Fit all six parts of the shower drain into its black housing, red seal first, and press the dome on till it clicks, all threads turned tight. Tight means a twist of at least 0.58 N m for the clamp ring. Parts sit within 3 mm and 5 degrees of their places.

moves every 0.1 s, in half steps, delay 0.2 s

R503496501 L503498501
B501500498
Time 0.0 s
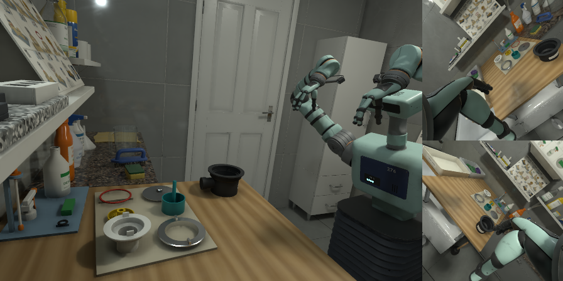C514 R601523506500600500409500458081t513490603i518589604m503590605e622516580 L615521424500600500591500543081t513510603i518411604m503410605e685511389

B505501491
R502498499 L502496499 B509503482
B513505474
B518506465
B522506457
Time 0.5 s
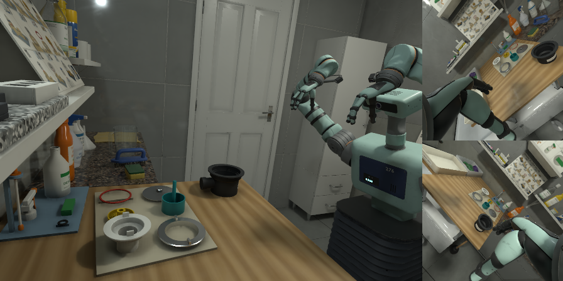C514 R599523509500600500408500461081t513490603i518589604m503590605e622516581 L610520426500600500592500539081t513510603i518411604m503410605e680511388

B526507450
B530508444
B533509437
B535510432
B537510428
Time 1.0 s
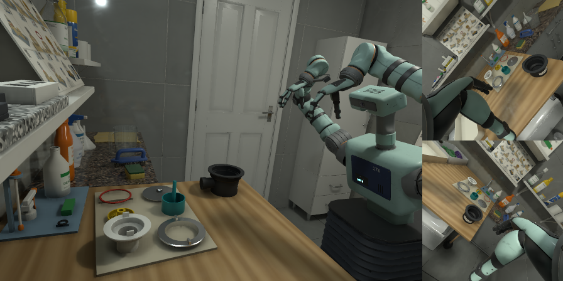C514 R591523521500600500402500480081t513490603i518589604m503590605e627516588 L586520439500600500598500521081t513510603i518411604m503410605e650511388

B539510425
B540510422
B541510421
B542511421
B541511421
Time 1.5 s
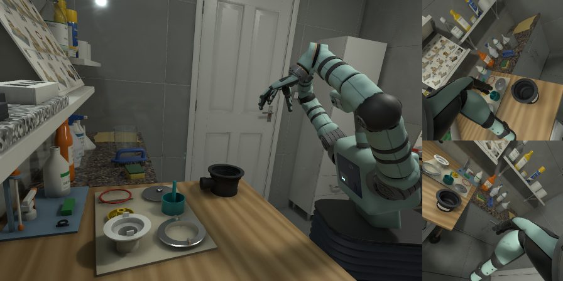C514 R584523544500600500400500509081t513490603i518589604m503590605e638516598 L555520466500600500600500492081t513510603i518411604m503410605e604511399

B540510422
B539510426
B537510429
B535509433
B532509439
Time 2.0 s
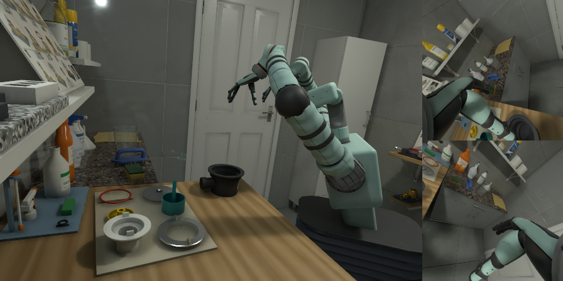C514 R584523568500600500407500538081t513490603i518589604m503590605e651516604 L533520503500600500593500463081t513510603i518411604m503410605e560511424

B528508445
B525507452
B521506459
B517505467
L503498497 B513504475
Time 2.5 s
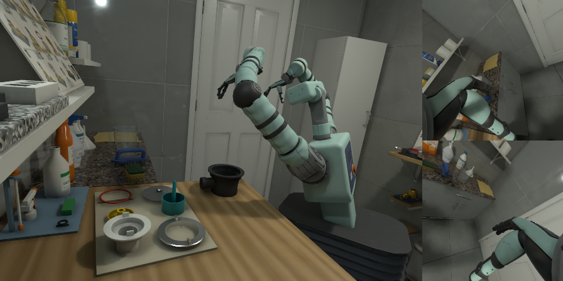C514 R588523586500600500418500557081t513490603i518589604m503590605e662516606 L525520532500600500583500444081t513510603i518411604m503410605e532511452

B508503484
B503501493
hold
hold
hold
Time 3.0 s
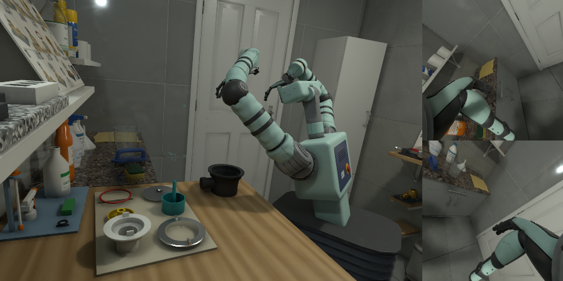C514 R590523591500600500422500562081t513490603i518589604m503590605e667516606 L523521542500600500578500438081t513510603i518411604m503410605e524511463

hold
hold
hold
hold
hold
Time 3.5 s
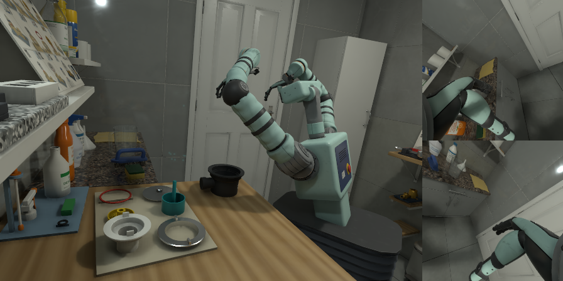C514 R591523591500600500422500562081t513490603i518589604m503590605e667516606 L523521542500600500579500438081t513510603i518411604m503410605e524511463

Lm500503500
Li498500500m500520498
Li496500500m500543484
Li496500500m501546463
Li497500500m502528463
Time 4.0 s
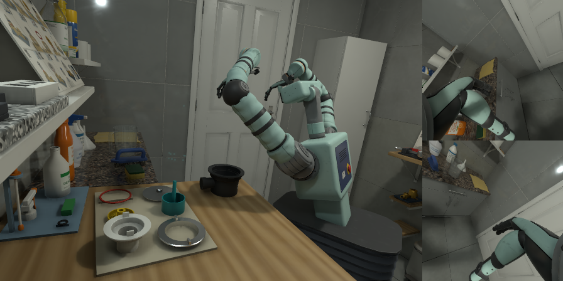C514 R591523591500600500422500562081t513490603i518589604m503590605e667516606 L524521542500600500579500438081t513510603i517411604m503424604e524511463

Lm501510477
hold
Lm500501496
Lt500499500i500501500
L494502489t500493501i500506501
L485508476t500491501i500509501
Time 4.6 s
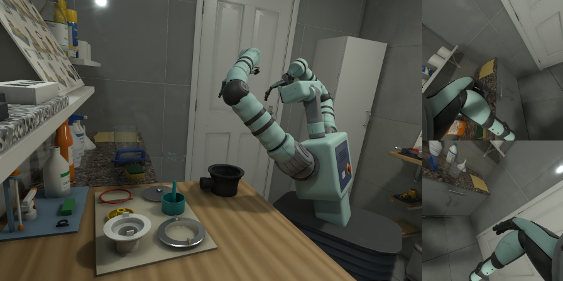C514 R591523591500600500422500562081t513490603i518589604m503590605e667516606 L524521542500600500579500438061t513511603i513411604m505463565e524511463

L473514461500498500500t500492501i500508501
L464518447t500494500i500507500
L454524436500498500500i500502500
L447530428500498500500t500492501i500508501m500500499
L443532425500496500500t500498500i500501500
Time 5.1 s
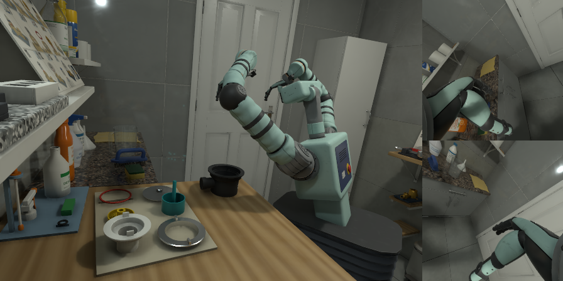C514 R591523591500600500422500562081t513490603i518589604m503590605e667516606 L518524534500600500579500439046t513501605i513422605m505463563e520515455

L445532422
L445532422497498499500
L445532424497498499500
L443532425500496500500
L443532425
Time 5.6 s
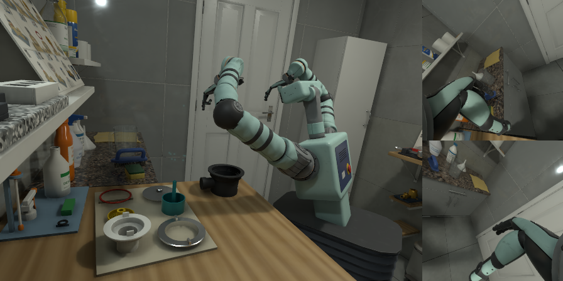C514 R591523591500600500422500562081t513490603i518589604m503590605e667516606 L502534514500600500580500440041t513497605i513425605m505463562e517527435

L445530424498498501500
L445532424498496501500
L445532424
L445532424
L445532424500496500500
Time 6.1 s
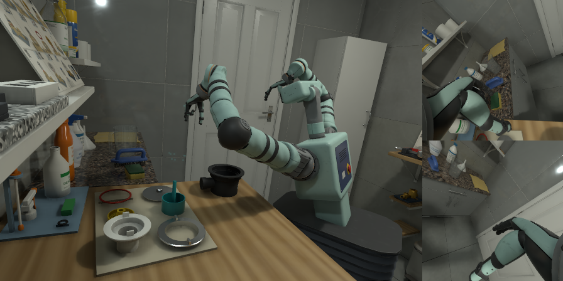C514 R591523591500600500422500562081t513490603i518589604m503590605e667516606 L486544493500600500582500443041t513497604i513424605m505463562e521537417

L443532425
L444532427
L446532426499496503500
L444534427
L443536429
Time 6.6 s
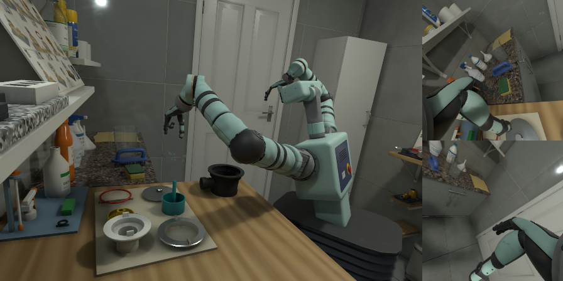C514 R591523590500600500422500562081t513490603i518589604m503590605e667516606 L471553474501600501583500444041t513497604i513424605m505463562e529542405

L441542436500498500500
L437548444500496500500
L436554453
L436560463499498503500
L436566476
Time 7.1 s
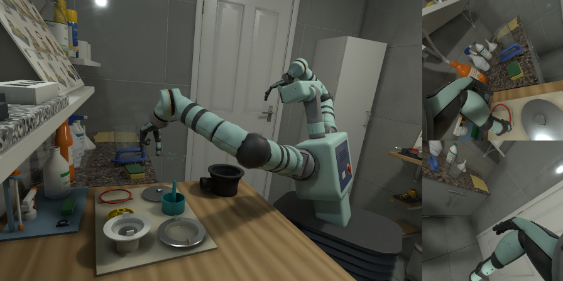C514 R591522590500600500422500562081t513490603i518589604m503590605e667516606 L452566453501600500584499447041t513497604i513424605m505463562e531543403

L438570486
L445564494
L455556499
L467540501
L480524503
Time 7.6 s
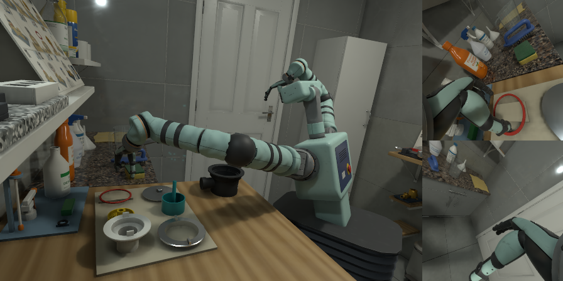C514 R591523590500600500422500562081t513490603i518589604m503590605e667516606 L436583446501600500585499447041t513497604i513424605m505463562e523546411

L491510505e487500517
L499502503
hold
hold
hold
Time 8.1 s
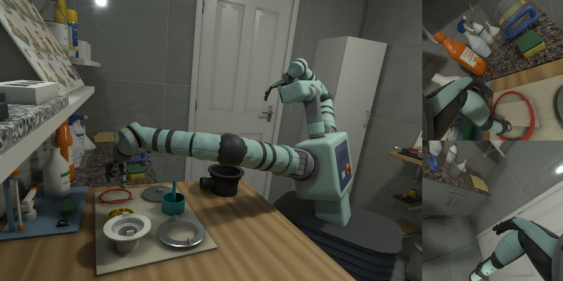C514 R591522590500600500422500562081t513490603i518589604m503590605e667516606 L428592446500600500585500447041t513497604i513424605m505463562e518547415

hold
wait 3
L504492501
L507490502
hold
hold
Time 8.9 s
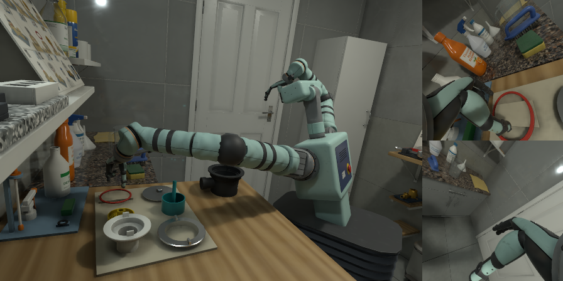C514 R591523590500600500422500562081t513490603i518589604m503590605e667516606 L428592446500600500585500447041t513497604i513424605m505463562e518547415

hold
L504508499
L503522497
L505532496
L506536498
L506530498
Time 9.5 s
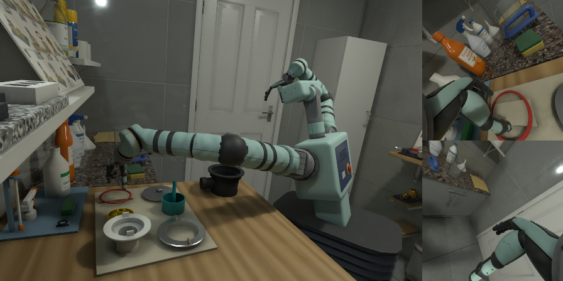C514 R591523590500600500422500562081t513490603i518589604m503590605e667516606 L429594446500600500585500447041t513497604i513424605m505463562e519547415

L504522499t500503500i500497500
L502512499t500508500i500492500
L503502501t500513499i500487499
hold
Lt500513497i500488497
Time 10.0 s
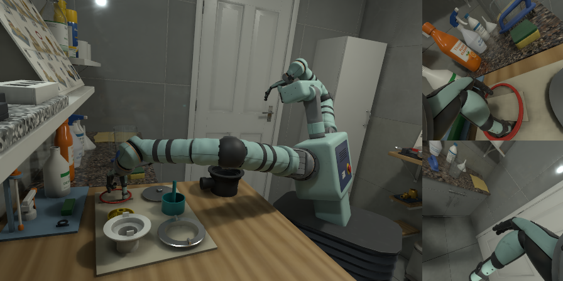C514 R591522590500600500422500562081t513490603i518589604m503590605e667516606 L429603445500600500585500447046t513500605i513421605m505463562e518549414

Lt500515496i500486496
Lt500518495i500484495
Lt500519494i500483494
Lt500521493i500481493
Lt500523491i500479491
Lt501525490i501477490
Lt502527489i501476489
Lt501528489i501474488
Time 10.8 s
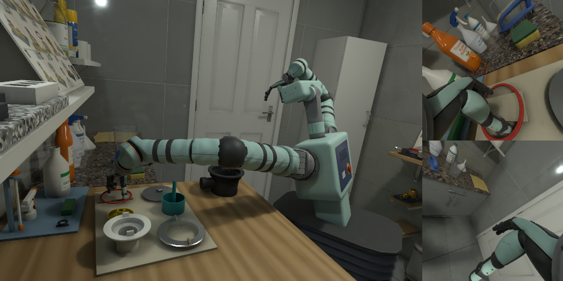C514 R591523590500600500422500562081t513490603i518589604m503590605e667516606 L429603445500600500585500447046t513500606i513421607m505463562e518549414

Lt501529488i500472487
Lt500530487i500471486
Lt502532485i500469484
Lt501533484i500468483
Lt501534483i501467482
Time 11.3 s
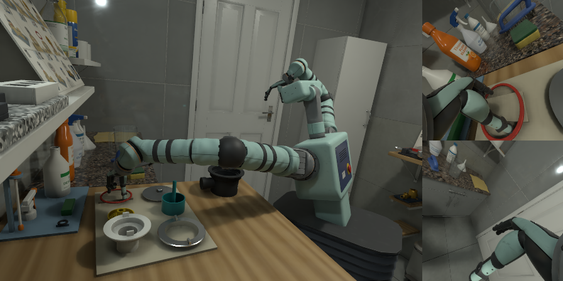C514 R591523590500600500422500562081t513490603i518589604m503590605e667516606 L429603445500600500585500447046t514500606i513421607m505463562e518549414

Lt500536482i500465481
L503494501t500538480i501464480
L503482501t500539479i501464479
L504464499i501463478
L504448499i500461477
L515436501t500539479i500461477
L537430504t499539479
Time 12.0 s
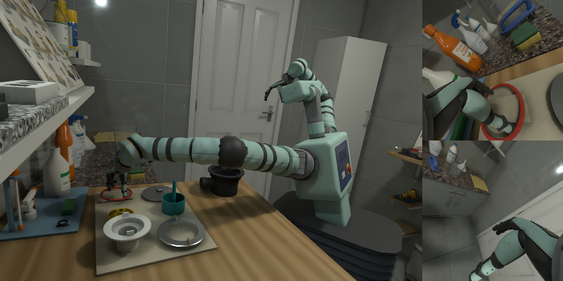C514 R590523590500600500422500562081t513490603i518589604m503590605e667516606 L429599445500600500585500447046t514501606i514421607m505463562e519548414

L557432505
L570438505i499462477
L570446505
L561454504501500497500t499539480
L547464502t500539480i500462477
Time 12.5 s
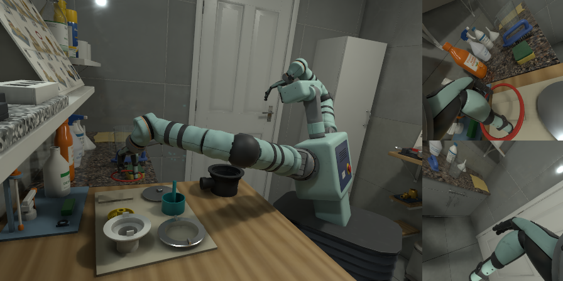C514 R591522590500600500422500562081t513490603i518589604m503590605e667516606 L440583446499600500585500447046t514500606i513421606m505463562e527544406

L535474502i500462477e511504490
L522482503e504508494
L511490502
Li501463477
hold
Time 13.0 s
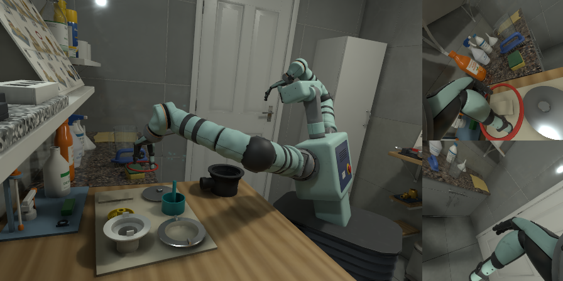C514 R591523590500600500422500562081t513490603i518589604m503590605e666516606 L451574447500600500585500448045t513499606i513420606m505463562e534544400

hold
Lt501540480
hold
B498500502
B494501505
B494501505
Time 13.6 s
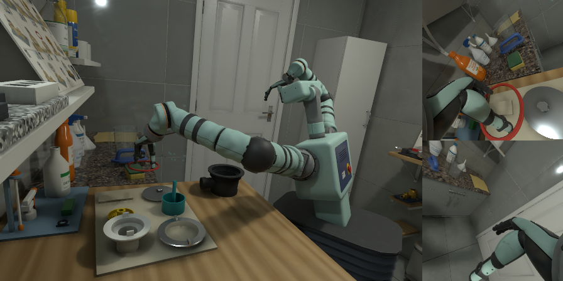C514 R591523590500600500422500562081t513490603i518589604m503590605e667516606 L451574447501600500585500448045t514499606i513420606m505463562e534544400

hold
B499500501
Li500463477 B498500502
Li500463477 B497500503
Li500463477 B496500503
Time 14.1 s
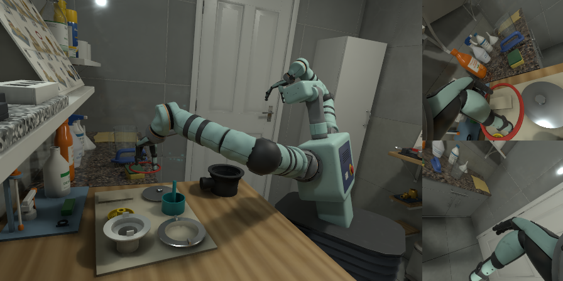C514 R591523588500600500421500561081t513490603i518589604m503590605e666516605 L453574443501600500586500449045t515499606i513420606m505463562e537544397

Li500463477 B495501504
Li500463477 B494501505
Li500463477 B493501506
Li500463477 B493501506
B493501507
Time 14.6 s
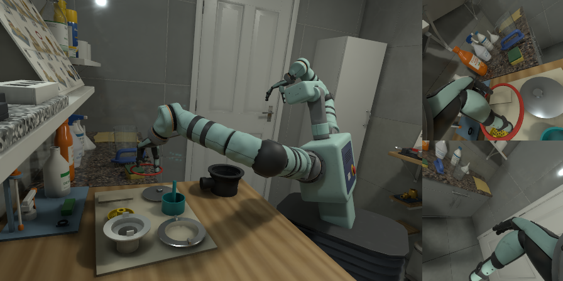C514 R591522585500600500420500560081t513490603i518589604m503590605e667516603 L456574438500600500587500450045t514499606i513420606m505463562e540544394

B492501508
B490501508
B490501508
B490501508
B490501509
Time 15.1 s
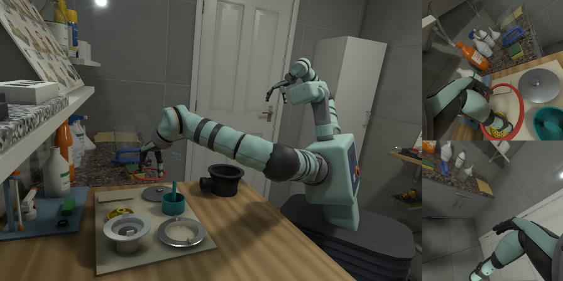C514 R591523581500600500418500558081t513490603i518589604m503590605e666516601 L461574429501600500588500453045t514499606i513420606m505463562e546544388

Lt500540479 B490501509
B490501509
B489501509
Lt500540479 B490501509
B490501509
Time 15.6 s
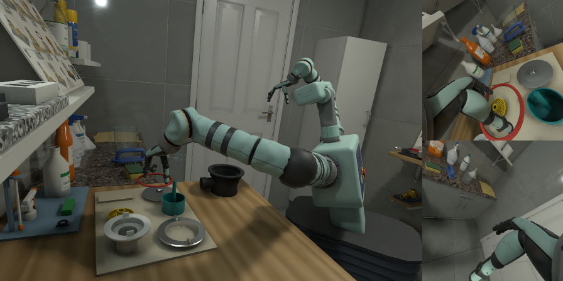C514 R592523575500600500416500555081t513490603i518589604m503590605e666516598 L467574419501600500590500456046t514500606i513420606m505463562e553544381

B490501508
Li501462477 B491501508
Lt501541478i501462477 B492501508
B492501507
Li500462477 B493501506
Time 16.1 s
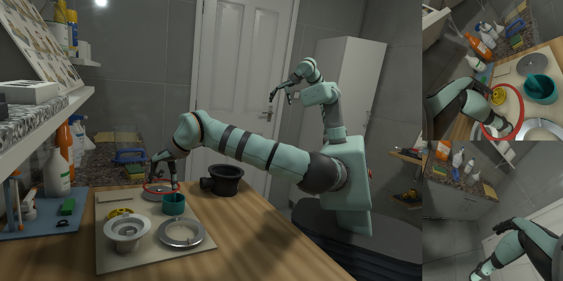C514 R593522570500600500415500552081t513490603i518589604m503590605e667516595 L473574410500600500591500459046t514500606i513420606m505463562e560544375

Lt500541478i500462477 B493501506
Li500462477 B494501505
Li500462477 B495501504
Li500462477 B496500503
Li500462477 B497500502
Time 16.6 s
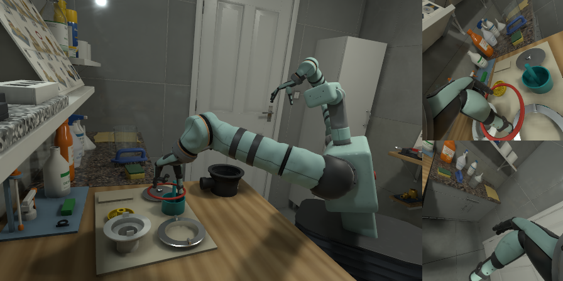C514 R594522566500600500413500550081t513490603i518589604m503590605e667516593 L478574403500600500592500461046t514500606i513421606m505463562e566544370

B498500502
Lt500541477
hold
Lt500541477 B499501501
B498501502
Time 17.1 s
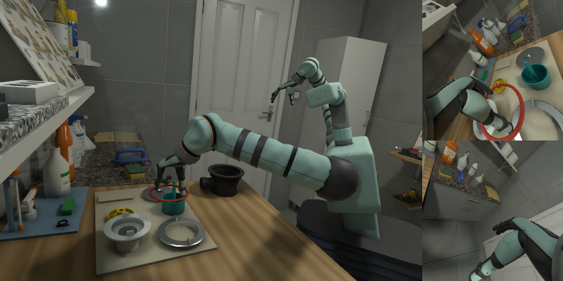C514 R594522565500600500413500549081t513490603i518589604m503590605e667516592 L479574401500600500592500461046t514500606i513421606m505463562e568544368

Li499462477 B497500502
Lt500541478i499462477 B497500503
Lt500540478 B496501504
Lt499540479i500462477 B495501504
Lt500540479i500462477 B495500504
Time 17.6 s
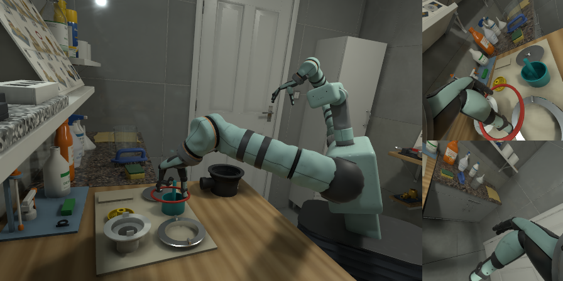C514 R595522563500600500413500549081t513490603i518589604m503590605e667516591 L481574399500600500593500462046t514500606i513421606m505463562e570544367

B496500504
Li501462477 B496501504
Li501462477 B496501503
Lt501539480i501462477 B501500499
Li501462477
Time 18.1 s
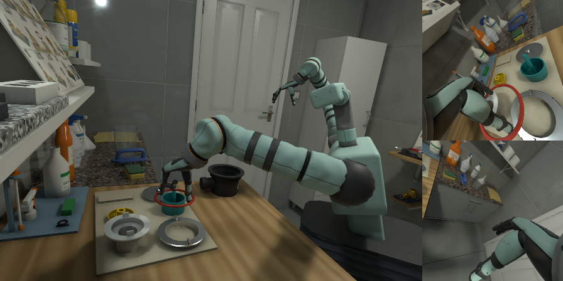C514 R595523561500600500412500547081t513490603i518589604m503590605e667516590 L484574395500600500593500464046t513500606i513421606m505463562e573544364

hold
hold
Li500462477
Li500462477
Li500462477
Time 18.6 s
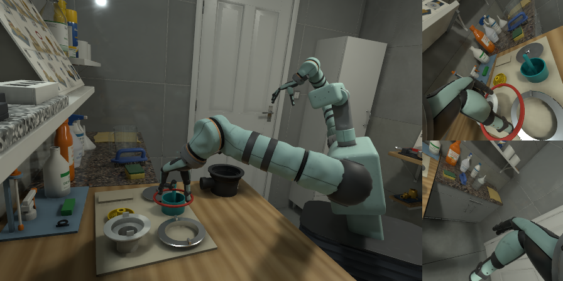C514 R595523562500600500412500547081t513490603i518589604m503590605e667516590 L483574396501600500593500463046t514500606i513421606m505463562e573544364

Li500462477
Li500462477
Li500462477
Li500462477
Li500462477
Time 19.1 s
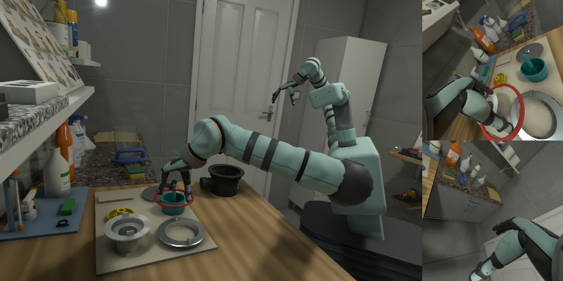C514 R595523562500600500412500547081t513490603i518589604m503590605e667516590 L483574395501600500593500463046t514500606i513421606m505463562e573544364

Li500462477
Li500462477
Li500462477
Lt500540479
Li500462477
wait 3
Lt500540478
hold
hold
Li500461477
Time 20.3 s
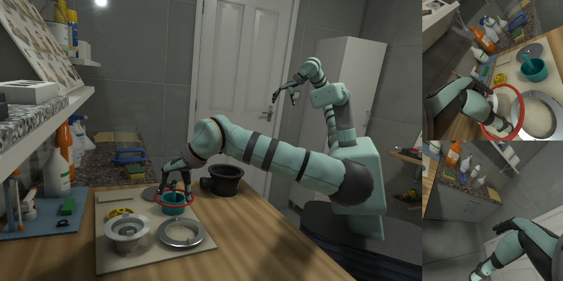C514 R595523561500600500412500547081t513490603i518589604m503590605e667516590 L483574395500600500593500463046t514500606i513421606m505463562e573544364

Li500461477
Lt501539479i500461477
Li500461477
hold
hold
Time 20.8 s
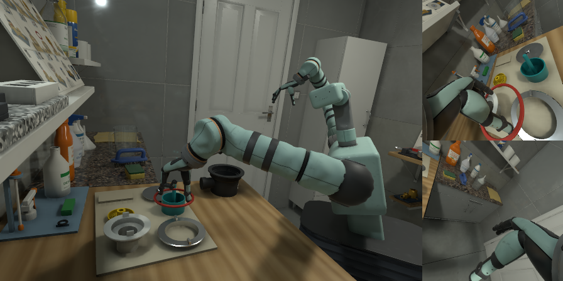C514 R595523561500600500412500547081t513490603i518589604m503590605e667516590 L483574395500600500593500463046t514500606i513421606m505463562e573544364

Lt501539480
hold
Lt501538480i500462477
Li500462477
Lt501538481i500462477
Lt499538481
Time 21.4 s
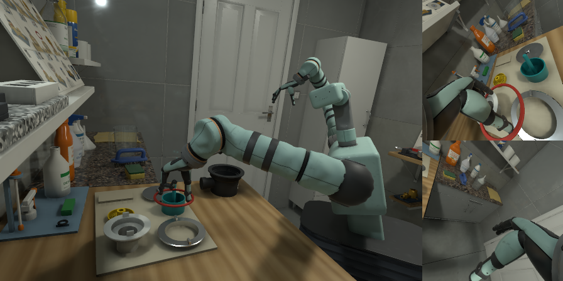C514 R595523561500600500412500547081t513490603i518589604m503590605e667516590 L483574395500600500593500463046t514500606i513421606m505463562e573544364

Lt500537481
Li500462477
Li500462477
Lt500537482i500462477
Li500462477
Lt500536482i500462477
hold
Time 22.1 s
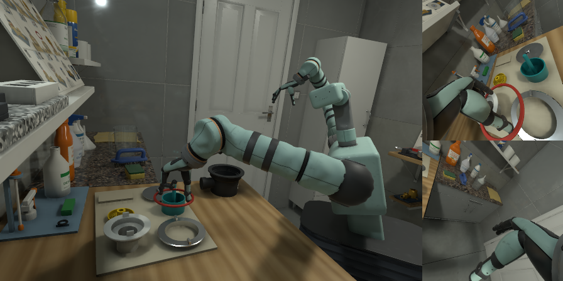C514 R595523561500600500412500547081t513490603i518589604m503590605e667516590 L483574395500600500593500463046t514500606i513421606m505463562e573544364

hold
hold
hold
hold
Lt500536482
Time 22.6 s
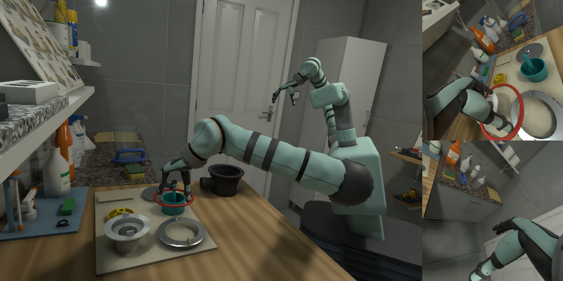C514 R595523561500600500412500547081t513490603i518589604m503590605e667516590 L483574395500600500593500463046t514499606i513420606m505463562e573544364

hold
Lt500536483
hold
hold
hold
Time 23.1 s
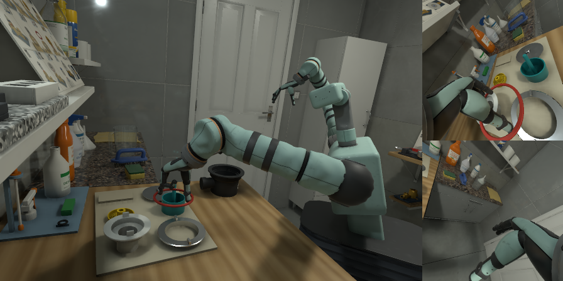C514 R595523561500600500412500547081t513490603i518589604m503590605e667516590 L483574395500600500593500463045t514499606i513420606m505463562e573544364

hold
Li501464478
hold
hold
Lt500538482
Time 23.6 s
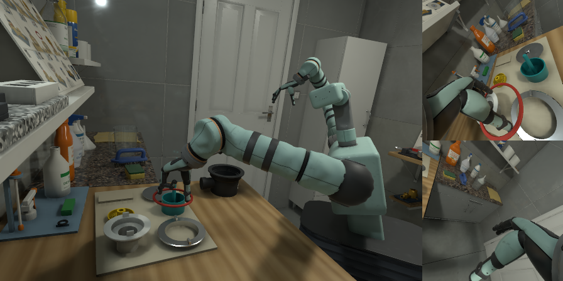C514 R595523561500600500412500547081t513490603i518589604m503590605e667516590 L483574395500600500593500463045t514497607i513418606m505463562e573544364

hold
hold
hold
hold
Li500464478
hold
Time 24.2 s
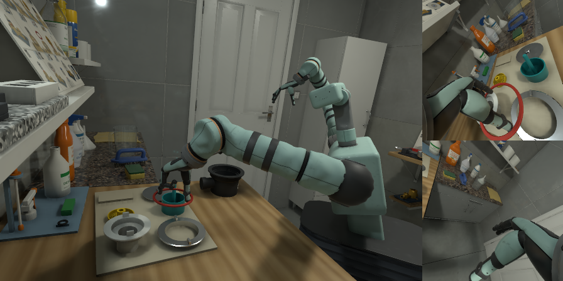C514 R595523561500600500412500547081t513490603i518589604m503590605e667516590 L483574395500600500593500463045t514498606i513418606m505463562e573544364

L503496503i499464478
L509496514500502500500
L516496528500504500500
L525496546500506500500
L533496563500506500500
L541496579500508500500
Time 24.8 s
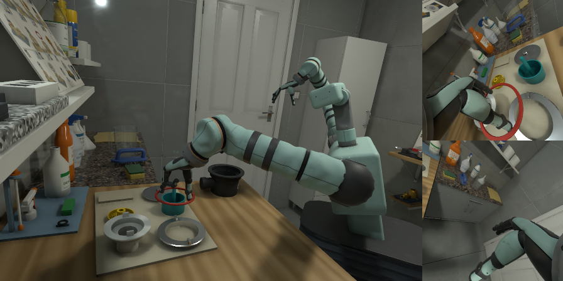C514 R595523561500600500412500547081t513490603i518589604m503590605e667516590 L485574398500600500592500462045t514497606i513418606m505463562e573544364

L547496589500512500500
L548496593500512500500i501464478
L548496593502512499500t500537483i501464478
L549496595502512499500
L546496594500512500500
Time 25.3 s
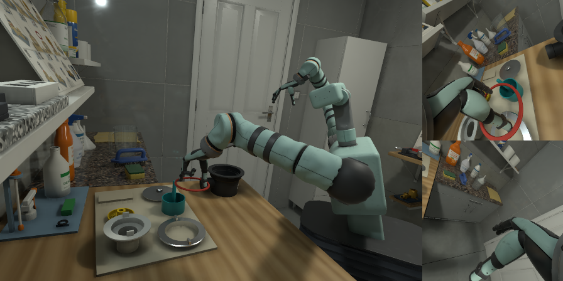C514 R595523561500600500412500547081t513490603i518589604m503590605e667516590 L495574420500600499589500454045t514497606i513418606m505463562e573543365

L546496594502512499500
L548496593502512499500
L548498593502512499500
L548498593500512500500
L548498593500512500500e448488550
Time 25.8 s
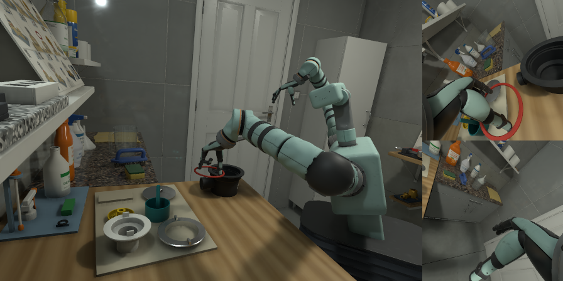C514 R595523562500600500412500547081t513490603i518589604m503590605e667516590 L508574447500600500583500445044t514497606i513418606m505463562e564542370

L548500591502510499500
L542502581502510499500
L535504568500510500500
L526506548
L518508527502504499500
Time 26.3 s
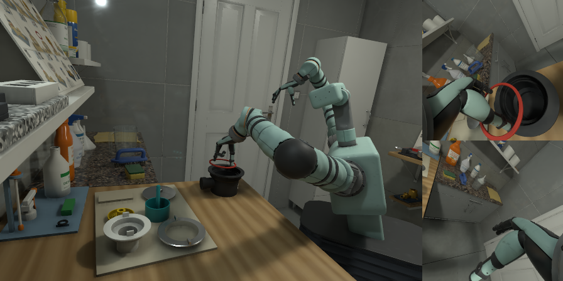C514 R595523562500600500412500547081t513490603i518589604m503590605e667516590 L520575472500600500577500436044t514497606i513418606m505463562e551540384

L511506513
hold
Lt499538483
hold
hold
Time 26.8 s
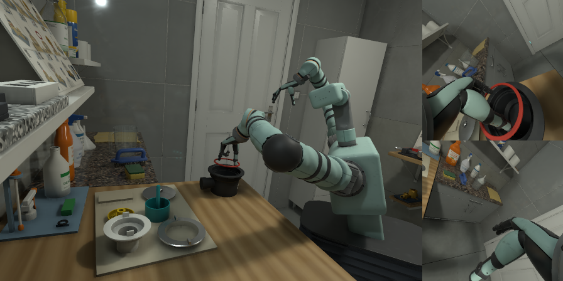C514 R595523562500600500412500547081t513490603i518589604m503590605e667516590 L524577480500600500575500434044t514497606i513418606m505463562e546539390

hold
Li500465478
Lt500538483i500465478
Li500465478
Lt501538483i500465478
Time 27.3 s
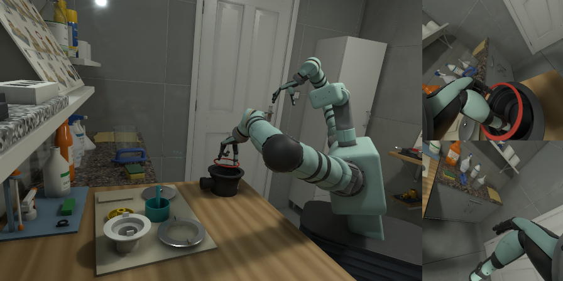C514 R595523562500600500412500547081t513490603i518589604m503590605e667516590 L524577480500600500575500434044t513496606i513417606m505463562e546539389

Lt501539482
Lt501539482
L501498497t501539482
Lt502539482
L501498497
hold
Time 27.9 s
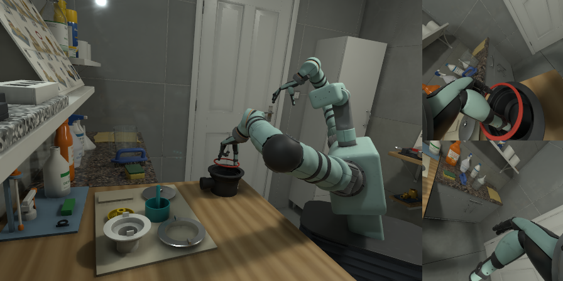C514 R595523562500600500412500547081t513490603i518589604m503590605e667516590 L524577480500600500575500434044t513497607i513418606m505463562e547539389

Lt501540481i501465478
Li501465478
Li501465478
Li500465478
Lt500540481i500465478
Li500465478
Li500465478
Li500465478
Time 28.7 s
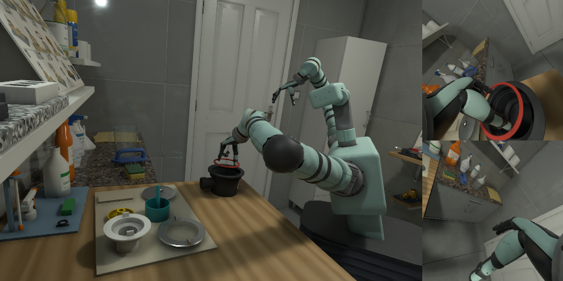C514 R595523562500600500412500547081t513490603i518589604m503590605e667516590 L524577479500600500575500434044t515497607i513418606m505463562e547539389

Lt500539481i500465478
Lt500539481
Lt499540481
Li499465478
Li499465478
Li500465478
Li500465478
Lt500539481
hold
Lt501539482i501465478
Li501465478
Li501465478
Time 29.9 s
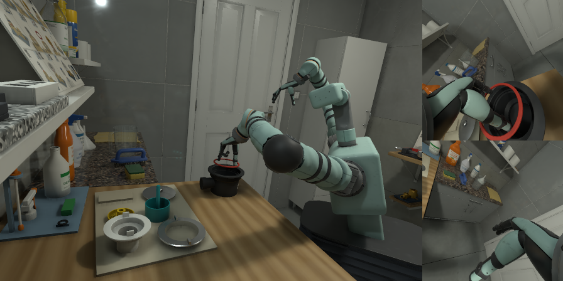C514 R595523562500600500412500547081t513490603i518589604m503590605e667516590 L524577479500600500575500434044t513497607i512418606m505463562e547539389

Li501465478
Li501465478
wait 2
Lt500540481i500465478
L502502499i500465478
L502514499503500497500i500465478
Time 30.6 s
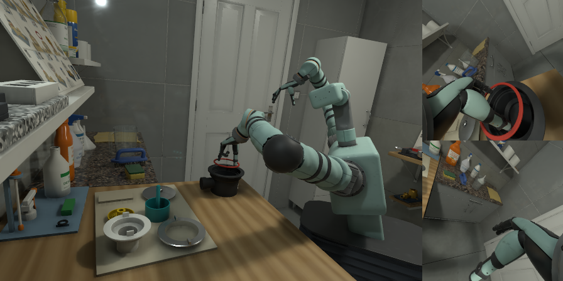C514 R595523562500600500412500547081t513490603i518589604m503590605e667516590 L524577479500600500575500434044t514497607i513417606m505463562e547539389

L501526497504500494500i500465478
L503538497504500494500i500465478
L504540499i500465478
L502532499t500539482i500465478
L502518499i500465478
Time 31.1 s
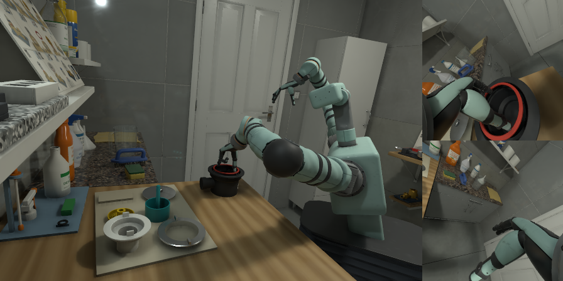C514 R595523562500600500412500547081t513490603i518589604m503590605e667516590 L524585479504600503575499434044t514497607i513418606m505463562e547542388

L502506499i500465478
Li500465478
Lt500538482i500465478
Li500465478
hold
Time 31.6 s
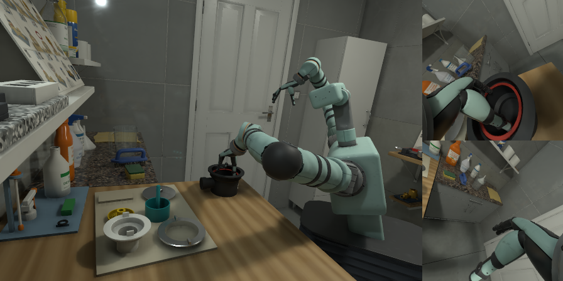C514 R595523562500600500412500547081t513490603i518589604m503590605e667516590 L524589479504600503575499434044t514497607i513418606m505463562e546543388

hold
Lt501538483
Li501465478
Li501465478
Lt501538482i501465478
Li501465478
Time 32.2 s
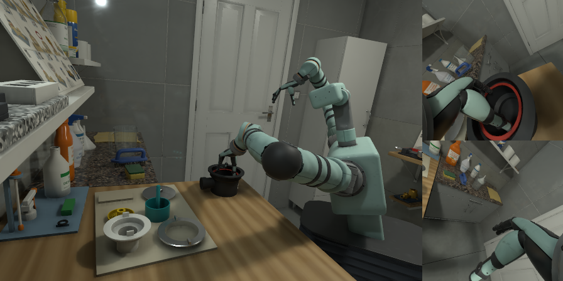C514 R595523562500600500412500547081t513490603i518589604m503590605e667516590 L524589479504600503575499434044t514497607i513418606m505463562e546543388

hold
Lt500538482
hold
hold
hold
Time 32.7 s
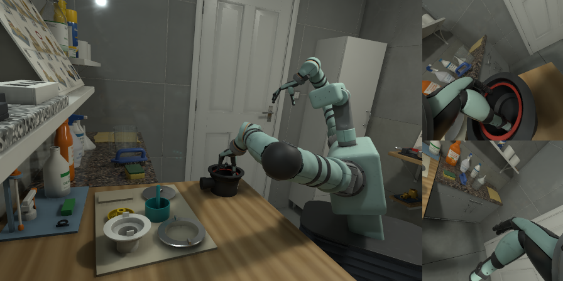C514 R595523562500600500412500547081t513490603i518589604m503590605e667516590 L524589479504600503575499434044t514497607i513418606m505463562e546543388

hold
Lt499515495i499491497
Lt499503497i500506499
Lt499499498i500509500
Lt499494501i500510501
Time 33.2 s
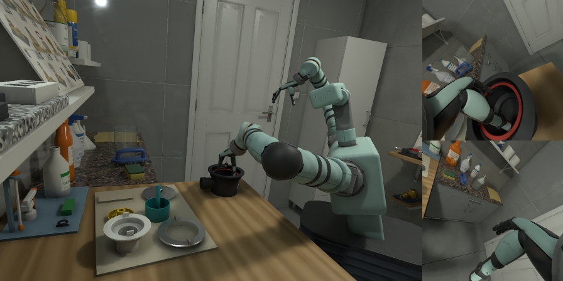C514 R595523562500600500412500547081t513490603i518589604m503590605e667516590 L524589479504600503575499434044t514497607i513418606m505463562e546543388

Lt501474498i502526498m500500498
Lt500502499i500498499m500500501
Lt500504499i499494499
Lt500506500i499493500
Lt500503500i500497500
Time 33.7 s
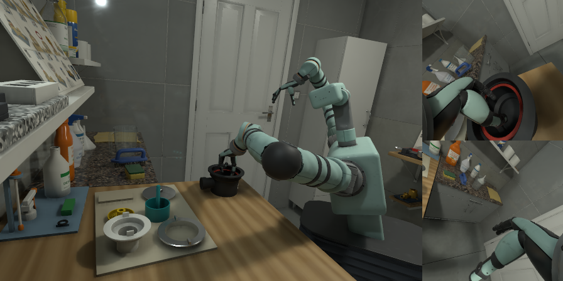C514 R595523562500600500412500547081t513490603i518589604m503590605e667516590 L524589479504600503575499434022t513485605i514438606m505463561e546543388

hold
L502494499
L504484499
L504470499499500503500
L502456499497500503500
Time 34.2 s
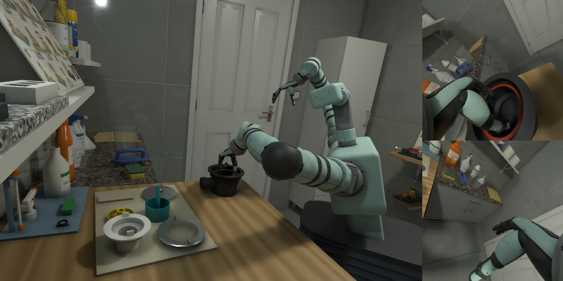C514 R595523562500600500412500547081t513490603i518589604m503590605e667516590 L524588479504600503575499434036t513494605i513427606m505463563e546543388

L503448501497500503500
L503448501498500505500
L502454499
L502464499499500503500
L504476499
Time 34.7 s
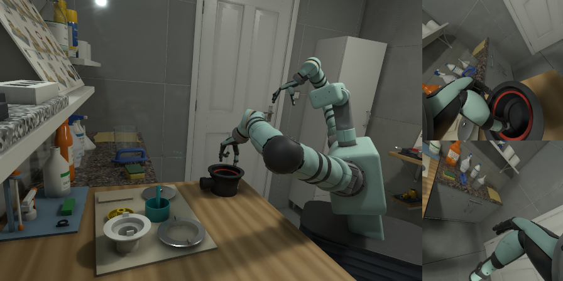C514 R595523562500600500412500547081t513490603i518589604m503590605e667516590 L524576479501600501575500434037t513494605i513427606m505463563e547540389

hold
L502496499
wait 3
Lt500503500i501496500m500500506
Lt500509500i503490500m499494523
Lt500513499i505489500m499472538
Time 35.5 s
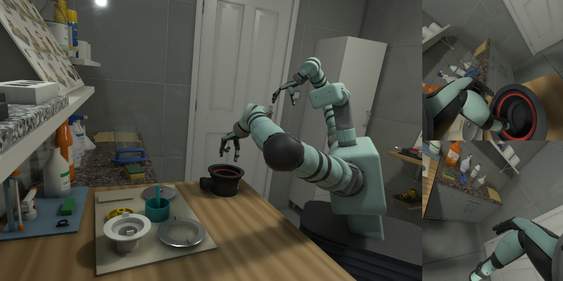C514 R595523562500600500412500547081t513490603i518589604m503590605e667516590 L524573479500600500575500434037t513494605i513427606m505463563e547538389

Lt500513498i505491499m500452533
Li504493498m500459517
Lm502473503
Lm501488500
Lt500501500m501494500
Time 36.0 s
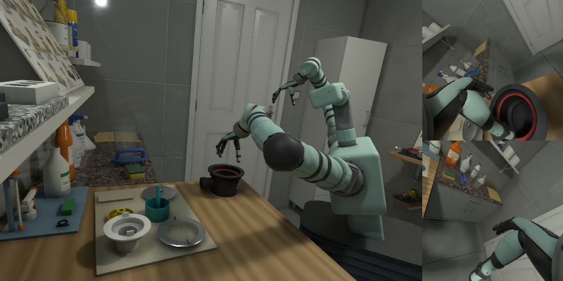C514 R595523562500600500412500547081t513490603i518589604m503590605e667516590 L524573479500600500575500434078t513509603i519415606m504422605e547538389

hold
hold
hold
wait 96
L492496488500498500500t500490501i500503500m500505500
L479496476500494500500t500485501i500509500m500511500
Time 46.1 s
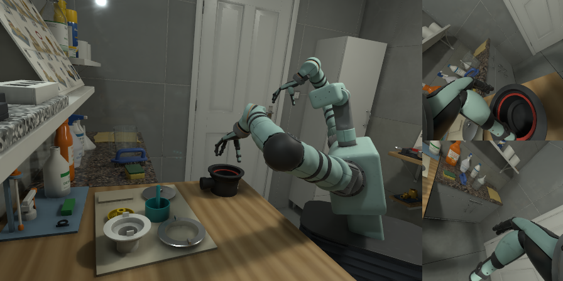C514 R595523562500600500412500547081t513490603i518589604m503590605e667516590 L524573479500600500575500434081t513511603i520414605m505411605e547538389

L466498463501492502500t500485501i500509500m500512500
L453498451501490502500t500488500m500512500
L442496440500488500500t500487500i501507499m500512500
L435496432500486500500t500487500i500509499m500512500
L432498429498486501500t500493500i500510500m500512500
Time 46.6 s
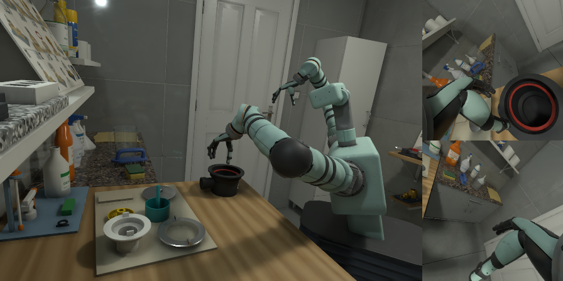C514 R595523562500600500412500547081t513490603i518589604m503590605e667516590 L515573470500600500579500439055t513493605i520425606m505425605e550540384

L432498429498486501500t500497500i500512500m500507500
L432496429501484502500t500497500i500505500m500505500
L430496429501484502500i500505500m500503500
L431496431498486501500
L432498429499486503500t501489498i500508499m500506499
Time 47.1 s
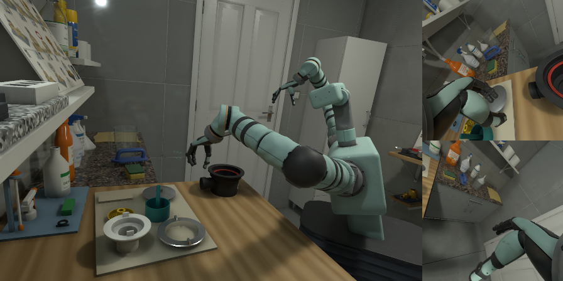C514 R595523562500600500412500547081t513490603i518589604m503590605e667516590 L495573450500600501587500451031t513482605i520439605m505439605e556542377

L433498431499484503500t500497499i500502499m500502499e497500503
L433496432499484503500t500501500i500499500m500499500e489498510
L441494441499488503500
L453496451499490503500
L466498465498492501500
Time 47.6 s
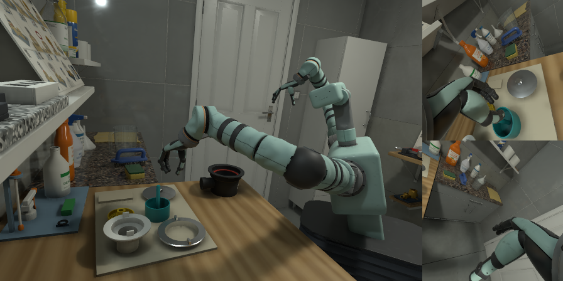C514 R595522561500600500412500547081t513490603i518589604m503590605e667516590 L475573430500600500593500463024t513478604i520442605m505442605e555543377

L477496478500494500500
L490494491
L499496498
hold
hold
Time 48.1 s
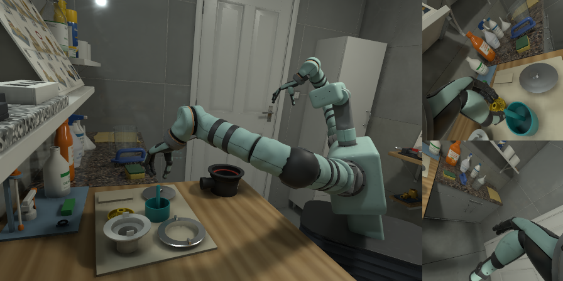C514 R595523561500600500412500547081t513490603i518589604m503590605e667516590 L468573423500600500595500468026t513480604i520441605m505441605e553544379

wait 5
L504494501
hold
hold
L503496501
hold
L503498501
L502510499
L501524497
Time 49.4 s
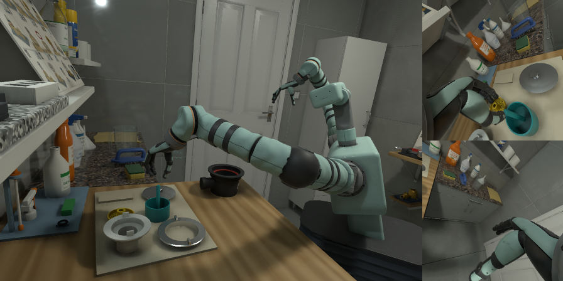C514 R595523561500600500412500547081t513490603i518589604m503590605e667516590 L468573423500600500595500468026t513480604i520441605m505441605e553544379

L501534497
L502536499498500501500
L502532499
L503524501t500498500i500503500m500502500
L503514501t500496500i500504500m500505500
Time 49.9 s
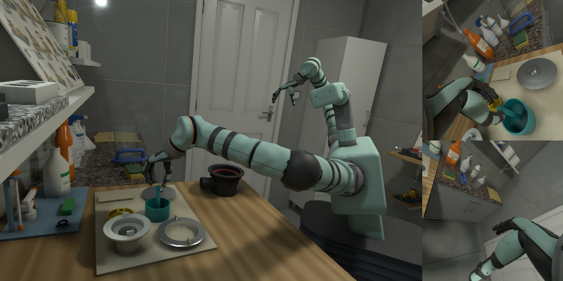C514 R595523561500600500412500547081t513490603i518589604m503590605e667516590 L468580423500600500595500468026t513480604i520441605m505441605e553545378

L502504499t500499500i500501500m501500500
Lt500495499i500502499m500502499
Lt500501500i500501500m501500500
Lt500497500i500502500m500503500
Lt500500501i500500501m500501501
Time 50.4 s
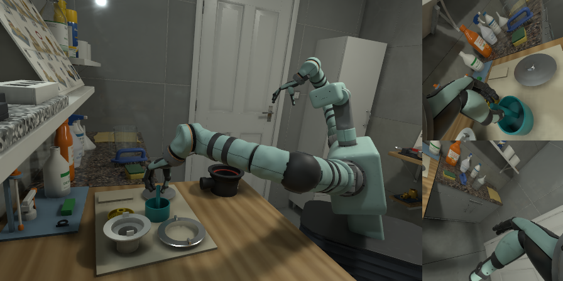C514 R595523561500600500412500547081t513490603i518589604m503590605e667516590 L468585423500600499595500468021t513477604i520444605m505443605e553546378

Lt500497500i500504500m500504500
Lt500496500i500505500m500505500
Lt500495500i500506500m500505500
Li500505500m500505500
Lt499496500i500506500m500505500
Lt499500500i500506500m500501500
Lt500498499i500503499m500501499
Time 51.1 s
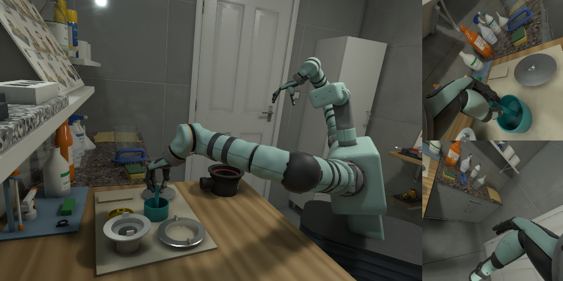C514 R595523561500600500412500547081t513490603i518589604m503590605e667516590 L468585423500600499595500468009t513472605i520451606m506450605e553546378

Lt501493498m499503498
Lt501489497i499502499m499505498
Lt501491497i499501499
Lt500493498i499503499
hold
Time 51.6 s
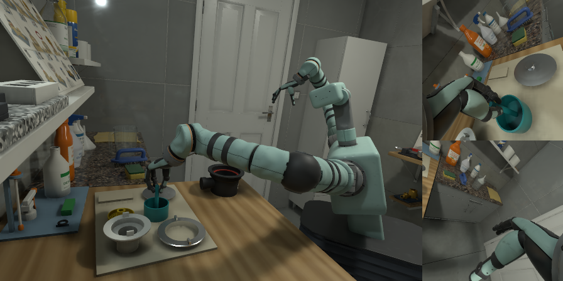C514 R595523561500600500412500547081t513490603i518589604m503590605e667516590 L468585423500600499595500468005t513470604i520455605m505451605e553546378

hold
L503484501
L504468501
L504452501
L507436502
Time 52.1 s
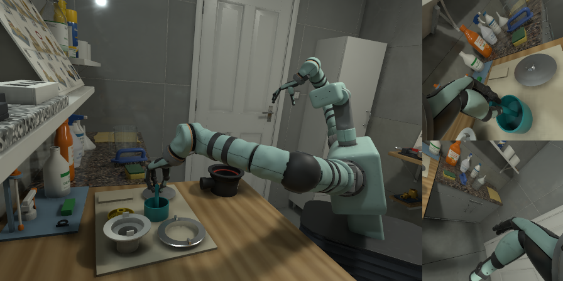C514 R595523561500600500412500547081t513490603i518589604m503590605e667516590 L468584423500600499595500468004t513470604i520455605m505452605e553546378

L525426504
L543420508
L561428523500504500500t500492498m500505498
L574440541500508500500t500491497m500506498
L578456559500512500500t500490496i499504498m500506497
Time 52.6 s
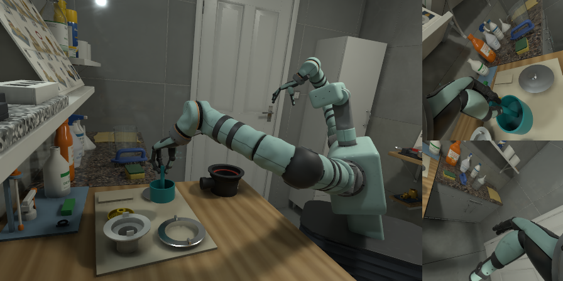C514 R595523561500600500412500547081t513490603i518589604m503590605e667516590 L472567424499600500595500468004t513470604i520455605m505452605e555543378

L577470572499514498500
L571484581501516497500
L568492584501518497500
L568496584499518498500e486488520
L569496586500518500500
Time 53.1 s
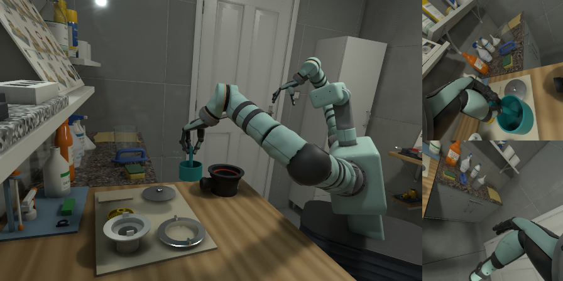C514 R595523561500600500412500547081t513490603i518589604m503590605e667516590 L490557438499600499591501459004t513469604i520455605m505452605e557540377

L571498585502518499500
L568500584501518497500
L564500579501516497500
L558502573502514499500
L549504561500514500500
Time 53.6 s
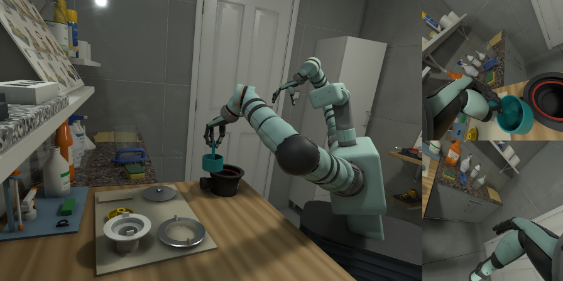C514 R595522562500600500412500547081t513490603i518589604m503590605e667516590 L511557464499600499582500443004t513469604i520455605m505452605e552537383

L540506547500510500500
L529508532502506499500
L519508519502506499500
L509504507t499492498i499503499
Lt498494498i499502499m500505498
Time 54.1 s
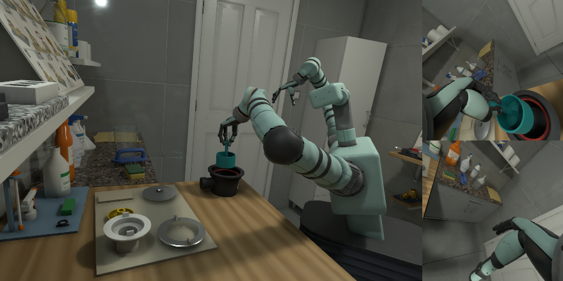C514 R595523562500600500412500547081t513490603i518589604m503590605e667516590 L522559479499600499576500435004t513469604i520455605m505452605e547535392

L502496499
Lt499493498
hold
hold
hold
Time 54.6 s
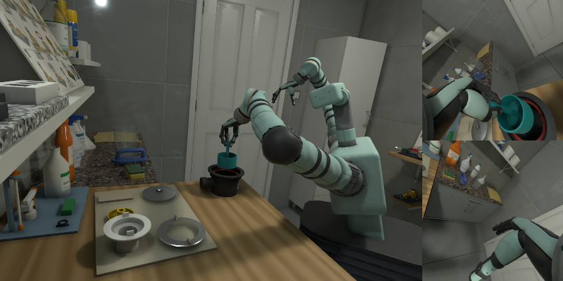C514 R595523562500600500412500547081t513490603i518589604m503590605e667516590 L523560480499600500575501434004t512470604i520455605m505452605e546535393

Lt500492498
hold
hold
L501498497t500491497m500506497
hold
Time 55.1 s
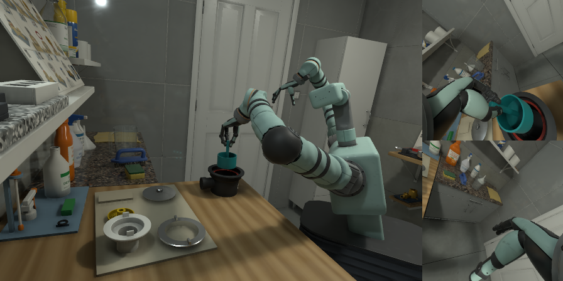C514 R595523562500600500412500547081t513490603i518589604m503590605e667516590 L523560480499600500575501434004t513470604i520455605m505452605e546535392

hold
hold
L508504497497500503500
L509516497494500506500
L508536497496500506500e499504498
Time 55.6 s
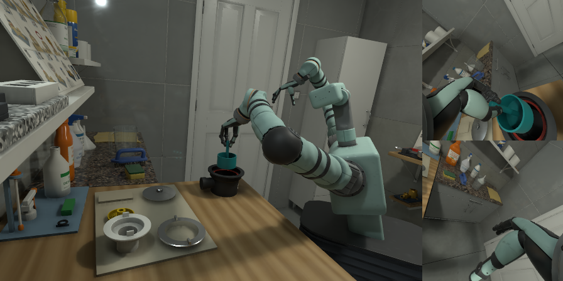C514 R595523562500600500412500547081t513490603i518589604m503590605e667516590 L523560480499600500575501434004t513470604i520455605m506451605e546535392

L506552498
L504558499t500490497m499507497
L504562499500500500500
L504558499
L502548499i499503499
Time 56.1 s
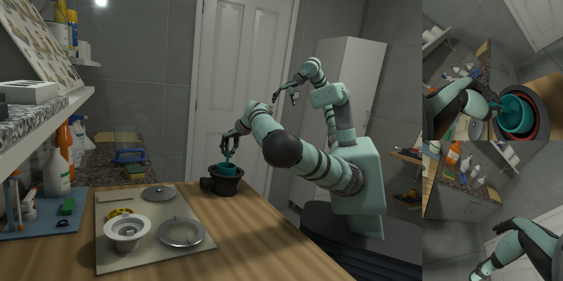C514 R595523562500600500412500547081t513490603i518589604m503590605e667516590 L524572480496600497575501434004t513470604i520455605m506451605e546538391

L502536499
L504524499
L504510499
hold
L502496499
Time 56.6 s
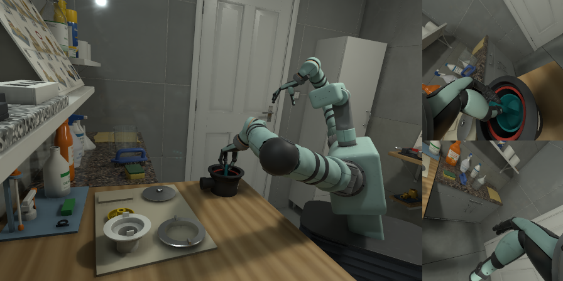C514 R595523562500600500412500547081t513490603i518589604m503590605e667516590 L525585479496600497575501434004t513469604i519455605m505451605e545542390

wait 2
Lt500495498i500502499m500504498
Lt501500500i500501500m500501500
Lt500501500i500499500m500499500
Lt500501500i500498500m500498500
Lt500502500i500497500m500497500
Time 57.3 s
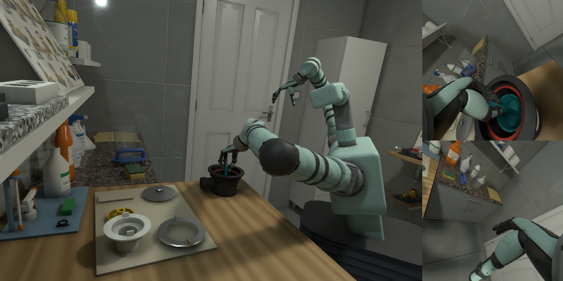C514 R595523562500600500412500547081t513490603i518589604m503590605e667516590 L525585479496600497575501434005t513470604i520455605m505451605e545542390

Lt500503500i500497500m500497500
Lt500508500i500490500m500492500
Li500490500
Lt500506500
hold
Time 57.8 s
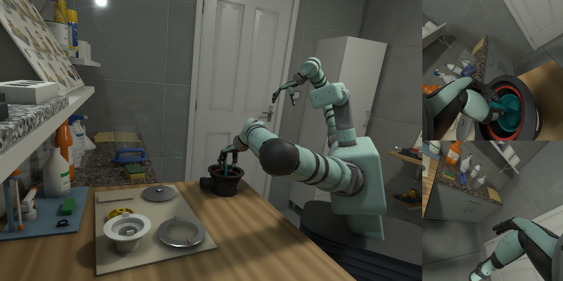C514 R595523562500600500412500547081t513490603i518589604m503590605e667516590 L525585479496600497575501434018t513476605i520447605m505444606e545542390

hold
hold
L502490499
L502478499
L500464500503500497500
L502452499504500494500
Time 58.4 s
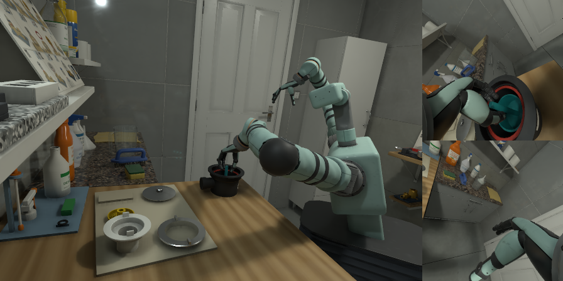C514 R595523562500600500412500547081t513490603i518589604m503590605e667516590 L525585479496600497575501434027t513480605i520442605m505441606e545542390

L501450497504500494500
L501462497502500495500
L502476499
L502488499
hold
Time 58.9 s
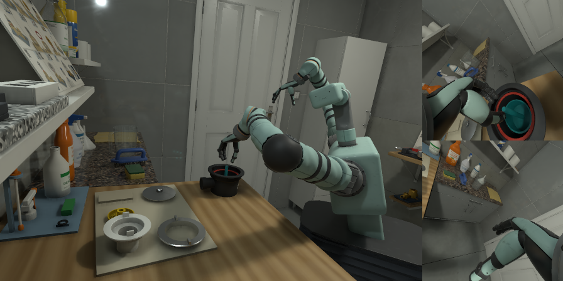C514 R595523562500600500412500547081t513490603i518589604m503590605e667516590 L524574479500600500575500434027t513480605i520442605m505441606e546539390

hold
Li500499500
Lt500503500i500495501m500503498
Lt499512501i498485502m499515488
Lt499522501i495478501m499521474
Lt500526499i494477498m500518466
Lt501519497i495485496m501506474
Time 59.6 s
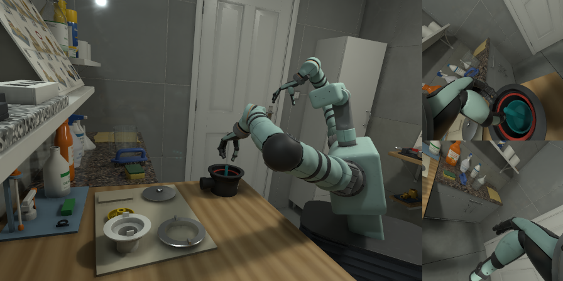C514 R595523562500600500412500547081t513490603i518589604m503590605e667516590 L524573479500600500575500434031t513484605i519435607m505447602e546539390

Lm501501483
Lt500504499
hold
hold
hold
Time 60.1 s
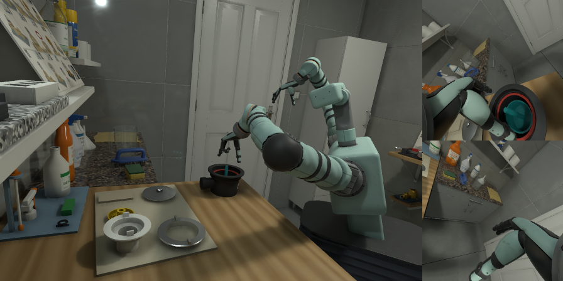C514 R595523562500600500412500547081t513490603i518589604m503590605e667516590 L524573479500600500575500434059t513510603i513415605m505463564e546539390

L495496485502496499500t500495501i500505500
L485496469502490499500t500490501i500510500
L476498449502482499500t500488501i500510500
L467498431504478501500t500487500
L460496419504474501500t500488500i500507499
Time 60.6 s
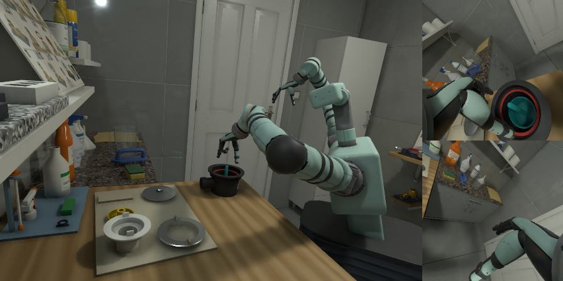C514 R595523562500600500412500547081t513490603i518589604m503590605e667516590 L523573476501600501577500437051t513505604i513421607m505464563e548539387

L457496409504470499500t500498500i500502500
L454498406504470499500t500494500i500507500m500500498
L453498404504470501500t500497500i500503500m500500499
L453496404506468500500m500500501
L454496406504468499500t500498500i500503500m500500501
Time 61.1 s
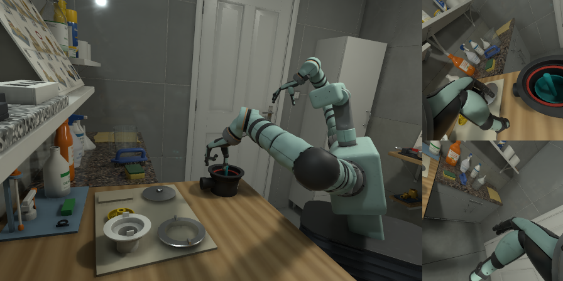C514 R595523562500600500412500547081t513490603i518589604m503590605e667516590 L509573451501600506592502461031t513491605i513432606m505463562e560542373

L454498408504468499500t500499500i500499500
L454498408504468501500
L454498406504470501500e517508488
L454498406504470501500e510510492
L451498409504470501500
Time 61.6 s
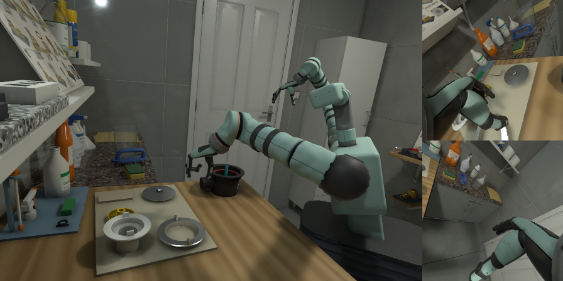C514 R595523562500600500412500547081t513490603i518589604m503590605e667516590 L496573425499599511600502491029t513489605i513433606m505464562e571542366

L447500411504470499500
L440504415502472499500
L436510421503476501500
L429516432503480501500
L422520443501484502500
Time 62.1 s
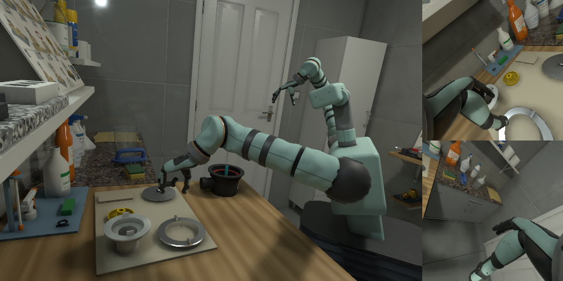C514 R595522561500600500412500547081t513490603i518589604m503590605e667516590 L480575399497599516598500518029t513489605i513432605m505464562e572544365

L424522459499490503500
L434522475499496503500
L452516485
L470510494
L485502501
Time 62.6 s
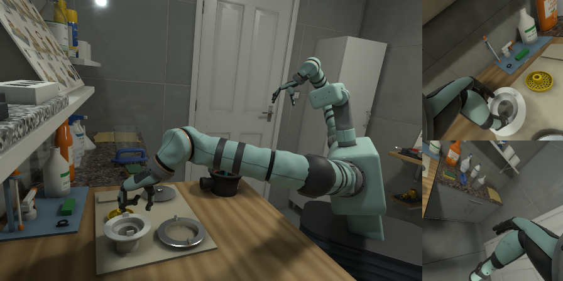C514 R595523561500600500412500547081t513490603i518589604m503590605e667516590 L460581386496598517596499528029t513489605i513432605m505464562e559545373

hold
hold
L503496501
hold
hold
hold
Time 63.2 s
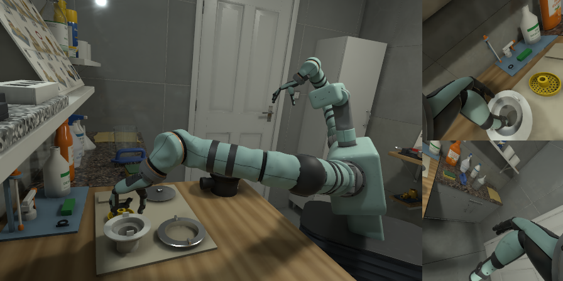C514 R595522561500600500412500547081t513490603i518589604m503590605e667516590 L457582386495598517596500528029t513489605i513432605m505464562e555546376

hold
hold
L503494503
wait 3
L503506501
L502520499
L502530499
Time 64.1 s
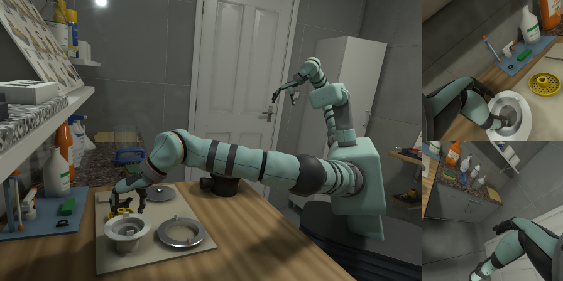C514 R595523561500600500412500547081t513490603i518589604m503590605e667516590 L457582386495598517596500528029t513489605i513432605m505464562e555546376

L502532499
L504528499
L504520501t500503500i500497500e495498504
L503510501t500509500i500492500
L503500503t500514500i500487500
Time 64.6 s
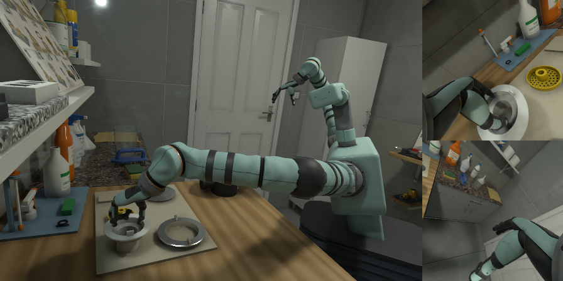C514 R595523561500600500412500547081t513490603i518589604m503590605e667516590 L457591386495598517596500528029t513489605i513432605m505464562e555548375

Lt500517499i500486499
L503500501t500523497i500480497
Lt500526494i500476494
Lt500528492i500473492
Lt500531489i500470489
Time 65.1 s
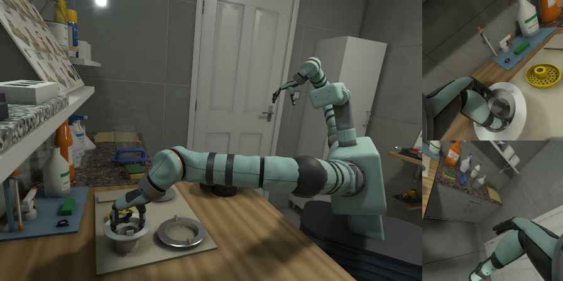C514 R595523561500600500412500547081t513490603i518589604m503590605e667516590 L457592386495598517596500528034t513493606i513429607m505464562e555547375

Lt501534487i500468487
Lt499537486i500466486
Lt497540484i500463484
Lt498541482i500461482
Lt501543480i500458480
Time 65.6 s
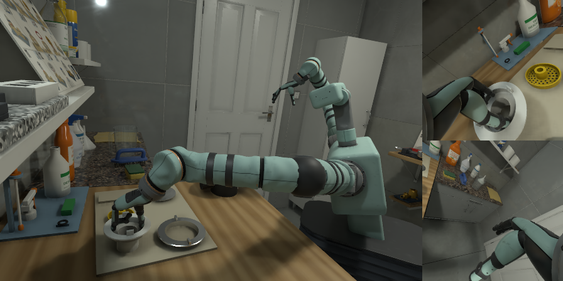C514 R595523561500600500412500547081t513490603i518589604m503590605e667516590 L457592386495598517596500528035t514493606i514429608m505464562e555547375

Lt502545478i500456478
L502498499t501546476i500453476
L502486499i500453475
L504472501t500546477
L507450502t500545477
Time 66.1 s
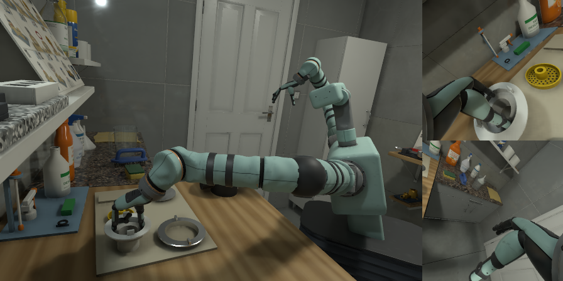C514 R595523561500600500412500547081t513490603i518589604m503590605e667516590 L457592386495598517596501528036t515495607i514430608m505464562e555547375

L511430502i499451475
L533422509t500544478i499451475
L557424518i499451475
L571430526499502498500t500543478i499451475
L577438536501504497500t500543479
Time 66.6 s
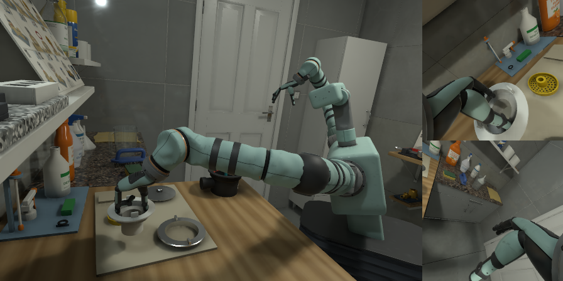C514 R595523561500600500412500547081t513490603i518589604m503590605e667516590 L460579387495598517596500528037t515496607i514432608m505464562e558545374

L576450552502508499500i499451475
L572460564499512498500i499451475
L565470575501516497500i499451475
L559480583501518497500t500542480
L555488589501520497500i499451475
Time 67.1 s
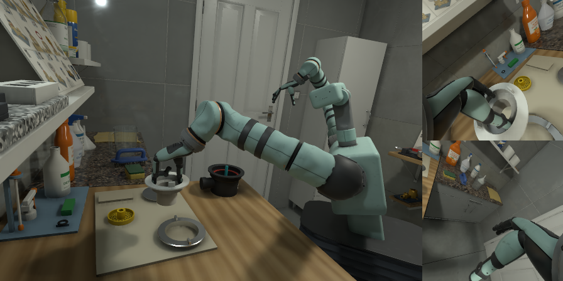C514 R595522561500600500412500547081t513490603i518589604m503590605e667516590 L479564398495599517597501523037t515496607i513432608m505464562e569543367

L551494590501522497500i499451475
L550496593502522499500t500542480i499451475
L550496593500522500500
L549498591499522498500i500451475
L548498593501524497500i500451476
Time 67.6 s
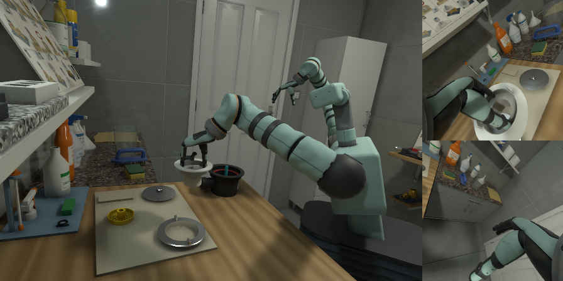C514 R595523561500600500412500547081t513490603i518589604m503590605e667516590 L494562422499598517600500504036t514496607i513432608m505464562e570542367

L548496593502522499500t500543480
L548498593502522499500
L550498593501522497500i500451475e462488535
L549498591501522497500t500543479i500451475
L548498591502522499500i500451475
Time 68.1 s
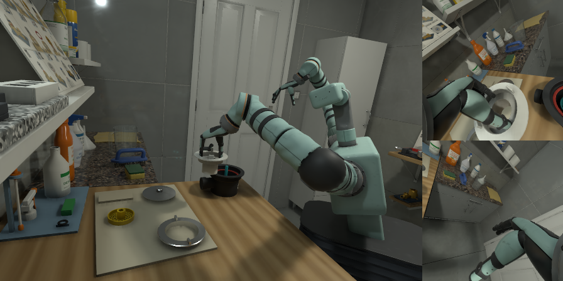C514 R595523561500600500412500547081t513490603i518589604m503590605e667516590 L507562448502599517599500484036t515496607i514431608m505464562e562541373

L547500589502522499500t500544479i499451476
L543502580502520499500
L537504568500516500500
L528506547500512500500i499451475
L519508529502508499500
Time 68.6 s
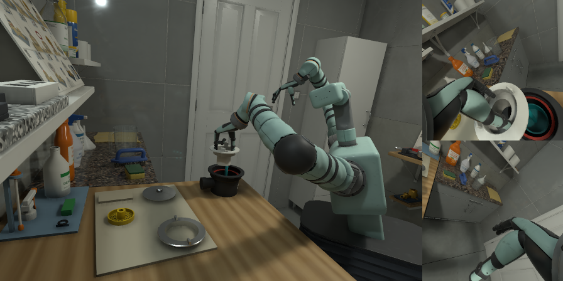C514 R595523562500600500412500547081t513490603i518589604m503590605e667516590 L519562472507598516593500464036t515496607i514432608m505464562e551537385

L509506514i499451475
hold
Lt499544478
hold
hold
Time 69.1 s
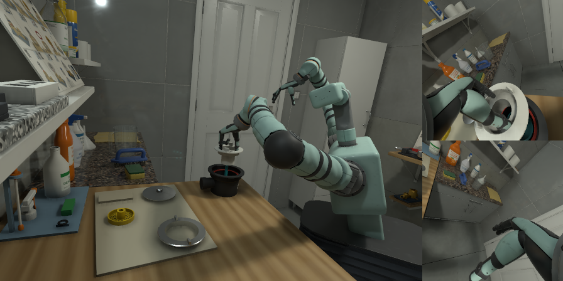C514 R595523562500600500412500547081t513490603i518589604m503590605e667516590 L523564480508598516591499458036t515496606i513432608m505464562e547537390

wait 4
L501496497
Li500450475
L501498497i500450476
hold
hold
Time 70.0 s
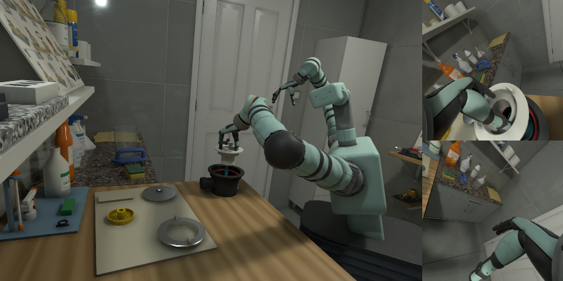C514 R595523562500600500412500547081t513490603i518589604m503590605e667516590 L523564480508598516591499458037t514497607i513432608m505464562e547537390

Lt500544478
hold
hold
Lt500544477
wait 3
Lt500543478i499450475
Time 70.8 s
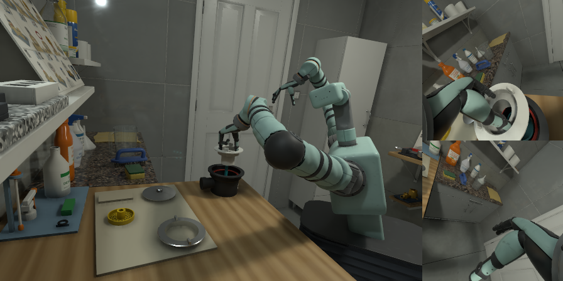C514 R595523562500600500412500547081t513490603i518589604m503590605e667516590 L523565480508598516591499458037t514497606i514433608m505464562e547537389

Lt501543478
hold
Lt501542479
hold
hold
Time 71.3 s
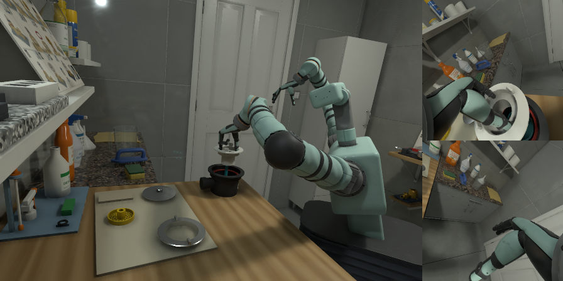C514 R595523562500600500412500547081t513490603i518589604m503590605e667516590 L523565480508598516591499458037t515498606i514433608m505464562e547537389

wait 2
Lt500542480
Lt500541480
hold
L502502499501500504500
L503510501500500506500
L503524501500500506500
L500540500t500542479
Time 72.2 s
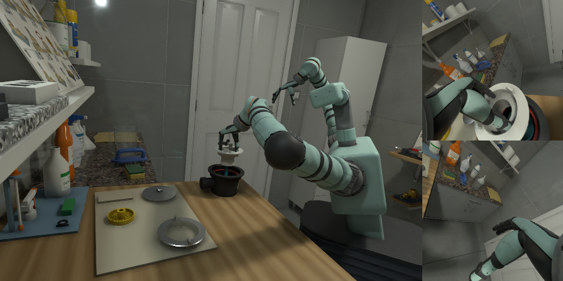C514 R595523562500600500412500547081t513490603i518589604m503590605e667516590 L523566480506598516591501459037t514497606i513433608m505464562e547537389

L501546497
L502548499e499508496
L502540499
L502526499
L502512499t501543478
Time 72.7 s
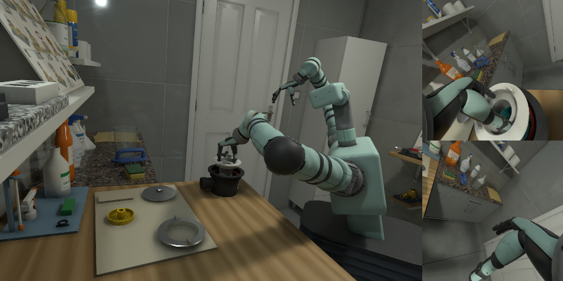C514 R595523562500600500412500547081t513490603i518589604m503590605e667516590 L522578480504599516591503458037t514497606i513433608m505464562e547540388

L504502499
Li500450475
Lt500543478
hold
hold
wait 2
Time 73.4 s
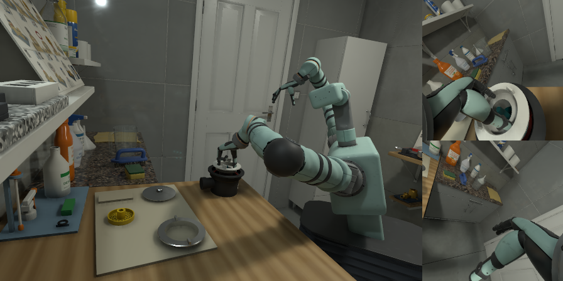C514 R595523562500600500412500547081t513490603i518589604m503590605e667516590 L523581480504599516591503458037t515497606i514433608m505464562e547541388

Lt499543477
Li499450475
L502498499
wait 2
Lt500542478
Lt501542478
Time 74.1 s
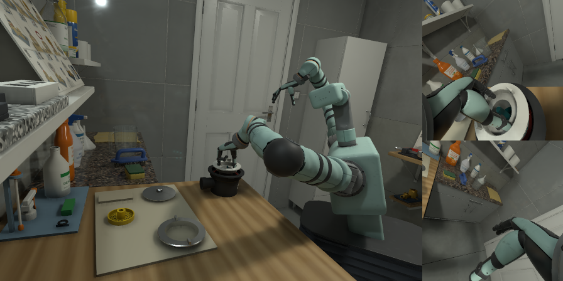C514 R595523562500600500412500547081t513490603i518589604m503590605e667516590 L523581480504599516591503458037t514498606i514434608m505464562e547541388

hold
hold
Lt501542479
hold
Lt501541479
hold
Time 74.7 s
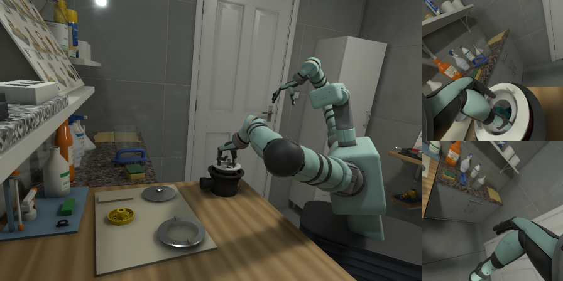C514 R595523562500600500412500547081t513490603i518589604m503590605e667516590 L523581480504599516591503458037t514498606i513433608m505464562e547541388

Lt500541479
Lt500541480
hold
Lt500540480i500449475
Li500450475
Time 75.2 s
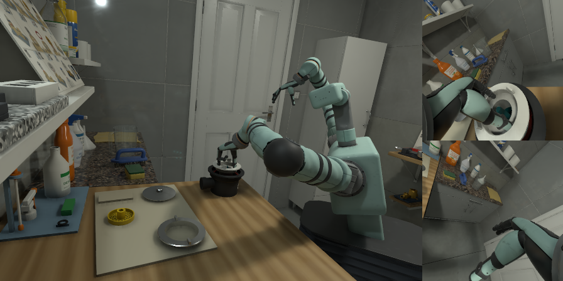C514 R595523562500600500412500547081t513490603i518589604m503590605e667516590 L523581480504599516591503458037t515498606i513433608m505464562e547541388

L502502499
L500516500
L500524500
L501526497t499541480
L502524499
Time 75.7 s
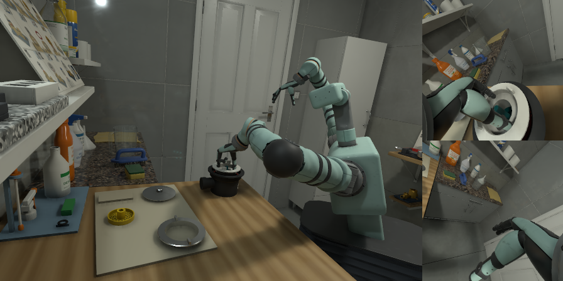C514 R595523562500600500412500547081t513490603i518589604m503590605e667516590 L522584480504599516591503458037t515498607i514433608m505464562e547542388

L502520499
L502514499
L502506499
Lt500541479
hold
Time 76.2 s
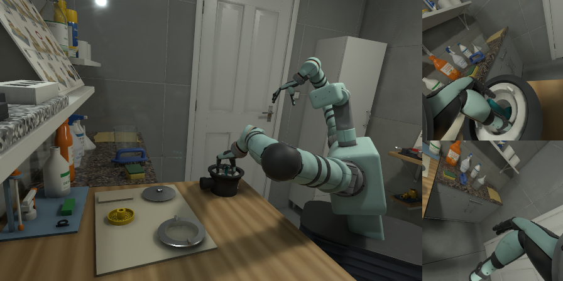C514 R595523562500600500412500547081t513490603i518589604m503590605e667516590 L522589480504599516591503458038t514498606i514433608m505464562e546544388

hold
hold
hold
Lt500540480
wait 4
Lt500539481
hold
Li499450475
hold
Lt499515495i499476494
Lt499502498i499490497
Lt499499498i500495497
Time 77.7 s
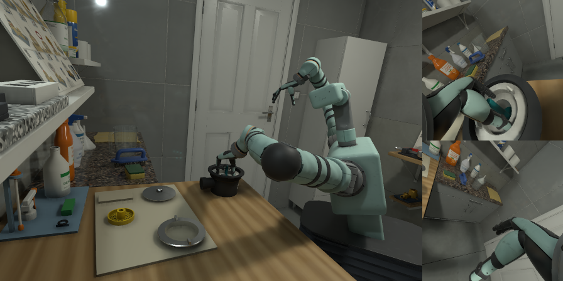C514 R595523562500600500412500547081t513490603i518589604m503590605e667516590 L522590480505599516591503458037t514497606i513433608m505464562e546544388

Lt499499498i500496498
Lt499496499i499497499
Lt499500500i499504500
Lt500484499i501518497m500500498
Lt502470495i504530491m500500497
Lt500498499i500494500m500500501
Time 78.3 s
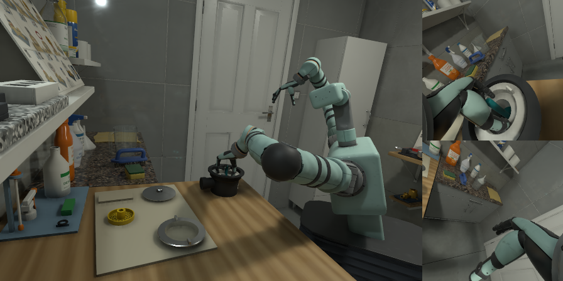C514 R595523562500600500412500547081t513490603i518589604m503590605e667516590 L523590480504599516591503458033t513493605i513433606m505464562e546544388

Lm500500502
Lt499515501i497479503
Lt500507500i499492500
Lt500502500i499498500
hold
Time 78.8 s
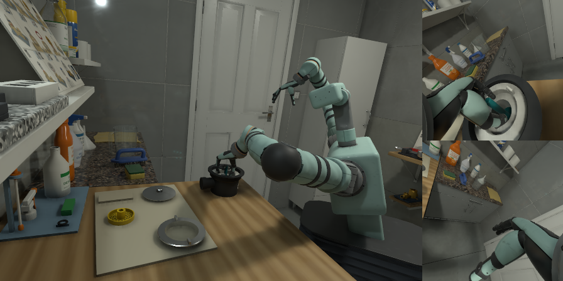C514 R595523562500600500412500547081t513490603i518589604m503590605e667516590 L522590480504599516591503458026t513487604i513434605m505464562e546544388

Li499498500
L506496498
L509488497498500501500
L508474497494500502500i500499500
L503458497489500504500
L500438494482500504500i500501500
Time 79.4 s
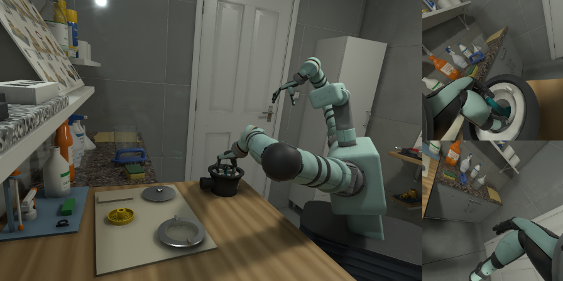C514 R595523562500600500412500547081t513490603i518589604m503590605e667516590 L523589479504599516591503458029t513489604i512432605m505463563e546543387

L492432477480498505500t500504500i500496500
L475446443484496504500t500508500i500493500
L465466415490496501500
L461482403496496501500
L459492402498496501500
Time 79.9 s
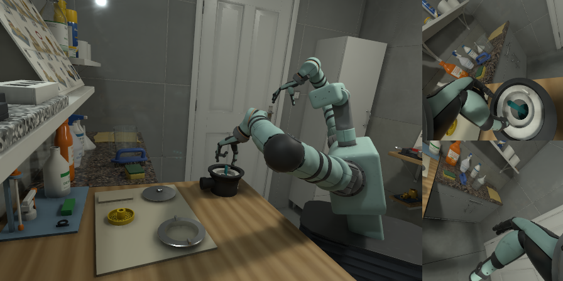C514 R595523562500600500412500547081t513490603i518589604m503590605e667516590 L520575473500600502591500460035t513493604i512428605m505463563e548539387

L459496402498496501500
L459496404
L459498404500496500500
L461498403500494500500
L461496403498494501500
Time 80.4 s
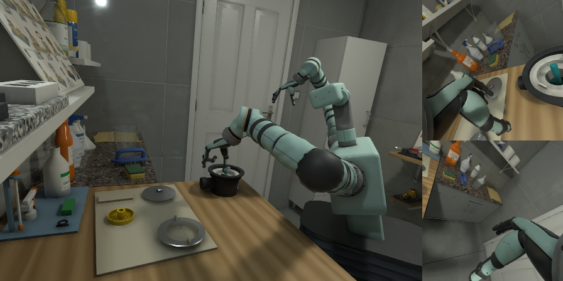C514 R595523561500600500412500547081t513490603i518589604m503590605e667516590 L508573446500600500593500462040t513497604i512425605m505463563e564542371

L459498404
L460506406498496501500e522508486
L463516407499496503500e517512488
L465532413501496502500
L469548426500496500500
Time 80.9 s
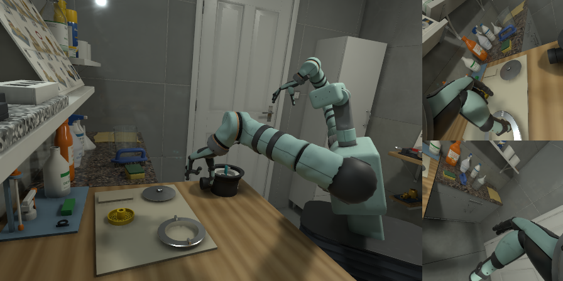C514 R595523561500600500412500547081t513490603i518589604m503590605e667516590 L497574418501600500594500466041t513497604i512425605m505463563e575544364

L480560450498496501500
L490558472
L498544488
L501526497
hold
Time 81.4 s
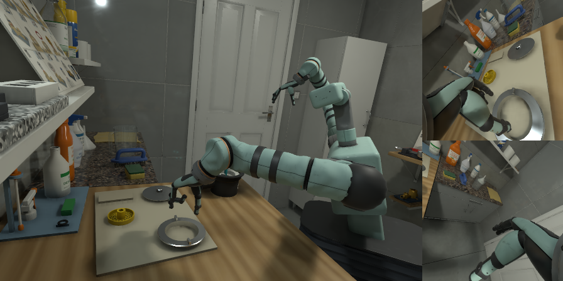C514 R595523561500600500412500547081t513490603i518589604m503590605e667516590 L489588401500600500595500469041t513497604i512425605m505463563e578545362

L503500501
hold
hold
hold
hold
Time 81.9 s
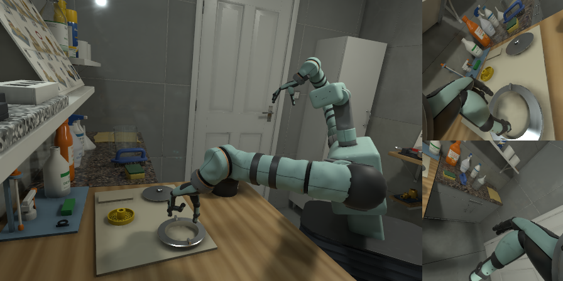C514 R595523561500600500412500547081t513490603i518589604m503590605e667516590 L489592401500600500595500469041t513497604i512425605m505463563e578545362

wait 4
L503494503
hold
L504496501
hold
L502498499
L502506499
L504518501
L504528501
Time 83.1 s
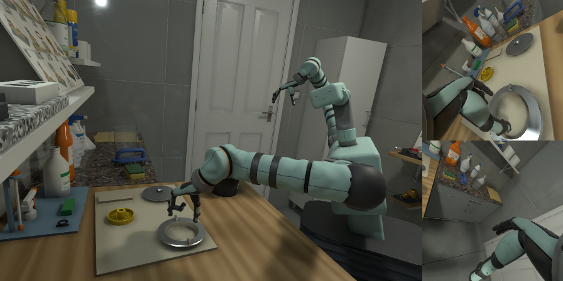C514 R595523561500600500412500547081t513490603i518589604m503590605e667516590 L489592401500600500595500469041t513497604i512425605m505463563e578545362

L502536499
L502532499
L503524501i500499500
L504514501t500506500i500494500
L503504501t500511500i500489500
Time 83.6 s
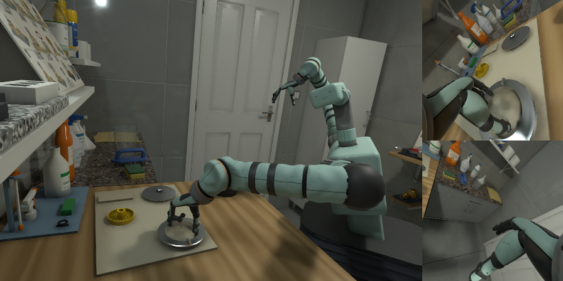C514 R595523561500600500412500547081t513490603i518589604m503590605e667516590 L489601401500600500595500469041t513497604i512425605m505463563e577545362

L502500499t500512499i501488499
Lt500511498i501489498
Lt500513496i501488496
L503498501t500515495i501486495
Lt501517495i501484495
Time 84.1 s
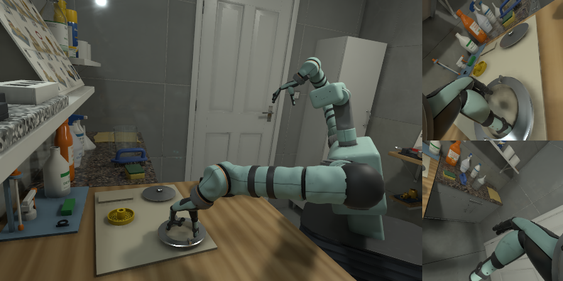C514 R595523562500600500412500547081t513490603i518589604m503590605e667516590 L489603401500600500595500469047t513501606i512420606m505463563e577545362

Lt501519494i501482494
Lt501520493i501481493
Lt502522492i501479492
Lt502523491i501477491
Lt503524491i501475490
Lt504525490i501474488
Lt502525490i501472487
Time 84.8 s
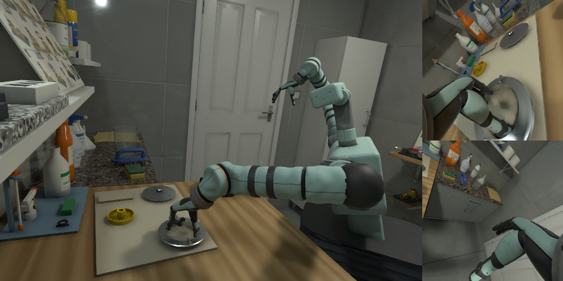C514 R595523561500600500412500547081t513490603i518589604m503590605e667516590 L489603401500600500595500469047t513501605i513421607m505463563e577545362

L502490499t501527489i501471486
L502476499t500528488i501470484
L503454501t502530487i500469483e501506497
L503434501t502531486i500468482
L504418505t503532485i501466481
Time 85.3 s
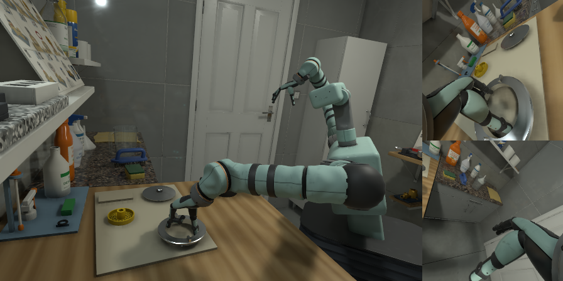C514 R595523561500600500412500547081t513490603i518589604m503590605e667516590 L489600401500600500595500469047t513500606i513420606m505463563e577545362

L507408513t502534483i501466480
L515412529500502500500t501536482i501465479
L524422551500506500500t500538481i501466479
L533440569500506500500i501466479
L538462582500506500500i501465478
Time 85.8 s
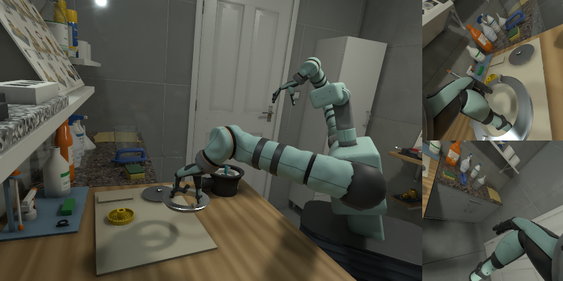C514 R595522561500600500412500547081t513490603i518589604m503590605e667516590 L491578405500600500595500468046t513499606i513418606m505463563e578545362

L541478590500508500500t501539480i501464477
L541488590500508500500i501464478
L541494591502508499500t501540479
L543496591502508499500
L543496591500510500500t502540479
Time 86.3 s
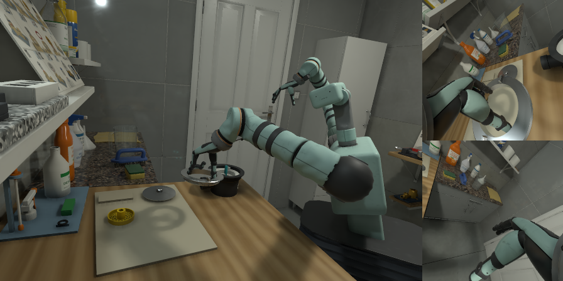C514 R595523561500600500412500547081t513490603i518589604m503590605e667516590 L501571429499600499592500462046t512499606i513418606m505463563e573543365

L541496590500510500500i502464478
L541498590502508499500i502464478
L542498589501508497500t503539480
L542498589502508499500e447488555
L542498589500508500500e449482561
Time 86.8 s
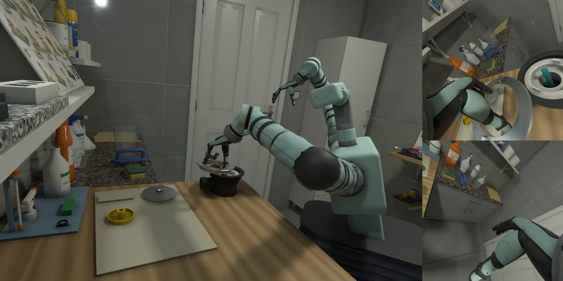C514 R595523562500600500412500547081t513490603i518589604m503590605e667516590 L512571454500600500589500454046t512499606i513418606m505463563e561541373

L540500581500508500500t503539481
L533504569502506499500
L524506551502504499500
L515508531t503538482
L509504514501502502500
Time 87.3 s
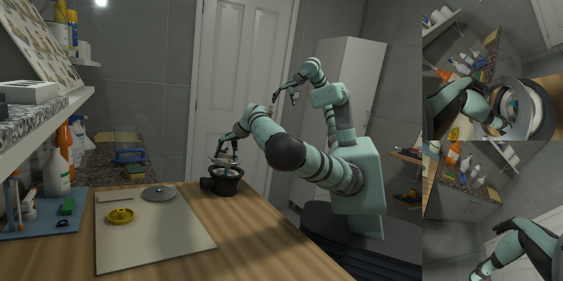C514 R595523562500600500412500547081t513490603i518589604m503590605e667516590 L522573476500600500586500449046t513499606i513418606m505463563e548538388

L506500504t504539481
hold
hold
hold
hold
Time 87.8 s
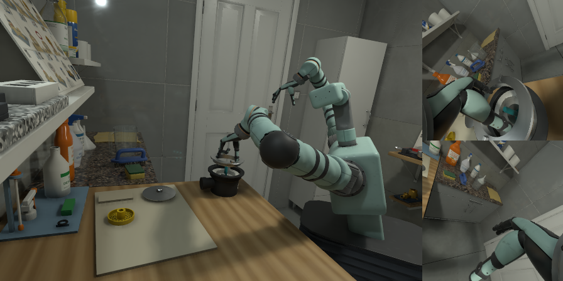C514 R595523562500600500412500547081t513490603i518589604m503590605e667516590 L524574479500600500585500448046t514499606i513418606m505463563e545538392

hold
hold
hold
Li500464478
Lt503538482
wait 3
Li501464478
hold
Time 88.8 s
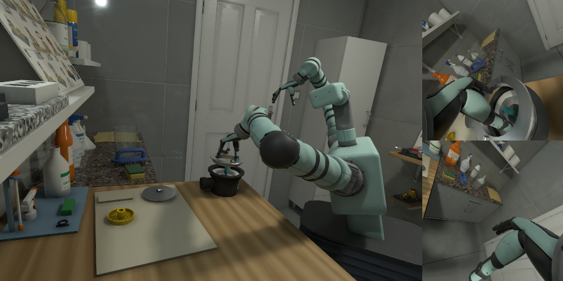C514 R595523562500600500412500547081t513490603i518589604m503590605e667516590 L524574479500600500585500448046t514499606i513418606m505463563e545538392

hold
Lt502539482
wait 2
Lt503540481
hold
Lt503541480
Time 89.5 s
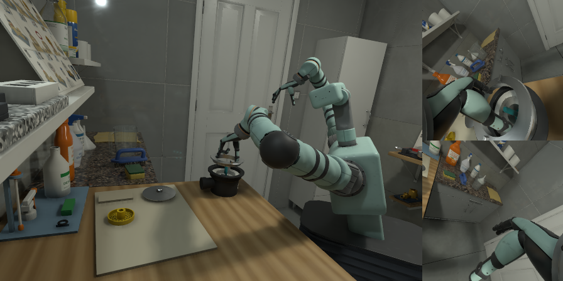C514 R595523562500600500412500547081t513490603i518589604m503590605e667516590 L524574479500600500585500448046t514498606i513418606m505463563e545538392

L503504497501500497500
L503518497504500494500
L503530497504500494500t503541479
L501534497
L502532499i502464478
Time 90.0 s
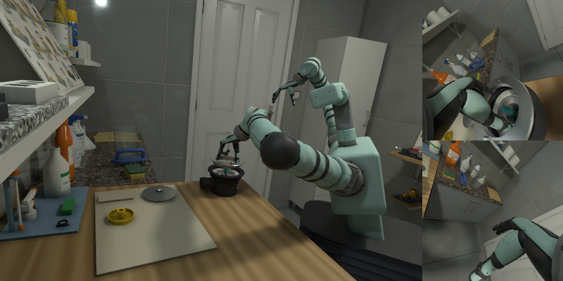C514 R595523562500600500412500547081t513490603i518589604m503590605e667516590 L524577479502600501585499448046t514499606i513419606m505463563e545539391

L504524499i502464478
L502512499t504541478i502464477
L502504499
Lt504540478
Li501463481
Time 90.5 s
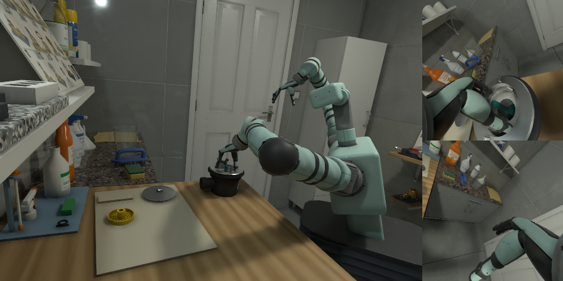C514 R595523562500600500412500547081t513490603i518589604m503590605e667516590 L524585479503600502585499448048t513501606i513419605m505463563e545542390

Li501465484
Li500467486
Li500470488
Li500472489
Lt504540477i500473490
Li500475491
Li500477493
Li500478494
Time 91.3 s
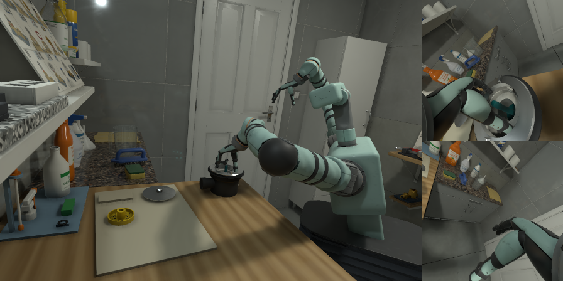C514 R595523562500600500412500547081t513490603i518589604m503590605e667516590 L523585479503600502585499448048t514502606i514420603m505463563e545542390

Li499480495
Lt504539478i499481495
Lt502520493i499497501
Lt499501499i499502501
L508498497t500495500i500507500
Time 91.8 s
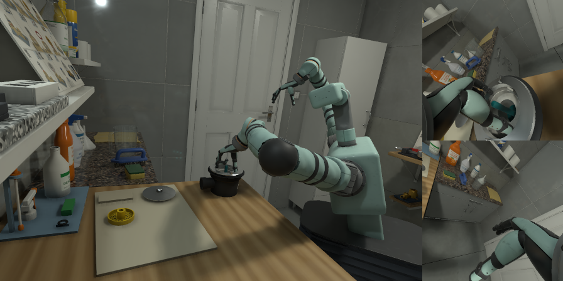C514 R595523562500600500412500547081t513490603i518589604m503590605e667516590 L523585479501600503585500448048t514502605i513421605m505463563e545542390

Lt500482502i501524498m500500498
Lt501467499i503536493m500500497
Lt502463493i503532491
Lt500510498i499480502m500500502
Lt499524499i498468504m500500502
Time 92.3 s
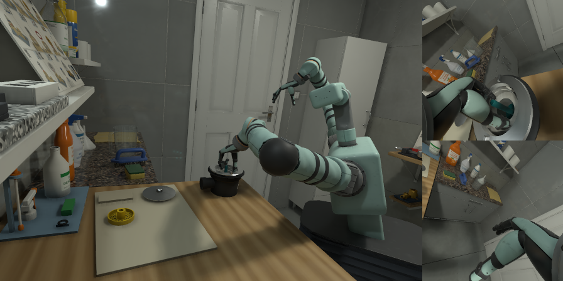C514 R595522562500600500412500547081t513490603i518589604m503590605e667516590 L524585479503600502585499448029t513492607i513438605m505463562e545542390

Lt499525499i499468501
Lt500510499i500490499
Lt500502500i499500500
Li500504500
L502496499
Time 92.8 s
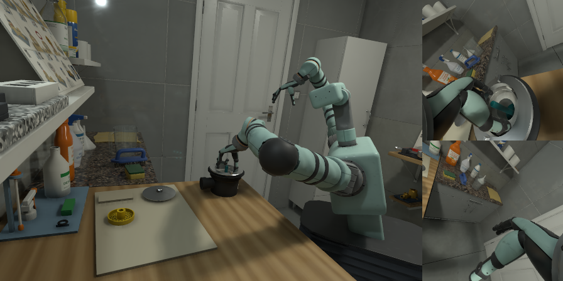C514 R595523562500600500412500547081t513490603i518589604m503590605e667516590 L524585479503600502585498448043t513497604i513422605m505463562e545542390

L502488499i500501500
L502478499499500503500
L502470499
L503464501499500503500
L502468499499500503500
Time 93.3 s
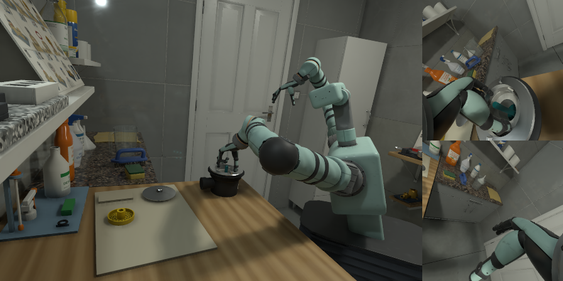C514 R595523562500600500412500547081t513490603i518589604m503590605e667516590 L524583479502600502585499448040t513497605i513425605m505463562e545541391

L504476499499500503500
hold
hold
hold
hold
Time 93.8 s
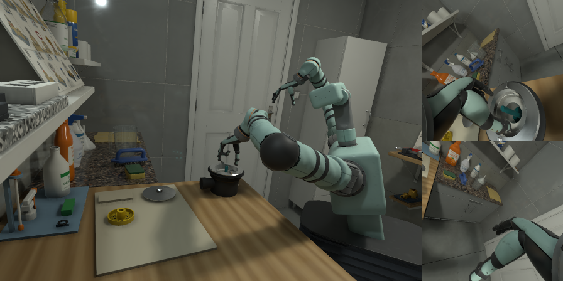C514 R595523562500600500412500547081t513490603i518589604m503590605e667516590 L524576479500600501585500448040t513497605i513425605m505463562e545539391

hold
L501498497
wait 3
Lt513492501i501492499m500500505
Lt537472495i503478494m499491527
Lt546452481i506467486m497456543
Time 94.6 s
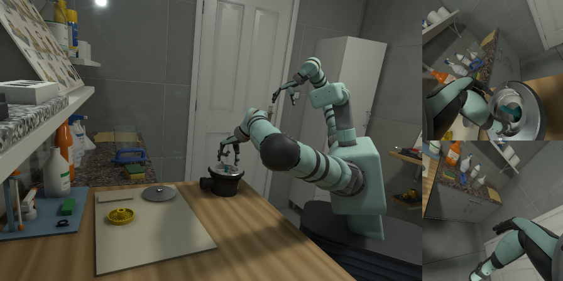C514 R595523562500600500412500547081t513490603i518589604m503590605e667516590 L524577479500600501585500448040t513496605i513425605m505463562e545539391

Lt531438466i507466481m498419524
Lt500441462i507480487m500419495
Lt486462475i504491492
Lt487484490i502497496m501490493
Lt494497500i498506505m500506504
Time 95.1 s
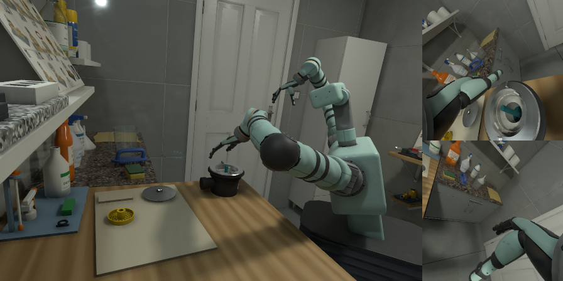C514 R595523562500600500412500547081t513490603i518589604m503590605e667516590 L524577479501600501585500448029t560424569i521384587m503381595e545539391

Lt495510507i493531520m499534515
Lt490522510i492558522m500571500
Lt481533506i496566511m501575470
Lt474536496i499544501m502548458
Lt481526494
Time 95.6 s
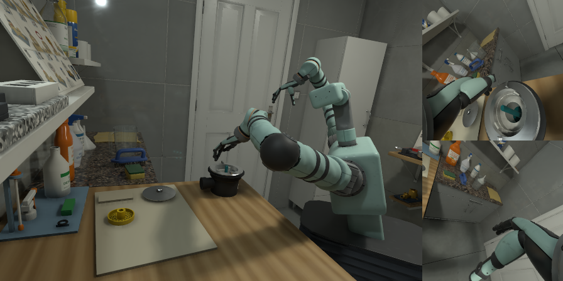C514 R595523562500600500412500547081t513490603i518589604m503590605e667516590 L524577479500600501585500448000t542430574i514425608m503433602e545539391

hold
Lt494507498i500503499m500501497
Li500502500
L507496491t498502499
L517496481i500503499
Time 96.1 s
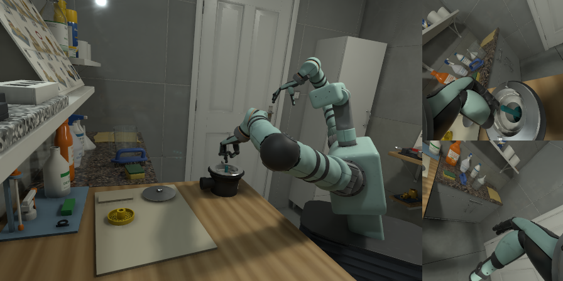C514 R595523562500600500412500547081t513490603i518589604m503590605e667516590 L524577479500600501585500448000t519461568i514457605m505463563e545539391

L527498469
L533500461
L533504461i500501500
L528512466
L518516479
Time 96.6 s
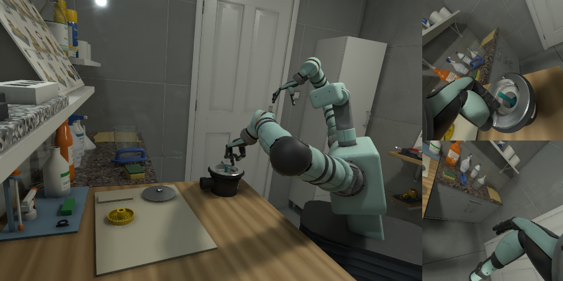C514 R595523562500600500412500547081t513490603i518589604m503590605e667516590 L529577472500600501585500448000t518463568i514460604m505464563e550539385

L507516489
L493510492498500501500
L481500490498502501500
L472496487
L462496488
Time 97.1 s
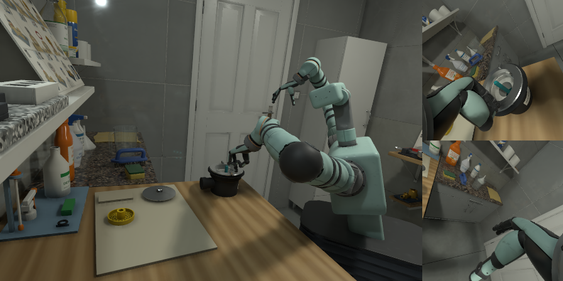C514 R595523562500600500412500547081t513490603i518589604m503590605e667516590 L531581467500600500585500448000t518463567i514460604m505464563e554541379

L447498495501502502500i500499500
L437498508501504502500
L437498527
L446498545498502501500i499495502e458498549
L463498558500504500500i499494502
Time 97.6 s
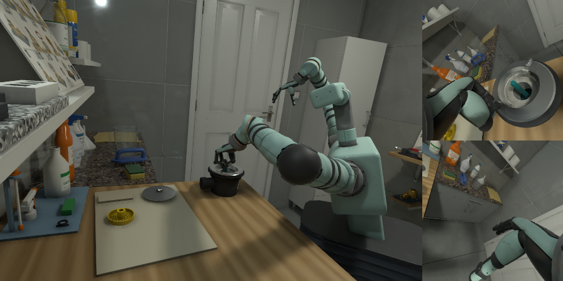C514 R595522561500600500412500547081t513490603i518589604m503590605e667516590 L517581467500600500584500446000t518463567i515463603m505464563e553542380

L481498566501504502500
L503498569i499496501
L522498568501504502500i499496501
L541498560i499495501
L553498547503504501500
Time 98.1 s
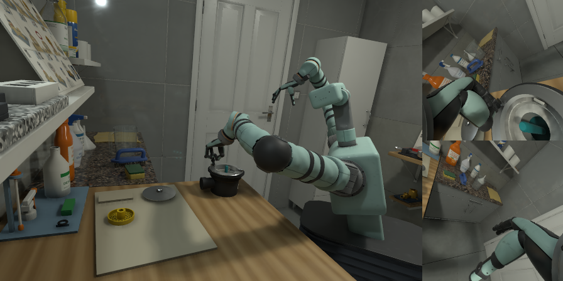C514 R595523562500600500412500547081t513490603i518589604m503590605e667516590 L511581484500600499582499443000t518463567i515462604m505464563e542542395

L566498530
L572496512500502500500i499495502
L571496492500504500500
L566496472500504500500i500498500
L558498454499504498500i500502499
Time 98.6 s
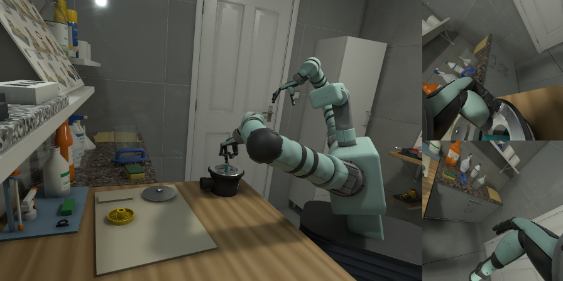C514 R595523562500600500412500547081t513490603i518589604m503590605e667516590 L527582492499600500580500441000t518463567i514456606m505464563e539539404

L543498442499504498500i501506498
L523498432499504498500i501505499
L504498428i501505499
L484496431500504500500i501505499
L467496437i501506498
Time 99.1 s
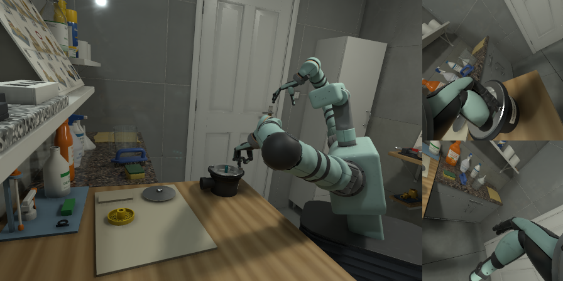C514 R595523562500600500412500547081t513490603i518589604m503590605e667516590 L538582478499600500578501438000t518463567i514454606m505464563e546538391

L450498450497502499500
L439498465497504499500i500503499
L431498486
L430498506501502502500
L435498525501502502500
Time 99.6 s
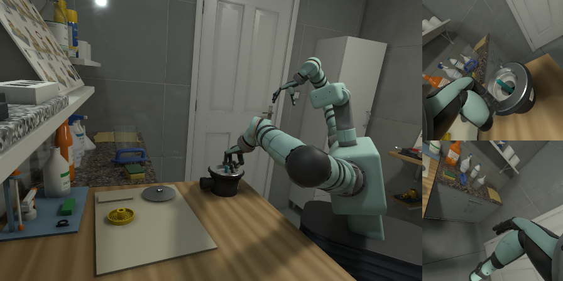C514 R595523562500600500412500547081t513490603i518589604m503590605e667516590 L525582465500600500576500435000t518463567i515462604m505464563e557542376

L447498542501504502500e458496549
L463498556i499497501e456494556
L479498565501502502500i499496501e455500563
L500498570501504502500i499495502
L519498570i498493502
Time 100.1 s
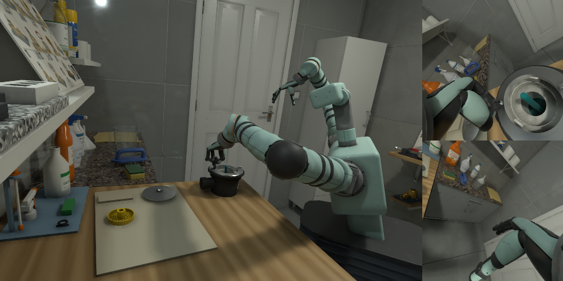C514 R595522561500600500412500547081t513490603i518589604m503590605e667516590 L510582475500600500574500433000t518463567i515464603m505464563e548542386

L537498561501502502500
L552498551500504500500i499496501
L565498532500504500500
L573496514i499495501
L573498495500504500500i499495501
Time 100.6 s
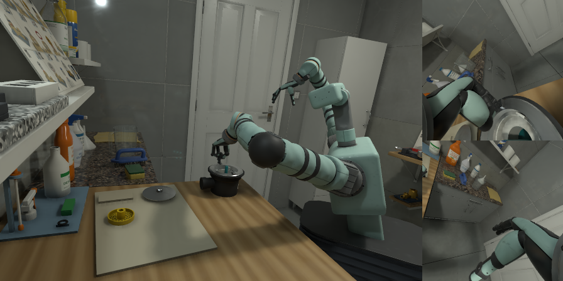C514 R595523562500600500412500547081t513490603i518589604m503590605e667516590 L518582492500600499572500430000t518463567i515460604m505464563e540541400

L568498476i499497501
L559498456502504499500
L546496443
L527496433499504498500
L508498427i500504499
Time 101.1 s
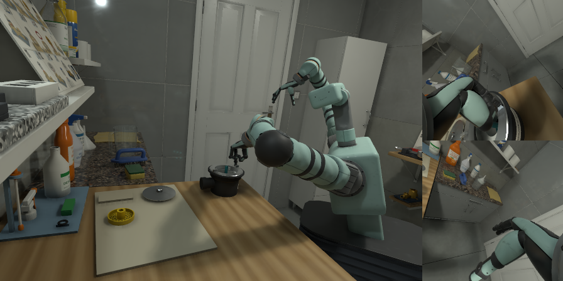C514 R595523562500600500412500547081t513490603i518589604m503590605e667516590 L536582486499600501569501428000t518463567i514454606m505464563e543538396

L486498431499504498500i500505499
L471498438i501506498
L470498458497502499500i500504499
L475498477i500503499
L481498488
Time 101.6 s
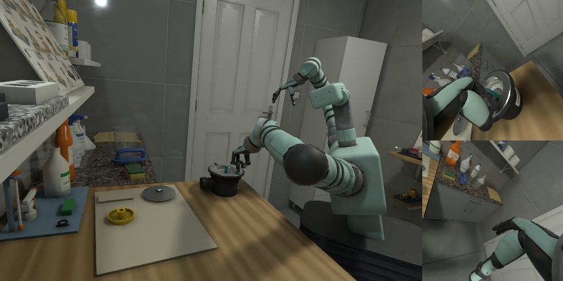C514 R595523562500600500412500547081t513490603i518589604m503590605e667516590 L535582470500600501567501426000t518463567i514457605m505464563e556541377

L487494492i500503499
L494484496i500503499
L498474501
L492474520i500499500
L484480540i500498501
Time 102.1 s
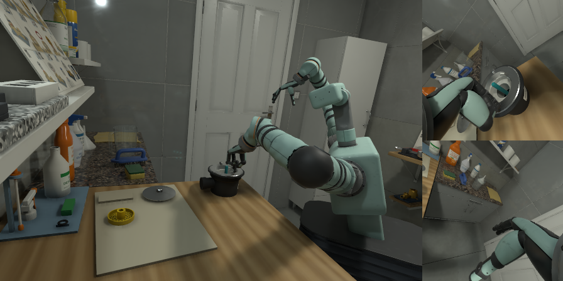C514 R595523562500600500412500547081t513490603i518589604m503590605e667516590 L530580466500600500567500426000t518463567i515462604m505464563e558542375

L481488549i500499500
L481494549e464490547
L486496539i500499500
L492496524
L497496510i499497501
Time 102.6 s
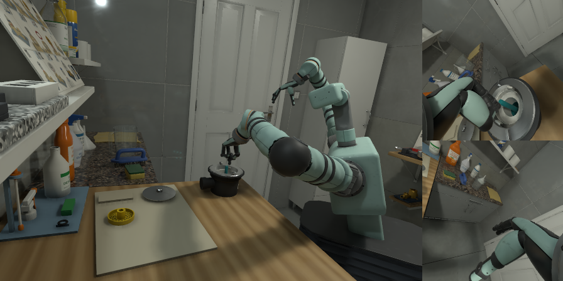C514 R595523562500600500412500547081t513490603i518589604m503590605e667516590 L525577477500600499567499426000t518463567i515462604m505464563e550540385

hold
Li500499501
Li500499500
Li500498500
Lt499500508i498488503m500499503
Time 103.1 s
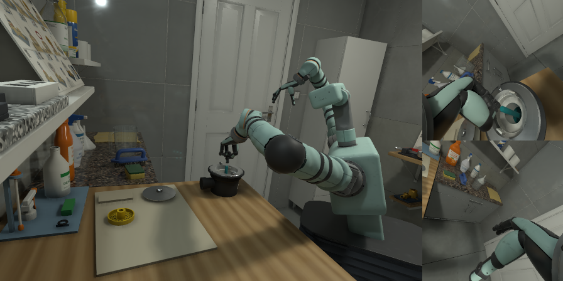C514 R595523562500600500412500547081t513490603i518589604m503590605e667516590 L524577479500600500567500426000t518463567i515461604m505464563e548539388

Lt497511527i498464503m499490520
Lt497534535i501444493m498461534
Lt497558519i503448485m498434524
Lt496556498i505464483m500437506
Lt498536488
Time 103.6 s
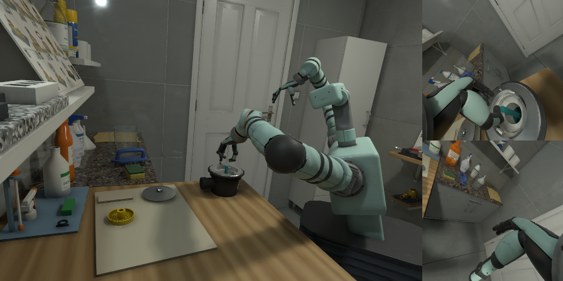C514 R595523562500600500412500547081t513490603i518589604m503590605e667516590 L524577479500600500567500426041t515482600i513416605m503442593e548539388

Lt500516489
hold
Lt500503496i500499499
L502498499t500499501i500503502m500503502
L502504499500502500500t500491508i500509507m500508507
L504510501t500488509i500511509m500512509
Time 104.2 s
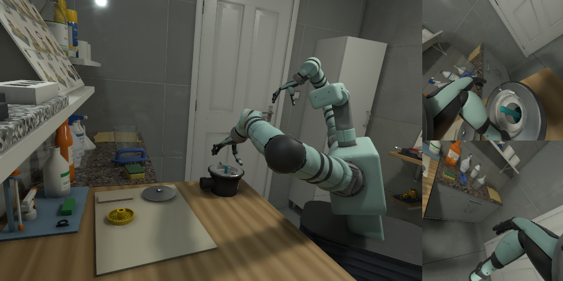C514 R595523562500600500412500547081t513490603i518589604m503590605e667516590 L524577479500600500567500426081t513530590i518390590m504390591e548539388

L504514499501502502500t500490507i500511508m500511508
L502514499i500506504m500506504
L502514499502502499500t500497502i500504502m500503502
L504514501t500499501i500504502
L502514499t500495502i500511504m500507502
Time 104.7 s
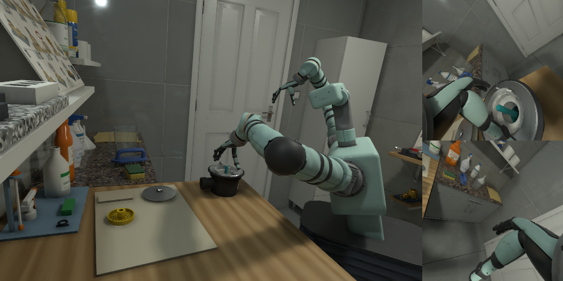C514 R595523562500600500412500547081t513490603i518589604m503590605e667516590 L524580479499600500566500425081t513519598i518402600m504402601e547540387

L502516499t500503498i501500500m500501500
L502516499t500498500i500499499m500501500
L502520499497504499500t501501499i500494497m500498500
L500520500497516499500t500501499i500498499m500498500
L500518500497528497500t500495502i500503502m501501501
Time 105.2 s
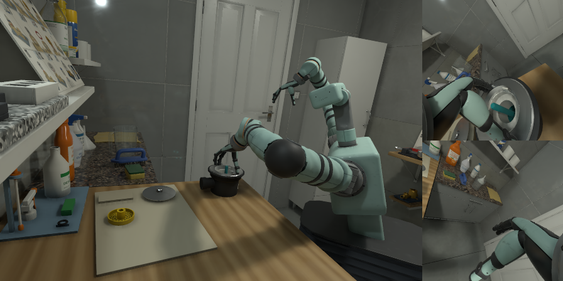C514 R595522561500600500412500547081t513490603i518589604m503590605e667516590 L524584479499600501565502424081t513517600i518408602m503405601e547542387

L499518498497534497500t500487504i500509503m501503501
L499518498499534496500t500482505i500512503m501505502
L500518500499534496500t499483505i500510503
L500518500497536499500t499485505i500508503
L500518500497536499500t499485504m502504502
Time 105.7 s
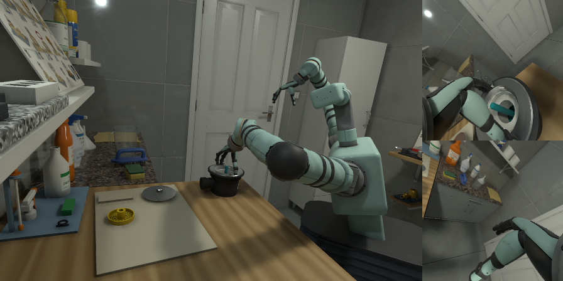C514 R595523562500600500412500547081t513490603i518589604m503590605e667516590 L524584479499600501546501411081t514517600i518408602m502405600e548543386

L500518500497536499500t498486504i501506502
L500520500497538499500t497489503i501504501m503503502
L502520499497538499500t496492502i501502500m503501502
L502520499497538499500t495495501i502500500
L502520499497536499500t494497501i502499500m504500502
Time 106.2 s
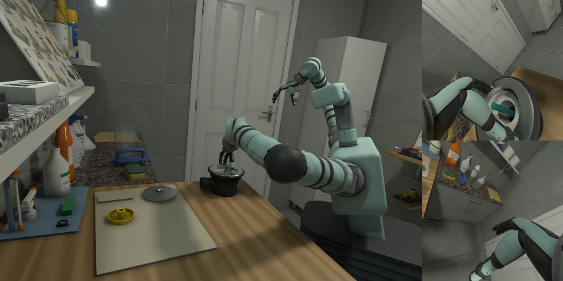C514 R595523562500600500412500547081t513490603i518589604m503590605e667516590 L524584479499600501515501401081t518516600i516409602m500406601e547545386

L503520501499526498500i502499500
Lt492498501i502499500
Lt491498500m504499501
Lt491499500i503498499
L504518499497504499500t493499500i502498499
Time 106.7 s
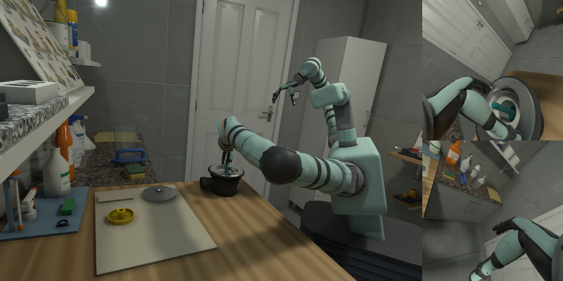C514 R595523562500600500412500547081t513490603i518589604m503590605e667516590 L524584479499600502495502400081t522516600i515408602m499406601e545546387

L504514499497490499500t492500500i502496499m504498501
L504508499497480499500t496503498i502494497m504496499
L502494499497486499500t495505498i502494497m502494499
L499478498497494499500t496505497i501496497m501495498
L492454488500492500500e508480499
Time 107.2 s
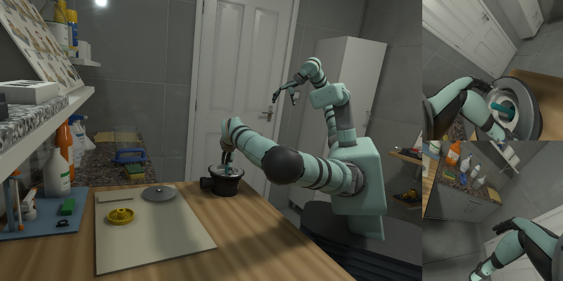C514 R595523562500600500412500547081t513490603i518589604m503590605e667516590 L524584479499600501506501400081t516518599i517404600m503404600e546546386

L482444474501486502500t499498501i500503502m501503502
L468454458503476503500t500490506i500509506m500509506
L454472448503468503500t500488506i500511506m500512506
L448488444504466505500i500513505m500513504
L448496442504464505500t500490502i500513502m500512501
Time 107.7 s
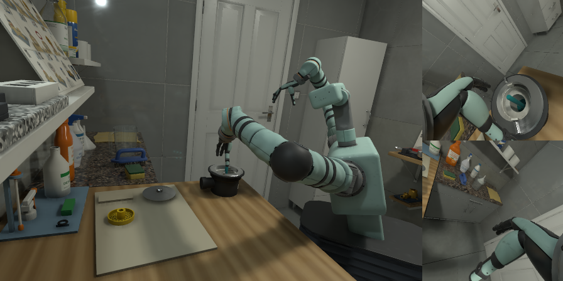C514 R595522562500600500412500547081t513490603i518589604m503590605e667516590 L518574472498600502522503402081t513516601i518406602m503406603e550542383

L448498442504464505500t500490502m500511500
L450496444504464505500i500510500m500512500
L451498445504464505500t500497500i500512500m500512500
L449498446504466505500t500497500i500513500m500512500
L450498444504466505500t500493500i500507500m500507500
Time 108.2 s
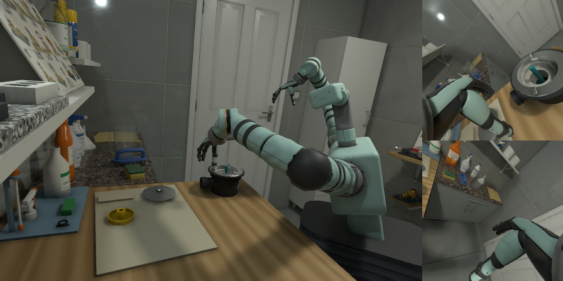C514 R595522561500600500412500547081t513490603i518589604m503590605e667516590 L503573457493600505553508416065t512502605i517424605m503425605e558543375

L450498444504464505500t500488500i500505500m500505500
L451498445504464505500t500489500i500503500m500504500
L449496446504464505500t500489500
L449498446504464505500i500507499m500504499
L446500445504464505500t500499500i500501500m500501500
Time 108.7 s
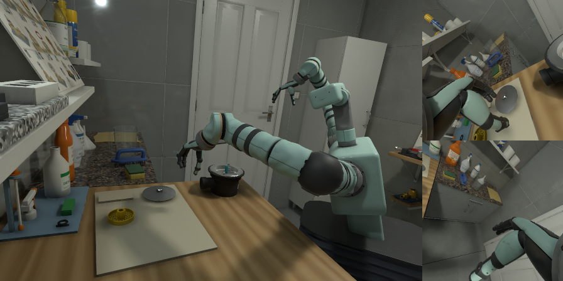C514 R595522561500600500412500547081t513490603i518589604m503590605e667516590 L488573441487599506578514439042t512490605i517436605m503436605e562543371

L442504444502466506500t500497499i500502500
L436508446502466506500t500499500i500497501m500499501
L429516449504466505500m500499500
L421526452504468505500
L418536461501476504500e456508537
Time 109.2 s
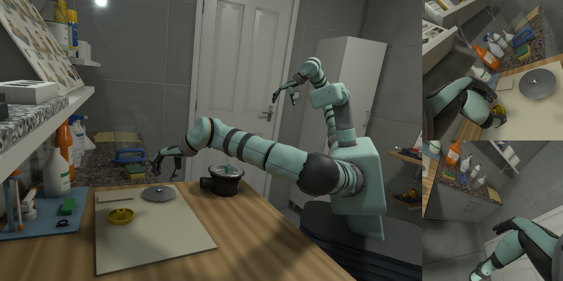C514 R595522561500600500412500547081t513490603i518589604m503590605e667516590 L470575425482598505593519469035t513484604i517438605m503437605e560544372

L418544474501484504500e450514543
L429542485499490504500
L442542493
L460530500
L475518502
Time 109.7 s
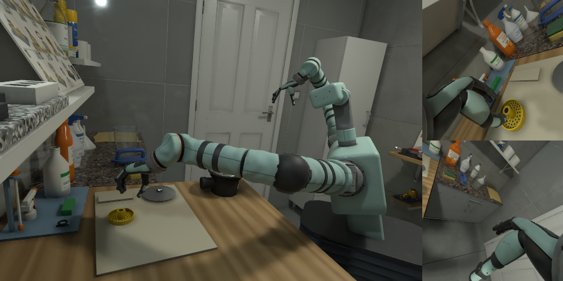C514 R595523561500600500412500548081t513490603i518589604m503590605e667516590 L448586417480598504597520486036t512484605i517437606m503437605e549548381

L488506502
hold
hold
hold
L503498501
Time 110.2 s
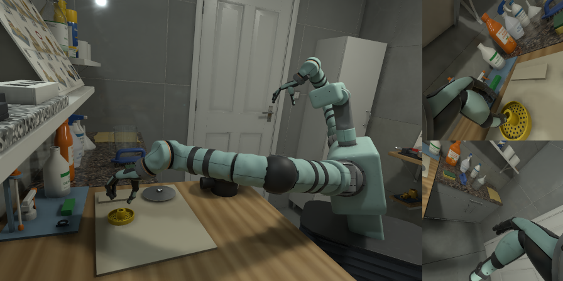C514 R595522561500600500412500547081t513490603i518589604m503590605e667516590 L443590417479598503597521485036t512485605i517437606m503437605e544551386

hold
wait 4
L505494502
hold
hold
hold
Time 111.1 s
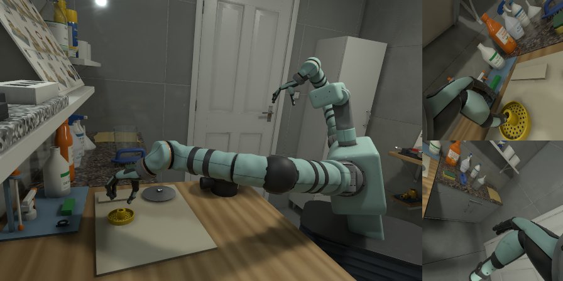C514 R595523561500600500412500547081t513490603i518589604m503590605e667516590 L443591417479598503597521485036t512484605i517437606m503437605e545551386

L502506499
L504518499
L504528499
L503532497501500497500
L502526499
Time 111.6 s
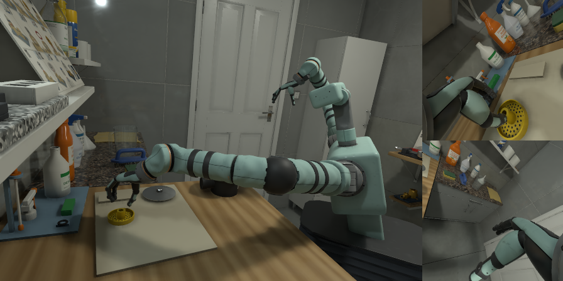C514 R595523561500600500412500547081t513490603i518589604m503590605e667516590 L443594417479598503597521485036t512485605i517437606m503437605e545552386

L504520499500500500500t500497500i500503500m500503500
L504510501t500496499i500504499m500501500
L504504501t501491499i500507499m500502500
Lt500499500i500502500m500501500
Lt500495499i500504499m500502499
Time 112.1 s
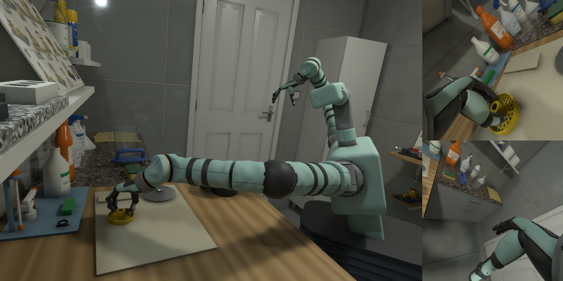C514 R595522561500600500412500547081t513490603i518589604m503590605e667516590 L443600417480598504597521485030t513481604i517440605m503439605e544554386

Lt500500501i500501500m500502500
Lt500497500i500504500m500504500
Lt500497501
Lt500496500i500504500m500504500
Lt500496500i500504500m500504500
Lt500501499i500499500m500502500
Lt500494498i500502499m500501499
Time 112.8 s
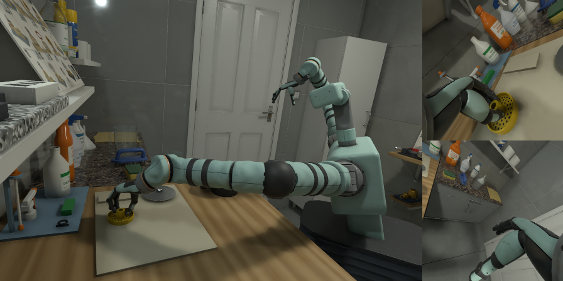C514 R595523561500600500412500547081t513490603i518589604m503590605e667516590 L443601417480598504597520485019t513476605i517446605m503443605e544554386

Lt501488497i500506498m500502499
Lt501484495i500509497m500503498
Lt501486496m500504499
Lm500505498
hold
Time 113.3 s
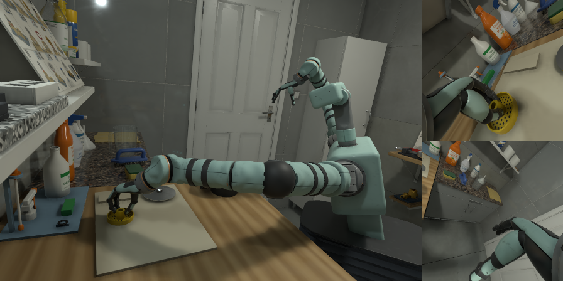C514 R595523561500600500412500547081t513490603i518589604m503590605e667516590 L443601417480598504597520485016t513473604i518447605m503444605e544554386

hold
L503482501
L503464501
L506444500
L513430502
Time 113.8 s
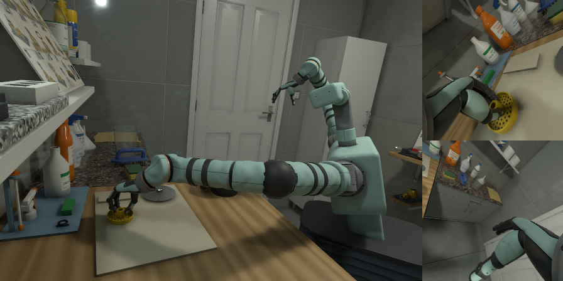C514 R595523561500600500412500547081t513490603i518589604m503590605e667516590 L443599417480598504597520485015t513473604i518447605m503444605e544554386

L537426502
L561424506
L577430513500502500500
L583440519500506500500
L584452532499508498500
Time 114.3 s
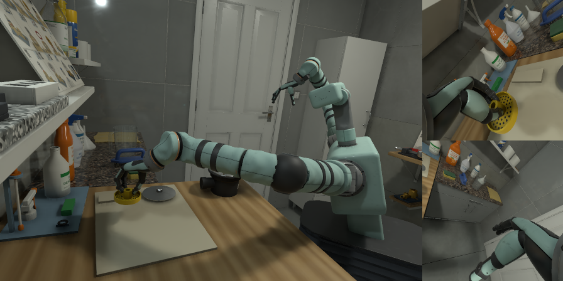C514 R595523561500600500412500547081t513490603i518589604m503590605e667516590 L450582417479598504597521486015t513473604i518447605m503444604e550548381

L584462544499512498500
L582470556501516497500
L580480563501518497500
L577488568501520497500
L574492571499520498500
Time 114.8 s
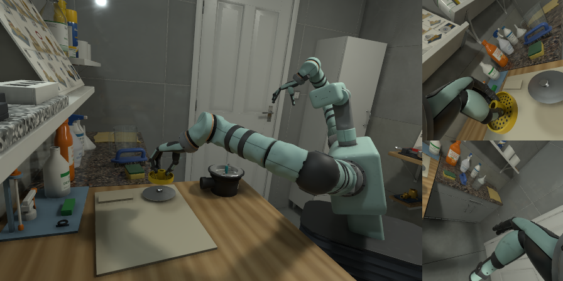C514 R595523561500600500412500547081t513490603i518589604m503590605e667516590 L473570427479598505595521477015t513473604i518447605m503444604e561543372

L571496574499522498500
L571498574502522499500
L573498574502522499500
L573496574501522497500
L571498574501522497500
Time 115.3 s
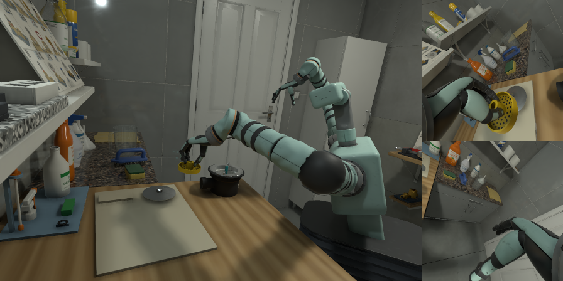C514 R595523562500600500412500547081t513490603i518589604m503590605e667516590 L493569446480598508589521459015t513473604i518447605m503444604e563542371

L571498574501522497500
L571500574499522498500e470492530
L571502572500520500500
L563502563502518499500
L552504551502516499500
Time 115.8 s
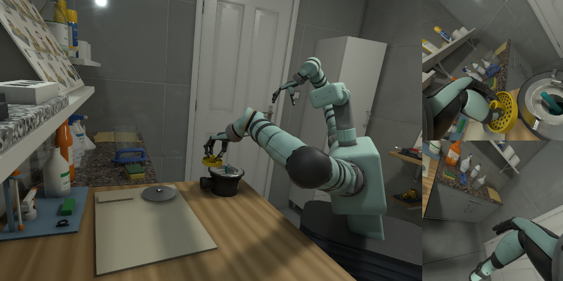C514 R595523562500600500412500547081t513490603i518589604m503590605e667516590 L512569467483598512579521442015t513473604i518447605m503444604e557541376

L536506536502512499500
L523508522
L512504509500502500500
L504500501500502500500t500487496m501505499
hold
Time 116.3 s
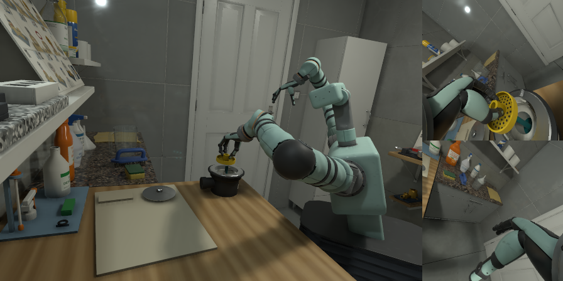C514 R595523562500600500412500547081t513490603i518589604m503590605e667516590 L524571480485598515572521434015t513473604i518447605m503444604e551540383

hold
hold
hold
hold
hold
hold
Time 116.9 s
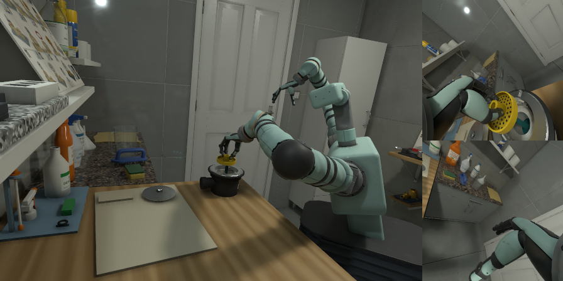C514 R595523562500600500412500547081t513490603i518589604m503590605e667516590 L524572480485598515571521433015t513473604i518447605m504444605e551541383

L502498499
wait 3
L504502499496500499500
L504510501491500499500
L505516502491500499500
L504520501494500500500
L504526501
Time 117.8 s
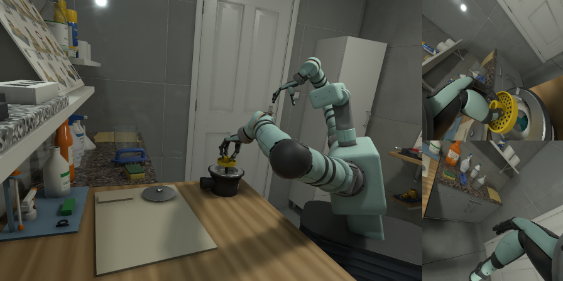C514 R595523562500600500412500547081t513490603i518589604m503590605e667516590 L525574480486598511571518432015t513473604i518447605m504444605e550541384

L504532499
L502536499
L502536499
L502528499
L502518499
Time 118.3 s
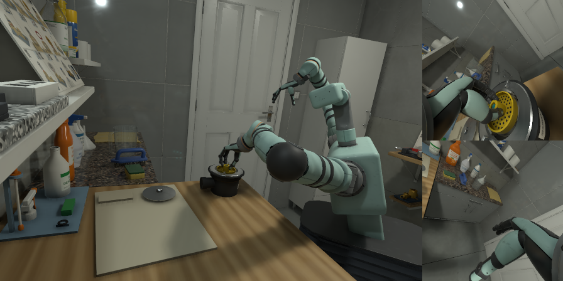C514 R595523562500600500412500547081t513490603i518589604m503590605e667516590 L525583480486599509571516432015t513473604i518447605m504444605e548543385

L504508499
L504500499
Lt501488496m500506497
hold
hold
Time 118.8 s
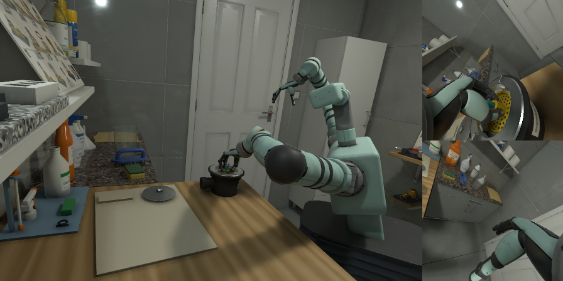C514 R595523562500600500412500547081t513490603i518589604m503590605e667516590 L525587480485599509571517432015t513473604i518448605m504444605e548544385

Lt500494498i499504499m500503499
Lt500499500i500499500m500500501
Lt500501500m500499500
Lt500501500i500498500m500498500
Lt500502500i500498500m500497500
Lt500502500i500497500m500497500
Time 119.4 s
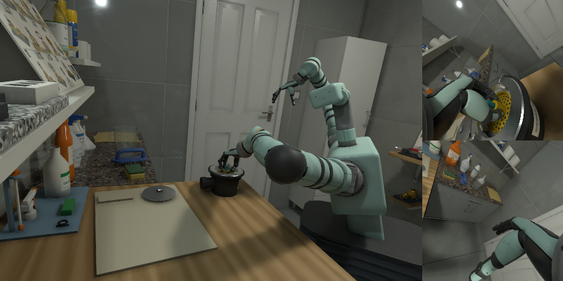C514 R595523562500600500412500547081t513490603i518589604m503590605e667516590 L525587480486599509571516432019t513475604i518446605m503443605e548544385

Lt500507500i500494500m500495500
Lt500507500i500494500m500497500
hold
hold
L502490499497500497500i500499500
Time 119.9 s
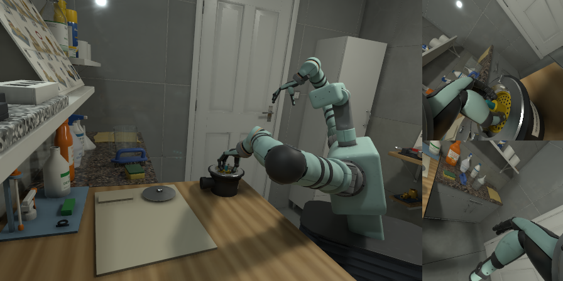C514 R595523562500600500412500547081t513490603i518589604m503590605e667516590 L525587480486599509571516432031t513482604i518440605m503438605e548544385

L500474500495500493500
L492456496494498489500
L482442492490496484500
L465442479490494484500t500501500i500499500m500499500
L438456463493488487500
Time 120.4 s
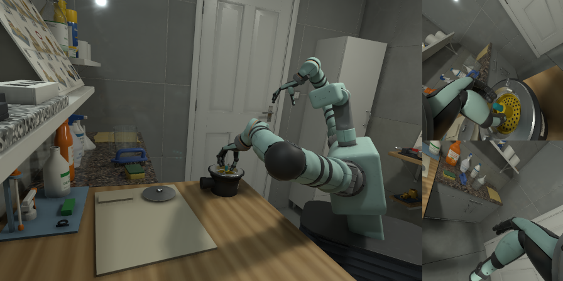C514 R595523562500600500412500547081t513490603i518589604m503590605e667516590 L524581479492600504573509432033t513483604i518438605m503438605e548543386

L420474450497484492500e507498491
L415490446499484498500e507500491
L413498446499482503500
L412504451499482503500
L410512456499484503500
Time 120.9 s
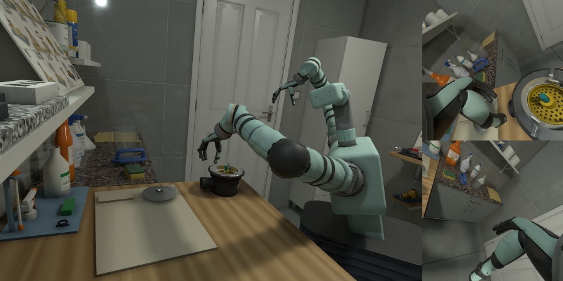C514 R595523562500600500412500547081t513490603i518589604m503590605e667516590 L504573467501600500581499441035t513484604i518437605m503437605e549541385

L408520463499486503500
L409530471499488503500
L412540480499490503500
L421546492499492503500
L435548502
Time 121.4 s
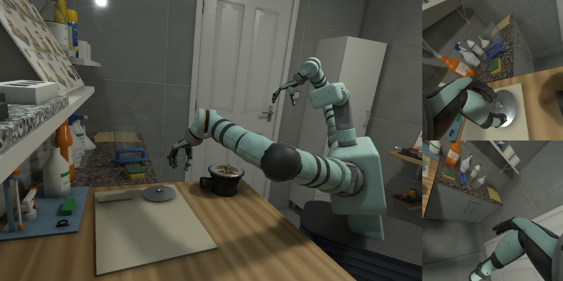C514 R595523562500600500412500547081t513490603i518589604m503590605e667516590 L479579457502600500588498453035t513484604i518437605m503437605e546544388

L453542506
L470530506501500504500
L485516505
hold
hold
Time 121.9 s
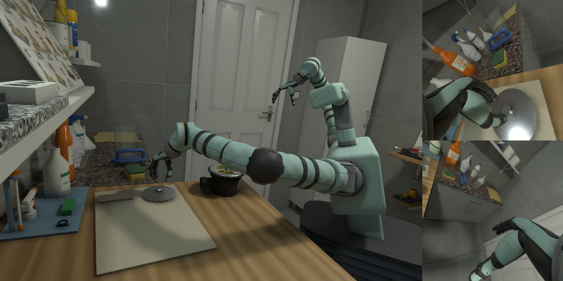C514 R595523562500600500412500547081t513490603i518589604m503590605e667516590 L464591458501600500589499455035t513484604i518437605m503437605e539550396

hold
hold
hold
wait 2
L503506501
L501518502
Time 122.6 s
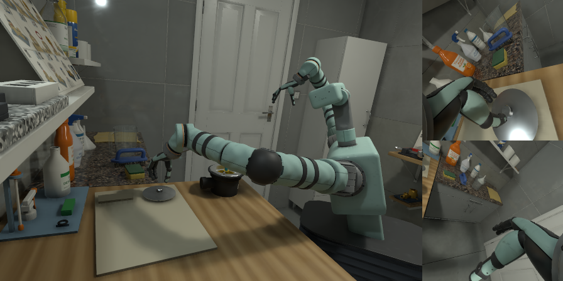C514 R595523562500600500412500547081t513490603i518589604m503590605e667516590 L464591458500600500589500455035t513484604i518437605m503437605e539551396

L501528502
L502532499
L502526499
L502520499t500497500i500502500m500502500
L503510501t500496500i500504500m500504500e499500504
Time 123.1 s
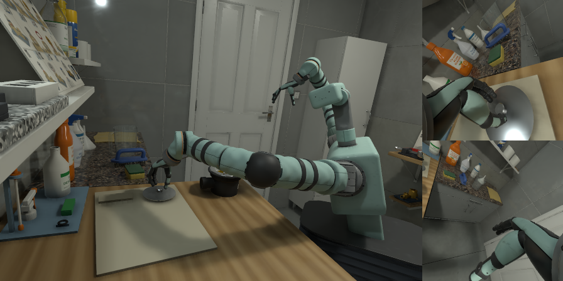C514 R595523562500600500412500547081t513490603i518589604m503590605e667516590 L463598458500600500589500455035t513484604i518437605m503437605e538553396

L503504501t500499500i500501500m500501500
Lt500495499i500502500m500501500
Lt501489498i500506499m500503499
L502498499t502484496i499509498m500505499
hold
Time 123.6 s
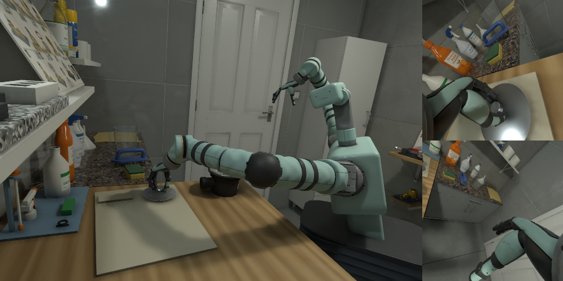C514 R595523562500600500412500547081t513490603i518589604m503590605e667516590 L463601458500600500589500455028t513480604i518440605m503439605e538553397

Lt501489497i500507499m500505499
Lt500495499i500504500m500503500
hold
Lt500493499i500505499m501504500
hold
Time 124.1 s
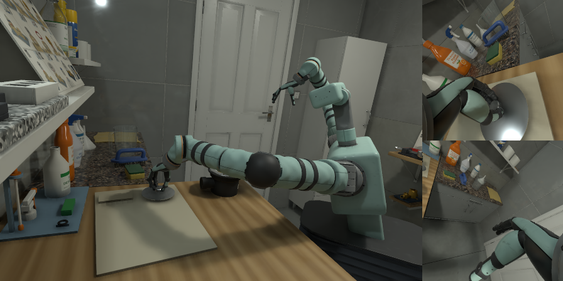C514 R595523562500600500412500547081t513490603i518589604m503590605e667516590 L463601458500600500589500455017t514473603i518445604m503443604e538553397

Lt500491498i500505499
Lt500489497i499506499m500504499
L502496499t500487496i499508498m500505499
L502484499m500505498
L504464499t500489497m500506499
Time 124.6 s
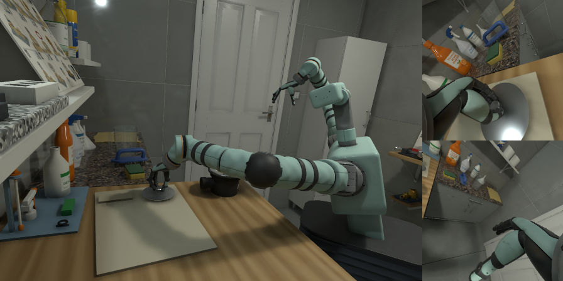C514 R595523562500600500412500547081t513490603i518589604m503590605e667516590 L463601458500600500589500455017t513474604i518446605m503443605e538553397

L508440497t500491497i500506498m500505498
L518422498
L542416493t501489497i500507498m500505498
L567418491t501487496m501505498
L582428498500504500500t501485495i500508497m501506498
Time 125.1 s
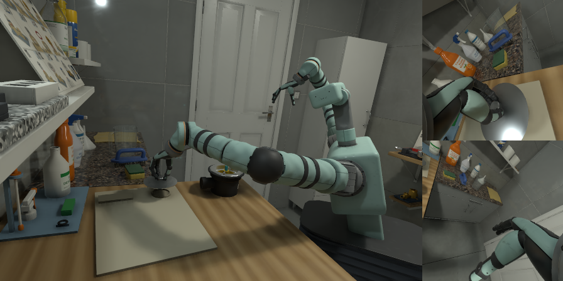C514 R595523562500600500412500547081t513490603i518589604m503590605e667516590 L466587458500600500589500455017t513474604i518446605m503444605e539549396

L590438508500508500500
L595452521499512498500
L597466533499516498500i499508498
L596480544499518498500
L595490551499520498500
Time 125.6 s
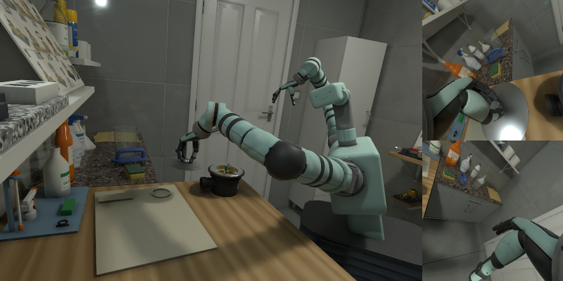C514 R595522561500600500412500547081t513490603i518589604m503590605e667516590 L489571460499600500586501449016t513474604i518447604m504444605e548542386

L594496556499522498500
L592500556499522498500e493486517
L584502551501520497500
L572506542501516497500
L551510531499512498500
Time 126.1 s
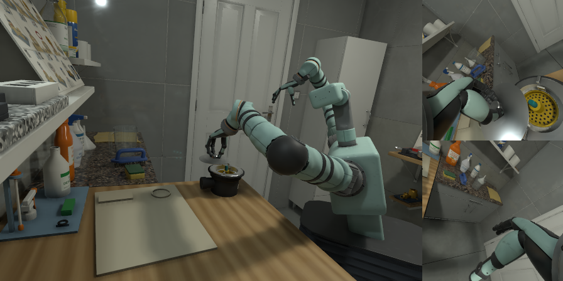C514 R595523562500600500412500547081t513490603i518589604m503590605e667516590 L514570474499600499575501433016t513474604i518446605m504444605e549539386

L532510518499508498500
L518506508
hold
hold
hold
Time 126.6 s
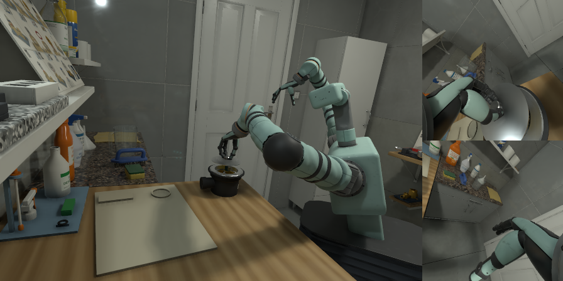C514 R595523562500600500412500547081t513490603i518589604m503590605e667516590 L524573480500600499569500428016t513474604i518446605m504444605e547538390

hold
hold
Lt502486495
L502496499
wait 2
L504506499501500502500
L508514497501500504500
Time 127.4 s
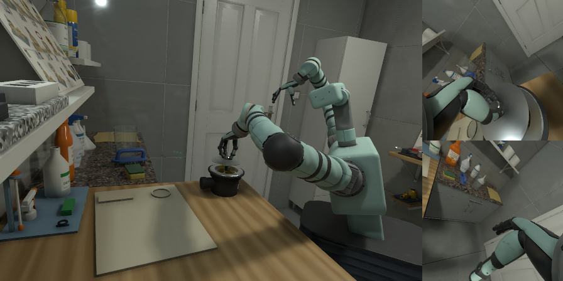C514 R595523562500600500412500547081t513490603i518589604m503590605e667516590 L524572480500600499569500428016t514473604i518446605m504444605e547538390

L508518497
L504520499
L502520499
L502516499
L502516499
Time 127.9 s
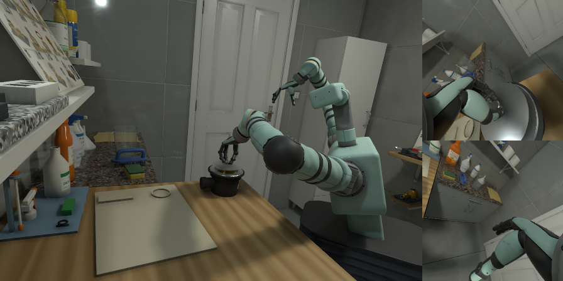C514 R595523562500600500412500547081t513490603i518589604m503590605e667516590 L525578480498600500569501428016t514473604i518446605m504444605e547540389

L502522499
hold
hold
L500508500
L502496499
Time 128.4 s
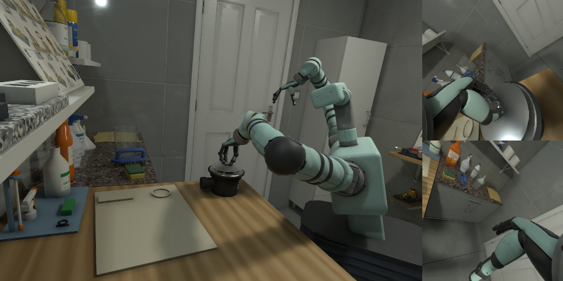C514 R595522562500600500412500547081t513490603i518589604m503590605e667516590 L525579480498600501569502428016t514473603i518446605m504444605e547540388

L502486499
L504478499
L506478498
hold
hold
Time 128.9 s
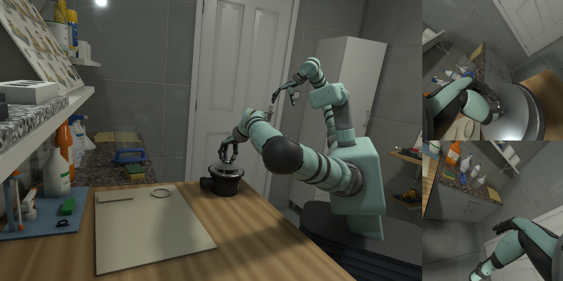C514 R595523562500600500412500547081t513490603i518589604m503590605e667516590 L525576480499600500569501428016t514474603i518446605m504444605e547540389

hold
hold
L502502499
L502512499t500490497i499507498m500505498
Lt500497499i500502499m500502499
L502502499t500501500i500499500m500499500
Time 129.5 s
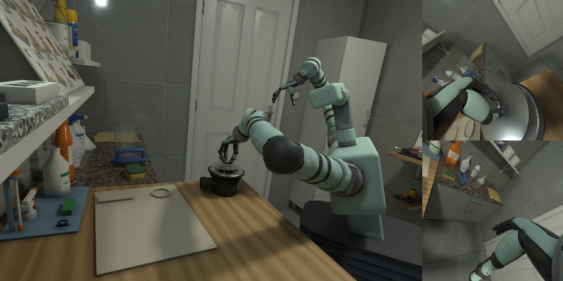C514 R595522562500600500412500547081t513490603i518589604m503590605e667516590 L525577480498600500569501428016t514473603i518446605m504444605e547540388

Lt500501500i500498500m500498500
Lt500501500i500498500m500498500
Lt500502500i500498500m500497500
Lt500506500i500494500m500495500
Lt499508500i500493500m500495500
hold
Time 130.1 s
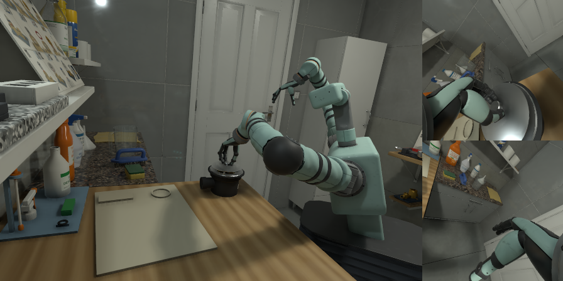C514 R595523562500600500412500547081t513490603i518589604m503590605e667516590 L525578480498600500569501428022t514476604i518443605m503441605e547540388

hold
L502494499t500504501i500498500m500498500
L502484499t500508501i500493500m500493500
L502470499t500513500i500487500m500488500
L504452499t500516500i500484500m500484500
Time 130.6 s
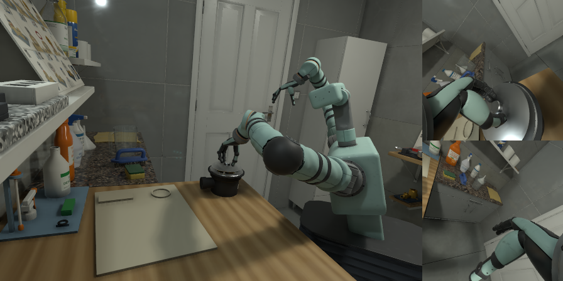C514 R595523562500600500412500547081t513490603i518589604m503590605e667516590 L525578480498600500569501428036t513485604i518436605m503436605e547540388

L506436498t500515500i500488501m500486500
L511422494501500497500i500491500
L517416490
L521424486
L522438486
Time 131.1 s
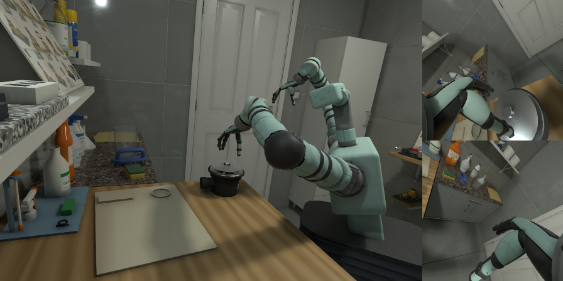C514 R595523562500600500412500547081t513490603i518589604m503590605e667516590 L526564479499600500569501428076t513505605i518417606m503417605e548537389

L519454489
L513470493
L507484495
hold
hold
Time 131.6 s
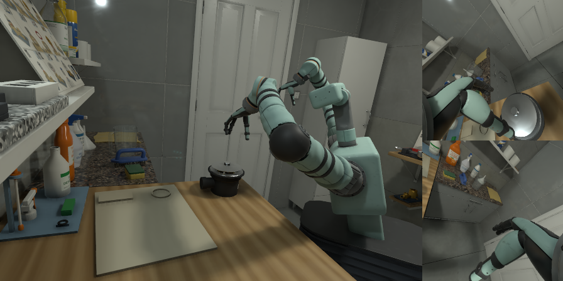C514 R595523562500600500412500547081t513490603i518589604m503590605e667516590 L531549476500600501569501428078t513506605i518415605m503416605e550532390

hold
hold
hold
hold
hold
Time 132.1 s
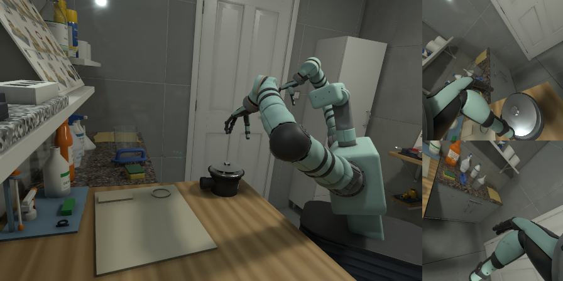C514 R595523562500600500412500547081t513490603i518589604m503590605e667516590 L531549476500600500569501428078t513506605i518415605m503416605e550532390

hold
hold
hold
hold
hold
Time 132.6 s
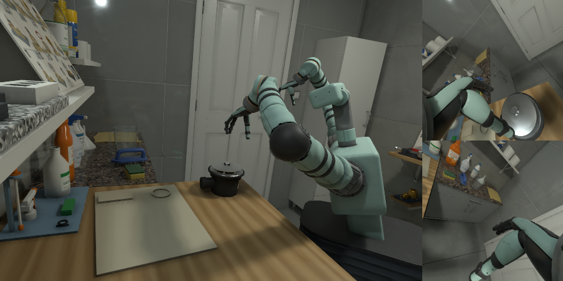C514 R595523562500600500412500547081t513490603i518589604m503590605e667516590 L531549476500600500569500428078t513506605i518415605m503416605e550532390

done
